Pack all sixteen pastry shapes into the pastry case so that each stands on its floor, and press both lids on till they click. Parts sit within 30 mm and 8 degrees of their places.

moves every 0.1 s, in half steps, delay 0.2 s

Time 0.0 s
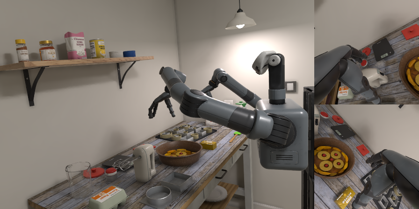C509 R572571639499600500406499533096t517487622i529606624m506607625r482607621e663583623 L502567569500600500594500466096t517513622i529394623m506393625r482393621e532538473

hold
R500494500 L500494500
R500482500e500482500 L500482500e500482500
R500466500e502466499 L502466499e499464498
R502452499e500454500 L501452497e500454500
R501448497e496452502 L501448497e503454501
R499450498e496454502 L500450500e503456501
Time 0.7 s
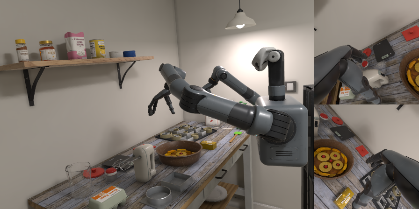C509 R572565639499600500406499533096t517487622i529606624m506607625r482607621e663576623 L502561569500600500594500467096t517513622i529394623m506393625r482393621e532532473

R500456500e500458500 L500456500e501458502
R500462500e502460499 L500462500e500460500
R500464500e502462499 L500464500e500462500
R502464499e500464500 L500464500e498464501
R502474499e503472496 L500474500e496468497
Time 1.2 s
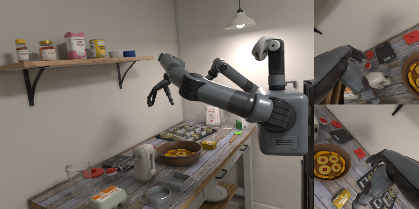C509 R572553639499600500406499533096t517487622i529606624m506607625r482607621e662565623 L503549569500600500594500467096t517513622i529394623m506393625r482393621e533520473

hold
hold
R498500501
hold
hold
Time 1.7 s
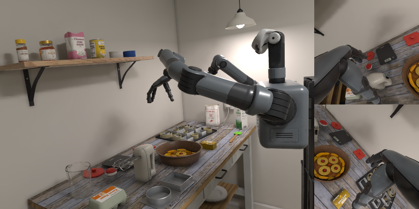C509 R572550639499600500406499533096t517487622i529606624m506607625r482607621e663561623 L502546569500600500594500467096t517513622i529394623m506393625r482393621e532516473

hold
Rr500497501
Rr502477499
Rr505443481
Rr504440456
Rr502462451
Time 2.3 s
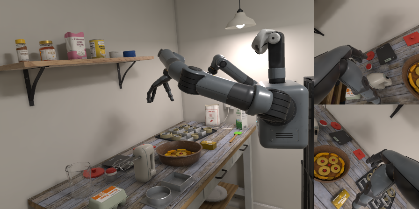C509 R572549639499600500406499533096t517487622i529606624m506607625r483600622e663561623 L503546569500600500594500467096t517513622i529394623m506393625r482393621e532516473

hold
Rr500498488
Rr500500494
R505502502500502500500
R524506508500508500500
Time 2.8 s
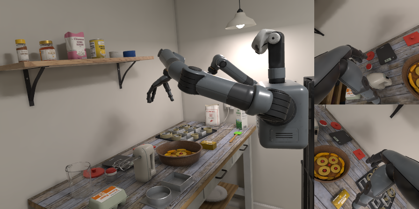C509 R572549639499600500406499533096t517487622i529606623m506607625r487540570e663561623 L503546569500600500594500467096t517513622i529394623m506393625r482393621e532516473

R548510516500514500500
R571516525500522500500
R585520531500526500500e551532467 L502498499
R591520534499528498500e563522461
R596520534499530498500e569510456
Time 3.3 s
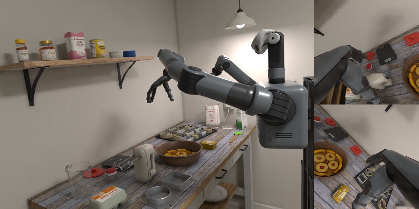C509 R584552643499600500411499545096t517487622i529606623m506607625r487540567e670569618 L502546569500600500594500467096t517513622i529394623m506393625r482393621e532516473

R596520534501530497500e571506450
R594518535501530497500e562508450
R594518535499530498500e553512450
R596518534499530498500e554504448
R596516534501530497500e545504452
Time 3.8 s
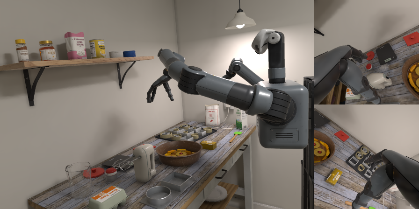C509 R607557651499600500424499565096t517487622i529606623m506607625r487540567e684572608 L503545569500600500594500466096t517513622i529394623m506393625r482393621e532516473

R594514535502530499500e532512457
R591514534500528500500e522514464
R583512532499526498500
R567510526499522498500
R548506518502516499500
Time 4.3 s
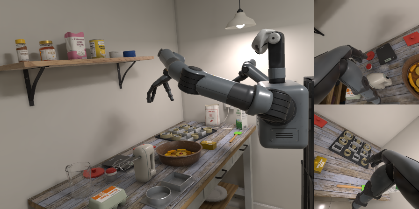C509 R635562661499600500447500585096t517487622i529606623m506607625r487540567e695576594 L503546569500600500594500466096t517513622i529394623m506393625r482393621e532516473

R522504509
R505500502
hold
hold
hold
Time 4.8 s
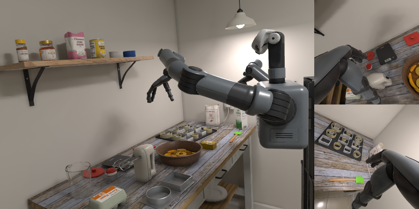C509 R644563665500600500455500589096t517487622i529606623m506607625r487540567e696576592 L502546569500600500594500467096t517513622i529394623m506393625r482393621e532516473

hold
B500500502
B500500506
B500500513
B500500520
B500500526
R496500497 L498500496 B500500531
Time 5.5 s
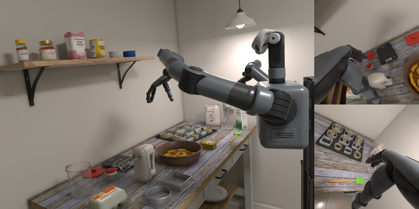C509 R640563665500600500453500588096t517487622i529606623m506607625r487540567e693576594 L501545566500600500595500469096t517513622i529394623m506393625r482393621e533516469

B500500535
B500500541
B500500546
L499500498 B500500552
R499498498 B500500556
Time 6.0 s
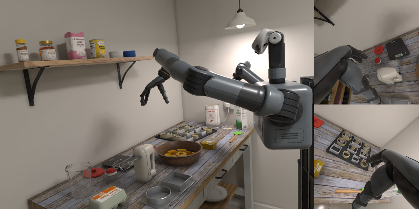C509 R618564664500600500442500582096t517487622i529606623m506607625r487540567e679576601 L493546548500600500598500481096t517513622i529394623m506393625r482393621e538516455

B500500560
R499498498 L501500497 B500500564
B500500568
R499500498 B500500572
B500500576
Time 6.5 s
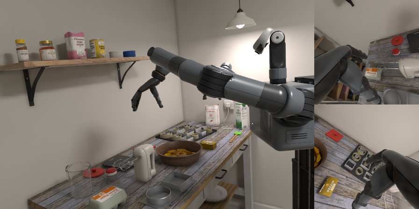C509 R581563656500600500426500567096t517487622i529606623m506607625r487540567e655576608 L486546515500600500600500503096t517513622i529394623m506393625r482393621e550516434

B500500579
L501498497 B500500581
L501498497 B500500584
R500498500 B500500586
B500500587
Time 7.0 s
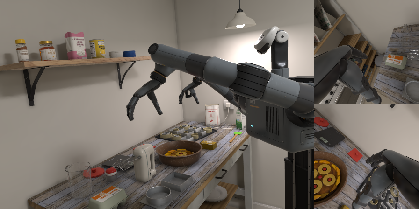C509 R538564634500600500410500543096t517487622i529606623m506607625r487540567e622576609 L487546471500600500595500531096t517513622i529394623m506393625r482393621e572516411

B500500587
R502500499 B500500588
B500500588
B500500587
B500500587
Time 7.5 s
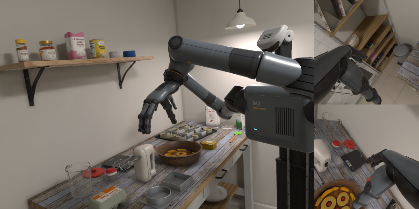C509 R500564595500600500401500512096t517487622i529606623m506607625r487540567e587576598 L503545425500600500580500560096t517513622i529394623m506393625r482393621e603516396

B500500586
B500500585
B500500583
B500500580
B500500577
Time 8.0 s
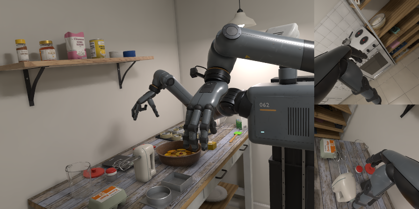C509 R476563548500600500402500480096t517487622i529606623m506607625r487540567e558576578 L532545387500600500557500582096t517513622i529394623m506393625r482393621e636516390

B500500574
B500500570
B500500566
B500500562
L498500501 B500500558
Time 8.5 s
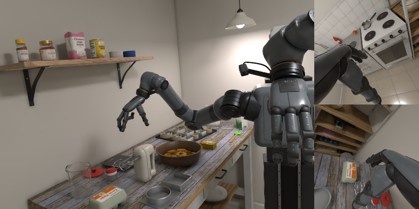C509 R468563502500600500411500454096t517487622i529606623m506607625r487540567e539576554 L566545363500600500532500595096t517513622i529394623m506393625r482393621e665516394

R499500503 B500500552
R499500503 B500500547
B500500543
R501500502 B500500538
B500500532
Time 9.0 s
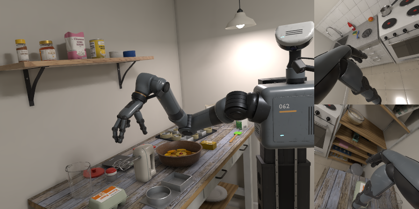C509 R471563469500600500422500437096t517487622i529606623m506607625r487540567e530576535 L595546351500600500513500599096t517513622i529394623m506393625r482393621e684516402

L499500503 B500500526
R499500503 B500500521
B500500515
R499500503 L498498501 B500500509
hold
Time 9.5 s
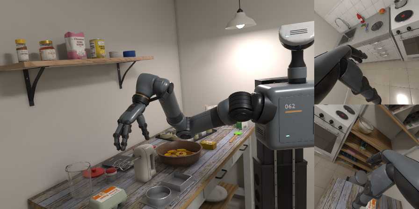C509 R475563452500600500429500430096t517487622i529606623m506607625r487540567e527576525 L610546348500600500502500600096t517513622i529394623m506393625r482393621e692516407

hold
hold
B498500497
B491500490
B482500480
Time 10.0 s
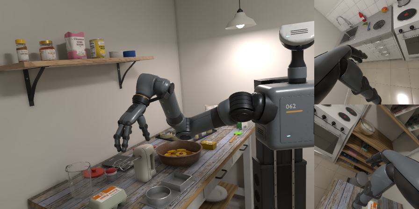C509 R475564450500600500430500429096t517487622i529606623m506607625r487540567e527576524 L611545348500600500501500600096t517513622i529394623m506393625r482393621e693516407

L497496508 B473501469
R498498514 B465501458
L496494513 B457502450
R499500507 B449503444
B444503438
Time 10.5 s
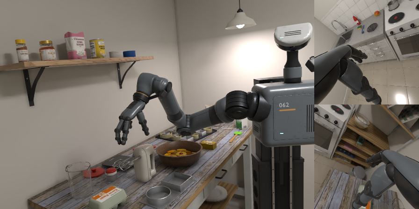C509 R472563480500600500423500436096t517487622i529606623m506607625r487540567e532576553 L596546364500600501512499599096t517513622i529394623m506393625r482393621e682516417

B439504434
R504498504 L504498503 B434504428
B431505424
R503498505 B430505422
B429506421
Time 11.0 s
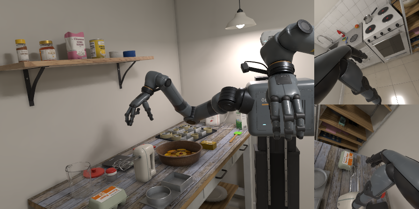C509 R477564553500600500410500457096t517487622i529606623m506607625r487540567e554577610 L569546410500600500536499593096t517513622i529394623m506393625r482393621e664516440

L503498501 B430505424
B431505426
L504500496 B435505429
B439504432
B444504440
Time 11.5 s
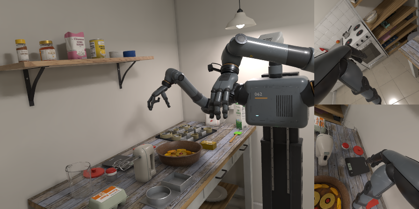C509 R505564635500600500401500485096t517487622i529606623m506607625r487540567e596577666 L552545471500600500561500579096t517513622i529394623m506393625r482393621e652516472

L501502493 B450503447
B457503453
R498498492 B464502463
L499502494 B473501472
B482501482
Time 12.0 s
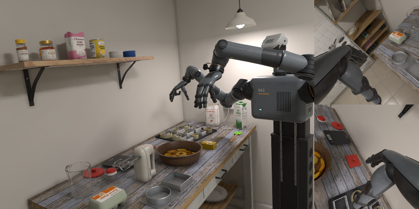C509 R541564687499600500400499507096t517487622i529606623m506607625r487540567e633577696 L552545517500600500577500564096t517513622i529394623m506393625r482393621e649516494

R494500492 B491501490
R493500490 L495504491
hold
hold
hold
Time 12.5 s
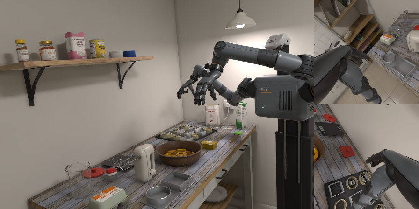C509 R550563696499600500401499511096t517487622i529606623m506607625r487540567e639577701 L554545526500600500579500561096t517513622i529394623m506393625r482393621e650516498

hold
hold
hold
hold
hold
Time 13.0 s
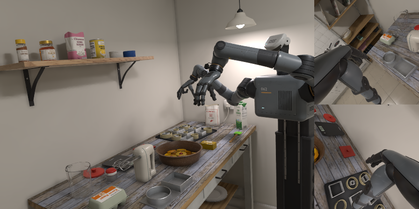C509 R550563697499600500401499511096t517487622i529606623m506607625r487540567e640576701 L553545526500600500579500561096t517513622i529394623m506393625r482393621e650516498

R499502503t500501500 B500500500
R490516512500504500500t500506502i499494501m500494500
R479532520500508500500t500511502i499489501m500488500
R466550531500512500500t500514502i499489501m500488500
R456562538500514500500t500511500i499488500m500488500
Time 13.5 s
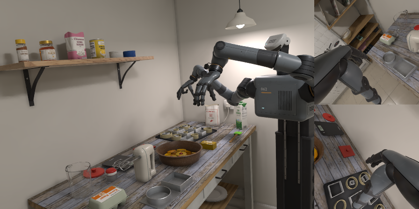C509 R548566698500600500401500513096t517490623i529602625m506604625r487540567e640577701 L553545526500600500580500561096t517513622i529394623m506393625r482393621e650516498

R452570542500514500500t500509499i499488500m500488500
R451572545501516502500t500508499m500490500
R451572545501516502500t500505500i500498500m500497500
R451572545501516502500t501519499i499491500m500491499r500500497
R448574544501518502500t500503500i500499500m500499500r500500499
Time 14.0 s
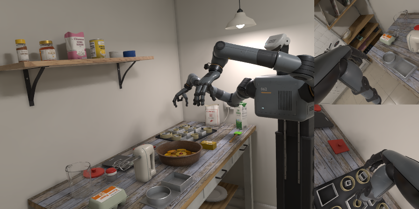C509 R536583709500600500404500526061t517507623i527584625m506585625r487540567e638580699 L553545526500600500580500561096t517513622i529394623m506393625r482393621e650516498

R448574544501518502500t500514499i499492500m500492499r500500499
R448572544501516502500t499493500i500503500m500502500r500500502e468504494
R449572546501516502500e465502493
R449572546501516502500r500500501
R449572546501518502500
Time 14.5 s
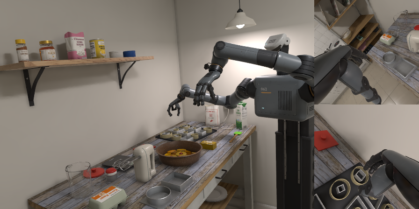C509 R523603721501600500409501541047t517517623i527580625m506580624r487540566e629581698 L553545526500600500580500561096t517513622i529394623m506393625r482393621e650516498

R449572546501518502500
R449572546501516502500
R454568541501514502500
R461560533501512502500
R475550522501510502500
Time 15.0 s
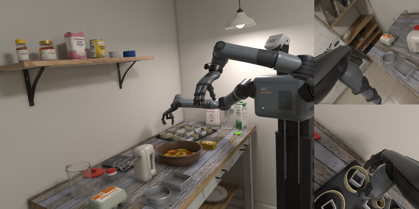C509 R510623733501600499416501554055t516511623i527583625m506583624r487540567e614583692 L553545526500600500580500561096t517513622i529394623m506393625r482393621e650516498

R488536511
R496520504
hold
hold
hold
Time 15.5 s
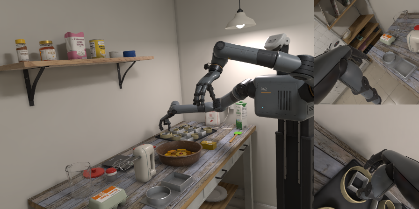C509 R505633737500600500419501558055t516511623i527583625m506583624r487540567e608584689 L553545526500600500580500561096t517513622i529394623m506393625r482393621e650516498

R504516503500502500500
R506534504
R505540502
R500534500
R500526500
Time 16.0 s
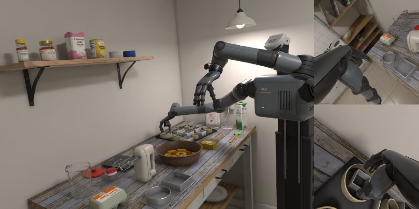C509 R506638737500600500419501559055t516511623i527583625m506583624r487540567e608585688 L553545526500600500580500561096t517513622i529394623m506393625r482393621e650516498

R502518499
R502510499
Rm500500501
hold
hold
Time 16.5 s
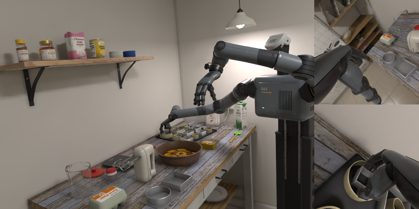C509 R506642737500600500419499559055t517511623i527583625m506582624r487540567e608586687 L554545526500600500580500561096t517513622i529394623m506393625r482393621e650516498

Rt500504500i500498500m500498500
Rt500509500i499492500m500495500
Rt500505500i499489500
Rt500504500i500495500m500495500
Ri500500499m500499500
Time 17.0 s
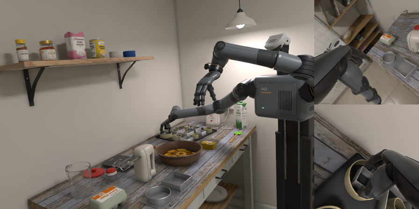C509 R506643737500600500419500559046t517516623i526579625m506578625r487540567e608587687 L553546526500600500580500561096t517513622i529394623m506393625r482393621e650516498

Rt501511499i500498499m500497499r500500497
Rt502517497i500494499m500495498
Rm500493498r500500497
Rt501516497i499491499m500491498r500500497
R500496500t501515498r500500497
R500492500r500500497
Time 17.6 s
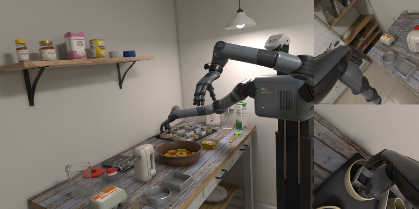C509 R506643737500600500419500559044t517517623i526578625m506578624r487540564e608587687 L553545526500600500580500561096t517513622i529394623m506393625r482393621e650516498

R500482500r500500497
R500472500
R499462498t501517497m500492498r500501497
R506454499
R527446495500502500500
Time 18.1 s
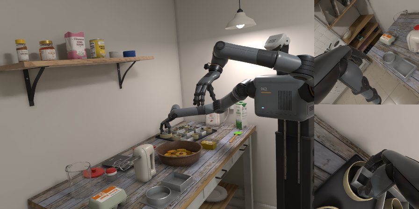C509 R506638737500600500419500559044t517517623i526577625m506577624r487540559e608585688 L553545526500600500580500561096t517513622i529394623m506393625r482393621e650516498

R550440493r500501499e565496532
R577442488500504500500
R591446485500506500500
R602450484499506498500
R602458484499506498500
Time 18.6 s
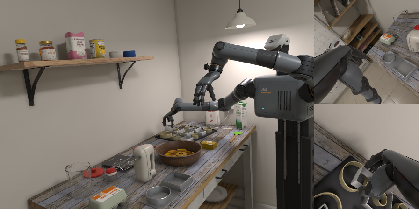C509 R518624735500600500421499561044t516517623i526577625m506577624r487542557e627585695 L553546526500600500580500561096t517513622i529394623m506393625r482393621e650516498

R606472484499508498500
R608488483497508499500
R610508482497506499500
R608524483499506498500e602510471
R605538485499506498500e595514458
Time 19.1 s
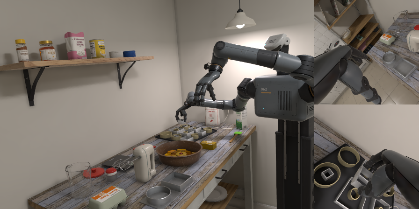C509 R546616731499600501425499566044t516517623i526577625m506577624r487542557e653589693 L553545526500600500580500561096t517513622i529394623m506393625r482393621e650516498

R597546484497506499500e577536436
R587548485497506499500e564536432
R572544488499504498500e557520444
R552536492499502498500
R531528495
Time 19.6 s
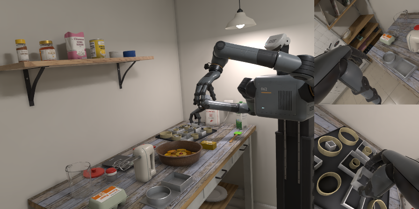C509 R572626727500600500428500570044t516517623i526577625m506577624r487542557e674595678 L553545526500600500580500561096t517513622i529394623m506393625r482393621e650516498

R514516497499502498500
R504506500
hold
hold
R498504501
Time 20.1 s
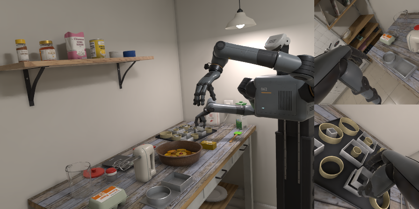C509 R578631726500600500429500571044t516517623i526577625m506577624r487542557e678596675 L553545526500600500580500561096t517513622i529394623m506393625r482393621e650516498

R497510504500498500500
R497512504
R501514502
R500520500t503516497r500501500
R499524498
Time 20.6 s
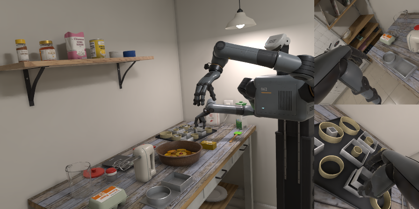C509 R577633727500600500429500570044t516517623i526577625m506577624r487542557e677596675 L553545526500600500580500561096t517513622i529394623m506393625r482393621e650516498

R499520498
R500514500
R500508500
hold
hold
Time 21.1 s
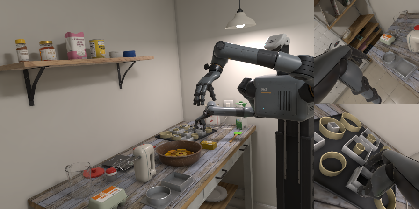C509 R577638727501600500429501570044t517517623i526577625m506577624r486543557e677598673 L553545526500600500580500561096t517513622i529394623m506393625r482393621e650516498

Rt500512498i500494499m500495499
Rt500504500i500498500m500498500
Rt500499500i500501500m500501500
Ri500501500m500501500
Rt500499500i500502500m500502500
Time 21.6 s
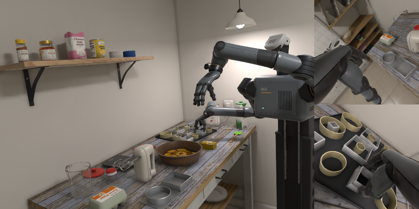C509 R577638727500600500429500570046t517515624i526578625m506577624r486543557e677598673 L553545526500600500580500561096t517513622i529394623m506393625r482393621e650516498

Rt500498500i500503500m500503500
Rt500497500m500504500
hold
hold
hold
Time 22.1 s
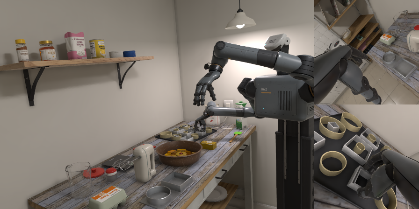C509 R577638727500600500429500570053t517512624i527581625m506581624r486543557e677598673 L553545526500600500580500561096t517513622i529394623m506393625r482393621e650516498

R496482511500502500500t500498500i500502500m500503500r500500501
R489466526500504500500t500492500i501508500m500510500r500499505
R476472555500508500500t500487500i501513500m500514500
R465488581500514500500t500483500i501515500m500516500r500499505
R456496594500516500500t500484499i501514499m500515500r500499505
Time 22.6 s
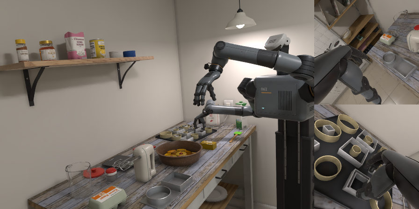C509 R575634733500600500431500572069t517505624i527589625m506590624r487542561e673597678 L553545526500600500580500561096t517513622i529394623m506393625r482393621e650516498

R453498598500516500500r500499504
R454498600503518501500i501505499r500499503
R454500600503518501500m500501500r500499502
R454498600503518501500e414472539
R456500599503516501500i500501500
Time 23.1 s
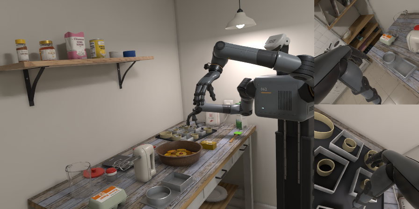C509 R564633756500600499442501581096t517489623i529603624m506605624r487541566e657595687 L553545526500600500580500561096t517513622i529394623m506393625r482393621e650516498

R458500593503516501500
R463500582503514501500
R472498564504510500500
R481498543504508500500
R493498522
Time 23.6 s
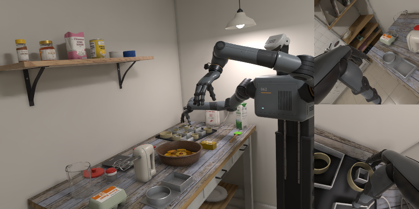C509 R552633781500600499454501589096t517489622i529605624m506605624r487540567e628584696 L553545526500600500580500561096t517513622i529394623m506393625r482393621e650516498

R499500507
hold
R500500500500500500500
hold
hold
R499516498
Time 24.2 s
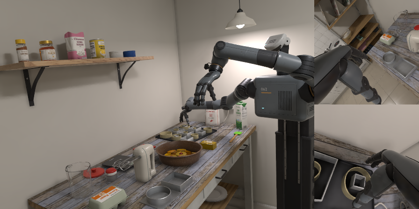C509 R551633784500600500456500590096t517489622i529605624m506605624r487540567e624582696 L553545526500600500580500561096t517513622i529394623m506393625r482393621e650516498

R501532497
R502538499
R500534500
R500526500
R500518500
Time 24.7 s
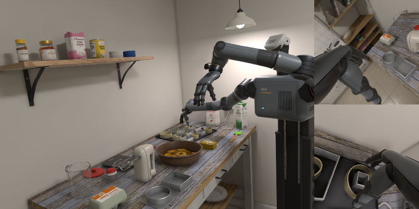C509 R551639783500600500456500590096t517489622i529605624m506605624r487540567e622584695 L553545526500600500580500561096t517513622i529394623m506393625r482393621e650516498

hold
R500502500
hold
hold
Rt500501500i499494501m500497500
Rt500507501i499492501m500491500
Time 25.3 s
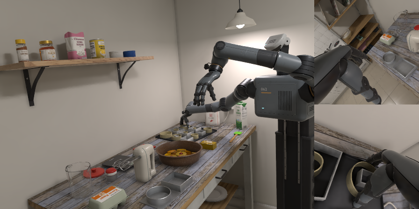C509 R551643783500600500456500590096t517489622i529605624m506605624r487540567e621584694 L553545526500600500580500561096t517513622i529394623m506393625r482393621e650516498

Rt500509501m500489500
Rt500508501i500495500m500495500
Rt500505501i500498500m500499500
Rt500511502i500496501m500496500r500500498
Rt500518503i500493502m500492501r500500497
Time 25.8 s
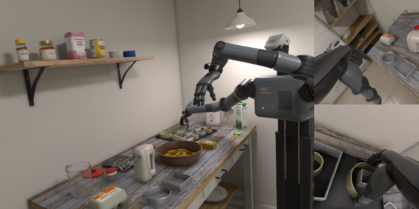C509 R551643783500600500456500590089t517493623i528598624m506599624r487540567e621584694 L553545526500600500580500561096t517513622i529394623m506393625r482393621e650516498

Rt500518503i499491502
Rt501518502i499490501m500490500r500500497
R502496499r500500497
R502492499r500500497
R500482500r500500497
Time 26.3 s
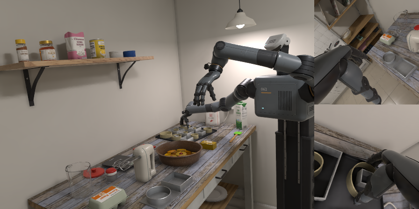C509 R551643783500600500456500590086t516495624i528598625m506599624r487540562e621585694 L553545526500600500580500561096t517513622i529394623m506393625r482393621e650516498

R500472500
R500462500r500501497
R498458496
R479458477500494500500
R460466457500486500500r500501499
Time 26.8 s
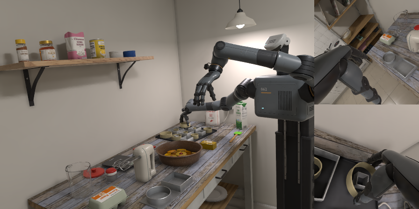C509 R551635783500600500456500590086t517495624i528597624m506599624r487541558e624583696 L553545526500600500580500561096t517513622i529394623m506393625r482393621e650516498

R442482440500480500500
R430494428500476500500
R425500424500476500500
R425500424498476501500
R428498424498476501500e478500491
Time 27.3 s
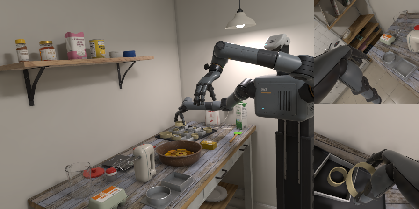C509 R535631767500600501441500580086t517495624i528597624m506599624r487542557e622586694 L553545526500600500580500561096t517513622i529394623m506393625r482393621e650516498

R427498423500474500500
R427498423500474500500
R428500424498476501500
R434500432498478501500
R443502441500480500500
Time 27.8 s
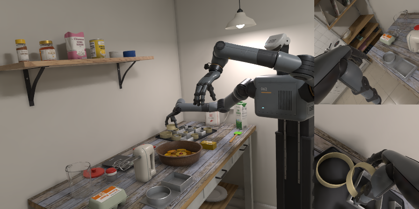C509 R515631747500600500424500565086t517495624i528597624m506599624r487542557e614586690 L553545526500600500580500561096t517513622i529394623m506393625r482393621e650516498

R461508459500486500500
R477512476500492500500
R490510489
hold
hold
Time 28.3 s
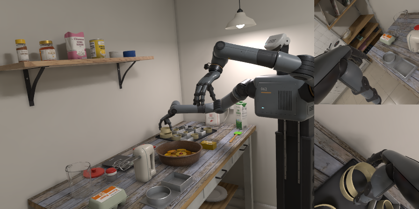C509 R506633737501600500417500556086t517495624i528597624m506599624r487542557e608586687 L553545526500600500580500561096t517513622i529394623m506393625r482393621e650516498

hold
R497500504
R496504504
R495508503
R498512501
R502516499
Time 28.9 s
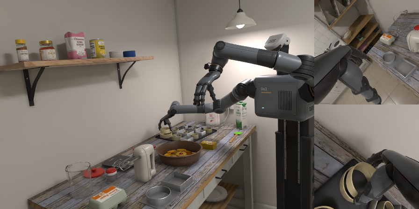C509 R505633738500600500417500556086t517495624i528597624m506599624r487542557e607586687 L553545526500600500580500561096t517513622i529394623m506393625r482393621e650516498

R502518499
R500516500
R500512500
hold
hold
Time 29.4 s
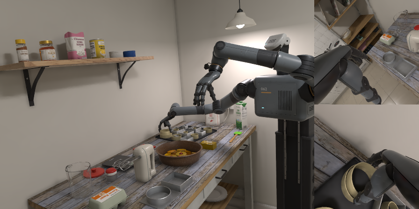C509 R505638738500600500417500556086t517495624i528597624m506599624r487542557e606587686 L553545526500600500580500561096t517513622i529394623m506393625r482393621e650516498

Rt502517502i499490502r500501499
hold
hold
hold
Rt500509501i500495500m500495500
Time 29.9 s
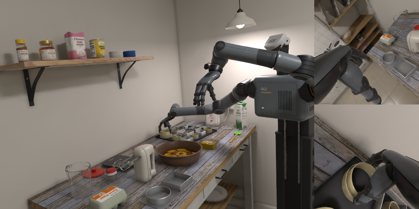C509 R505638738500600500417500556086t517495624i528597625m506599624r486543556e606587686 L553545526500600500580500561096t517513622i529394623m506393625r482393621e650516498

Rt499500500i500500499m500500501
Rt500499500i500501500m500501500
Rt500499501i500502501m500502500
Rt500499500m500502499
Rt500498500i500502500m500503500
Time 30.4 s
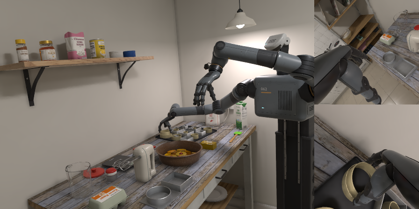C509 R505638738500600500417500556091t517492623i528600625m506600625r486543556e606587686 L553545526500600500580500561096t517513622i529394623m506393625r482393621e650516498

Rt500497500i500502500m500503500
Rr500499504
Ri500501500r500497506
Rt500501500r500498507
Rr500499506
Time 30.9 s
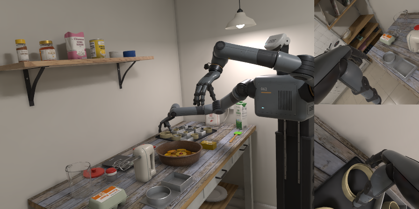C509 R505638738500600500417500556096t517490623i529603625m506604624r487541560e606587686 L553545526500600500580500561096t517513622i529394623m506393625r482393621e650516498

Rr500500504
Rt500499500r500500503
hold
Ri500501500
R503492496t500504501i500498500m500499500
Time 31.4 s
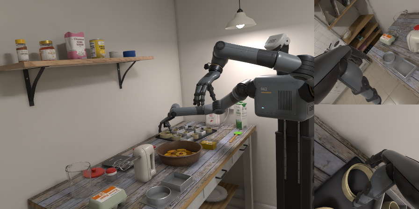C509 R505638738500600500417500556096t517490623i529603625m506604624r487540566e606587686 L553545526500600500580500561096t517513622i529394623m506393625r482393621e650516498

R511476490t500509502m500497500r500500499
R523472475t500501500r500500501
R539482453t500502500i500503499m500499500r500500501
R554492439t500507502i500501500m500496501r500500499
R560498432t500501500i500504499m500499500r500500499e580530507
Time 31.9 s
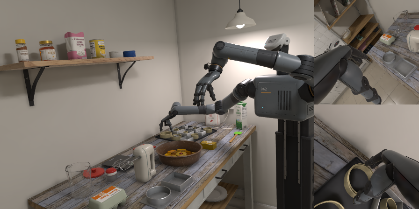C509 R509634732500600501417500556088t517494624i528597626m506601624r487540567e614590688 L553546526500600500580500561096t517513622i529394623m506393625r482393621e650516498

R556500433t500505501i500502499m500496500r500500499
R551502438t500510501i500498500m500495500r500500497
R542500450497500499500t500515501i500495501m500493500
R531502464t500492498i500501499m500503500r500500501
R520502477m500505500r500500503
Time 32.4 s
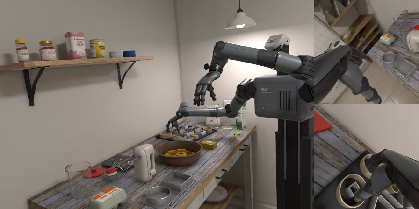C509 R523633716500600501417499556072t517507626i528596626m506595625r487540564e632597688 L553545526500600500580500561096t517513622i529394623m506393625r482393621e650516498

Rt500487498
R501500497
Ri500501500
hold
R501508502
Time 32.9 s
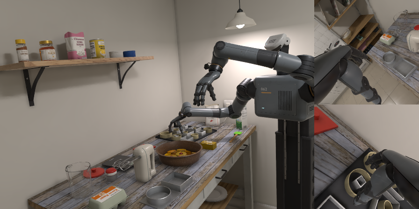C509 R525633713500600500417500556088t517494624i528599625m506599625r487540567e635598687 L553545526500600500580500561096t517513622i529394623m506393625r482393621e650516498

R500524504
R500536504
R499536503
R500530500
R502522499
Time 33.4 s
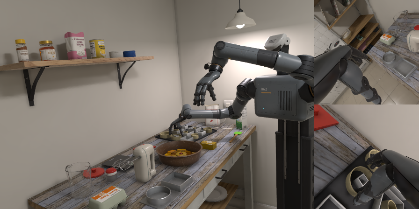C509 R525639714500600500417500556089t517494624i528600625m506599625r487540567e635599686 L553545526500600500580500561096t517513622i529394623m506393625r482393621e650516498

R502512499
R500504500
hold
R500500500
hold
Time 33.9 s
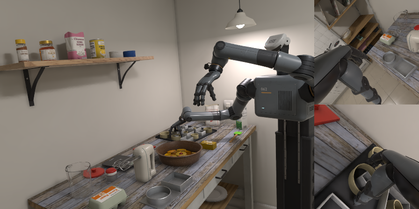C509 R525643714500600500417500556089t517494624i528600625m506599625r487540567e635600685 L553545526500600500580500561096t517513622i529394623m506393625r482393621e650516498

Rt500505500i500495500m500495500
Rt500511500i499489500m500489500
Rt500502500i500499500m500499500
Rt500506501i500499501m500498500r500500498
Rt500513501i500497501m500496500r500500497
Rt500516501i499492501m500492500
R500498500r500500497
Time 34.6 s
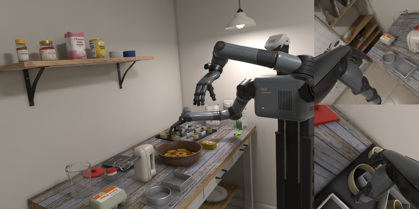C509 R525643714500600500417500556078t517500624i528595626m506595625r487540566e635600685 L553545526500600500580500561096t517513622i529394623m506393625r482393621e650516498

R500496500m500491499r500500497
R500488500t501513500
R500476500r500500497
R500466500
R502460499
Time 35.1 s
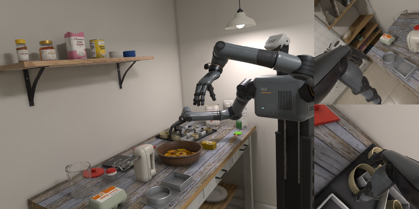C509 R525642714500600500417500556075t516502624i528593626m506594624r487540562e635600685 L553545526500600500580500561096t517513622i529394623m506393625r482393621e650516498

R490458512m500493500r500501498
R470462533
R449476555
R436490573t502514501r500501498e429462514
R434498574
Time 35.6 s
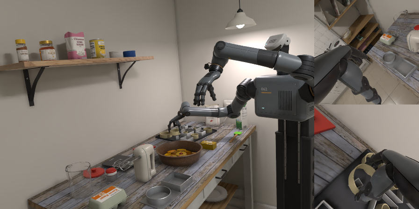C509 R521631719500600500417500556075t516502624i528593626m506594624r487541558e627595688 L553545526500600500580500561096t517513622i529394623m506393625r482393621e650516498

R439500569
R454504555
R470510538
R485512519
R495506507
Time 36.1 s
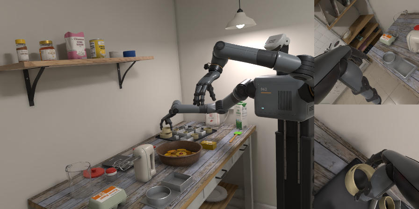C509 R506631736501600499417501556075t517502624i528593626m506594624r486542556e609586688 L553545526500600500580500561096t517513622i529394623m506393625r482393621e650516498

hold
hold
hold
R499508498
R498516496
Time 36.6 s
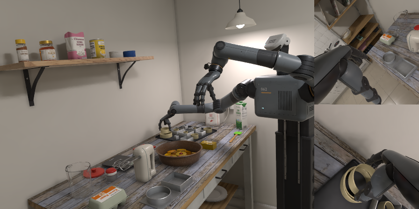C509 R505633737500600500417500556075t517502624i528593626m506594624r486542556e608586688 L553545526500600500580500561096t517513622i529394623m506393625r482393621e650516498

R499522498t500514500i500494500r500501500
R500522500
R501518502
R502510504
R504506503
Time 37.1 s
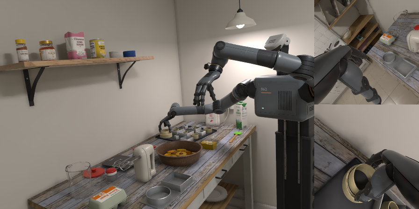C509 R505638737500600500417500556075t517502624i528593625m506594624r486543556e607587686 L553545526500600500580500561096t517513622i529394623m506393625r482393621e650516498

hold
hold
hold
Rt500510501i500495501m500494500
Rt500503500i500498500m500498500
Rt500499500i500501500m500501500
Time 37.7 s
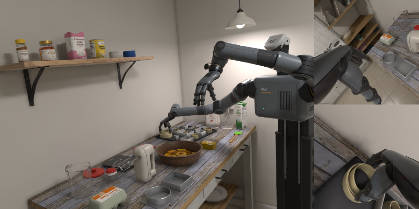C509 R505638737500600500417500556075t517502624i528594625m506594624r486543556e607587686 L553545526500600500580500561096t517513622i529394623m506393625r482393621e650516498

Rt500499500i500502500m500502500
Rt500499500i500502500m500502500
Rt500498500i500503500m500503500
Rt500498500
Ri500502500m500503500
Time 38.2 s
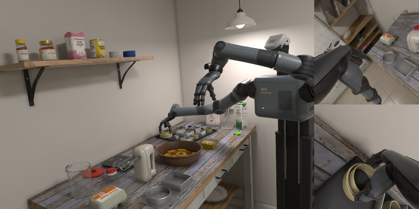C509 R505639737500600500417500556080t516500624i528596625m506596624r486543556e607587686 L553545526500600500580500561096t517513622i529394623m506393625r482393621e650516498

Ri500501500
hold
hold
Rm500499500
R500498500t500501500i500499500m500498500r500497508
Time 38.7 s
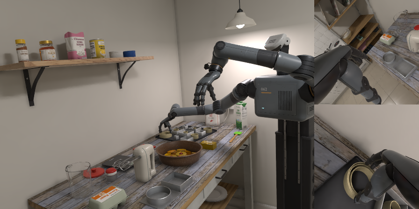C509 R505639737500600500417500556084t516498624i528598625m506599624r486543556e607587686 L553545526500600500580500561096t517513622i529394623m506393625r482393621e650516498

R507486501500502500500t500502500i500496500m500495500r500497510
R519470502500504500500m500496500
R548472502500510500500t500503500i500499500m500498500
R576482504500518500500t501500500m500499500
R595494506500524500500t500499500i500499500r500500501
R600498507500526500500
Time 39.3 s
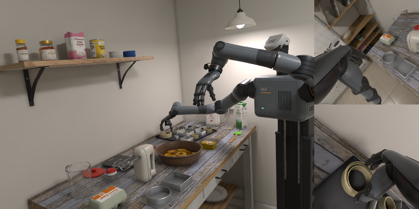C509 R512634738500600500420500560078t517501624i528595625m506595624r487540566e618590689 L553546526500600500580500561096t517513622i529394623m506393625r482393621e650516498

R601500509499526498500
R600500507499526498500
R601502505497526499500e581514492
R599502506497524499500
R600500507499524498500
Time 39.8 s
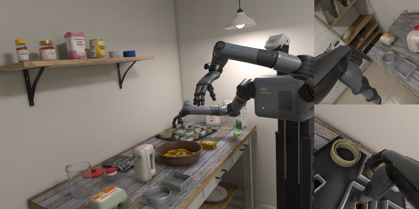C509 R538633740499600500437499578078t517499624i528594625m506594624r487540567e641596689 L553545526500600500580500561096t517513622i529394623m506393625r482393621e650516498

R600502507499526498500
R600502507499526498500
R600502507499526498500
R600500507500526500500
R602500507499526498500
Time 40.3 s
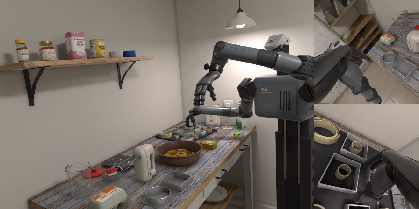C509 R565633742500600500456500590078t517499624i528594625m506594624r487540567e660599682 L553545526500600500580500561096t517513622i529394623m506393625r482393621e650516498

R593500507499524498500e557496471
R582502508499520498500
R565502505500516500500
R547502503500512500500
R526500503499506498500
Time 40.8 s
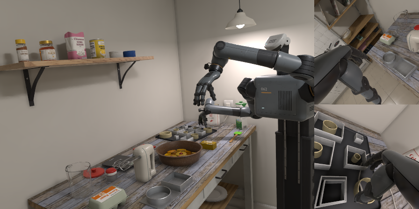C509 R590633744500600500476500597078t517499624i528594625m506594624r487540567e674599674 L553545526500600500580500561096t517513622i529394623m506393625r482393621e650516498

hold
hold
hold
R499516498
R501532497
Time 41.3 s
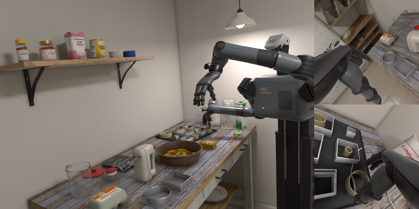C509 R594633744500600500480500598078t517499624i528594625m506594624r487540567e676599672 L553545526500600500580500561096t517513622i529394623m506393625r482393621e650516498

R501538497
R500532500
R498524501
R500518500
R500510500
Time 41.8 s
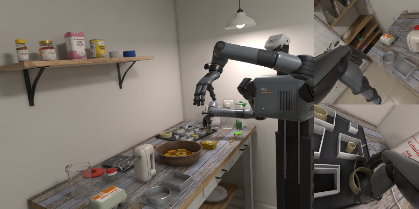C509 R594640743500600500480500598078t517499624i528594625m506594624r487540567e675601670 L553545526500600500580500561096t517513622i529394623m506393625r482393621e650516498

hold
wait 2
Rt500505500i500496500m500494500
Rt500510500i499490500m500489500
Rt500511500i499490500m500490500
Rt500503500i500499500m500499500r500500499
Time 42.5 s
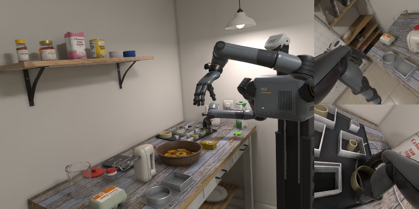C509 R594643744500600500480500598073t517502624i528591625m506591624r487540567e675601670 L553545526500600500580500561096t517513622i529394623m506393625r482393621e650516498

Rt500508500i500501500m500498499r500500497
Rt501514500i500497500m500494499
R502498499t501514500i500495500r500500497
R502496499t501515499i499492500m500489499r500500497
R500488500r500500497
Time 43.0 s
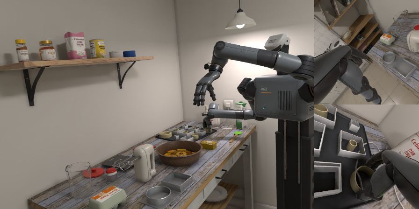C509 R594643744500600500480500598064t517507624i527587625m506588624r487540564e675601670 L553545526500600500580500561096t517513622i529394623m506393625r482393621e650516498

R500478500r500500497
R500466500r500500497
R500458500t501516499
R484458499500498500500r500501498
R455464496500492500500e476490532
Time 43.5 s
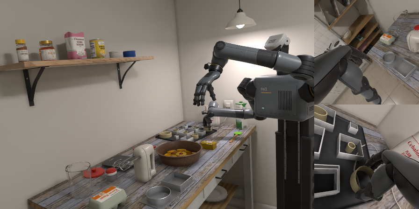C509 R594637744500600500480500598064t517507624i527586625m506587624r487540560e676600671 L553545526500600500580500561096t517513622i529394623m506393625r482393621e650516498

R426478495500488500500e457494540
R405492494500484500500r500501498e440500542
R395500493500482500500e430502538
R393500492500482500500e423500534
R393498492500482500500e421496531
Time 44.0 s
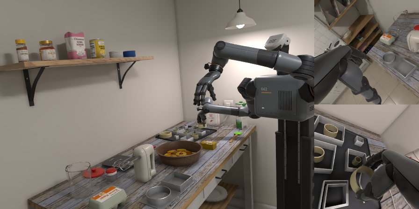C509 R577631742500600500471500596064t517507624i527586625m506587624r487542557e663599681 L553546526500600500580500561096t517513622i529394623m506393625r482393621e650516498

R393498492501482502500e421494526
R393498492501482502500
R393498492501482502500
R393500492501482502500
R395500493501482502500
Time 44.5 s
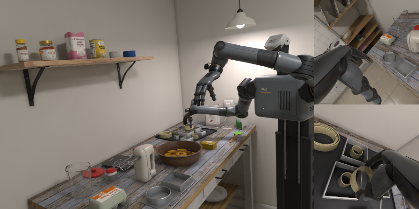C509 R548631740501600499455501589064t517507624i527586625m506587624r487542556e641597688 L553545526500600500580500561096t517513622i529394623m506393625r482393621e650516498

R395500493501480502500
R393500492501480502500
R397500492501482502500
R409500493501486502500
R430506495501488502500
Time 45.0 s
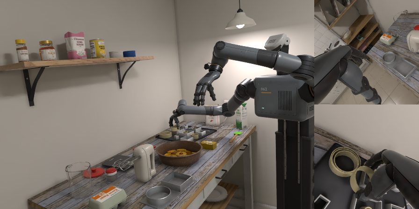C509 R519631739500600499440501580063t517507624i527586625m506587624r487542556e616591688 L553545526500600500580500561096t517513622i529394623m506393625r482393621e650516498

R455512496501492502500
R479512497
R493506499
hold
hold
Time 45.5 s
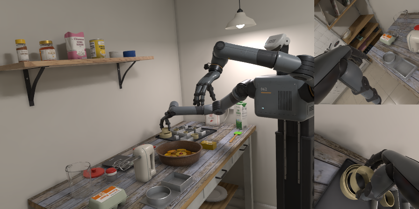C509 R506633738500600500435500576063t517507624i527586625m506587624r487542556e605588685 L553546526500600500580500561096t517513622i529394623m506393625r482393621e650516498

hold
R497508499
R497518499
R498522501
R500522500
R500518500
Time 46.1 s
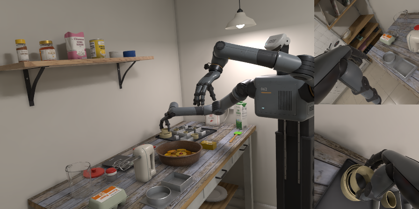C509 R505635738500600500435500576063t517507624i527586625m506587624r487542556e605588684 L553545526500600500580500561096t517513622i529394623m506393625r482393621e650516498

R498514501
hold
R500504500
hold
hold
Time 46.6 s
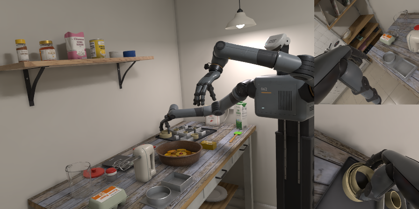C509 R505638738500600500435500576063t517507624i527586625m506587624r487542556e604589683 L553545526500600500580500561096t517513622i529394623m506393625r482393621e650516498

Rt500508500i500497500m500495500
Rt500501500i500501500m500499500
Rt500499500m500501500
Rt500499500i500502500m500502500
Rt500498500i500502500m500502500
Rt500497500i500504500m500503500
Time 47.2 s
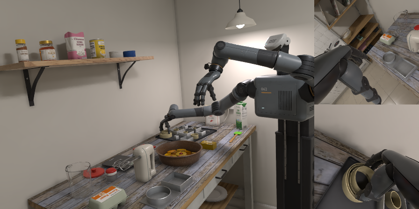C509 R505639738500600500435500576067t517505623i527587625m506588624r487542556e604589683 L553545526500600500580500561096t517513622i529394623m506393625r482393621e650516498

Rt500496500i501505500m500504500
Rt500496500i501505500
Rt500495500i501506500m500503500
Rt500494500m500503500
Ri501507499
Rt500493499
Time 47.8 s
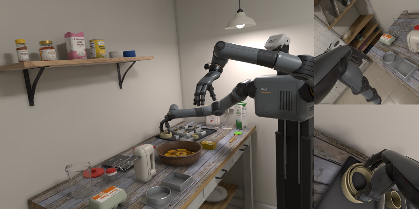C509 R505638738500600500435500576070t517504624i527589626m506592624r487542556e604589683 L553545526500600500580500561096t517513622i529394623m506393625r482393621e650516498

Rt500492499i501508499
Rt500491498m500503500
Ri501508499
Rt500490498i501508498
R500502500t500502500i500500499m500498500r500498510
R509486495t500508501i499494500m500495501
R521470489t500509501i499492501e535500520
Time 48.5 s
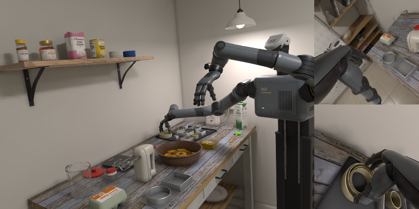C509 R505638738500600500435500576082t517496622i528597624m506593624r487541558e604589683 L553545526500600500580500561096t517513622i529394623m506393625r482393621e650516498

R548468476500498500500t500506501i500495501m500498500e567514526
R578480460t500502500i500497500m500499500
R595492454t500505500i500498500m500498500
R600496454t499500500i500499500m500499500
R601500451t500499500
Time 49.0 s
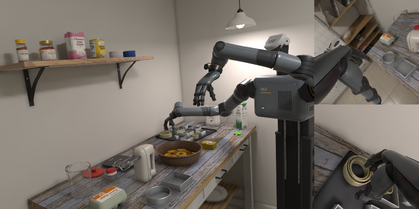C509 R520633730499600501434499575067t517506624i527589625m506589625r487540566e623595688 L553545526500600500580500561096t517513622i529394623m506393625r482393621e650516498

R601500451t500498500
R598500450e600512485
R598500450e598506482
R592500456e589504477
R582500458e579502474
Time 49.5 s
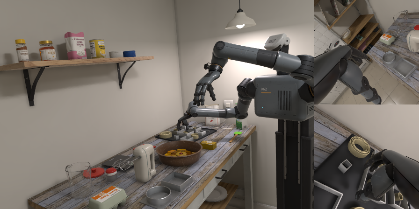C509 R546633717499600501434499575067t517505624i527589625m506588625r487540566e651600684 L553545526500600500580500561096t517513622i529394623m506393625r482393621e650516498

R564500467e562498477
R545502477497500499500e543496483
R523502488
hold
hold
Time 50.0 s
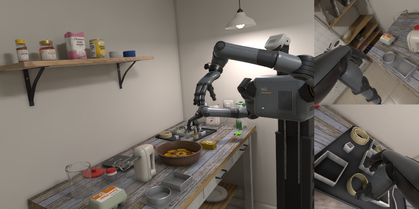C509 R561633710499600500434499575067t517505624i527589625m506588625r487540566e667600678 L553545526500600500580500561096t517513622i529394623m506393625r482393621e650516498

hold
R498518501
R498534501
R500540500
R500534500
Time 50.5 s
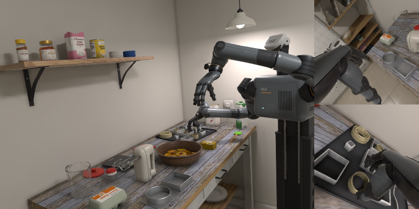C509 R561637710500600500434500575067t517505624i527589625m506588625r487540566e666601678 L553545526500600500580500561096t517513622i529394623m506393625r482393621e650516498

R500526500
R500520500
hold
hold
hold
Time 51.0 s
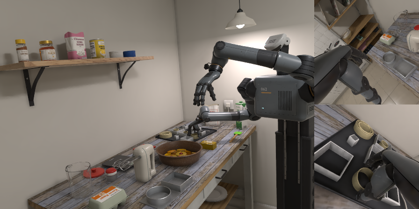C509 R561643710500600500434500575067t517505624i527589625m506588625r487540566e667602676 L553545526500600500580500561096t517513622i529394623m506393625r482393621e650516498

R502500499t500506500i500495500m500494500
Rt500511500i499489500m500489500
R500500500t500503500i500499500m500499500
Rt500507500i500498500m500498500r500500499
Rt501513499i500496500m500495499r500500497
Rt501515499i500493500m500492499
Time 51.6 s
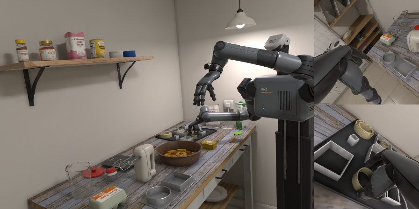C509 R561643710500600500434500575057t517511624i527584625m506584625r487540566e667602676 L553545526500600500580500561096t517513622i529394623m506393625r482393621e650516498

R500498500r500500497
R500496500t501515498i499491499m500490498r500500497
R500488500t501516498
R500478500r500500497
R502466499
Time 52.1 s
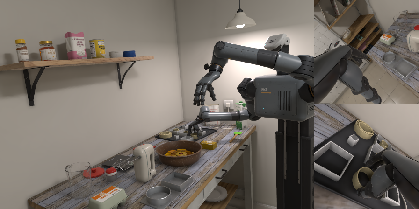C509 R561642710500600500434500575053t517513624i527582625m506582625r487540562e667602676 L553545526500600500580500561096t517513622i529394623m506393625r482393621e650516498

R502460499r500501497
R488458506500498500500
R463462519499496498500e462486535
R437474530499492498500r500501499
R419490539500488500500
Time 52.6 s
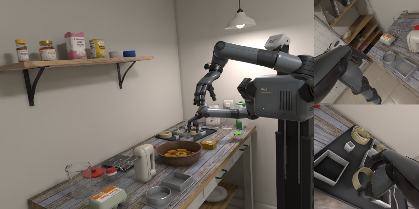C509 R558632712500600500433500574053t517513624i527581625m506582624r487541558e663599681 L553545526500600500580500561096t517513622i529394623m506393625r482393621e650516498

R408498544501488502500
R406498545503488501500
R408498544503488501500
R408498544501488502500
R408500544501488502500e409470515
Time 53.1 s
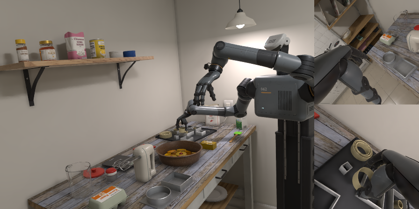C509 R534631723501600500425501566053t517513624i527581625m506582624r487542557e640596689 L553545526500600500580500561096t517513622i529394623m506393625r482393621e650516498

R406502545501488502500e406464510
R412502543503488501500
R421502538503488501500
R438504529501492502500
R461510520501496502500
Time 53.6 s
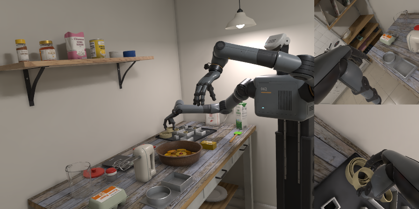C509 R512631733501600499419501559052t517513624i527581625m506582624r487542557e620589691 L553545526500600500580500561096t517513622i529394623m506393625r482393621e650516498

R481512512
hold
R500502500
hold
R500500500
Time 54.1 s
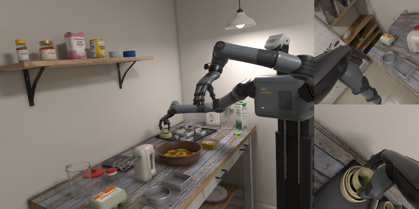C509 R505633737500600500417501556052t517513624i527581625m506582624r487542557e608585688 L553545526500600500580500561096t517513622i529394623m506393625r482393621e650516498

hold
R500504500
R500510500
R500516500
R500520500
R500520500
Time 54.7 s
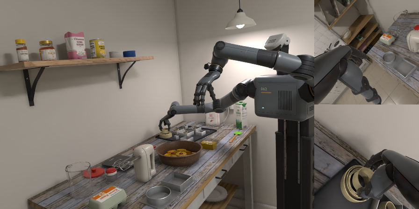C509 R505635737500600500417500556052t517513624i527581625m506582624r487542557e607585687 L553545526500600500580500561096t517513622i529394623m506393625r482393621e650516498

R499516503
R499510503
hold
hold
hold
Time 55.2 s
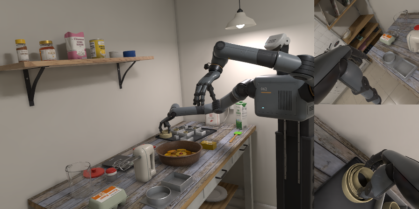C509 R504638738500600500417500556052t517513624i527581625m506582624r487542557e606586686 L553545526500600500580500561096t517513622i529394623m506393625r482393621e650516498

Rt500512499i500495500m500493500r500501499
Rt500504500i500498500m500498500r500501500
Rt500499500i500501500m500501500r500499500
R500500500500498500500t500499500i500501500m500501500r500499501
Rt500499500i500502500m500502500
R500500500500500500500t500498500i500503500m500503500
Rt500496500i500505500m500504500
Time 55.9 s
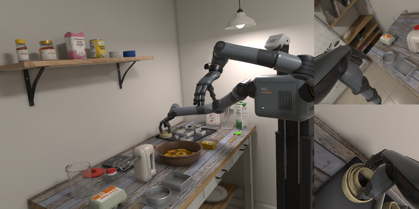C509 R504638737500600500417500556056t516510624i527583625m506584625r487542557e606586686 L553545526500600500580500561096t517513622i529394623m506393625r482393621e650516498

Rm500503500
Ri500502500m500501500
hold
hold
Rr500500502
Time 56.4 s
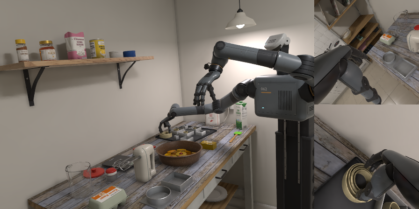C509 R504638737500600500417500556064t516507624i527587625m506587625r487542558e606586686 L553545526500600500580500561096t517513622i529394623m506393625r482393621e650516498

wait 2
R508484507500502500500t501504500i500496500m500496500r500499508
R517470516500506500500i500498500m500498500r500499507
R536474536500512500500t500501500m500498500r500499506
R553486552500516500500t500501500i500499500m500499500
R562496560500518500500t500507500i500496500m500496500r500500499
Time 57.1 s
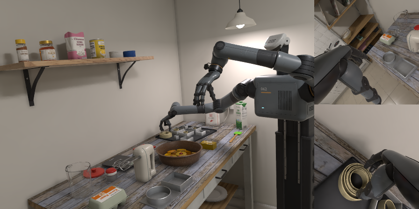C509 R507634740500600500419500558059t517510624i527585625m506585625r487541566e608585688 L553546526500600500580500561096t517513622i529394623m506393625r482393621e650516498

R563498562500520500500t500501500i500499500m500499500r500500499
R561500559500520500500t500507500i500496500m500496500r500500499
R555500551500518500500t500497500i500501500m500501500r500500501
R540500538500512500500
R528500528500508500500i500501500
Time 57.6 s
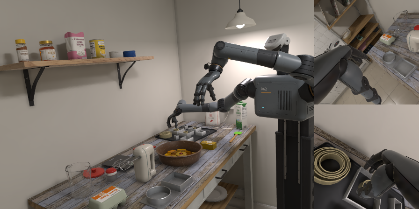C509 R524633757500600500431500573051t517514624i527582625m506581625r487540566e619586692 L553545526500600500580500561096t517513622i529394623m506393625r482393621e650516498

R514500515
R504500504502502499500
hold
hold
R501516497t500501500
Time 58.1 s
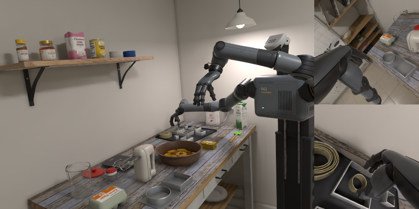C509 R528633761500600500434500575056t517510624i527583625m506583625r487540567e620585693 L553545526500600500580500561096t517513622i529394623m506393625r482393621e650516498

R500532496
R501538497
R499532498
R502526499
R500516500
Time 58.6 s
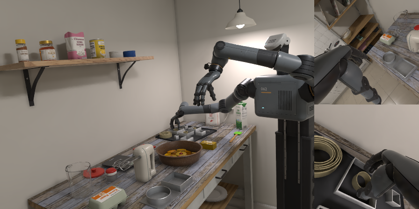C509 R528641760500600500434500575055t517511624i527583625m506583625r487540567e619587691 L553545526500600500580500561096t517513622i529394623m506393625r482393621e650516498

R502512499
Rm500499500
hold
hold
hold
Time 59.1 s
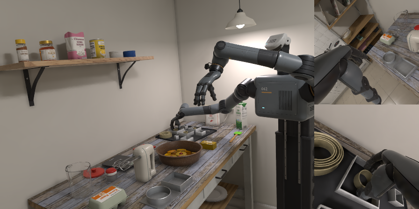C509 R528642760499600501434499575054t517512624i527583625m506582624r487540567e619588691 L553545526500600500580500561096t517513622i529394623m506393625r482393621e650516498

R500504500497500499500t500503500i500496500m500497501
Rt500508500i499491500m500495501
Rt500509500i499490500m500495500
Rt500504500i500495500m500494500
Rt500501499i500499499m500498499
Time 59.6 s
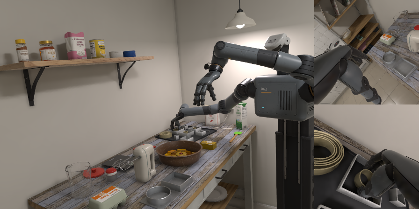C509 R528643760500600500434500575043t517517624i526576625m506577625r487540567e618588691 L553545526500600500580500561096t517513622i529394623m506393625r482393621e650516498

Rt501508498i500497499m500496498r500500498
Rt501515497i500494499m500494498r500500497
Rt501517497i499493499m500493498
Ri499492499m500492498r500500497
R502496499m500491498r500500497
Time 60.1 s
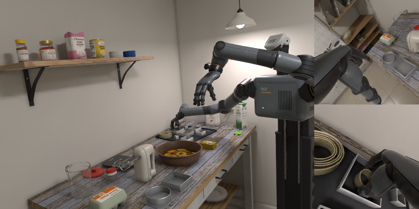C509 R528643760500600500434500575042t517518623i526576624m506576624r487540564e618588691 L553545526500600500580500561096t517513622i529394623m506393625r482393621e650516498

R502490499
R502480499r500500497
R500470500
R500462500e509486513
R496456496r500501498
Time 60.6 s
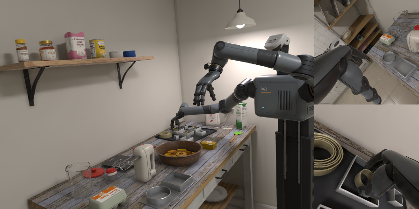C509 R528639760500600500434500575041t517518623i526575625m506576624r487540560e620587692 L553545526500600500580500561096t517513622i529394623m506393625r482393621e650516498

R482458482500494500500
R468466467500488500500
R451482453499484498500r500501498
R443494446499482498500
R439498441500482500500
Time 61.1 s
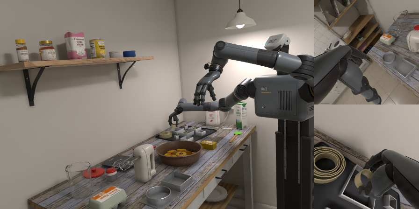C509 R522630754500600500429500570041t517518623i526575625m506576624r487542558e618584693 L553545526500600500580500561096t517513622i529394623m506393625r482393621e650516498

R442500444500482500500
R447498448500482500500
R458500456500486500500
R471506470501490502500
R482508482499494503500
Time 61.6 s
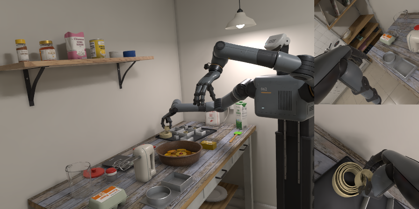C509 R507630740501600500419501558041t517518623i526575625m506576624r486542556e609584689 L553545526500600500580500561096t517513622i529394623m506393625r482393621e650516498

R492506493
hold
hold
hold
hold
R501508497
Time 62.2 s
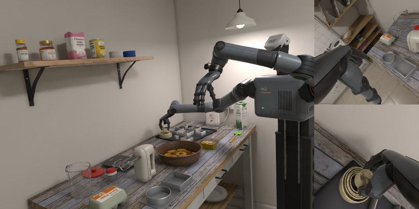C509 R505631738500600500417500556041t517518623i526575625m506576624r486542556e608584688 L553545526500600500580500561096t517513622i529394623m506393625r482393621e650516498

R502518495
R503526496
R502526499
R502522499
R502514499
R500506500
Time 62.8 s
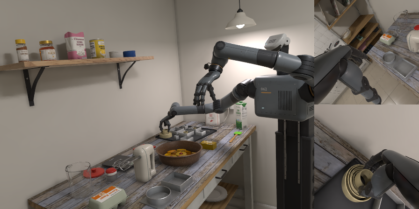C509 R505637737500600500417500556041t517518623i526575625m506576624r486542556e608586687 L553545526500600500580500561096t517513622i529394623m506393625r482393621e650516498

hold
hold
Rt502516498m500492499r500501500
Rt502512498i500494499m500494499
Rt501504500i500498500m500498500r500500501
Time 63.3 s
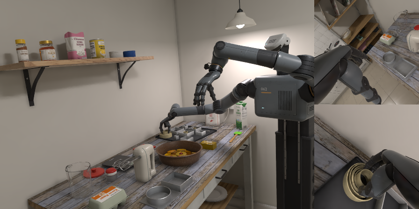C509 R505638737500600500417500556041t517518623i526575625m506576625r486542556e608587687 L553545526500600500580500561096t517513622i529394623m506393625r482393621e650516498

Rt500499500i500501500m500500499r500499500
Rt499499500i500501500m500501500
Rt499499500i500502500m500502500
Rt500498500i500503500m500503500
Rt500496500i500504500m500505500
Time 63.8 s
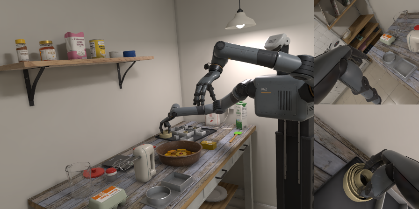C509 R505638737500600500417500556045t517516624i526577625m506577625r487542556e608587687 L553545526500600500580500561096t517513622i529394623m506393625r482393621e650516498

hold
Ri500502500m500502500r500500501
hold
Rr500499502
hold
hold
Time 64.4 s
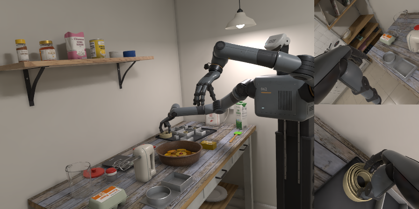C509 R505638737500600500417500556053t516512624i527581625m506582625r487541558e608587687 L553545526500600500580500561096t517513622i529394623m506393625r482393621e650516498

R511484499500496500500t500501500m500499500r500499509
R525472496500490500500t501505500i500498500m500498500r500499508
R552476496500482500500t501511499i500495500m500495499r500500504
R574488496499474498500t500502500i500498500m500498500r500500502
R588494496499470498500t500502500i500498500m500498500r500500501e594500531
R589498495500468500500t500497500
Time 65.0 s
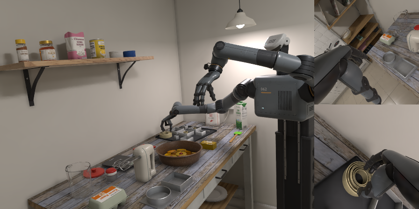C509 R512634736500600500412500548043t517518623i526578625m506579624r487540565e620588692 L553546526500600500580500561096t517513622i529394623m506393625r482393621e650516498

R590500497500468500500
R589500495497468499500
R583500496497470499500
R572502497497474499500
R557502498499478498500
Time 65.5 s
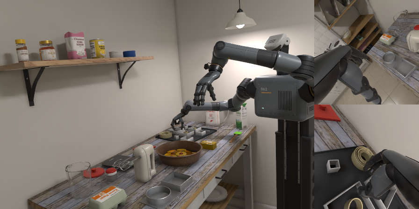C509 R536633735500600501402499521045t517516623i526577625m506578624r487540566e644586696 L553545526500600500580500561096t517513622i529394623m506393625r482393621e650516498

R539502498499484498500
R521502498
hold
hold
hold
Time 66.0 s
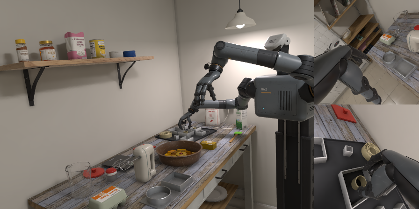C509 R547633735500600500400500507045t517516623i526577625m506578624r487540566e651585696 L553545526500600500580500561096t517513622i529394623m506393625r482393621e650516498

R499514503
R499530503m500499500
R499534503
R498530501
R500524500
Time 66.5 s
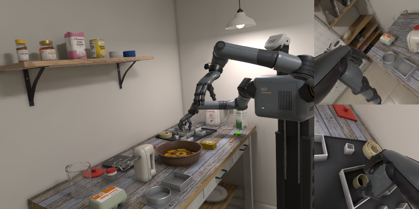C509 R547638735500600500400500507045t517516623i526577625m506577624r487540566e650587695 L553545526500600500580500561096t517513622i529394623m506393625r482393621e650516498

R502518499
hold
R500504500
hold
hold
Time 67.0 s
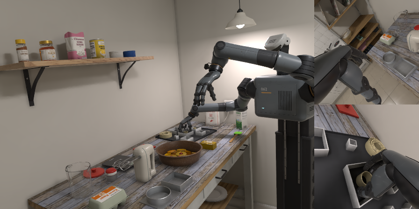C509 R547642735500600500400500507044t517516623i526577625m506577624r487540566e649588694 L553545526500600500580500561096t517513622i529394623m506393625r482393621e650516498

Rt500502500i500497500m500498500
Rt500508500i499492500m500492500
Rt500502500i500498500m500498500
Rt500505500i500498500m500498500r500500499
Rt500500501i500498500m500498500r500500501
Rt500503500i500495500m500495500
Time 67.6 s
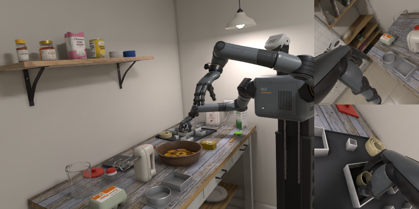C509 R547642735500600500400500507036t517520623i526572625m506572624r487540566e649588694 L553545526500600500580500561096t517513622i529394623m506393625r482393621e650516498

Rt500504500i500495500r500500501
Rt500503500i500499500m500499500
Rt500509498i500497499m500498499r500500498
Rt501515497i500494499m500495498r500500497
R500498500t501516496i499493498m500493497r500500497
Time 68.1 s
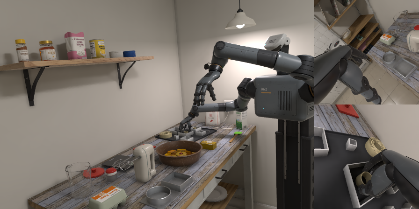C509 R547642735500600500400500507032t517522624i526570625m506570625r487540567e649588694 L553545526500600500580500561096t517513622i529394623m506393625r482393621e650516498

R500496500t501516496i499491498m500491497r500500497
R500492500r500500497
R500484500r500500497
R500472500t502516497r500500497
R502462499
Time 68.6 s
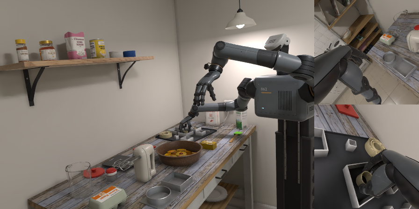C509 R547641735500600500400500507030t516524623i526569625m506570624r487540562e650587695 L553545526500600500580500561096t517513622i529394623m506393625r482393621e650516498

R497458499500502500500r500501497
R471460501500510500500
R441468503500522500500
R414484503500530500500t502516496m500492498r500501498
R399496504500536500500
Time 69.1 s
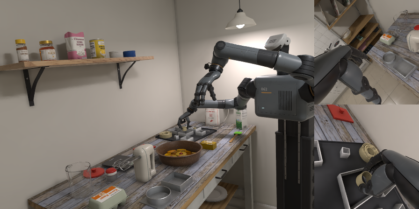C509 R541631736500600500401500515030t517523624i526569625m506570624r487541558e646585697 L554545526500600500580500561096t517513622i529394623m506393625r482393621e650516498

R394500504500538500500
R396500503503538501500
R407500502503534501500
R420500502503530501500
R441506503503522501500
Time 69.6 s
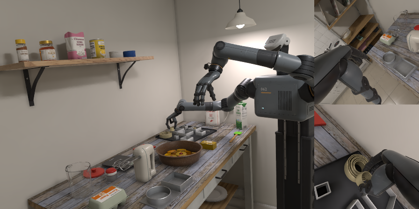C509 R514631736501600499411501546030t517523624i526569625m506570625r487542556e620585693 L553545526500600500580500561096t517513622i529394623m506393625r482393621e650516498

R465512502503512501500
R485510501501506502500
hold
R500500500
hold
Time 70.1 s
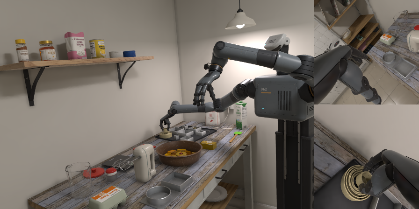C509 R505632737500600499417501556030t517523624i526569625m506570625r487542556e609584689 L553546526500600500580500561096t517513622i529394623m506393625r482393621e650516498

R500502500
R498508501
R496516502
R496520502
R498520501
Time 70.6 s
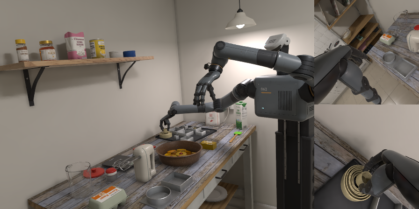C509 R505634737500600500417500556030t517523624i526569625m506570625r487542556e608584689 L553545526500600500580500561096t517513622i529394623m506393625r482393621e650516498

R501518502
R498512501
R498506501
hold
hold
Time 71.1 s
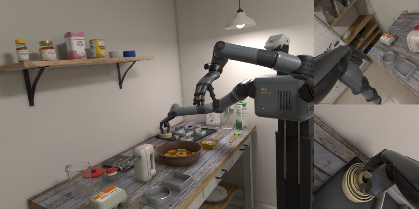C509 R505638737500600500417500556030t517523624i526569625m506570625r487542556e607585687 L553545526500600500580500561096t517513622i529394623m506393625r482393621e650516498

hold
Rt501508499i500496499m500496499
Rt500501500i500500501m500499500
Rt500499500i500501500m500501500
Rt500499500i500502500m500502500
Rt500498500m500503500
Rt500498500i500503500m500503500
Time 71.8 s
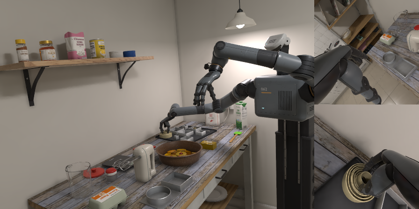C509 R504638737500600500417500556033t517521624i526570625m506571625r487542556e607585687 L553545526500600500580500561096t517513622i529394623m506393625r482393621e650516498

Rt500495500i500505500m500506500r500499504
Rt500497500m500506500r500498506
Rm500505500r500498506
Rr500500506
Ri500502500
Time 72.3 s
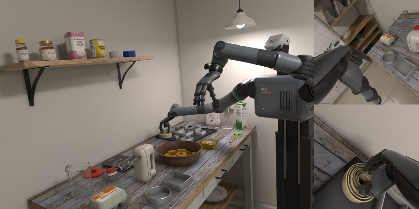C509 R505638737500600500417500556040t517519624i526574625m506577624r487540561e607585687 L553545526500600500580500561096t517513622i529394623m506393625r482393621e650516498

Rt500498500r500500503
Ri500503500
Rr500500501
Rt500498500m500499501
Rt500501500i500499500m500499500
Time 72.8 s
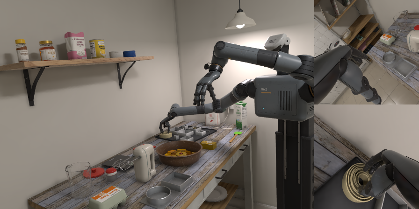C509 R505638737500600500417500556042t517518624i526575625m506578624r487540566e607585687 L553545526500600500580500561096t517513622i529394623m506393625r482393621e650516498

R508488503500504500500t500503500i500496500m500495500
R519472506500508500500m500495500
R545470513500514500500t500500499i500499500m500498500
R573482524500524500500t500506499i500497499m500498499r500500499
R591492530500530500500t500500501i500499500m500499500r500500501
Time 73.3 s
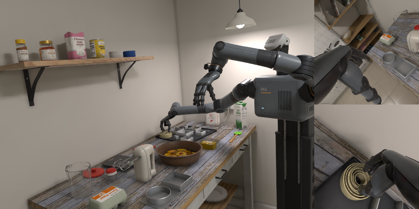C509 R509634739500600500420500560037t517520623i526573625m506574625r487540567e612586690 L553546526500600500580500561096t517513622i529394623m506393625r482393621e650516498

R594498531500532500500t500502500i500498500m500498500r500499500e577516515
R595502533499534498500t501507499i500496500m500495500r500500498
R594502531499534498500t500499500i500501500m500499500r500500499
R596500530500534500500t500498500i500502500r500500501
R597500532500534500500
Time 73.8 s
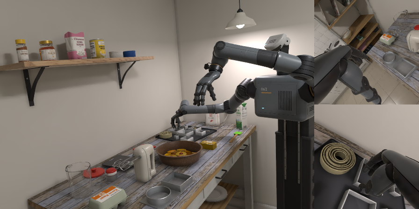C509 R534633747500600500441500581028t517526623i526570624m506570624r487540565e632591693 L553545526500600500580500561096t517513622i529394623m506393625r482393621e650516498

R597500532499534498500r500500501
R594500531499532498500
R587502530499530498500e548502493
R579502527499528498500e542500494
R562500520500522500500e530502494
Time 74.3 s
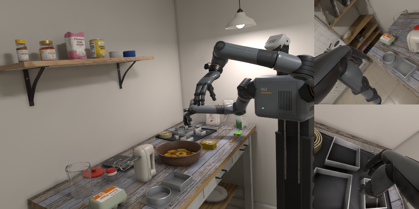C509 R559633755500600500468500595034t517522623i526572624m506572624r487540567e648594690 L553545526500600500580500561096t517513622i529394623m506393625r482393621e650516498

R545500513500516500500
R524500508
R508500503
hold
hold
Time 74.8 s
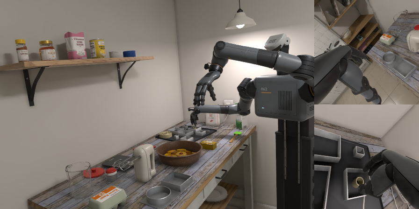C509 R569633759500600500480500598034t517522623i526572624m506572624r487540567e653594689 L553545526500600500580500561096t517513622i529394623m506393625r482393621e650516498

R497518499500502500500
R496534500
R496538500
R498534501
R500528500
R502520499
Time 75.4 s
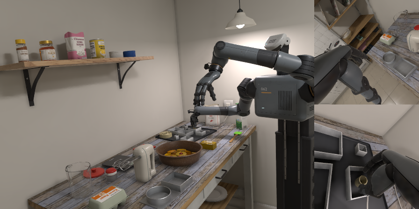C509 R568639759500600500481500598034t517522623i526572624m506572624r487540567e651596687 L553545526500600500580500561096t517513622i529394623m506393625r482393621e650516498

hold
hold
hold
Rt500505500i500495500m500495500
Rt500511500i499490500m500489500
Rt500505500i499494500m500495500
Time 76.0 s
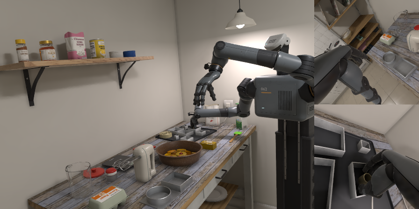C509 R568643759500600500481500598034t517522623i526572624m506572624r487540567e651597687 L553545526500600500580500561096t517513622i529394623m506393625r482393621e650516498

Rt500504499i500499499m500498499r500500499
Rt501508498i500499499m500497498r500500497
Rt501512497i500496499m500495498
Rm500494498r500500497
R500496500t500511497i500494499m500493498r500500497
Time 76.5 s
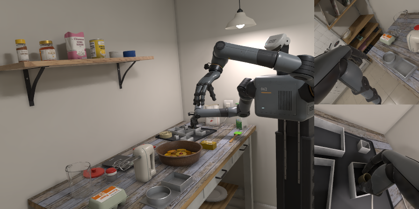C509 R569643759500600500481500598020t517529623i525566624m506566624r487540565e651597687 L553545526500600500580500561096t517513622i529394623m506393625r482393621e650516498

R500488500t500509498i500495499r500500497
R500476500t500508498i500496499m500494498r500500497
R502466499r500500497
R502460499
R486458494500496500500r500501498
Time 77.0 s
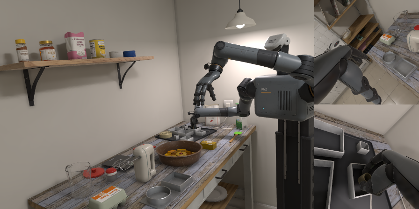C509 R568639759500600500481500598019t517529623i525565624m506566624r487540560e652596688 L553545526500600500580500561096t517513622i529394623m506393625r482393621e650516498

R456462484500490500500e478484518
R427474476499482498500
R408488468499478498500r500501499
R397498465500476500500
R394500464500476500500
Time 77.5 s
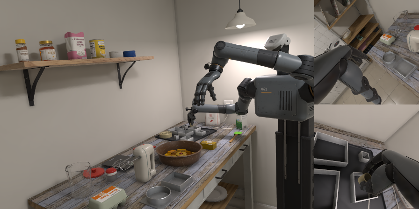C509 R560631756500600500474500597019t517529623i525565624m506566624r487541558e647593691 L553545526500600500580500561096t517513622i529394623m506393625r482393621e650516498

R396498463501476502500t501509498r500501499
R396498463501474502500t501511497i500495499m500494498e431484501
R397500465501474502500t501512497m500493498
R397498465500476500500t501513496i500494498
R401500465500476500500t501514496i500493498m500491497
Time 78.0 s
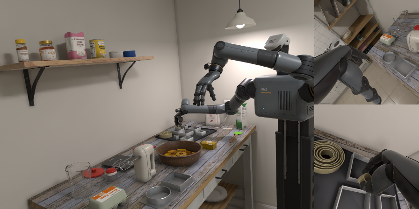C509 R529630745500600500451500587019t517530623i525565624m506565624r486543557e624590692 L553545526500600500580500561096t517513622i529394623m506393625r482393621e650516498

R410500469501478502500
R432506476501484502500
R456512484501490502500
R478512491499494503500
R492506497t500511497i500495499m500493498
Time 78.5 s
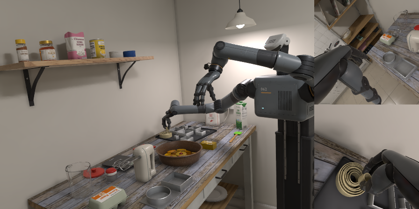C509 R506631738501600500436501576018t517530623i525564624m506565625r486543557e607585687 L553546526500600500580500561096t517513622i529394623m506393625r482393621e650516498

Rt500509498i500496499m500494498
hold
hold
R499508498
R499516498
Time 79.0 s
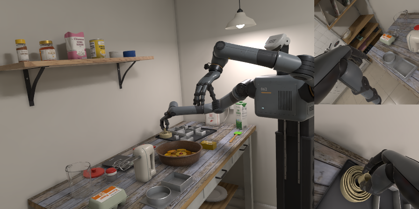C509 R505633737500600500434500575019t517529623i525564624m506565625r486543557e606586686 L553545526500600500580500561096t517513622i529394623m506393625r482393621e650516498

R499522498
R500520500
R500516500
R499512503
hold
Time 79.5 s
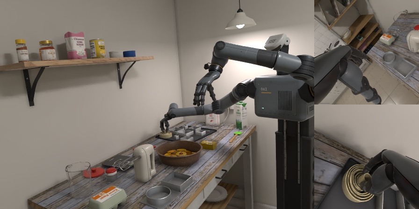C509 R504637737500600500434500575019t517529623i525564624m506565625r486543557e605587685 L553545526500600500580500561096t517513622i529394623m506393625r482393621e650516498

hold
hold
Rt500505499i500498500m500497499
Rt500501500i500499500m500499500
Rt500499500i500501500m500501500
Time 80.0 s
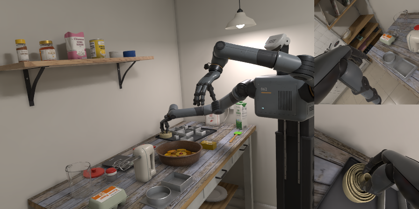C509 R504638737500600500434500575019t517529623i525564624m506565625r486543557e605587685 L553545526500600500580500561096t517513622i529394623m506393625r482393621e650516498

Rt500498500i500502500m500502500
Rt500498500i500503500m500503500
Rt500497500i500503500m500503500
Rt500496500m500503500
hold
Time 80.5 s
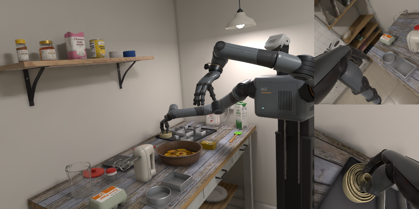C509 R504638737500600500434500575024t516527623i525567624m506568625r486543557e605587685 L553545526500600500580500561096t517513622i529394623m506393625r482393621e650516498

Rt500499500
hold
hold
hold
R511484499t500495500i501505500m500505500r500499503
R523472497t500490500i501511500m500510500r500499505
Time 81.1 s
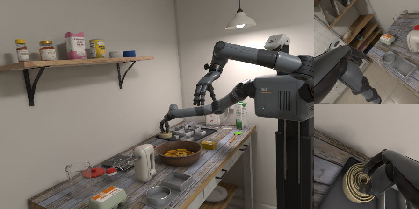C509 R504638737500600500434500575029t516524624i525568624m506570625r486543557e605587685 L553545526500600500580500561096t517513622i529394623m506393625r482393621e650516498

R550476497500498500500t500485500i502516500m500515500r500499505
R574486496t500482500i502518500m500517500r500499506e582512530
R589494495499498498500t500481500i502518500m500518499r500499505
R591496494t501482499i502517500m500517499r500499504
R594500495500496500500t501486498m500514499
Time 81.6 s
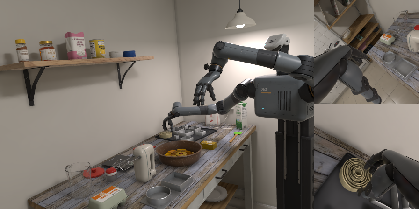C509 R516633736500600500433500575066t516506624i527588625m506588625r487541564e622589691 L553545526500600500580500561096t517513622i529394623m506393625r482393621e650516498

R591502494m500508500
R587502494499498498500i500503499
R576500495
R556500496499498498500t500499500
R538502496i500501500
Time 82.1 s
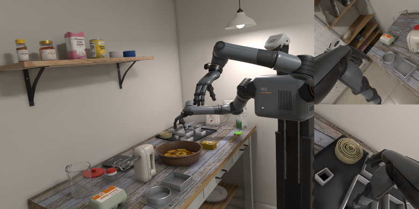C509 R540633735500600501432499573096t517489622i529603624m506605624r487540566e646593691 L553545526500600500580500561096t517513622i529394623m506393625r482393621e650516498

R520502499
hold
R500500500
hold
hold
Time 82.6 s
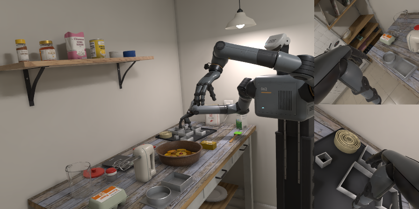C509 R547633735500600500431500573096t517488622i529604624m506605624r487540566e651593690 L553545526500600500580500561096t517513622i529394623m506393625r482393621e650516498

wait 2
R497516504
R495532507
R496538504
R498534501
R500526500
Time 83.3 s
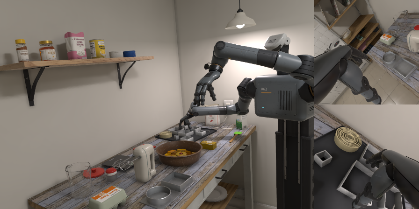C509 R546637735500600500431500573096t517488622i529604624m506605624r487540566e650594690 L553545526500600500580500561096t517513622i529394623m506393625r482393621e650516498

R500516500
R500508500
hold
hold
hold
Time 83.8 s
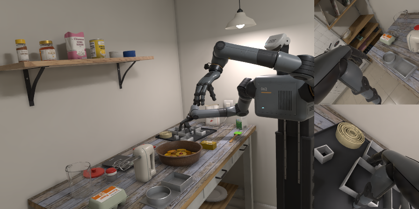C509 R546643736500600500431500573096t517488622i529604624m506605624r487540566e649595688 L553545526500600500580500561096t517513622i529394623m506393625r482393621e650516498

Rt500506502i500497501m500498500
Rt500511502i499493501m500492500
Rm500489500
Rt500504501i500499500m500500501
Rt500510502i500497501m500499501r500500499
Rt500516503i500494502m500496501r500500497
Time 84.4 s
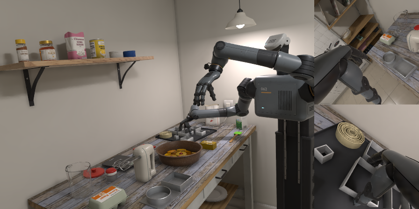C509 R546643736500600500431500573091t517493623i529601624m506600624r487540566e649595689 L553545526500600500580500561096t517513622i529394623m506393625r482393621e650516498

Rt500517503i499491503m500492501
R500498500t501516502i499489502m500491500r500500497
R500494500r500500497
R500486500i499489502m500492500
R500474500r500500497e505486511
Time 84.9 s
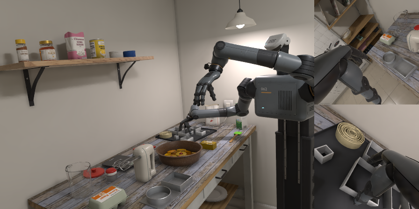C509 R546642736500600500431500573089t516495624i529601625m506600625r487540562e649595689 L553545526500600500580500561096t517513622i529394623m506393625r482393621e650516498

R502464499
R500456500r500501497
R486458521498498501500
R466466544
R449478567500496500500r500501499
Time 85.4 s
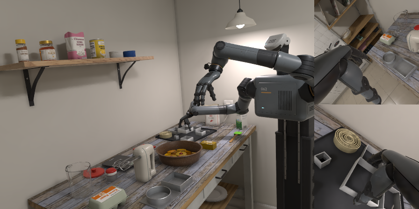C509 R545633737500600500431500572089t516495624i529601625m506601625r487541558e648592692 L553545526500600500580500561096t517513622i529394623m506393625r482393621e650516498

R440492580
R441500582502496499500
R449502571
R464504552
R477508534
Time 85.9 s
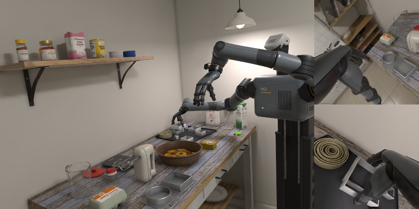C509 R531631756501600499429501570089t516495624i529601625m506601625r487542557e627584696 L553545526500600500580500561096t517513622i529394623m506393625r482393621e650516498

R488508517
R496504506
hold
hold
R501510497
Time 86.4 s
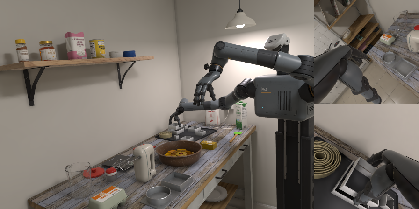C509 R527632761500600500429500570089t516495624i529601625m506601625r487542557e621582695 L553545526500600500580500561096t517513622i529394623m506393625r482393621e650516498

R500520496500502500500t502516502r500501499
R500524496
R499520498
R500516500
R502512499
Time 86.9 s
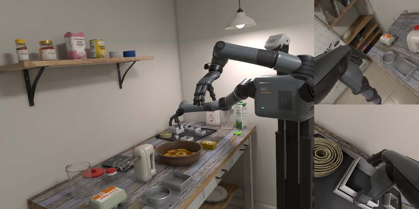C509 R527637760500600500429500571089t517495624i529601625m506601625r486543556e620584694 L553545526500600500580500561096t517513622i529394623m506393625r482393621e650516498

R502506499
hold
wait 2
Rt501508501i500495501m500496500
Rt500501500i500499500m500500501
Rt500499500i500501500m500501500
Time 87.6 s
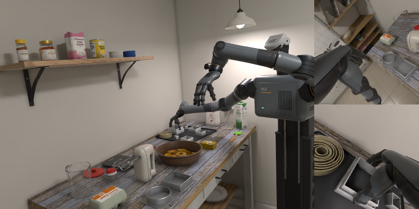C509 R528638760500600500429500571089t517495624i529601625m506601625r486543556e620584694 L553545526500600500580500561096t517513622i529394623m506393625r482393621e650516498

Rt500499500m500502500
Rt500499500i500501500m500503500
Rt500499500i500502500
hold
Ri500500501
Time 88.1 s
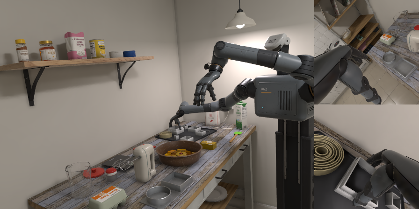C509 R528639760500600500429500571094t517492623i529603624m506603625r486543556e620584694 L553545526500600500580500561096t517513622i529394623m506393625r482393621e650516498

hold
hold
hold
hold
R509484500t500503500i500499500r500498508
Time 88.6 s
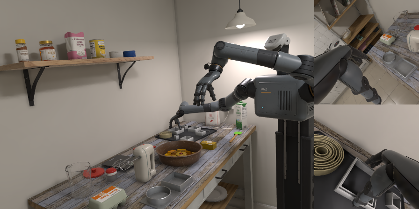C509 R528638760500600500429500571095t517491623i529602625m506604625r486543556e620584694 L553545526500600500580500561096t517513622i529394623m506393625r482393621e650516498

R520470499i500497500m500496500r500497510
R547474499i500498500
R572484497i500501499e581504515
R587492499i501505498
R589498498
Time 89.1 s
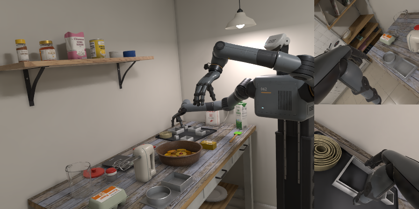C509 R536634760500600500429500571087t517495623i528595627m506601625r487540566e631585696 L553546526500600500580500561096t517513622i529394623m506393625r482393621e650516498

R590502497498498501500
R589502498
R582500499i501505498
R572500497
R555500499
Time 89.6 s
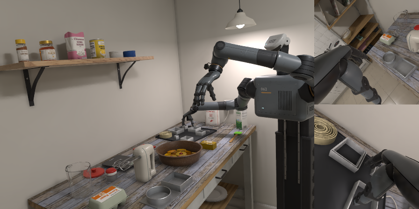C509 R560633760499600500429499570088t517494623i528597626m506600625r487540566e654586694 L553545526500600500580500561096t517513622i529394623m506393625r482393621e650516498

R538500499i501505498
R518500500
hold
R500502500
hold
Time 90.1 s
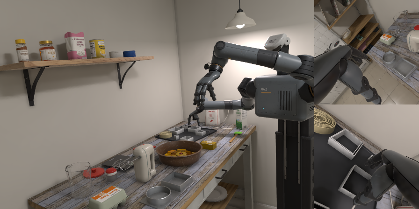C509 R568633759499600500429499570088t517494623i528598626m506600625r487540566e661586693 L553545526500600500580500561096t517513622i529394623m506393625r482393621e650516498

hold
hold
R501514497
R501530497
R500536500
R501530502
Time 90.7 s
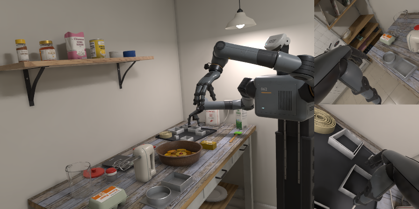C509 R569635759500600500429500570088t517494623i528598626m506600625r487540566e661587692 L553545526500600500580500561096t517513622i529394623m506393625r482393621e650516498

R500524500
R500516500
R502510499
hold
Ri500502499
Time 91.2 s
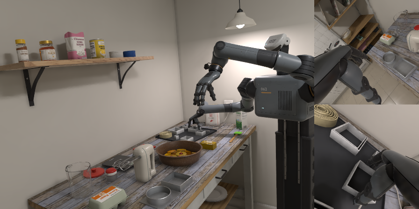C509 R569642759500600500429500570088t517494623i528598626m506600625r487540566e660589691 L553545526500600500580500561096t517513622i529394623m506393625r482393621e650516498

Ri500505498
Rt500505501i500502499m500498500
R500498500t500507501i500497499m500493500
Ri499493498m500489499
Rt500501500i501505498m500501499
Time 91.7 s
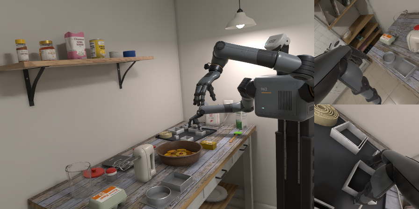C509 R569642759500600500429500570084t517497624i528597626m506598625r487540566e660589691 L553545526500600500580500561096t517513622i529394623m506393625r482393621e650516498

Rt500507501i501506500m500502500r500500499
Rt500514502i500501502m500499501r500500497
Rt500518500i499491501m500491500
R500496500i499491501m500489500r500500497
R500494500r500500497
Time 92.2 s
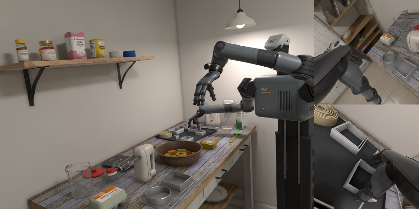C509 R569642759500600500429500570078t517503625i528599626m506597625r487540564e660589691 L553545526500600500580500561096t517513622i529394623m506393625r482393621e650516498

R500484500i500496501
R500472500r500500497
R500462500m500491500
R496458500r500501497
R471462501
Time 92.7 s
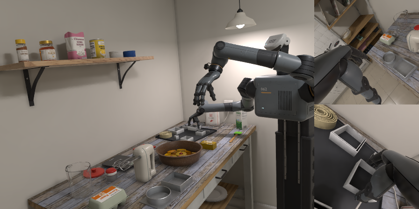C509 R568637759500600500429500570078t517503624i528597626m506596625r487540560e661588692 L553545526500600500580500561096t517513622i529394623m506393625r482393621e650516498

R442470500
R415484501t501515501r500501499
R401496503
R396498503
R400500502
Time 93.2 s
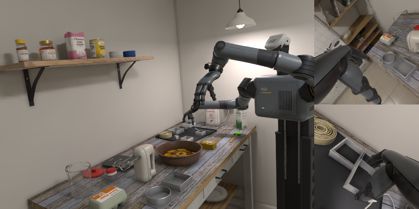C509 R552630760500600499429500570078t517503624i528597626m506596625r487542557e647585696 L553545526500600500580500561096t517513622i529394623m506393625r482393621e650516498

R409500501r500501499
R422500501
R445506501
R465512502502502499500
R485510501
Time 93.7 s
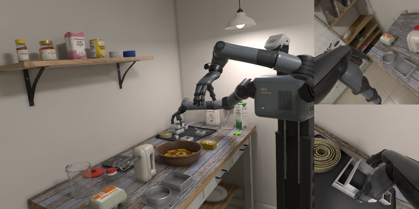C509 R529631760500600499429501570078t517503624i528597626m506596625r486543556e624583696 L553545526500600500580500561096t517513622i529394623m506393625r482393621e650516498

hold
R502500499501500502500
hold
hold
R501508497
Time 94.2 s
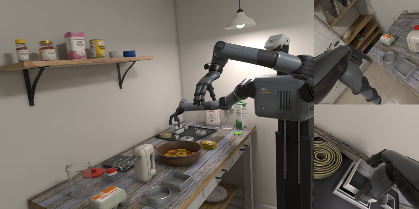C509 R527632760500600500429500571078t517503624i528597626m506596625r486543556e621583695 L553545526500600500580500561096t517513622i529394623m506393625r482393621e650516498

R501516497500502500500
R501522497
R500520500
R503518501
R504512503
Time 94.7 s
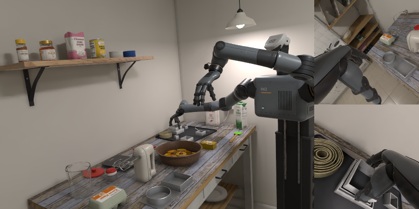C509 R527637760500600500430500572078t517503624i528597626m506596625r486543556e621584694 L553545526500600500580500561096t517513622i529394623m506393625r482393621e650516498

hold
hold
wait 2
Rt501507500i500498500m500495500
R500500500t500501500i500499500m500499500
Rt500499500i500501500m500501500
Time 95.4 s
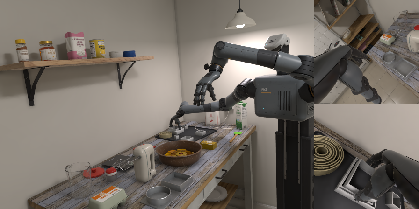C509 R528638760500600500430500571078t517503624i528597626m506596625r486543556e621585694 L553545526500600500580500561096t517513622i529394623m506393625r482393621e650516498

Rt500499500i500500501m500502500
Rt500499500i500501500m500502500
Ri500502500
hold
Rm500501500
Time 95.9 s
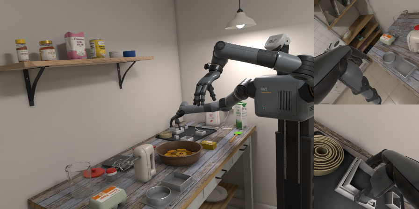C509 R528638760500600500430500571082t517500624i528598626m506599625r486543556e621585694 L553545526500600500580500561096t517513622i529394623m506393625r482393621e650516498

Ri500503499
hold
hold
R504482489i500499499m500495500r500497510e516492510
R506468477i500499499
R514470448500498500500i500500499
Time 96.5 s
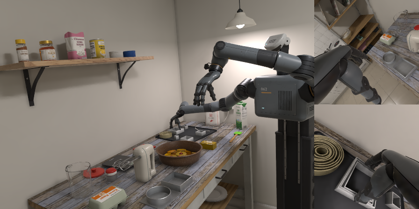C509 R528638760500600500430500572082t517500624i528598626m506599625r486543557e622584694 L553545526500600500580500561096t517513622i529394623m506393625r482393621e650516498

R521484422i500503498
R524494407i500504498
R524498402i501505498
R524500401t500505500i501506498m500497500
R525502400t500499500i501507498m500499500
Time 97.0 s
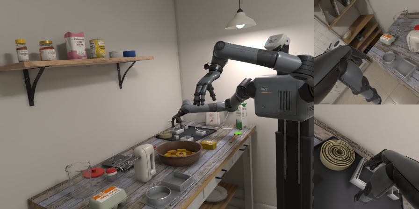C509 R532633742500600501430499571078t517500624i528594627m506594625r487540566e636589694 L553545526500600500580500561096t517513622i529394623m506393625r482393621e650516498

R524502398t500499500i500504498m500501500
R524500401i500503498e535516485
R525500400i500502498m500501500e531514486
R524500402e526516485
R522500410497500499500e520518483
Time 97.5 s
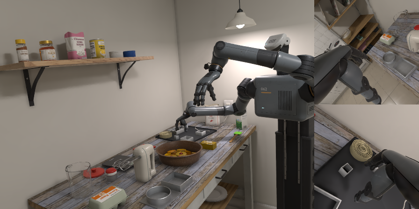C509 R538633716500600501430499571078t517500624i528595627m506594625r487540566e647595689 L553545526500600500580500561096t517513622i529394623m506393625r482393621e650516498

R519500418i500499499e514514484
R515502436t500503500i500499500m500498500
R510502457t500510501i500496501m500495500r500501498
R506502477t500501500i500499500m500499500r500500501
Rt500496500i500499500m500502500r500500501
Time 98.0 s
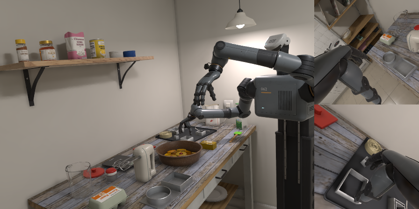C509 R543633695500600500430500571077t517501624i528596625m506593625r487540566e651599685 L553545526500600500580500561096t517513622i529394623m506393625r482393621e650516498

R500500500t500494499
hold
R500502500
R498518501
R496534502
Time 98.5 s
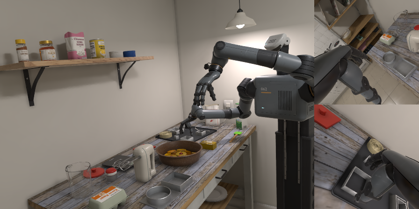C509 R544633693500600500430500571078t517500624i528594625m506594625r487540567e651599685 L553545526500600500580500561096t517513622i529394623m506393625r482393621e650516498

R498538501
R500536500
R500528500
R500518500
R500508500
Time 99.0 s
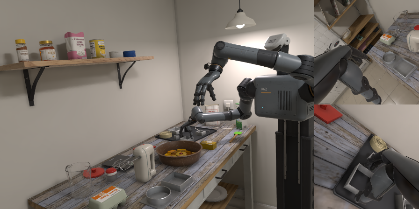C509 R543641694500600500429500571078t517500624i528594625m506594625r487540567e651601683 L553545526500600500580500561096t517513622i529394623m506393625r482393621e650516498

hold
hold
hold
Rt500506500i500496500m500494500
Rt500511500i499490500m500489500
Ri499489500
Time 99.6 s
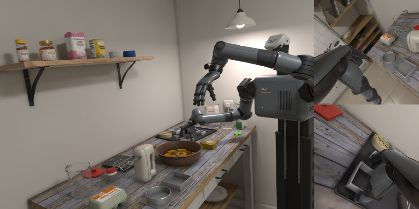C509 R543643694500600500430500571076t517501624i528593625m506593625r487540567e652601683 L553545526500600500580500561096t517513622i529394623m506393625r482393621e650516498

Rt500503500i500501500m500499500
Rt501510500i500500501m500498499r500500497
Rt501517500i500497500m500495499
Ri500494500r500500497
R500496500t501516499i499491499m500490499r500500497
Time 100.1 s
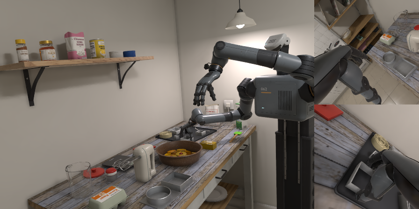C509 R543643694500600500430500571067t517506623i527590625m506589624r487540564e652601683 L553545526500600500580500561096t517513622i529394623m506393625r482393621e650516498

R500488500i499491500r500500497
R502476499r500500497
R502466499r500500497e499490512
R500460500e497488515
R497458515r500501498
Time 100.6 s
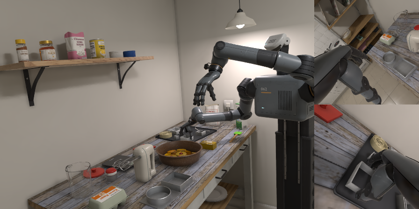C509 R544638694500600500430500571066t517506623i527589625m506589624r487540560e651600684 L553546526500600500580500561096t517513622i529394623m506393625r482393621e650516498

R489462544500498500500
R482474574
R477488597r500501498
R475498605500498500500e476476523
R474500607e472474523
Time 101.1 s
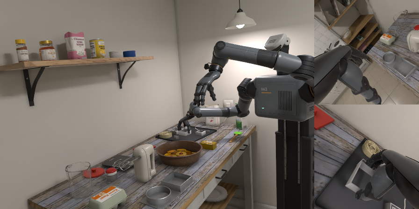C509 R540631708500600499429501570066t517506623i527589625m506589624r487541558e648596688 L553545526500600500580500561096t517513622i529394623m506393625r482393621e650516498

R475498609e468474521
R473498610503498501500
R475500609
R474500607501498502500
R475500605
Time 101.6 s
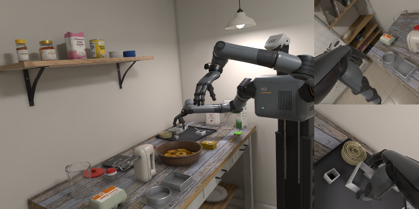C509 R533630737501600499428501569066t517506623i527589625m506589624r487542556e637589694 L553545526500600500580500561096t517513622i529394623m506393625r482393621e650516498

R477500592503498501500
R483504573
R490510550
R495512525
hold
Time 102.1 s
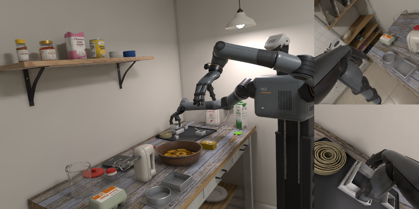C509 R528632759500600499427501568066t517506623i527589625m506589624r487542556e623582696 L553545526500600500580500561096t517513622i529394623m506393625r482393621e650516498

R501502502
hold
hold
R500508500
R498518501500498500500
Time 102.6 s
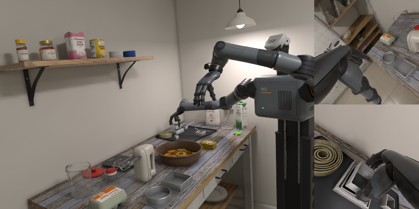C509 R528633760500600500427500568066t517506623i527589625m506589624r487542556e622582696 L553545526500600500580500561096t517513622i529394623m506393625r482393621e650516498

R498522501
R498520501
R501516502500502500500
R499510503500504500500
R499504503500504500500
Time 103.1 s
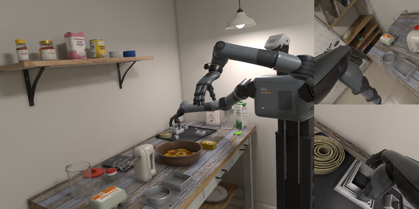C509 R528638760500600500426500568066t517506623i527589625m506589624r487542556e621583694 L553545526500600500580500561096t517513622i529394623m506393625r482393621e650516498

hold
hold
R500502500t500508500i500496500m500495500
Rt500501500i500500501m500499500
Rt500499500i500501500m500501500
Rt500499500i500502500m500502500
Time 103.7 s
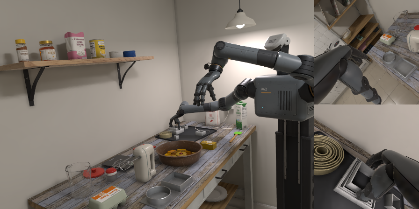C509 R527638761500600500428500569067t517506623i527589625m506589624r487542556e620584694 L553545526500600500580500561096t517513622i529394623m506393625r482393621e650516498

Rt500498500i500502500m500502500
Rt500498500i500503500m500503500
Rt500497500m500503500
hold
Ri500501500m500502500
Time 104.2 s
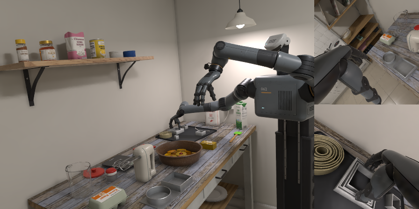C509 R527638761500600500428500569073t517503623i528592625m506592624r487542556e620584694 L553545526500600500580500561096t517513622i529394623m506393625r482393621e650516498

hold
hold
hold
R509484495t500503500m500499500r500498507
R522470486t500508500i499494500m500493500r500498510
R545474473t500513500i499489500m500488500
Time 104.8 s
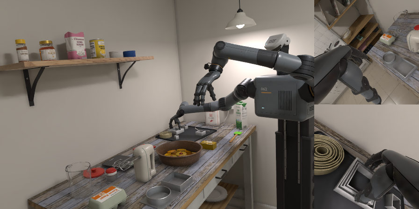C509 R528637760500600500428500569076t517501623i528593625m506594624r487541558e621584694 L553546526500600500580500561096t517513622i529394623m506393625r482393621e650516498

R565488460t500513500i499490500m500488500e591514507
R575494453t500512500i499490500m500488500
R578498449t500510500i499489500m500488500
R579500449t500509500i499488500m500488500
R579502449t500508500i499488499m500490500
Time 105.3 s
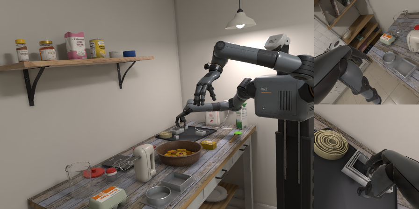C509 R544633750500600501428499569042t517519623i526578625m506576625r487540566e644588695 L553545526500600500580500561096t517513622i529394623m506393625r482393621e650516498

R579500449t500502500i499493499m500495500
R578500451497498499500t500502500i500495500m500497500
R573500454t500499500i500501500m500499500e570518458
R562500459t501504499i500499500m500497499e556526451
R549502468t500502500m500499500e537528454
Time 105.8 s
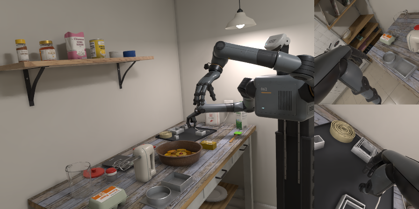C509 R563633738500600501427499569025t517525624i525566625m506566625r487540566e663590689 L553545526500600500580500561096t517513622i529394623m506393625r482393621e650516498

R534502478t500503500m500499500e520526461
R517502489t501507499i500496499m500497499r500501498e508518476
Rt500501500i500499500m500501500r500500501
R500500500500500500500i500501500r500500501
Ri500502501
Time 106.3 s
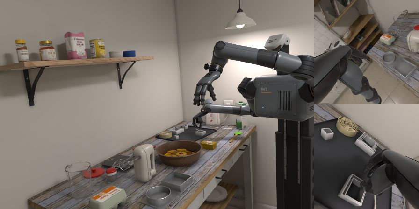C509 R573634732500600500427500569016t517531623i525564624m506563624r487541565e672596678 L553545526500600500580500561096t517513622i529394623m506393625r482393621e650516498

R500502500
R499516498
R499528498
R499534498
R500532500
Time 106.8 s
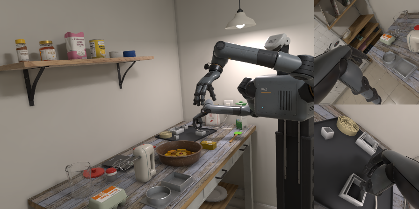C509 R573637732500600500427500569021t517528623i525566625m506566624r487540567e672597677 L553545526500600500580500561096t517513622i529394623m506393625r482393621e650516498

R500524500
R500518500
hold
hold
hold
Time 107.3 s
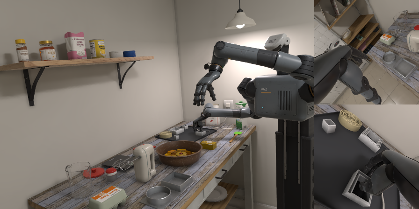C509 R573643732500600500427500569021t517528623i525566625m506566624r487540567e671599676 L553545526500600500580500561096t517513622i529394623m506393625r482393621e650516498

Rt500504500i499494499m500496500
hold
Rt500504500i500495500m500495500
Rt500504500i500496500m500495500
Ri500496500m500495500
Rt500503500i500495500m500495500
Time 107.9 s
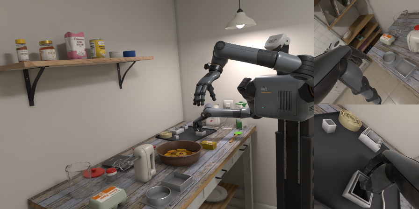C509 R572643732500600500427500569012t517532623i525560624m506561624r487540567e671599676 L553545526500600500580500561096t517513622i529394623m506393625r482393621e650516498

Rt500504500i500496500m500495500
Ri500496500m500495500
Rt500501500i500497500m500498500
Rt500504499i500498499m500499499r500500499
Rt501511496i500496498m500496497r500500497
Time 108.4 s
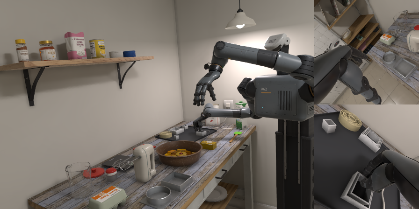C509 R572642732500600500427500569003t517536624i524555625m506554625r487540567e671599676 L553545526500600500580500561096t517513622i529394623m506393625r482393621e650516498

R500496500t502517494i499493497m500493496
R500488500t502517494i499492497m500493496r500500497
R500478500i499491496m500492496r500500497
R502468499t502516494r500500497
R502458499r500500497
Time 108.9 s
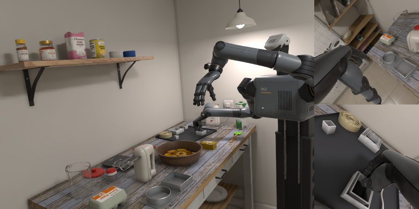C509 R572640732500600500427500569000t517538623i524555624m506554624r487540563e672599676 L553545526500600500580500561096t517513622i529394623m506393625r482393621e650516498

R488456508i499491497r500500497
R467464523
R446476539r500501498
R428490548500502500500
R420498554
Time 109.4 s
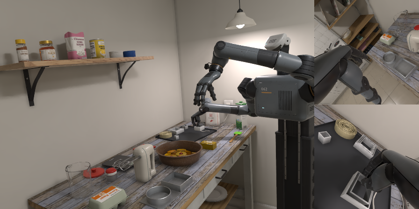C509 R566631736500600500427500569000t517538623i524554625m506554624r487541559e666596683 L553545526500600500580500561096t517513622i529394623m506393625r482393621e650516498

R418498555r500501499
R421498556
R421498556503502501500
R420500554
R418500555
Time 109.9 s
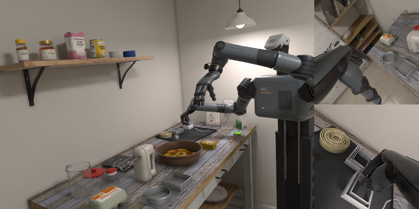C509 R545630751500600499428501570000t517538623i524554625m506554624r487542557e641592692 L553545526500600500580500561096t517513622i529394623m506393625r482393621e650516498

R422500553
R431500549502502499500
R447504538
R465508524
R482510514
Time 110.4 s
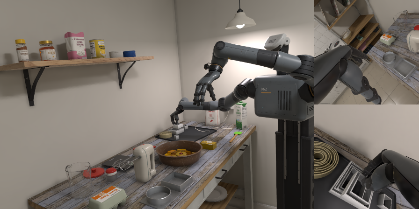C509 R526631764501600499429501570000t517538623i524554625m506554624r487542557e614582693 L553546526500600500580500561096t517513622i529394623m506393625r482393621e650516498

R494506505
R498502501501500502500
hold
hold
R503502501500496504500
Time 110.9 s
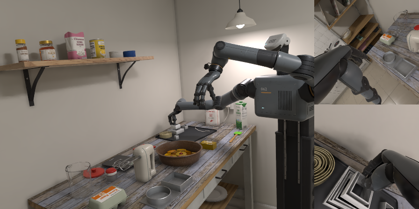C509 R523632766500600500429501570000t517538623i524554625m506554624r487542557e610580692 L553545526500600500580500561096t517513622i529394623m506393625r482393621e650516498

R501506502499490507500
R501510502
R500512500
R500516500
R500520500
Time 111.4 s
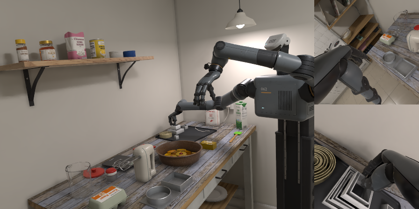C509 R523635766497600499426498567000t517538623i524554625m506554624r487542557e610581692 L553545526500600500580500561096t517513622i529394623m506393625r482393621e650516498

R498518501
R498512501500498500500
R498504501i499490496m500493497r500501499
hold
hold
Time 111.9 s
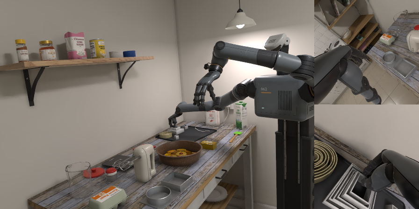C509 R523638766497600499425498567000t517538623i524554625m506554624r486542557e608581690 L553545526500600500580500561096t517513622i529394623m506393625r482393621e650516498

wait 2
Rt501509497i500495498m500496498
Rt500501500i500499500m500499500
Rt500499500i500501500m500501500
Rt500499500i500502500m500502500
Rt500499500i500502500m500503500
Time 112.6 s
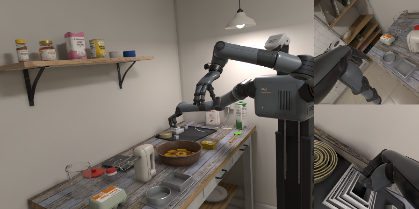C509 R523638766497600499425498567002t517536624i524555625m506554624r486543556e608581690 L553545526500600500580500561096t517513622i529394623m506393625r482393621e650516498

Rt500498499i500503500m500503500
Rt500495500i501507500m500507500r500499503
Ri501507500r500499505
Rt500498500r500499505
Ri500501500r500499505
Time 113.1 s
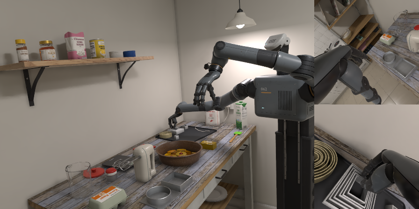C509 R523638766497600499425498567011t517532623i525560625m506560624r487542558e608581690 L553545526500600500580500561096t517513622i529394623m506393625r482393621e650516498

Rr500499505
Rr500499504
Rr500499503
hold
hold
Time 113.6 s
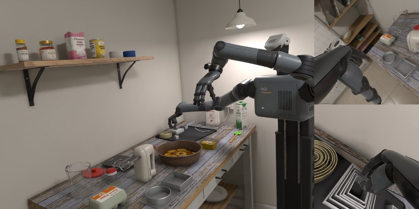C509 R523638766497600499425498567015t517531623i525563625m506563624r487540566e608581690 L553545526500600500580500561096t517513622i529394623m506393625r482393621e650516498

R509484504t500494500i501506500m500506500
R520470512500502500500t500488500i501511500m500511500
R540472527502504499500t500486500i501514500m500514500
R563484540501508497500
R574496548499508498500
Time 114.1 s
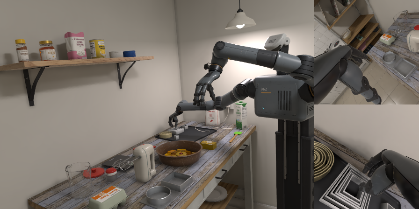C509 R527634769497600500426498568035t517521623i526573625m506573624r487540567e613581693 L553546526500600500580500561096t517513622i529394623m506393625r482393621e650516498

R575500550499508498500
R571500547501508497500
R563500540501508497500
R549498531
R533498521499504498500
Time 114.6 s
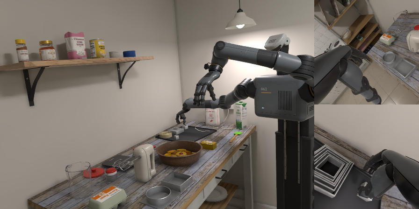C509 R546633781499600500432500573045t517516623i526578625m506578624r487540567e622580697 L553545526500600500580500561096t517513622i529394623m506393625r482393621e650516498

R517500512
hold
hold
hold
R500516496
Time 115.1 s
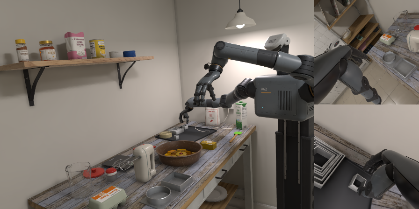C509 R551633784500600499433500574045t517516623i526578625m506578624r487540567e623579697 L553545526500600500580500561096t517513622i529394623m506393625r482393621e650516498

R501530493
R502536495500502500500
R500532500
R500526500
R500518500
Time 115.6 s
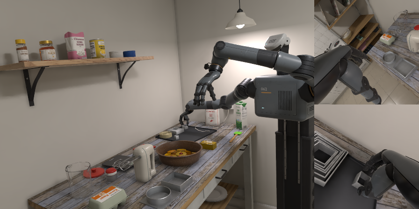C509 R551640783500600499434501575045t517516623i526578625m506578624r487540567e622581696 L553545526500600500580500561096t517513622i529394623m506393625r482393621e650516498

hold
hold
hold
hold
Rt500503500i500497500m500498500
Rt500509500i499492500m500492500
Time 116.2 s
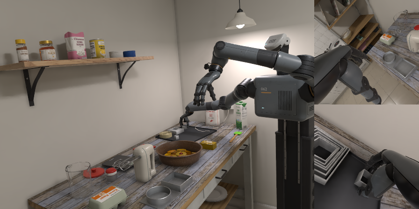C509 R551643783500600500434500575045t517516623i526578625m506578624r487540567e621582695 L553545526500600500580500561096t517513622i529394623m506393625r482393621e650516498

Rt500505500i499495500m500494500
Rt500505500i500498500m500498500r500500499
Rt501510498i500497499m500498499r500500497
Rt501515497i500494499m500495498
Rm500494498r500500497
R500498500t501514497i499492498m500492498r500500497
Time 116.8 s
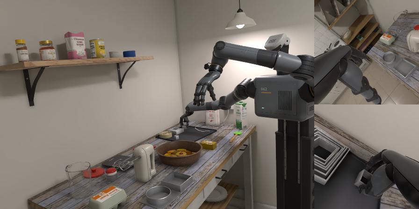C509 R551643783500600500434500575034t517522623i526573625m506573624r487540565e621582695 L553545526500600500580500561096t517513622i529394623m506393625r482393621e650516498

R500492500r500500497
R500482500r500500497
R502472499r500500497
R502464499e522490511
R497458495r500501498
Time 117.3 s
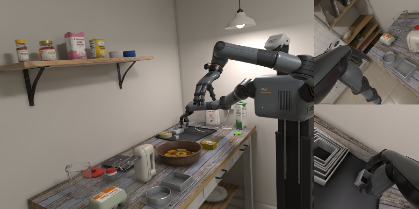C509 R551640783500600500434500575033t516523623i526572624m506573624r487540560e623581696 L553545526500600500580500561096t517513622i529394623m506393625r482393621e650516498

R477460476500496500500
R453468456500494500500
R433482438500492500500r500501499
R423494427500492500500
R427500432500492500500
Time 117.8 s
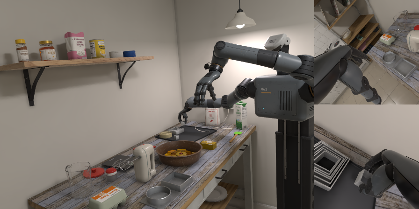C509 R544631777500600500432500573033t516523623i526572624m506573624r487541558e625581697 L553545526500600500580500561096t517513622i529394623m506393625r482393621e650516498

R439502441500492500500
R456506457500494500500
R473512473498496501500
R487508488
R496502497
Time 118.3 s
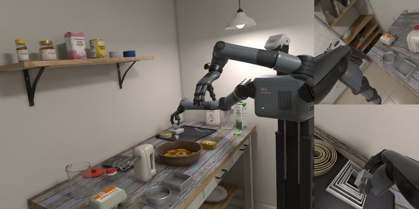C509 R528632762500600500427500568033t516523623i526572624m506573624r487542557e619584694 L553545526500600500580500561096t517513622i529394623m506393625r482393621e650516498

hold
hold
R500508500500502500500
R501516502
R500522500
R500522500500502500500
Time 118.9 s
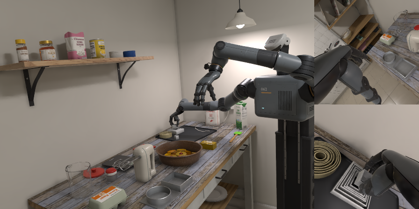C509 R527634761500600499427500569033t516523623i526572624m506573624r487542557e618584693 L553545526500600500580500561096t517513622i529394623m506393625r482393621e650516498

R502518499502504499500
R501512497500504500500
R501506497501504502500
hold
R502502499500500500500
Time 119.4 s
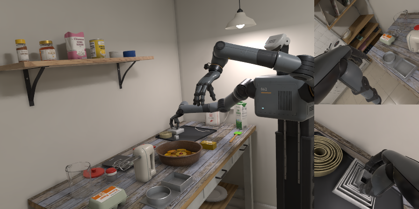C509 R527638761500600500429500570033t516523623i526572624m506573624r487542557e618586692 L553545526500600500580500561096t517513622i529394623m506393625r482393621e650516498

R500502500
hold
hold
Rt501509499i500496500m500496499r500501500
Rt500502500i500499500m500499500r500501500
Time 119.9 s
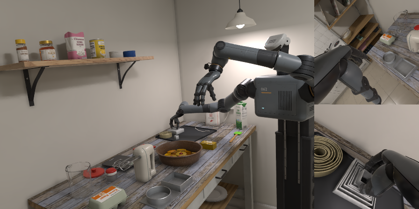C509 R527638761500600500429500571033t516523623i526572624m506573624r487542557e618586692 L553545526500600500580500561096t517513622i529394623m506393625r482393621e650516498

Rt500499500i500501500m500501500r500499500
Rt500499500i500501500m500501500r500499500
Rt500498500i500502500m500502500
hold
Rt500499500i500502500
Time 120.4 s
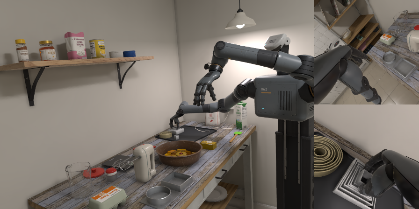C509 R527638761500600500429500571037t516521623i526574624m506574624r487542557e618586692 L553545526500600500580500561096t517513622i529394623m506393625r482393621e650516498

Ri500501500m500501500
Rm500501500
hold
hold
R501482488500502500500t501501500i500497500m500497500r500499510
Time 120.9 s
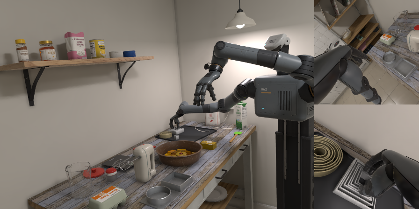C509 R527638761500600500429500571039t516520623i526575624m506576624r487542557e618586692 L553545526500600500580500561096t517513622i529394623m506393625r482393621e650516498

R500468473500504500500t501504500i500498500m500498500r500499509
R497472445500508500500t501510499i500496500m500496500r500500505
R497484419500514500500t500501500i500499500m500499500r500500502
R496494403500516500500t500502500i500498500m500498500
R496498399499516498500t500495500i500500501m500500501
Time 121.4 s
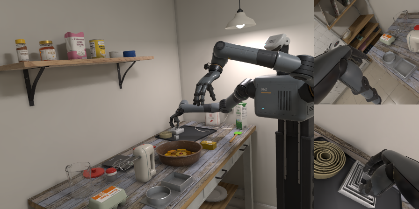C509 R527634753500600500433500574030t517526623i526572624m506573624r487541565e624590691 L553545526500600500580500561096t517513622i529394623m506393625r482393621e650516498

R495502397499516498500t500497500i500500501r500500501e512528480
R493500398498516501500i500501500
R495500406498514501500i500500499m500500499
R497500419499512498500
R497502437499510498500
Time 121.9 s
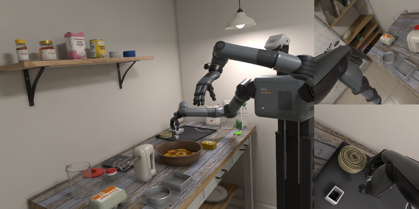C509 R525633726499600500444499583034t517522623i526572625m506572625r487540567e627599685 L553545526500600500580500561096t517513622i529394623m506393625r482393621e650516498

R496500457499506498500
R497500477
hold
R502500499500502500500
hold
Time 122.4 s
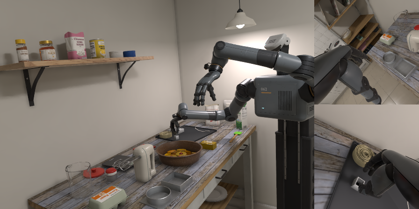C509 R524633714500600500450500586034t517522623i526572624m506572624r487540567e626601682 L553546526500600500580500561096t517513622i529394623m506393625r482393621e650516498

R500500500
R500504500
R502518499
R503534501
R503538501
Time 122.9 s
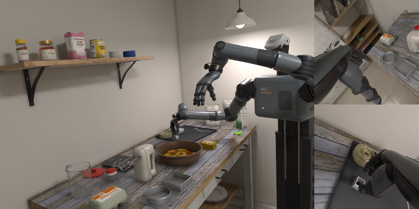C509 R524634714500600500450500587034t517522623i526572624m506572624r487540567e626602681 L553545526500600500580500561096t517513622i529394623m506393625r482393621e650516498

R502536499
R502528499
R500520500
hold
R500502500
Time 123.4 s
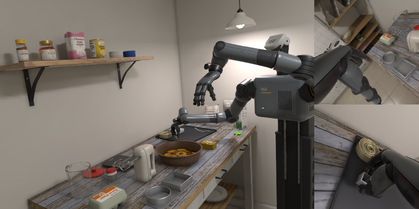C509 R525643714500600500450500587034t517522623i526572624m506572624r487540567e627604680 L553545526500600500580500561096t517513622i529394623m506393625r482393621e650516498

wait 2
Rt500504500i500496500m500495500
Rt500510500i499490500m500490500
Rt500510500i499489500m500489500
Rt500503500i500499500m500499500
Rt501509498i500499499m500499499r500500497
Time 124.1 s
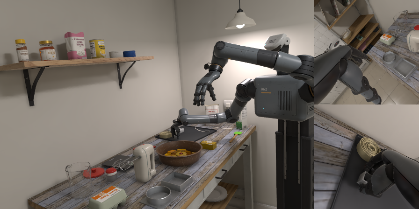C509 R525643714500600500450500587024t517526623i525567625m506566625r487540567e627604680 L553545526500600500580500561096t517513622i529394623m506393625r482393621e650516498

Rt502515495i500497498m500497497
Ri500495498m500495497r500500497
R500496500t501514496i499491498m500491497r500500497
R500486500r500500497
R500476500r500500497
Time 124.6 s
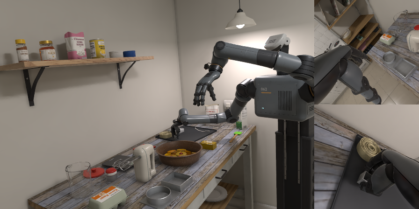C509 R525644714500600500450500587022t517529623i525568624m506567624r487540563e627604680 L553545526500600500580500561096t517513622i529394623m506393625r482393621e650516498

R500468500r500500497e499490512
R502460499
R503456514500498500500t502515496r500501497
R503458537500494500500
R502468562499490498500
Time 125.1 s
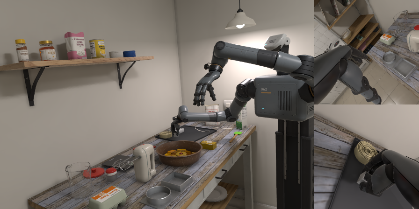C509 R525636714500600500450500587022t517528623i525566625m506566624r487541559e627601682 L553545526500600500580500561096t517513622i529394623m506393625r482393621e650516498

R504486583499486498500r500501499
R503496595500484500500
R504500597501484502500
R505500598501484502500
R505500598500482500500
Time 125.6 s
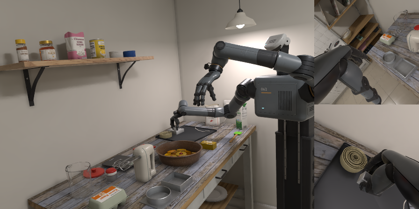C509 R526630734501600500441501581022t517528623i525567625m506566624r487542557e626595688 L553545526500600500580500561096t517513622i529394623m506393625r482393621e650516498

R503500590500484500500
R504502583501486502500
R503506563501490502500
R502510544503494501500
R500512522503496501500
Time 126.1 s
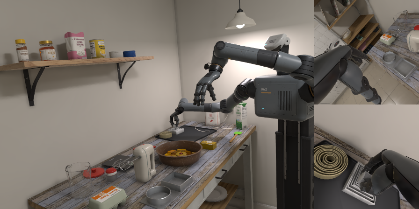C509 R527631758500600499430501571022t517528623i525567625m506566624r486542557e620586693 L553545526500600500580500561096t517513622i529394623m506393625r482393621e650516498

hold
hold
hold
hold
R503508501
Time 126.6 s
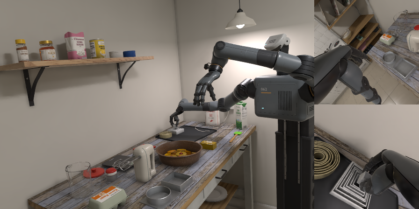C509 R527633762500600500428500569022t517528623i525567625m506566624r486542557e618585693 L553545526500600500580500561096t517513622i529394623m506393625r482393621e650516498

R503516501500498500500
R502520499
R500520500
R501516497
R500512496
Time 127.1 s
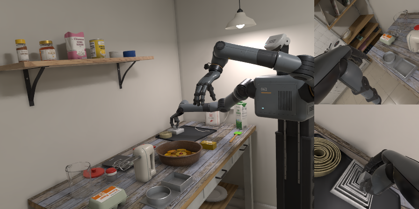C509 R527637762500600500427500569022t517528623i525567625m506566624r486542557e618586692 L553545526500600500580500561096t517513622i529394623m506393625r482393621e650516498

hold
hold
hold
Rt500507498i500496499m500496499
Rt500501500i500499500m500499500
Rt500499500i500501500m500501500
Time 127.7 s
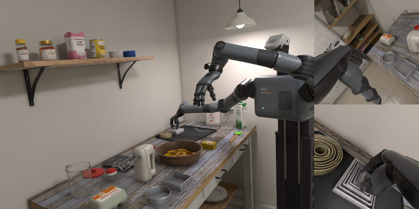C509 R527638761500600500427500569022t517528623i525566625m506566624r486542557e618586692 L553545526500600500580500561096t517513622i529394623m506393625r482393621e650516498

Rt500499500i500502500m500502500
Rt500499500i500503500m500503500
Rt500499500
Ri500502500
hold
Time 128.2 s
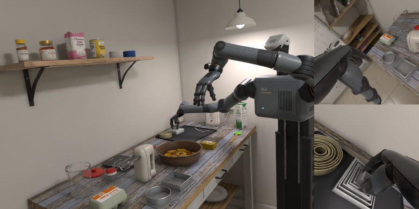C509 R527638761500600500427500569027t517526623i526569625m506569625r486542557e618586692 L553545526500600500580500561096t517513622i529394623m506393625r482393621e650516498

hold
hold
R498486501t500494500i500504500m500505500r500499502
R496474504t500492500i501506500m500507500r500499505
R485474514500502500500r500499505
R473482523r500499506
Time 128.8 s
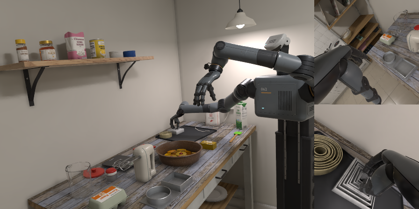C509 R527637762500600500427500569033t517522623i526572625m506572625r487542558e617585692 L553545526500600500580500561096t517513622i529394623m506393625r482393621e650516498

R472490523r500499505
R479496520
R489498510r500500502
R497496504
Rr500500501
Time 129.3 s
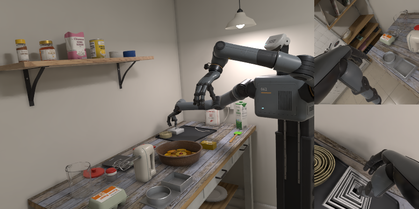C509 R522634766500600499428501569043t516517623i526576625m506576625r487540565e607579691 L553546526500600500580500561096t517513622i529394623m506393625r482393621e650516498

hold
R500504500
R500518500
R500530500
R503534501
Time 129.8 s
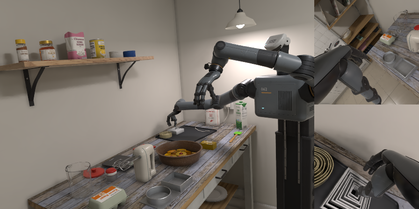C509 R521634767500600500428500569043t516517623i526576625m506576625r487540567e605579690 L553545526500600500580500561096t517513622i529394623m506393625r482393621e650516498

R500532500
R500526500
R500516500
hold
R500502500
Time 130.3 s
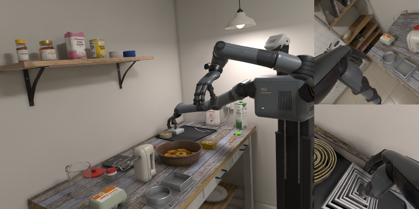C509 R522642767500600500428500569043t516517623i526576625m506576625r487540567e601579688 L553545526500600500580500561096t517513622i529394623m506393625r482393621e650516498

hold
hold
Rt500502500i500497500m500497500
Rt500505500i500495500m500495500
Rm500495500
Rt500504500i500495500m500495500
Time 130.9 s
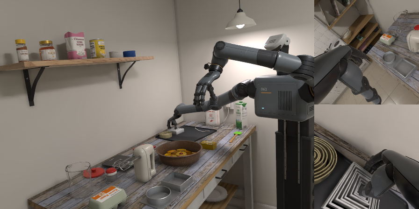C509 R522643767500600500428500569040t516518623i526575625m506575625r487540567e601579687 L553545526500600500580500561096t517513622i529394623m506393625r482393621e650516498

Rt500503500i500495500m500495500
Rt500503500i500495500m500495500
Rt500503500i500495500m500495500
Rt500504500i500495500m500495500
Rt500504500i500495500m500495500
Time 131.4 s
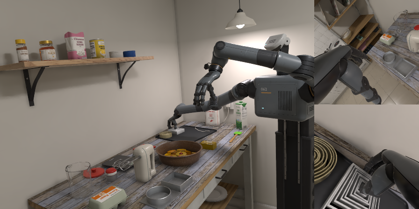C509 R522643767500600500428500569027t516524623i525567625m506567625r487540567e601579687 L553545526500600500580500561096t517513622i529394623m506393625r482393621e650516498

Rt500504500i500495500m500495500
Rt500504500i499495500m500494500
Rt500501500m500497500
Rt501506498i500497498m500497498r500500499
Rt502517495i499493497m500493496r500500497
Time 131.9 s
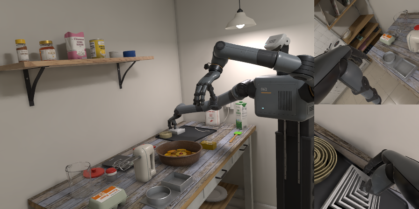C509 R522643767500600500428500569017t516527624i525561625m506561625r487540567e601579687 L553545526500600500580500561096t517513622i529394623m506393625r482393621e650516498

Rt503526491i499489495m500489494
Rt503527490i499487495m500488494r500500497
Rt503527490i499486495m500487494r500500497
Rr500500497
Rr500500497
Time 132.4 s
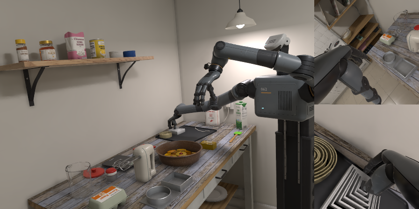C509 R522643767500600500428500569014t516530623i525560624m506560624r487540563e601579687 L553545526500600500580500561096t517513622i529394623m506393625r482393621e650516498

Rr500500497
hold
Rr500501498
hold
Rr500501499
Rr500501499
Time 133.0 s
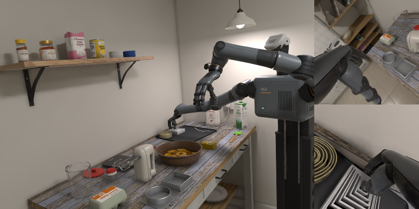C509 R522643767500600500428500569014t516530623i525560624m506560624r487541558e601579687 L553545526500600500580500561096t517513622i529394623m506393625r482393621e650516498

Rr500501499
Rr500501499
Rr500501499
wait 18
Rt504527490
hold
hold
hold
hold
R500494500
R500490500
R502482499
R501472497
R502460499
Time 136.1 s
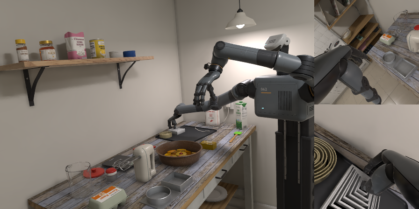C509 R522642767500600500428500569014t516530623i525560624m506560624r486543556e602579688 L553546526500600500580500561096t517513622i529394623m506393625r482393621e650516498

R501450497
R502434495
R500418487500498500500e535486525
R498416461500492500500
R499424431499488498500
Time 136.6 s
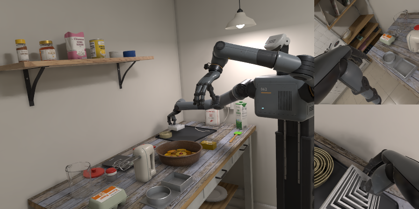C509 R521631767500600500428500569014t517530623i525560624m506560624r486543556e608579691 L553545526500600500580500561096t517513622i529394623m506393625r482393621e650516498

R499442411497484499500
R496454399497480499500
R493462394497478499500
R493462394499478498500
R495464393499478498500
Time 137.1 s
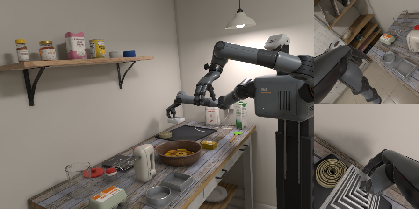C509 R520612746500600501419499559014t517530623i525560624m506560624r486543556e622582695 L553545526500600500580500561096t517513622i529394623m506393625r482393621e650516498

R495462393497478499500
R495462393497478499500m500488495e507500501
R493462394497480499500
R493462394497480499500
R493462394497478499500m500488494
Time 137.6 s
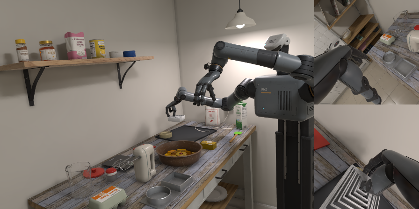C509 R519602718500600501409499542014t517530623i525560624m506560624r486543556e625584695 L553545526500600500580500561096t517513622i529394623m506393625r482393621e650516498

R493464394499478498500
R494466391499478498500
R493468389497478499500
R494470391497478499500
R495476393499478498500e470486498
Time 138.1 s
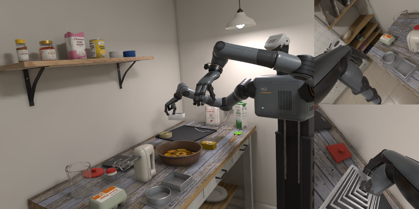C509 R517593690500600501403500524014t517530623i525560624m506560624r486543556e621584694 L553545526500600500580500561096t517513622i529394623m506393625r482393621e650516498

R494480391500478500500e467484497
R494484391498478501500e462486492
R494486391497478499500m500488495e461486490
R494490391499478498500
R494494391500478500500
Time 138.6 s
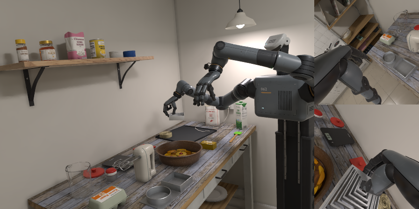C509 R515587660500600500400500504014t517530623i525560624m506560624r486543556e611580693 L553545526500600500580500561096t517513622i529394623m506393625r482393621e650516498

R494500391498478501500
R496504390498478501500
R496506390498478501500
R494510391499478498500
R494514391499478498500
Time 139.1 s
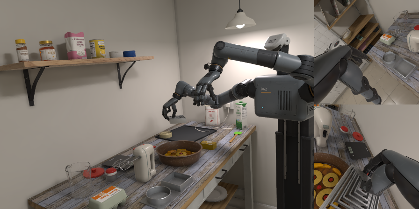C509 R513587631500600501401500484014t517530623i525560624m506560624r486543556e599575688 L553545526500600500580500561096t517513622i529394623m506393625r482393621e650516498

R495518393498478501500i499487495
R492522392498478501500
R493526394498478501500
R493530394498478501500
R495532393497480499500
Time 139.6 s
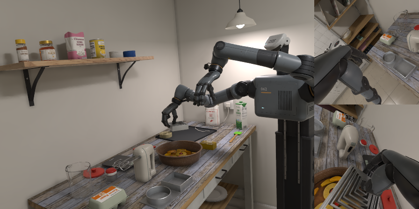C509 R511592602500600501407501464014t517530623i525560624m506560624r486543556e585572677 L553545526500600500580500561096t517513622i529394623m506393625r482393621e650516498

R493534394497480499500t503527489
R494534395498478501500
R496536394498478501500m500488494
R493536394498480501500t503527490
R493536394498480501500
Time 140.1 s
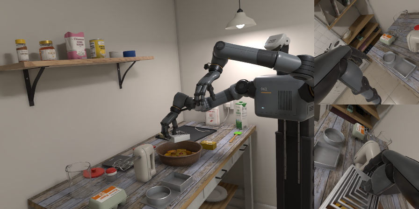C509 R509602574501600501415501447014t516530623i525560624m506560625r486543556e576577658 L553546526500600500580500561096t517513622i529394623m506393625r482393621e650516498

R493534394498478501500
R496536394498478501500
R496536394498480501500
R496538394498480501500
R495540397498480501500
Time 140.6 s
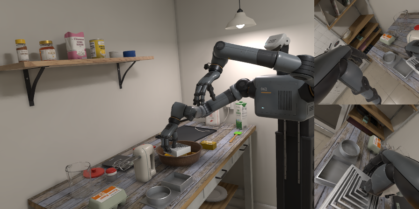C509 R507612546501600501427501432014t516530623i525560624m506560624r486543556e571581635 L553546526500600500580500561096t517513622i529394623m506393625r482393621e650516498

R497548419498484501500
R498556443499488503500
R499552471499494503500
R501540488
R501522497
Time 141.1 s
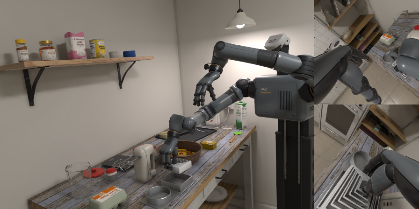C509 R506625524500600501438501422014t516530623i525560624m506560624r486543556e572581617 L553546526500600500579500561096t517513622i529394623m506393625r482393621e650516498

hold
R502498499
hold
hold
hold
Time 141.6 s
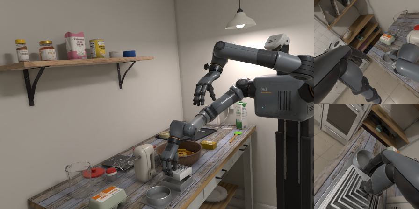C509 R506629524500600500438500422014t516530623i525560624m506560624r486543556e573582616 L553546526500600500580500561096t517513622i529394623m506393625r482393621e650516498

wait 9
R494508496504496496500
R488520495507494492500
R491522496505496493500
R498518496
R500516500
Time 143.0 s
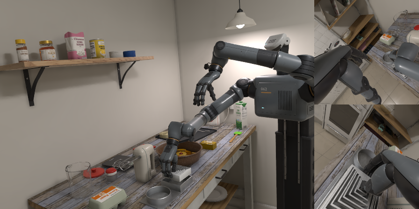C509 R504632523503600503440504420014t516530623i525560624m506560624r486543556e573580611 L553545526500600500580500561096t517513622i529394623m506393625r482393621e650516498

R501516502
R501516502
R502512499
R500506500
hold
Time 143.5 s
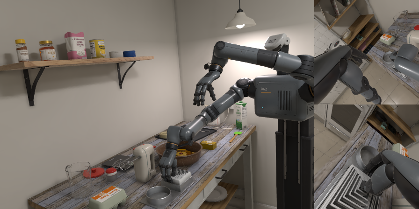C509 R504637523504600503440505420014t516530623i525560624m506560624r486543556e574581609 L553545526500600500580500561096t517513622i529394623m506393625r482393621e650516498

hold
hold
hold
Rt503524492i499489497m500490496
Rt501510497i500495498m500496498
Rt500499500i500501500m500501500
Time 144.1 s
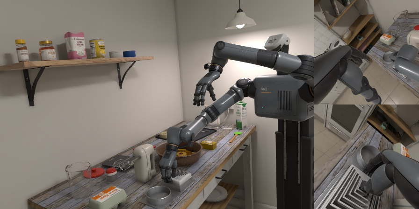C509 R504638523504600503440505420014t516530623i525560624m506560624r486543556e574581609 L553546526500600500580500561096t517513622i529394623m506393625r482393621e650516498

Rm500501500
Rt500499500i500502500m500502500
Rt500500499i500503500m500503500
Rt500497500i500505500m500505500
Ri501507500m500508500r500499505
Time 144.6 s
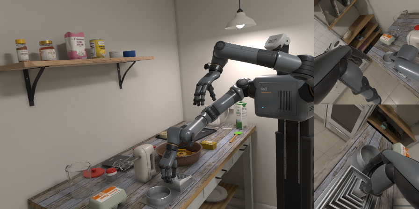C509 R504637523504600503440505420019t516527623i525562624m506562624r486543556e574581609 L553545526500600500580500561096t517513622i529394623m506393625r482393621e650516498

hold
Rt501499500r500499505
Rr500499505
Ri500501500r500499505
Rr500499504
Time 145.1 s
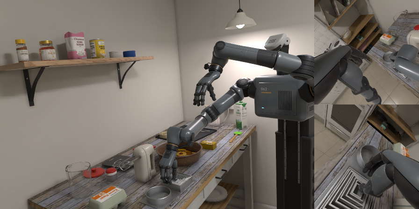C509 R504637523504600503440505420030t517524623i526569624m506570624r487541562e574581609 L553545526500600500580500561096t517513622i529394623m506393625r482393621e650516498

hold
hold
R501476502t500495500i500505500m500505500
R503452505t500490500i501509500m500510500
R507436528500506500500e483492551
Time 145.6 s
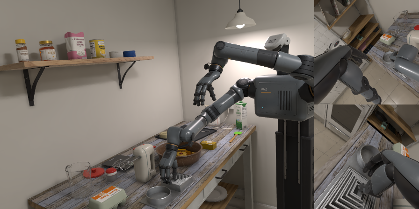C509 R504636523504600503440505420032t517523623i526571624m506571624r487540566e574581610 L553546526500600500580500561096t517513622i529394623m506393625r482393621e650516498

R516436554500512500500t500495500m500505500
R524452582500518500500
R527472598500522500500
R529486606502526499500
R529488606502526499500
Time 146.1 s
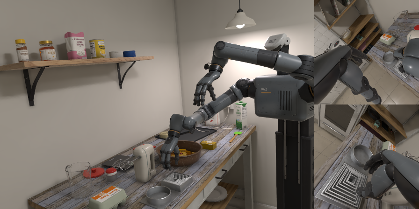C509 R508622539503600503431504428048t517514623i526579624m506580624r487540566e572583631 L553545526500600500580500561096t517513622i529394623m506393625r482393621e650516498

R529488606502524499500
R529488606501524497500
R529488606501524497500
R529490606500524500500
R529490606502526499500
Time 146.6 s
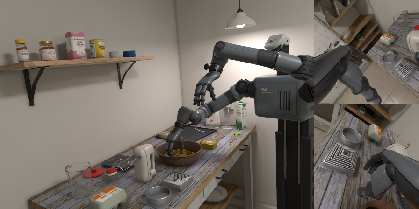C509 R516618567503600502416504446048t517514623i526579624m506580624r487540566e579584658 L553545526500600500580500561096t517513622i529394623m506393625r482393621e650516498

R528488604502526499500
R525488606502524499500e549470583
R521492608502524499500e556470579
R518494610502526499500e560474570
R515494609502526499500e565482561
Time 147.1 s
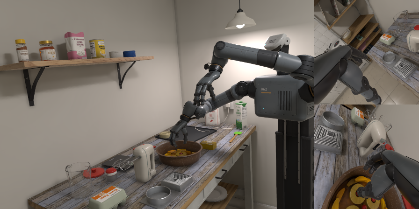C509 R523615596503600501406503466048t517514623i526579624m506580624r487540566e592578681 L553546526500600500580500561096t517513622i529394623m506393625r482393621e650516498

R511494611502526499500
R509496610502526499500
R504498610500526500500
R501500612500526500500
R497502614502528499500
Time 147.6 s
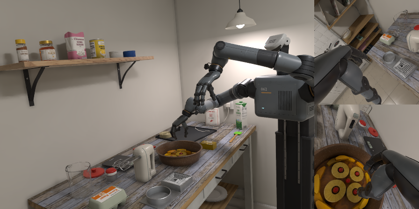C509 R526614621503600501401503487048t517514623i526579624m506580624r487540566e607576692 L553545526500600500580500561096t517513622i529394623m506393625r482393621e650516498

R494502611503528501500
R489504611503526501500
R486506610503526501500e539500511
R484506609500526500500e531498509
R481506608500526500500e522500504
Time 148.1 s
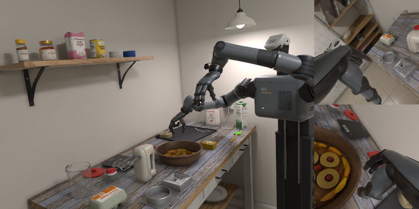C509 R524614654502600500401502513048t517514623i526579624m506580624r487540566e625578698 L553545526500600500580500561096t517513622i529394623m506393625r482393621e650516498

R478508607503524501500e514502502
R474510607503524501500e504502500
R470512605501524502500e497500499
R469512603501526502500e490498498
R468512604501526502500
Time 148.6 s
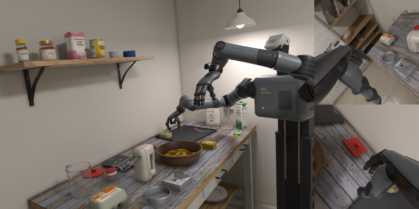C509 R518617683502600500407502535048t517514623i526579624m506580624r487540566e628579699 L553545526500600500580500561096t517513622i529394623m506393625r482393621e650516498

R465512603501524502500
R467512602503524501500
R467512602503524501500
R467512602501524502500e458490492
R465512603502524504500e452488489
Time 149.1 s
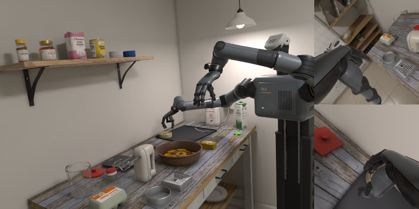C509 R509620711502600499417502556048t517514623i526579624m506580624r487540566e620578697 L553545526500600500580500561096t517513622i529394623m506393625r482393621e650516498

R465512603504524503500e442486482
R466516600503524501500e433486474
R468528588501520502500e430490468
R474538569504516503500
R485540541504510503500
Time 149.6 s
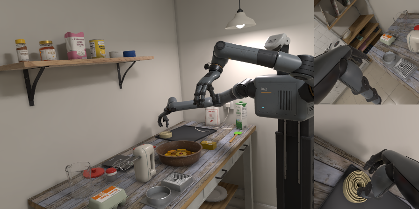C509 R502624736501600499430502571048t517514623i526579624m506580624r487540566e608575693 L553545526500600500580500561096t517513622i529394623m506393625r482393621e650516498

R493536517
R499522503
R500506500
hold
hold
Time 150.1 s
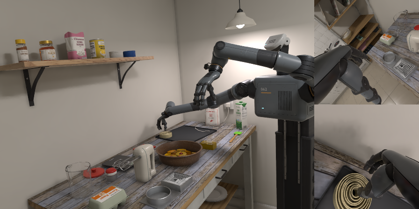C509 R499633743500600500434500575048t517514623i526579624m506580624r487540566e597576686 L553545526500600500580500561096t517513622i529394623m506393625r482393621e650516498

R498516501
R498532501
R497536499
R498532501
R500524500
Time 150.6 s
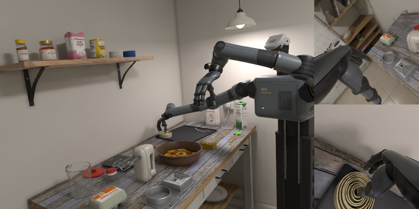C509 R499638743500600500434500575048t517514623i526579624m506580624r487540566e595577683 L553545526500600500580500561096t517513622i529394623m506393625r482393621e650516498

R500516500
hold
R500502500
hold
hold
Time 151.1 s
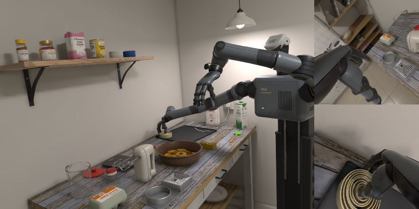C509 R499642743500600500434500575048t517514623i526579624m506580624r487540566e593578681 L553545526500600500580500561096t517513622i529394623m506393625r482393621e650516498

Rt500503500i500497500m500498500
Rt500505500i500495500m500495500
Rt500505500
Rt500504500i500496500m500495500
Rt500504500i500496500m500495500
Ri500496500
Rt500503500i500496500m500495500
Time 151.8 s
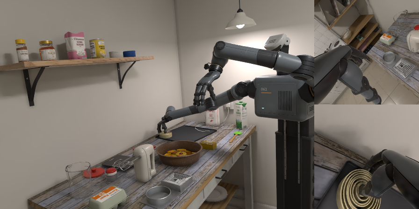C509 R499642743500600500434500575038t517520623i526573624m506574624r487540566e593578681 L553545526500600500580500561096t517513622i529394623m506393625r482393621e650516498

Rt500504500i500496500m500495500
Rt500504500i500496500
Rt500504500i500496500m500495500
Rt500504500i500496500m500495500
Rt500504500i500496500m500495500
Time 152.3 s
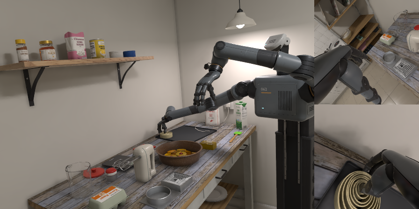C509 R499642743500600500434500575026t517525624i525567624m506567624r487540566e593578681 L553545526500600500580500561096t517513622i529394623m506393625r482393621e650516498

Rt500504500i500496500m500495500
Rt500504500i500496500m500495500
Rt500504500i500496500m500497500
Rt500499500i500496500m500500499
Ri500498500m500501499
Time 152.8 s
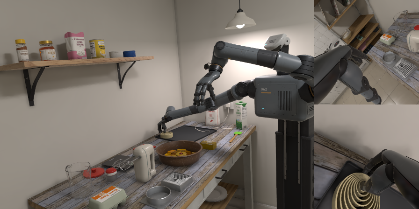C509 R499642743500600500434500575015t517529624i525561624m506561625r487540566e593578681 L553545526500600500580500561096t517513622i529394623m506393625r482393621e650516498

Rt501508498i500498499m500495498
Rt502519495i500494498m500491497r500500497
Rt503528490i499489496m500487495
Rt503528489i499487495m500487494r500500497
Rt503527489i499486495m500486494r500500497
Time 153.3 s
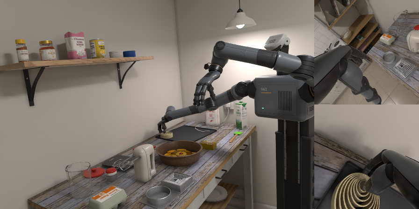C509 R499642743500600500434500575012t517531623i525560624m506559624r487540565e593578681 L553545526500600500580500561096t517513622i529394623m506393625r482393621e650516498

Rr500500497
Rr500500497
Ri499486494m500486493r500500497
hold
Rr500501498
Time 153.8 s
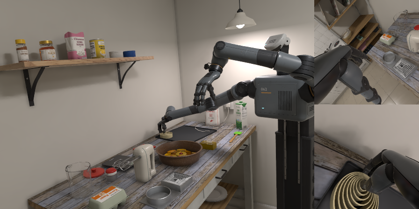C509 R499642743500600500434500575010t517533623i525560625m506559624r487540560e593578681 L553545526500600500580500561096t517513622i529394623m506393625r482393621e650516498

Rr500501498
hold
Rr500501499
Rr500501499
hold
Rr500501500
Ri499486495
hold
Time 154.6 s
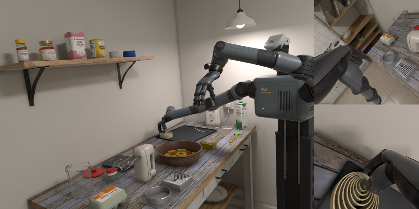C509 R499642743500600500434500575010t517533623i525559624m506559624r486543557e593578681 L553545526500600500580500561096t517513622i529394623m506393625r482393621e650516498

hold
Rm500486493
hold
hold
hold
hold
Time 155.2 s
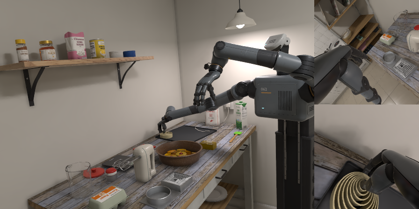C509 R499642743500600500434500575010t517533623i525560624m506559624r486543557e593578681 L553545526500600500580500561096t517513622i529394623m506393625r482393621e650516498

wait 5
Rt503526490
hold
hold
hold
hold
R502496499
R502492499
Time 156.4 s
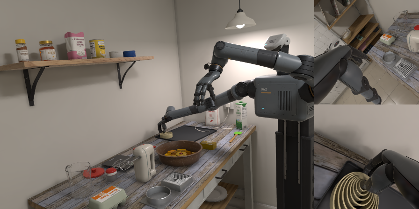C509 R499642743500600500434500575010t517533623i525559624m506558624r486543557e593578681 L553545526500600500580500561096t517513622i529394623m506393625r482393621e650516498

R500482500m500486493
R500470500500502500500
R502460499
R503452501
R504440498
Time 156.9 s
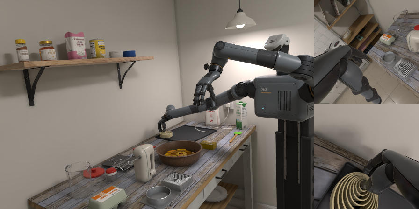C509 R499638743500600500434500576010t517532623i525559624m506558624r486543557e595577684 L553545526500600500580500561096t517513622i529394623m506393625r482393621e650516498

R505430493
R516430478
R529436460
R544454446e569498539
R549470442e568502533
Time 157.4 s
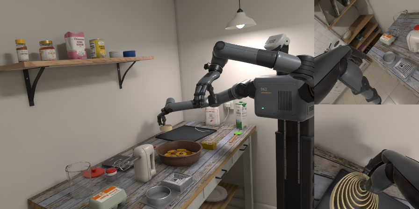C509 R501622740500600500434499576010t517532623i525559624m506558624r486543557e605574692 L553546526500600500580500561096t517513622i529394623m506393625r482393621e650516498

R544484449
R532492461
R516496478
Rt504527489
hold
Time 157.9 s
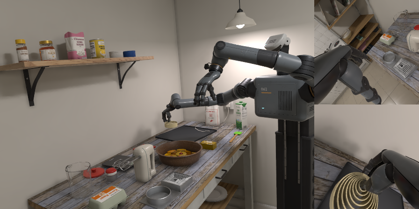C509 R511615728499600501434499576010t517532623i525559624m506558624r486543557e618575698 L553545526500600500580500561096t517513622i529394623m506393625r482393621e650516498

hold
hold
R502498499
B503500503
B514500514
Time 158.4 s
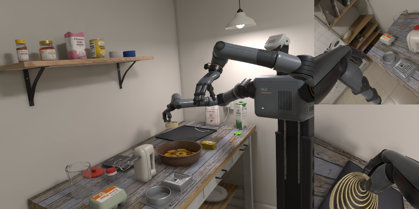C509 R511616728500600500434500576010t517532623i525559624m506558624r486543557e618575698 L553545526500600500580500561096t517513622i529394623m506393625r482393621e650516498

B529501530
R492500488m500486493 L492506488 B541502545
L489510479 B546502551
B543502545
L506498499 B531501532
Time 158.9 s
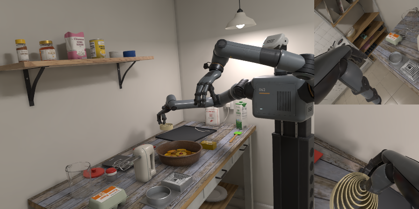C509 R490616703500600499428500569010t517532623i525559624m506558624r486543557e596575679 L550545507500600500574500568096t517513622i529394623m506393625r482393621e649516485

B514501514
R515496521 L515488526
hold
hold
hold
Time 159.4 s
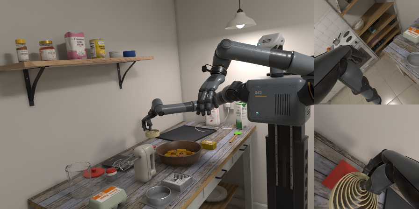C509 R473616679500600501423500563010t517532623i525559624m506558624r486543557e585575669 L549546488500600501568499573096t517513622i529394623m506393625r482393621e650516478

hold
hold
hold
hold
hold
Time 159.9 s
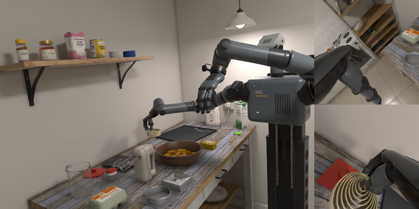C509 R474616680500600500423500564010t517532623i525559624m506558624r486543557e585575669 L548547488501600501568499573096t517513622i529394623m506393625r482393621e649516478

Rt503526490 B500500500
R497500495
hold
R502484499
R503460501 L504498503
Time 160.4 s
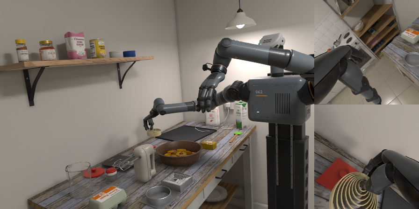C509 R474616681500600500423500564010t517532623i525559624m506558624r486543557e585575669 L549546489500600500568500573096t517513622i529394623m506393625r482393621e649516478

R503434496
R501414484500498500500
R501404466500494500500
R501406445502490499500e486468503
R503420427501486497500e484472499
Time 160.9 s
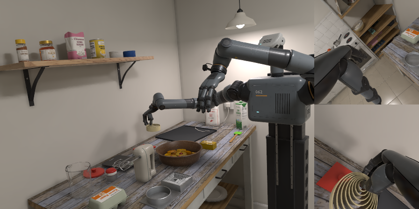C509 R474601679499600500422500563010t517532623i525559624m506558624r486543557e583571670 L549546489500600500568500573096t517513622i529394623m506393625r482393621e649516478

R504438411499484498500e482478496
R503458400499482498500
R504474393499480498500
R503486391499480498500
R503494391499480498500
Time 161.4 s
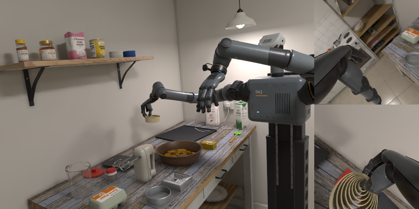C509 R475584656500600500414500551010t517532623i525559624m506558624r486543557e578566668 L549546489500600500568500573096t517513622i529394623m506393625r482393621e649516478

R504498388499480498500e476482488
R504498388499480498500
R505498390499480498500
R505498390497480499500
R505500390497480499500
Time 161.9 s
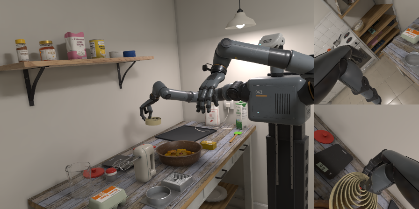C509 R475583626501600501406501534010t517532623i525559624m506558624r486543557e571561664 L549546489500600500568500573096t517513622i529394623m506393625r482393621e649516478

R503498391499480498500e463460472
R504498388499478498500e461448468
R505498390497480499500
R504498393497480499500
R501498396497480499500
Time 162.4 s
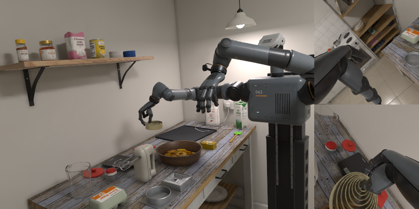C509 R476583599502600501402502518010t517532623i525559624m506558624r486543557e563553658 L549546489500600500568500573096t517513622i529394623m506393625r482393621e649516478

R500498399498482501500e462492452
R501496396498482501500
R502498389497480499500
R501498387499478498500
R502496385500478500500
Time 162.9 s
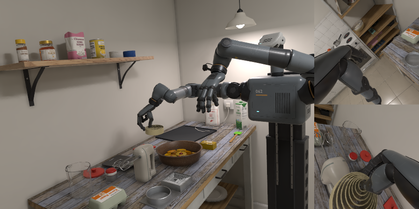C509 R477583568502600501400502499010t517532623i525559624m506558624r486543557e550550641 L549546489500600500568500573096t517513622i529394623m506393625r482393621e649516478

R505496385498480501500
R506500389498480501500
R505508390498480501500
R502516394497480499500
R502526394497480499500
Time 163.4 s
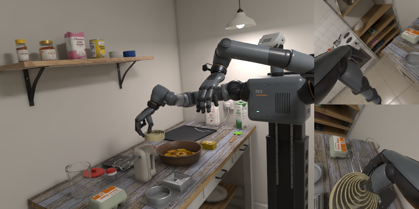C509 R477583538503600502402503479010t517532623i525559624m506558624r486543557e543559617 L549546489500600500568500573096t517513622i529394623m506393625r482393621e649516478

R502538398498482501500
R502554407498484501500
R503568418500484500500
R500584430499488498500
R500594446497490499500
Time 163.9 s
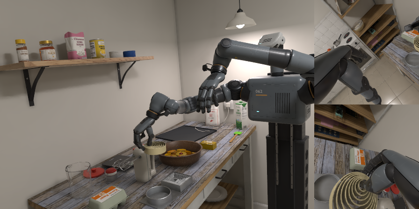C509 R478594510504600502407504463010t517532623i525559624m506558624r486543557e543564595 L549546489500600500568500573096t517513622i529394623m506393625r482393621e649516478

R500602464e514532470
R500604478498496501500
R499596489
R501580497
R499562503
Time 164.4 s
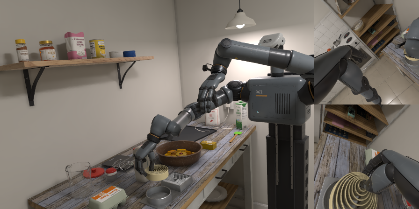C509 R478619498504600503410505456010t517532623i525559624m506558624r486543557e548572585 L549546489500600500568500573096t517513622i529394623m506393625r482393621e649516478

R499540503
hold
hold
R501498502
hold
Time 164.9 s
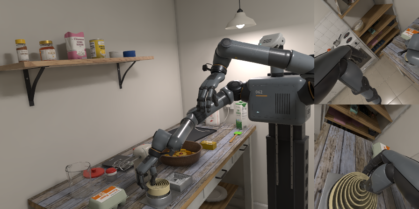C509 R478631498504600502410504456010t517532623i525559624m506558624r486543557e549576583 L549546489500600500568500573096t517513622i529394623m506393625r482393621e649516478

hold
hold
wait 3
Rt502526490
hold
hold
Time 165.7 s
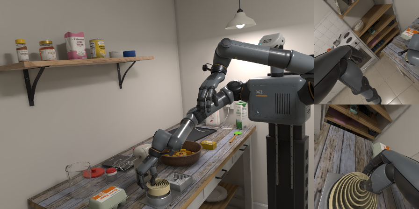C509 R478631498504600502410504456010t517532623i525559624m506558624r486543557e549576583 L549546489500600500568500573096t517513622i529394623m506393625r482393621e649516478

Rt503526490
hold
hold
R498502501500500496500
R497506499499500494500
R499510498500500496500
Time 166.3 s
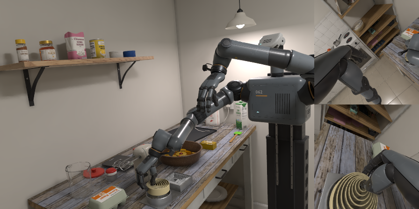C509 R478631498505600502410505456010t516532623i525559624m506558624r486543557e550575583 L549546489500600500568500573096t517513622i529394623m506393625r482393621e649516478

R500514500
R500516500
R500518500
R502516499
R501512502
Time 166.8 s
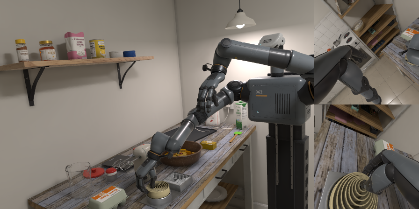C509 R477635498507600502410507456010t516532623i525559624m506558624r486543557e551576580 L549546489500600500568500573096t517513622i529394623m506393625r482393621e649516478

R500506500
hold
hold
Rt504526490
hold
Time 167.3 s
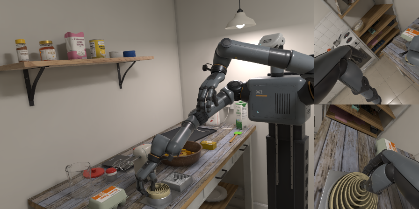C509 R477637498507600502410507456010t516532623i525559624m506558624r486543557e551577580 L549546489500600500568500573096t517513622i529394623m506393625r482393621e649516478

hold
Rt502516495i499492497m500491496
Rt500503499i500499499m500498499
Rt500499500i500501500m500501500
Rt500499500i500502500m500502500
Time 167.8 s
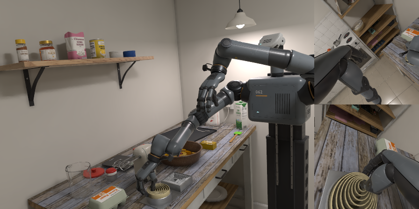C509 R477637498507600502410507456011t517530624i525559624m506558624r486543557e551577580 L549546489500600500568500573096t517513622i529394623m506393625r482393621e649516478

Rt500500499i500502500m500503500
Rt500500499i500503500m500503500
Rt500495499i501507500m500509500r500499503
Rt500494500i501508500m500510500r500499505
Rr500499505
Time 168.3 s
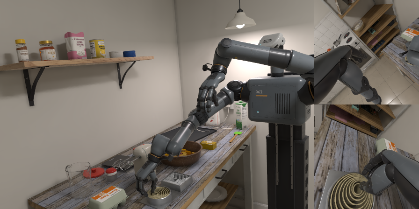C509 R477637498507600502410507456019t517527623i525564624m506562624r486543557e551577580 L549546489500600500568500573096t517513622i529394623m506393625r482393621e649516478

Rm500503501r500499505
Rr500499505
Rt500501500r500499504
Rt500501500
hold
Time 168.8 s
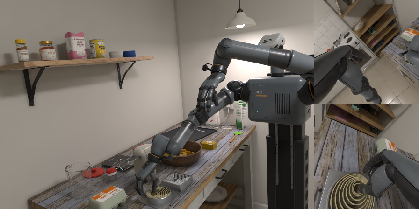C509 R477637498507600502410507456030t517523623i526570624m506570625r487541565e551577580 L549546489500600500568500573096t517513622i529394623m506393625r482393621e649516478

hold
R501476502
R501448502
R500422504
R499406507e479466524
R497396515500504500500e476458528
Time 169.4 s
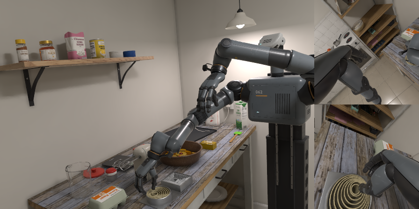C509 R477630498507600502410507456029t517524623i526570624m506570625r487541566e549574583 L549546489500600500568500573096t517513622i529394623m506393625r482393621e649516478

R493396526500506500500
R489396537500508500500
R487402549502512499500
R482412563502514499500
R477422574501516502500
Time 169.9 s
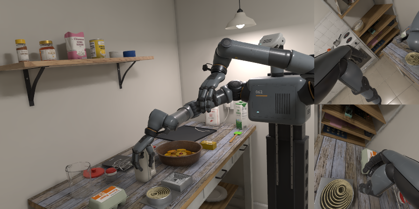C509 R476603505506600501408506461029t517524623i526570624m506570625r487541566e544565591 L549546489500600500568500573096t517513622i529394623m506393625r482393621e649516478

R475436584501520502500
R473446592502522499500
R471458598502524499500
R470470600501524502500
R469480603501524502500e504484565
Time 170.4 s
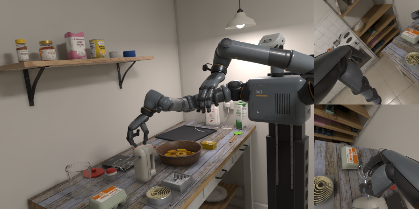C509 R469585526505600500403505478029t517524623i526570624m506570625r487541566e541559606 L549546489500600500568500573096t517513622i529394623m506393625r482393621e649516478

R469486603501524502500e504480561
R469490603501526502500
R470494605501526502500
R468496606501524502500
R469496603501524502500
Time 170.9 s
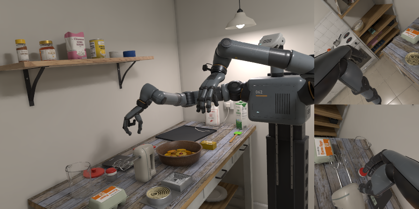C509 R461580554503600500400503501029t517524623i526570624m506570625r487541566e543555622 L549546489500600500568500573096t517513622i529394623m506393625r482393621e649516478

R468494606501526502500
R468494606503526501500
R470496605503524501500
R469496603501524502500e514478531
R470494600501524502500
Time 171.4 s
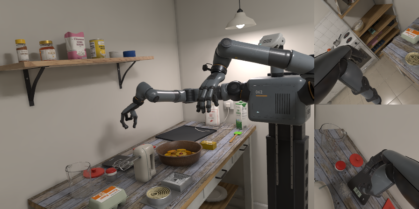C509 R453579583502600500403502524029t517524623i526570624m506570625r487541566e546552633 L549546489500600500568500573096t517513622i529394623m506393625r482393621e649516478

R472494595501524502500
R479496578501520502500
R482496558501514502500
R490498530501508502500
R497500508
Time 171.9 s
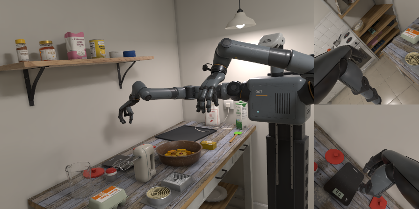C509 R446578607500600499410501543029t517524623i526570624m506570625r487541566e548548637 L549546489500600500568500573096t517513622i529394623m506393625r482393621e649516478

hold
hold
hold
hold
B504500501
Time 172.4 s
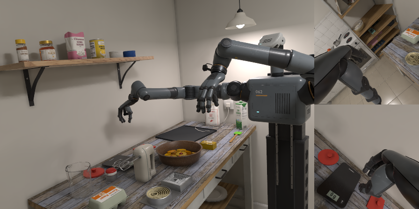C509 R445578609500600500411500545029t517524623i526570624m506570625r487541566e548548637 L549546489500600500568500573096t517513622i529394623m506393625r482393621e649516478

B512500502
R499500498 B522500504
B530500506
B538500508
B544500510
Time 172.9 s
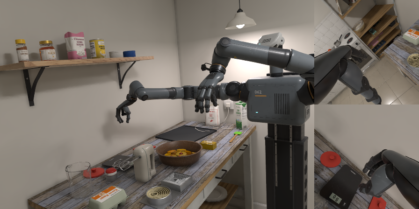C509 R439577602500600499410500544029t517524623i526570624m506570625r487541566e542548630 L545545483500600500568500574096t517513622i529394623m506393625r482393621e645516471

B551501511
B556501512
B561501511
B564501511
B566501512
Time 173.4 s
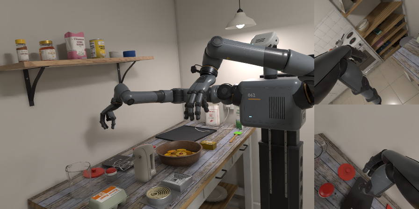C509 R420577572500600500409500541029t517524623i526570624m506570625r487541566e522548604 L531545457500600500565500576096t517513622i529394623m506393625r482393621e631516450

B566501512
B564501511
B563501512
B561501511
B557501510
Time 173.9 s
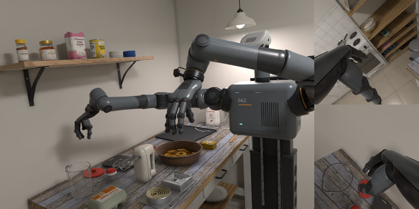C509 R397578534500600500407500536029t517524623i526570624m506570625r487541566e498548571 L513546424500600500561500579096t517513622i529394623m506393625r482393621e614516422

B550500509
B544500508
B537500507
B529500506
B520500504
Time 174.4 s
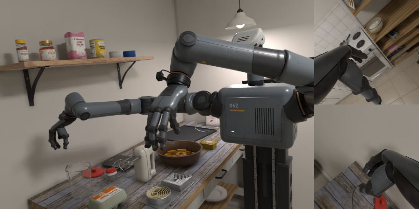C509 R382578505500600500406500533029t517524623i526570624m506570625r487541566e481548546 L501546399500600500558499581096t517513622i529394623m506393625r482393621e602516401

B512500502
hold
hold
hold
hold
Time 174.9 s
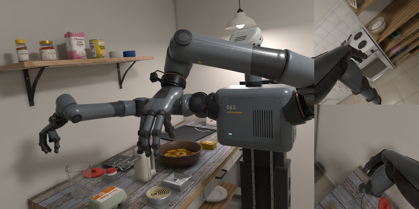C509 R378578498500600500405500532029t517524623i526570624m506570625r487541566e477548540 L498546393500600500558500582096t517513622i529394623m506393625r482393621e599516396

hold
hold
hold
hold
hold
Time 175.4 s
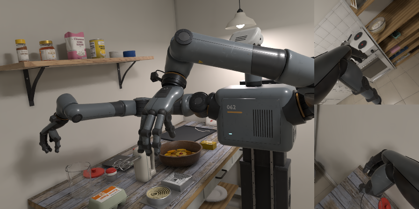C509 R379578499500600500405500532029t517524623i526570624m506570625r487541566e477548540 L498546394500600500558500582096t517513622i529394623m506393625r482393621e599516396

hold
R503500523500498500500t500496501i500504501m500504500
R507500550500496500500
R512498581500494500500t500496500
R516500597499492498500i500501500e547402566
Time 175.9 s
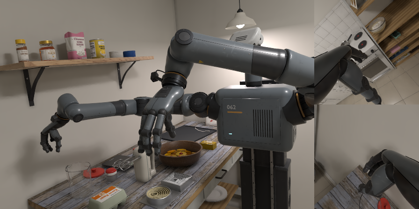C509 R379578503500600500405500531035t517521624i526573625m506573625r487541566e479546545 L499546393500600500558500582096t517513622i529394623m506393625r482393621e599516396

R518506596499492498500
R518508588499492498500e554350495
R518516588501492497500
R514520603500494500500
R515534609500494500500
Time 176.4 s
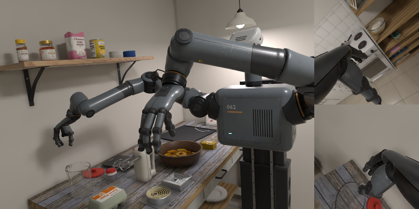C509 R383579528500600500403500523038t517519624i526574625m506574625r487541566e492515552 L499545394500600500558500582096t517513622i529394623m506393625r482393621e599516396

R515540609500494500500
R516550602499494498500
R516558593499492498500
R513566583500492500500
R512574577500494500500
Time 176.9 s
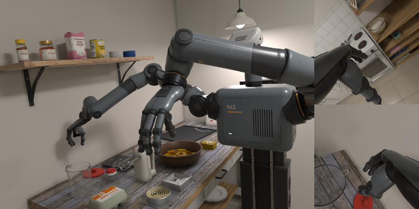C509 R387591555500600499401500516038t517519624i526574625m506574625r487541566e496511554 L499546394500600500558500582096t517513622i529394623m506393625r482393621e599516396

R512580577500494500500
R511582575500494500500
R512582572500494500500
R511582571502494499500
R510582560502494499500
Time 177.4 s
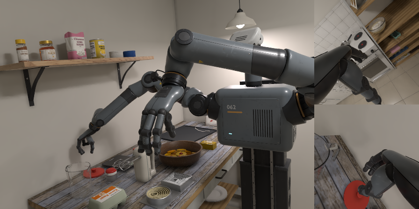C509 R390613576500600499401500511038t517519624i526574625m506574625r487541566e491523557 L499546394500600500558500582096t517513622i529394623m506393625r482393621e599516396

R507582544
R506572529501498502500
R503554514
R503534505
hold
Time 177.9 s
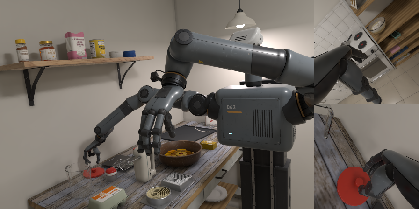C509 R391632586500600500400500508038t517519624i526574625m506574625r487541566e486539557 L498546394500600500558500582096t517513622i529394623m506393625r482393621e599516396

R502502499
hold
hold
R495512498e499518507
R492526497e503530505
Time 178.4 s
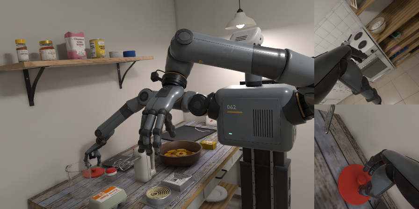C509 R392634586500600500400500508038t517519624i526574625m506574625r487541566e486541557 L499546394500600500558500582096t517513622i529394623m506393625r482393621e599516396

R496532500e500534504
R496526497
R500520500
R501516497
R502508499
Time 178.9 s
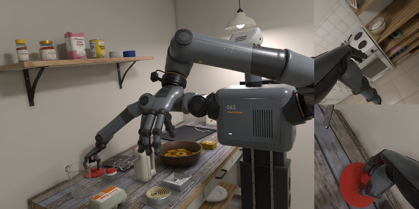C509 R390641586500600500400500508038t517519624i526574625m506574625r487541566e486548558 L499546394500600500558500582096t517513622i529394623m506393625r482393621e599516396

hold
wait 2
Rt500506500i499493500m500494500
Rt500512500i499488500m500488500
Rt500512500i499486500m500487500
Rt500511500i499493499m500492500
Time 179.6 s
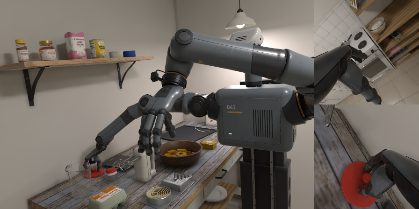C509 R390642586500600500400500508032t517522624i526571625m506571625r487541566e486549558 L499546394500600500558500582096t517513622i529394623m506393625r482393621e599516396

Rt500500499m500499499
Rt501509497i500495498m500495497r500500499
Rt502519493i499490497m500490495r500500497
Rt503526491i499488496m500488495
R500498500t503524491r500500497
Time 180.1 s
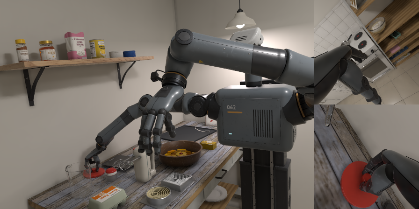C509 R390642586500600500400500508018t517528623i525562625m506563625r487541566e486549558 L499546394500600500558500582096t517513622i529394623m506393625r482393621e599516396

R500496500t503525492i499487496m500487495r500500497
R500488500t503524492
R500476500r500500497
R501464502
R501458502r500501497
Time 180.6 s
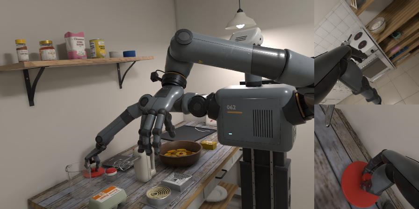C509 R390641586500600500400500508015t517530623i525561625m506562625r487541561e486547558 L498546394500600500558500582096t517513622i529394623m506393625r482393621e599516396

R500442500
R502424499
R501406497499498498500r500501498
R502396490499496498500
R503392479500492500500
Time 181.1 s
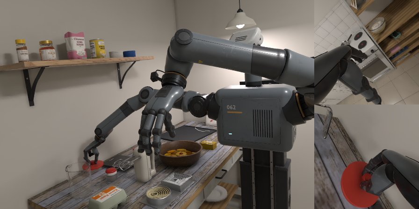C509 R390625586500600500400500508015t517530623i525561625m506562625r487542558e488533558 L498546394500600500558500582096t517513622i529394623m506393625r482393621e599516396

R501392466500486500500
R501398453499480498500
R501406441499476498500e529450503
R502418429499470498500e533462512
R503430418498466501500e529476517
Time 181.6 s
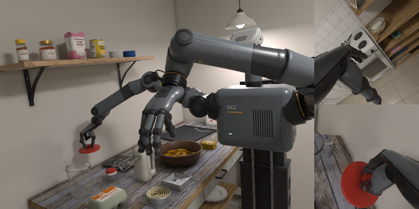C509 R391598577500600500400500495015t517530623i525561625m506562625r486542556e494516556 L499546394500600500558500582096t517513622i529394623m506393625r482393621e599516396

R504444411500462500500e522490518
R504458406499460498500e513500516
R502470402499460498500
R502478402498462501500
R503486404498462501500
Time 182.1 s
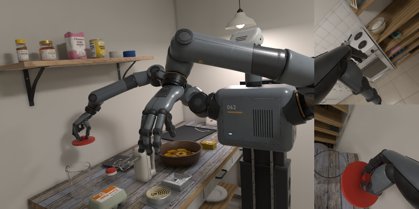C509 R392582555500600500407500463015t517530623i525561625m506562625r486542556e499513560 L499545394500600500558500582096t517513622i529394623m506393625r482393621e599516396

R504488406497462499500
R505490408499462498500
R504492411500462500500
R502494420498466501500
R502494438498474501500
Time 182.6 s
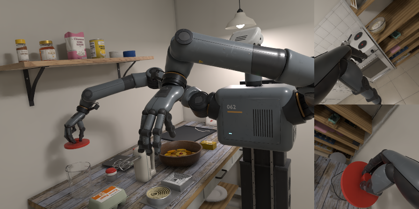C509 R393579529500600500426500433015t517530623i525561625m506562625r486542556e495517558 L499546394500600500558500582096t517513622i529394623m506393625r482393621e599516396

R502496461500484500500
R503498483
hold
hold
hold
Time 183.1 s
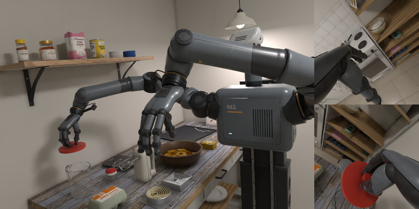C509 R393578517500600500438500421015t517530623i525561625m506562625r486542556e492520556 L499546394500600500558500582096t517513622i529394623m506393625r482393621e599516396

B497500499
B487500496
B472500492
B459500487
B449501483
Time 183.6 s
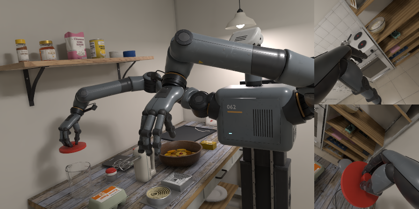C509 R394579520500600501438501422015t517530623i525561625m506562625r486542556e496520562 L499547396500600501558499581096t517513622i529394623m506393625r482393621e602516401

B442501481
B439501482
B441501484
B447501485
B458501488
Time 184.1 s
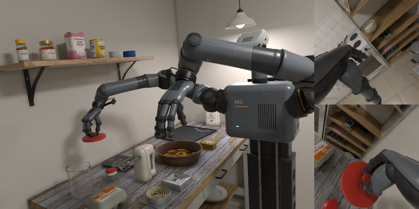C509 R414578559500600500433500426015t517530623i525561625m506562625r486542556e518520593 L512545428500600500563500578096t517513622i529394623m506393625r482393621e613516425

B470500493
B484500497
B491500501
B486500505
B472500510
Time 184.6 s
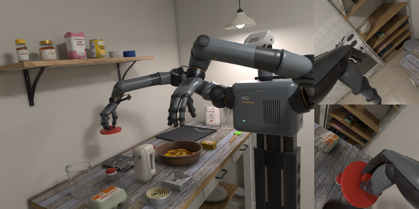C509 R427578579500600500430500428015t517530623i525561625m506562625r486542556e529520607 L519545445500600500566500575096t517513622i529394623m506393625r482393621e620516437

B457500514
B448499515
B441499517
B439499518
B441499517
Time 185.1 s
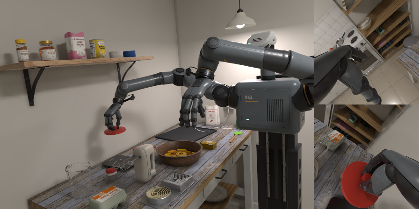C509 R436578583500600501434501425015t517530623i525561625m506562625r486542556e540520619 L535546453501600501562499578096t517513622i529394623m506393625r482393621e640516453

B448499516
B458499513
B471500508
B485500503
hold
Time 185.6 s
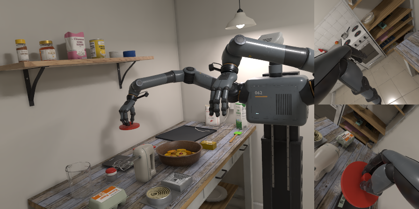C509 R452578594500600500438500422015t517530623i525561625m506562625r486542556e552520633 L558546470500600500558500582096t517513622i529394623m506393625r482393621e660516473

hold
hold
hold
hold
hold
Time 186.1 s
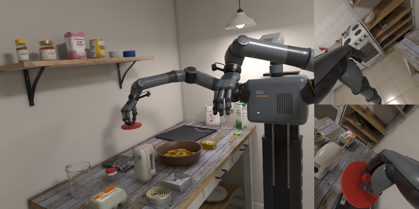C509 R453578595500600500438500421015t517530623i525561625m506562625r486542556e552520634 L559546471500600500558500582096t517513622i529394623m506393625r482393621e660516474

hold
hold
hold
R509502478
R518500455t502524492i499488496m500487494
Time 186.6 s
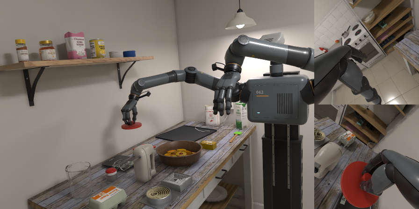C509 R454578595500600500438500421015t517530623i525561625m506562625r486542556e552520634 L560546472500600500558500582096t517513622i529394623m506393625r482393621e660516474

R528500432500498500500
R533504414
R536506403500498500500
R535506401500496500500
R535506401
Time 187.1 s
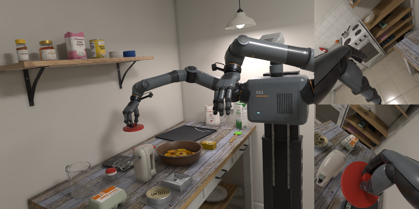C509 R460579579500600500439500421015t516530623i525560625m506562624r486542556e553519634 L560546472500600500558500582096t517513622i529394623m506393625r482393621e660516474

R537504400498498501500
R537504400498498501500
R537504400
R537506400501496502500
R535508401
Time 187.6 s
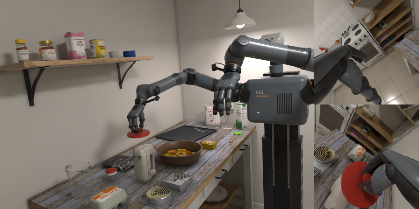C509 R469580552500600500441500419015t516530623i525560625m506562624r486542556e548524631 L560546472500600500558500582096t517513622i529394623m506393625r482393621e660516474

R535512401498498501500
R536520403498498501500
R533530407498496501500
R534542409
R530554418500498500500
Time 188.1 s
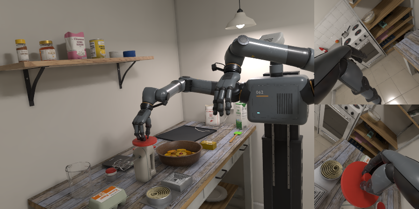C509 R478584526500600500443500418015t516530623i525560625m506562624r486542556e540537620 L560546472500600500558500582096t517513622i529394623m506393625r482393621e660516474

R527566426e483544448
R524576436498498501500
R521586449
R516596465
R510600475
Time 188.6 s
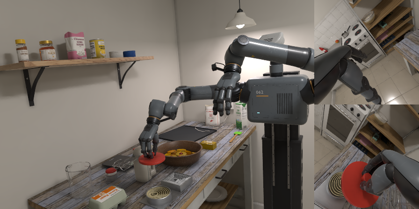C509 R486602505501600500444500417015t516530623i525560625m506562624r486542556e535550607 L560546472500600500558500582096t517513622i529394623m506393625r482393621e660516474

R504594487
R502580495
R503562501
R501540502
R501520502
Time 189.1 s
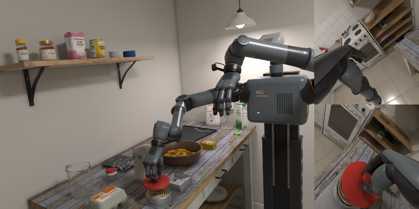C509 R487626500500600500444500417015t516530623i525560625m506562624r486542556e536562602 L560546472500600500558500582096t517513622i529394623m506393625r482393621e660516474

hold
hold
R500498500
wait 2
R504502504496500502500
R506506508495500503500
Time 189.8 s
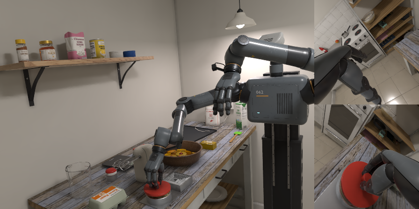C509 R487630500500600500444500417015t516530623i525560625m506562624r486542556e536563602 L560546472500600500558500582096t517513622i529394623m506393625r482393621e660516474

R506514508495500503500
R504518503
R503520501
R499518498
R500516500
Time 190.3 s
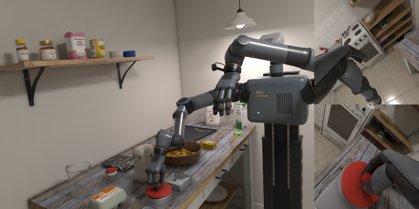C509 R488633502498600497444496417015t516530623i525560625m506562624r486542556e537565604 L560546472500600500558500582096t517513622i529394623m506393625r482393621e660516474

R500514500
R500514500
R500520500
R500526500e500504496
R500532500
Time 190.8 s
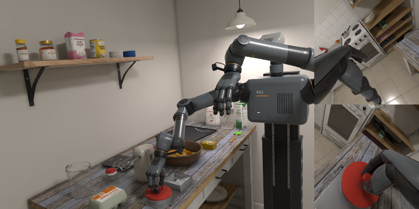C509 R488636502498600496444496417015t516530623i525560625m506562625r486542556e537566603 L560545472500600500558500582096t517513622i529394623m506393625r482393621e660516474

R501534502t503524491i499487495
R500532500
R500522500
R501510502
R500500500
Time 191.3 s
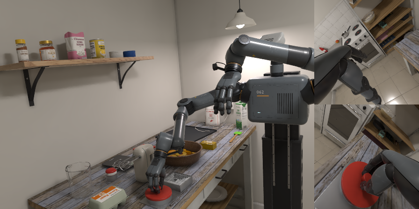C509 R488636502499600497444497417015t516530623i525560625m506562625r486542556e537566603 L560545472500600500558500582096t517513622i529394623m506393625r482393621e660516474

R500492500
hold
R502490499
hold
hold
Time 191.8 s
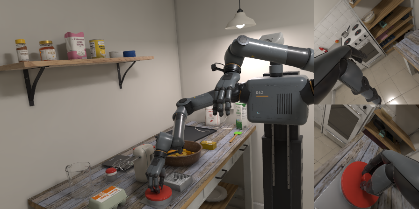C509 R488636502499600497444497417015t516530623i525560625m506562625r486542556e537565604 L559546472500600500558500582096t517513622i529394623m506393625r482393621e660516474

R500494500
R500496500t502514496i499493498m500493497
R500502500t500501500i500499500m500499500
R500504500t500499500i500501500m500501500
Rt500499500i500501500m500502500
Rt500498500i500502500
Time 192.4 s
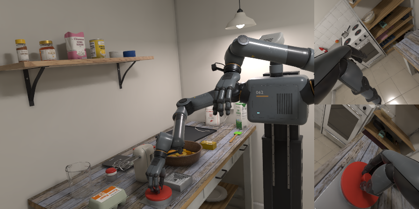C509 R488636501499600497444496417018t516528623i525562625m506563625r486542556e537565603 L560546472500600500558500582096t517513622i529394623m506393625r482393621e660516474

Rt500497500i500502500m500502500
Rt500491500i501510499m500508499r500499503
Rt500484500i501514499m500514499r500499505
Rt501482501r500499505
Rt501484500m500506500r500499506
Rt501489500r500499505
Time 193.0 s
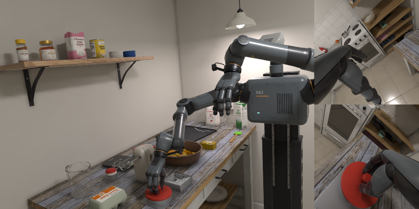C509 R488636501498600497444496417039t516519623i526574624m506575624r487541560e537565603 L560546472500600500558500582096t517513622i529394623m506393625r482393621e660516474

Rr500499504
Rt500497500
R501492502t499505500i500497500m500496500r500500501
R501470502t499507500r500500501
R496444509500502500500
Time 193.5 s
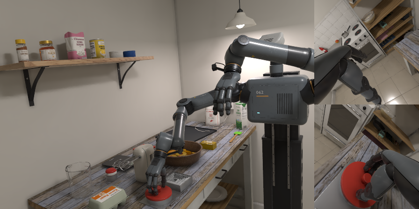C509 R488636502499600497444497417053t517508623i526577624m506578624r487540566e537565604 L560546472500600500558500582096t517513622i529394623m506393625r482393621e660516474

R488422524500508500500t500506500
R477416543500514500500t500505500
R467420559502520499500t500501500i500501500
R463428568502522499500t500505500i500497500m500497500r500500499
R460430572502524499500t500501500i500499500m500500501r500501500
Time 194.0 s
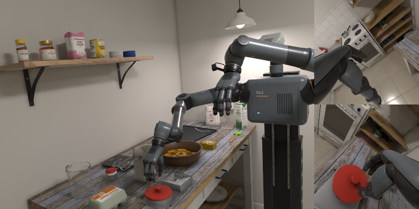C509 R485619508498600497438496421041t517517623i526575624m506574624r487540567e537554612 L560546472500600500558500582096t517513622i529394623m506393625r482393621e660516474

R458432573499524498500t500505500i500499500m500498500
R458432573499524498500t500500501m500501500r500500501
R460432572502524499500
R460430572502524499500t500499500
R458432573502524499500m500501500
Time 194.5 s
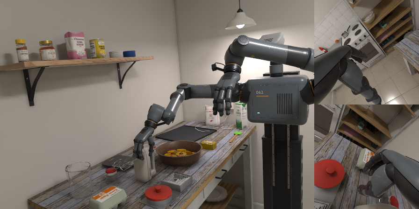C509 R474600528498600497422496437037t517520624i526573624m506573625r487541567e540540623 L560546472500600500558500582096t517513622i529394623m506393625r482393621e660516474

R458432573502524499500
R459432574502526499500
R460434576500526500500
R459438579500526500500
R462444584502526499500
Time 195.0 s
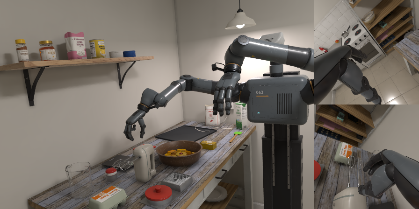C509 R463581547498600498410498457038t517520623i526573624m506574625r487540567e546528629 L560546472500600500558500582096t517513622i529394623m506393625r482393621e660516474

R464450588502528499500
R467458593502532499500
R471466598502532499500
R475476600502532499500
R476488604500534500500
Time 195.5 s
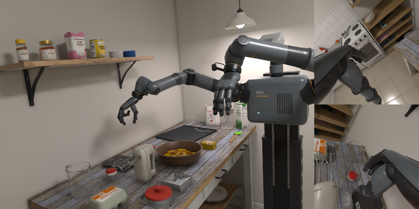C509 R453568571499600498402498482038t517520623i526573624m506574625r487540567e551520633 L560546472500600500558500582096t517513622i529394623m506393625r482393621e660516474

R483500607500536500500
R489512607502534499500
R494524604503532501500e520484512
R500536601502532499500
R505546598500532500500
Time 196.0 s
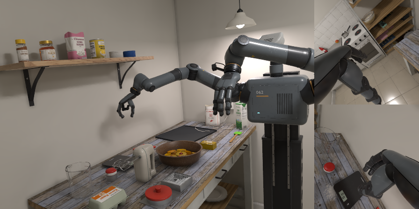C509 R449567599499600499401499513038t517520623i526573624m506574625r487540567e557514636 L560546472500600500558500582096t517513622i529394623m506393625r482393621e660516474

R508554595502530499500
R510558591502528499500
R512564586500528500500
R518568583500526500500
R518570580502526499500
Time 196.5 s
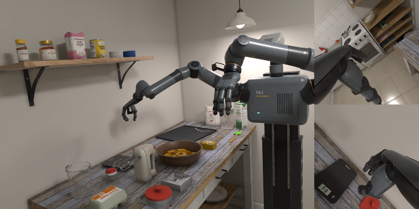C509 R450581625499600499408499540038t517520623i526573624m506574625r487540567e560512637 L560546472500600500558500582096t517513622i529394623m506393625r482393621e660516474

R517568581502526499500
R517570581500524500500
R518570580500524500500
R518570580502526499500
R517570581502526499500
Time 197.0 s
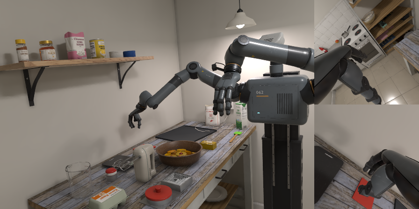C509 R454600647500600499420500560038t517519623i526573624m506574625r487540567e557515637 L560546472500600500558500582096t517513622i529394623m506393625r482393621e660516474

R517572579501524502500
R517574577501524502500
R515574569502522499500
R511576553502516499500
R508570534500510500500
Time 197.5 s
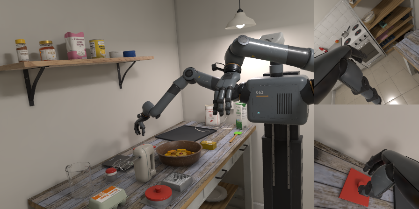C509 R459620668500600500436500577038t517519623i526573624m506574625r487540567e551526636 L560546472500600500558500582096t517513622i529394623m506393625r482393621e660516474

R504554516501506502500
R503534505
R503514501
hold
R500498500
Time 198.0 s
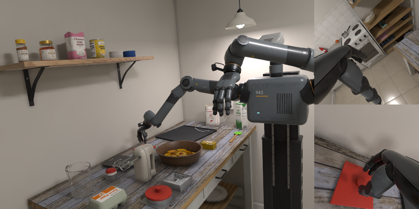C509 R460634674500600500442500581038t517519623i526573624m506574625r487540567e548535636 L560546472500600500558500582096t517513622i529394623m506393625r482393621e660516474

hold
R500506500
R501520502500498500500
R502532504
R503534501
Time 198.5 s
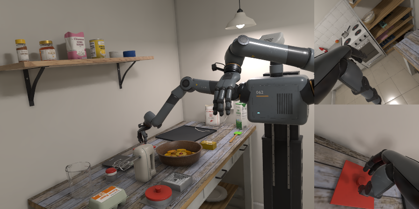C509 R460636674500600500441500581038t517519623i526573624m506574625r487540567e548536636 L560546472500600500558500582096t517513622i529394623m506393625r482393621e660516474

R500528500500500500500
R500522500
R500512500
hold
R502504499
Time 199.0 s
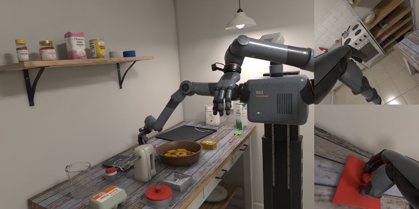C509 R460643675500600500441500581038t517519623i526573624m506574624r487540567e547541636 L560546472500600500558500582096t517513622i529394623m506393625r482393621e660516474

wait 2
Rt500504500i500497500m500495500
Rt500510500i499491500m500490500
Rt500512500i499490500m500488500
Rt500512500i499489500m500488500
Rt500509500i500496501m500499500
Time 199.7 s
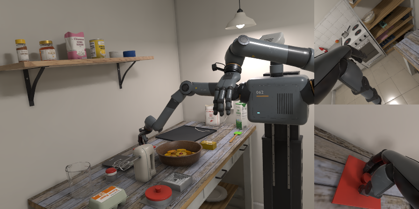C509 R460642675500600500441500581028t516523624i525568624m506568625r487540567e547541636 L560546472500600500558500582096t517513622i529394623m506393625r482393621e660516474

Rt501506498i500498499m500497498r500500498
Rt502516494i500495497m500494496r500500497
Rt503523490i499490495m500488494r500500497
R500502500t503521492m500489495r500500497
R500498500t503522492i499488497m500487495r500500497
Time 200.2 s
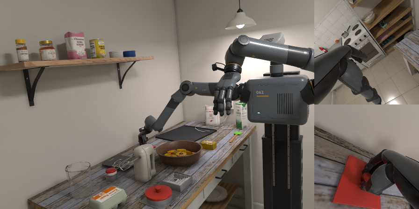C509 R460643675500600500441500581017t517530623i525564624m506564624r487540565e547541636 L560546472500600500558500582096t517513622i529394623m506393625r482393621e660516474

R500490500r500500497
R500478500r500500497
R500468500r500500497
R500458500
R500444500r500501498
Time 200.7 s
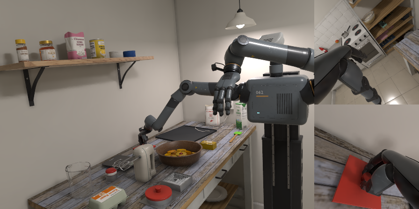C509 R460640675500600500441500581015t517531623i525562624m506562624r487540560e547538636 L560546472500600500558500582096t517513622i529394623m506393625r482393621e660516474

R500426500
R500408496
R500396491500498500500t502522492r500501498
R500392487499494498500
R499392476499492498500
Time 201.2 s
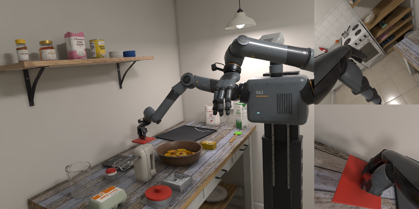C509 R460621674499600500441499581015t517531623i525562624m506562624r487541558e552524636 L560546472500600500558500582096t517513622i529394623m506393625r482393621e660516474

R497398463499488498500
R494404449500484500500
R492414435500480500500e534462505
R491428421499474498500
R491446408499470498500
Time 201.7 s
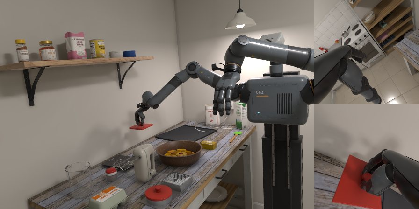C509 R459594665499600501432499574015t517531623i525562624m506562624r487542556e561509637 L560546472500600500558500582096t517513622i529394623m506393625r482393621e660516474

R490464400499468498500
R489480394499466498500
R491490390500464500500
R498498389498466501500
R505500390498466501500
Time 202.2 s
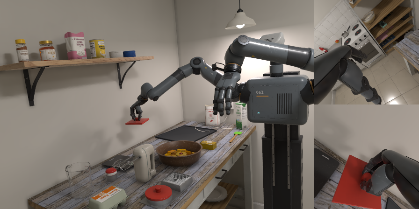C509 R457583639500600501414500551015t517531623i525562624m506562624r487542556e564506637 L560546472500600500558500582096t517513622i529394623m506393625r482393621e660516474

R513500393498464501500
R520500393497464499500
R527498394499466498500
R532498396500468500500
R541500399498468501500
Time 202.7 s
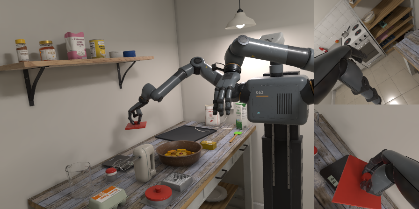C509 R459583609500600500402500521015t517531623i525562624m506562624r487542556e564506637 L560546472500600500558500582096t517513622i529394623m506393625r482393621e660516474

R547500402497468499500
R552498404499470498500
R556500407499470498500
R559500409500472500500
R563498412498472501500
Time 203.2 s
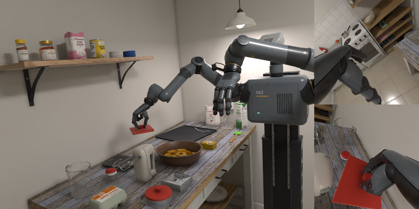C509 R471583582500600501400500492015t517531623i525562624m506562624r487542556e565506637 L560546472500600500558500582096t517513622i529394623m506393625r482393621e660516474

R567500412497472499500
R568504414499472498500
R567508415500474500500
R567516416499474498500
R566530417499474498500
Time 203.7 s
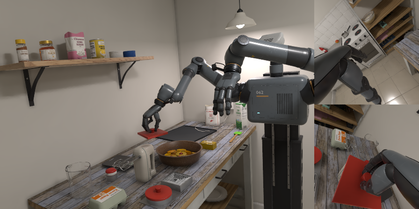C509 R489584559500600501406500466015t517531623i525562624m506562624r487542556e563507636 L560546472500600500558500582096t517513622i529394623m506393625r482393621e660516474

R562544424499476498500
R555556432498478501500
R550572439498480501500
R540586451499484498500
R529598465499488498500
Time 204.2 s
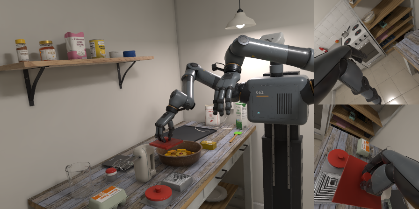C509 R505595538499600500416500446015t517531623i525562624m506562624r487542556e552520633 L560546472500600500558500582096t517513622i529394623m506393625r482393621e660516474

R518598478
R512590487498496501500
R506574495
R504556500
R501532502
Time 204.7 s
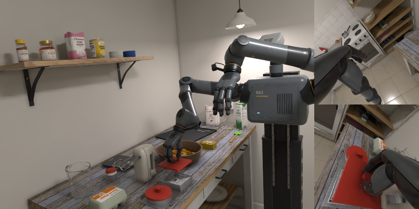C509 R511620531500600501420500440015t517531623i525562624m506562624r487542556e543539629 L560546472500600500558500582096t517513622i529394623m506393625r482393621e660516474

R500514500
R500502500
hold
hold
Rt501522493i499489496m500489496r500501500
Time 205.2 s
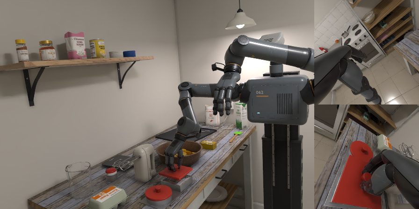C509 R511626531500600500420500440015t517531623i525562624m506562624r487542556e543543629 L560546472500600500558500582096t517513622i529394623m506393625r482393621e660516474

R500502500
R500522500500498500500
R502546499
R502544499500498500500
R500528500
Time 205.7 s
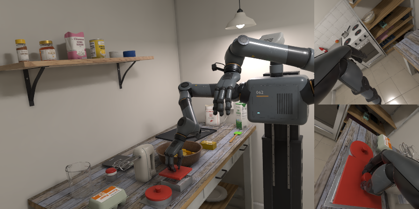C509 R511629531500600500421500439015t515531623i525562624m506563624r486543556e542546629 L560546472500600500558500582096t517513622i529394623m506393625r482393621e660516474

R500518500
R502514499
R501522502
R500528500
R501536502t504523492i499490497m500488495
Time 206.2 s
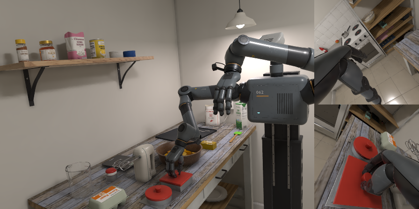C509 R511634531499600500421500439015t515531623i525562624m506563624r486543556e542550628 L560545472500600500558500582096t517513622i529394623m506393625r482393621e660516474

R501542502
R501544502
hold
R501534502e499508498
R493506495
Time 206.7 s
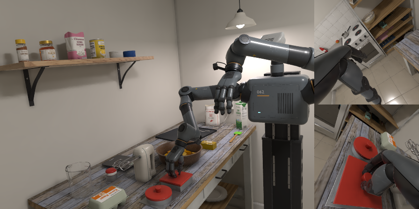C509 R511634531499600500421499439015t515531623i525562624m506563624r486543556e542551628 L561545473500600500558500582096t517513622i529394623m506393625r482393621e660516474

hold
hold
R500504504 L501498502
L502498504
R499500503
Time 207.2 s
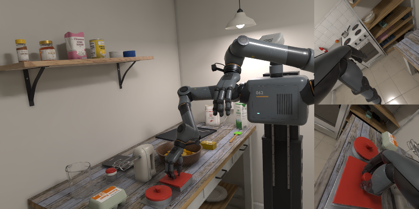C509 R510635529501600501421501439015t516531623i525563624m506563625r486543556e542550627 L560546471500600500557500582096t517513622i529394623m506393625r482393621e660516474

R498494501 L496502500
R499488503
R502480504499502503500
R505480506498504501500
R507486505500502500500
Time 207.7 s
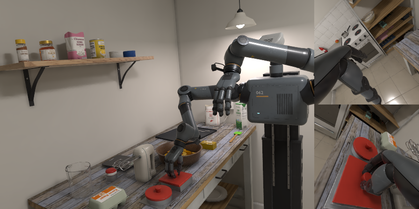C509 R510633530500600500421500439015t516531623i525563624m506563625r486543556e542547628 L559546472500600500557500582096t517513622i529394623m506393625r482393621e660516475

R504492504
hold
hold
Rt502522492i499488496 L502500499
hold
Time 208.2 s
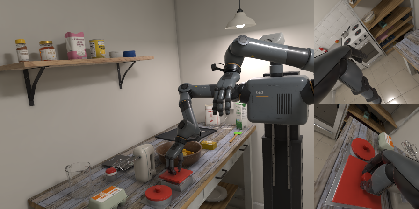C509 R511631531500600500420500440015t516531623i525563624m506563625r486543556e542545629 L559546472500600500558500582096t517513622i529394623m506393625r482393621e660516475

R502500499
R502508499 L502500499
R500514500500498500500
R500516504
R500512504
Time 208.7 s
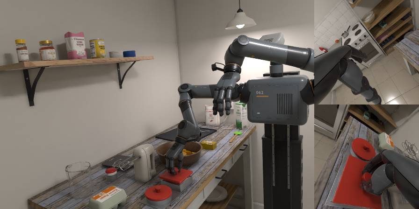C509 R511632531500600500420500440015t516531623i525563624m506563625r486543556e542547628 L560546472500600500558500582096t517513622i529394623m506393625r482393621e660516474

R501506502 L501500502
hold
hold
Rt501522492
hold
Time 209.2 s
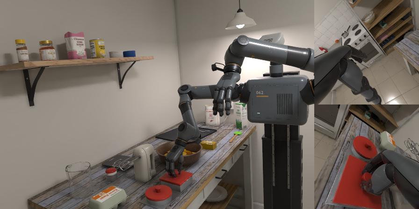C509 R511634532500600500421500439015t516531623i525563624m506563625r486543556e542548628 L560546472500600500558500582096t517513622i529394623m506393625r482393621e660516474

R500498496500502500500
R501498493
hold
hold
R500504500
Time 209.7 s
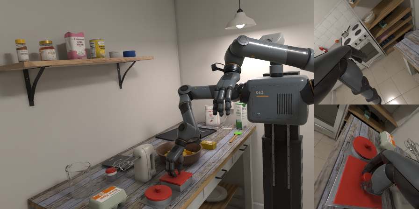C509 R511634531500600500420500440015t515531623i525562624m506563625r486543556e542548628 L560546472500600500558500582096t517513622i529394623m506393625r482393621e660516474

R500508500
R501512502
R501510502
R501510502
hold
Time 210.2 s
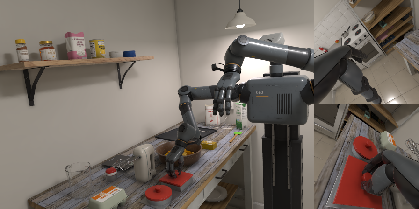C509 R511634530500600500420500440015t515531623i525562624m506563625r486543556e542549628 L560546472500600500558500582096t517513622i529394623m506393625r482393621e660516474

hold
R501502502
R501496502
R503494501498502501500
hold
R503496501500502500500
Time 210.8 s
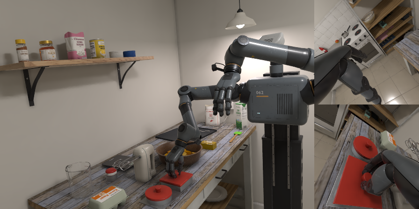C509 R511634531500600500420500440015t515531623i525562624m506563625r486543556e542549628 L559546472500600500558500582096t517513622i529394623m506393625r482393621e660516474

hold
hold
hold
R500500500
R500502500500502500500
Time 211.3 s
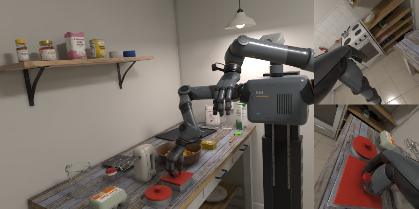C509 R511634531500600500419500441015t515531623i525562624m506563625r486543556e542549628 L560546472500600500558500582096t517513622i529394623m506393625r482393621e660516474

R500506500
R500508500
R500508500
R502508499
hold
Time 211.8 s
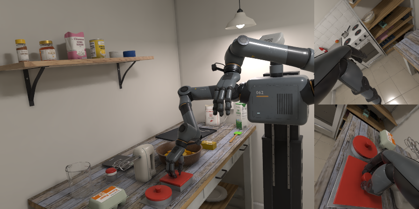C509 R511635531500600500419500442015t515531623i525562624m506563625r486543556e542550628 L560546472500600500558500582096t517513622i529394623m506393625r482393621e660516474

hold
R500510500
R500520500
R500526500500500500500
R500532500
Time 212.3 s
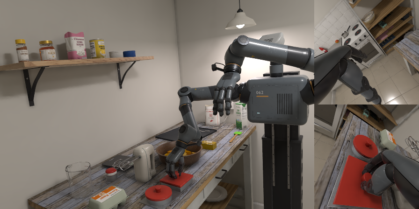C509 R511636531500600500419500442015t515530623i525562624m506563624r486543556e542551628 L560546472500600500558500582096t517513622i529394623m506393625r482393621e660516474

R499532498t504523492i499490497
R500530500
R500520500 L492504493
R500510500
R500500500
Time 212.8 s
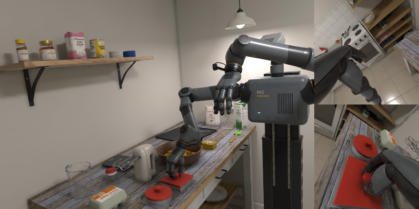C509 R511636531499600500419499442015t515531623i525561624m506563624r486543556e542552627 L560545473500600500558500582096t517513622i529394623m506393625r482393621e660516474

R500492500
R502490499
R502490499 L501498502
R500492500
hold
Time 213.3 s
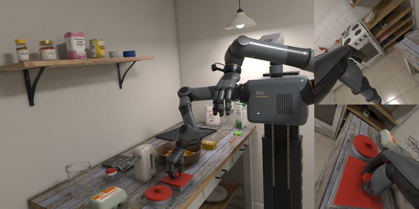C509 R511636530500600500419500442015t515530623i525562624m506563624r486543556e542550628 L559546471500600500557500582096t517513622i529394623m506393625r482393621e660516474

R500496500t503517494i499492497m500491496 L501500502
R500500500t501506499i500497499m500497499
R500502500t500499500i500501500m500501500
R500502500t500499500i500502500m500502500
Rt500499500i500502500m500502500
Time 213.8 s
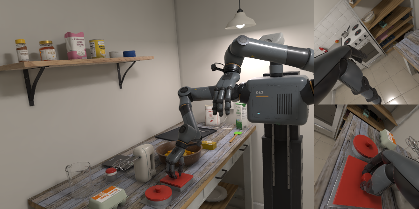C509 R511636531500600500419500442017t516529623i525562624m506563624r486543556e542551628 L559546472500600500557500582096t517513622i529394623m506393625r482393621e660516475

Rt500498500i500503500m500503500
Rt500495500i501506500m500507500r500499502
Rt501487500i501514500m500513500r500499505
Rt501484500i502517500m500514500r500499505 L502500499
Rt501485500i501515500m500511500r500499505
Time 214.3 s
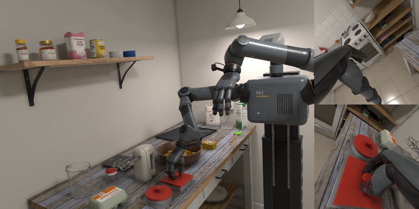C509 R511636531500600500419500442030t516523623i526570624m506571624r487542558e542551628 L559546472500600500558500582096t517513622i529394623m506393625r482393621e660516475

Rt500496500i501510500m500508500r500499505
Rt500502500i500501500r500499504
Rt500504500i500495500r500499503
R502496499m500501501
R502478499i499494501m500500501
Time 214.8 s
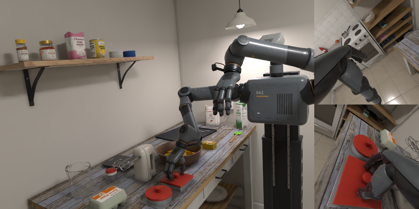C509 R511636531500600500419500442052t517514623i527583624m506582624r487541566e542551628 L560546472500600500558500582096t517513622i529394623m506393625r482393621e660516474

R500452500i500497500m500497500
R500426500i500499500m500496500
R503408501
R503398501m500498500
R503396501501500502500
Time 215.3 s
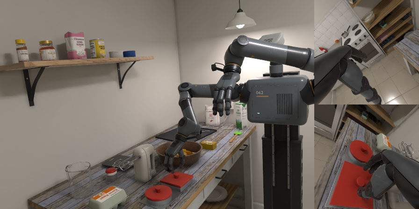C509 R511622531500600500419499442047t517515623i526578624m506579625r487540566e543540629 L560546472500600500558500582096t517513622i529394623m506393625r482393621e660516474

R501406502
R501420502
R500442500
R500462500
R500482500
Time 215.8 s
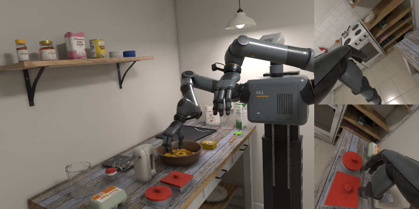C509 R512599531499600500419499442047t517515623i526578624m506578625r487540566e549524632 L560546472500600500558500582096t517513622i529394623m506393625r482393621e660516474

hold
hold
hold
hold
hold
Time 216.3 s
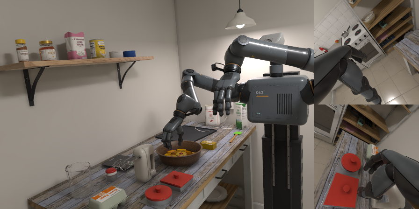C509 R512596531499600500419499442047t517515623i526578624m506578625r487540566e549523632 L560546472500600500558500582096t517513622i529394623m506393625r482393621e660516474

hold
hold
hold
hold
hold
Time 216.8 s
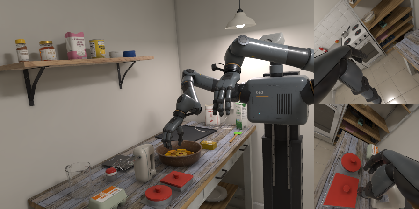C509 R512596531499600500419499442047t517515623i526578624m506578625r487540566e549523632 L560546472500600500558500582096t517513622i529394623m506393625r482393621e660516474

done
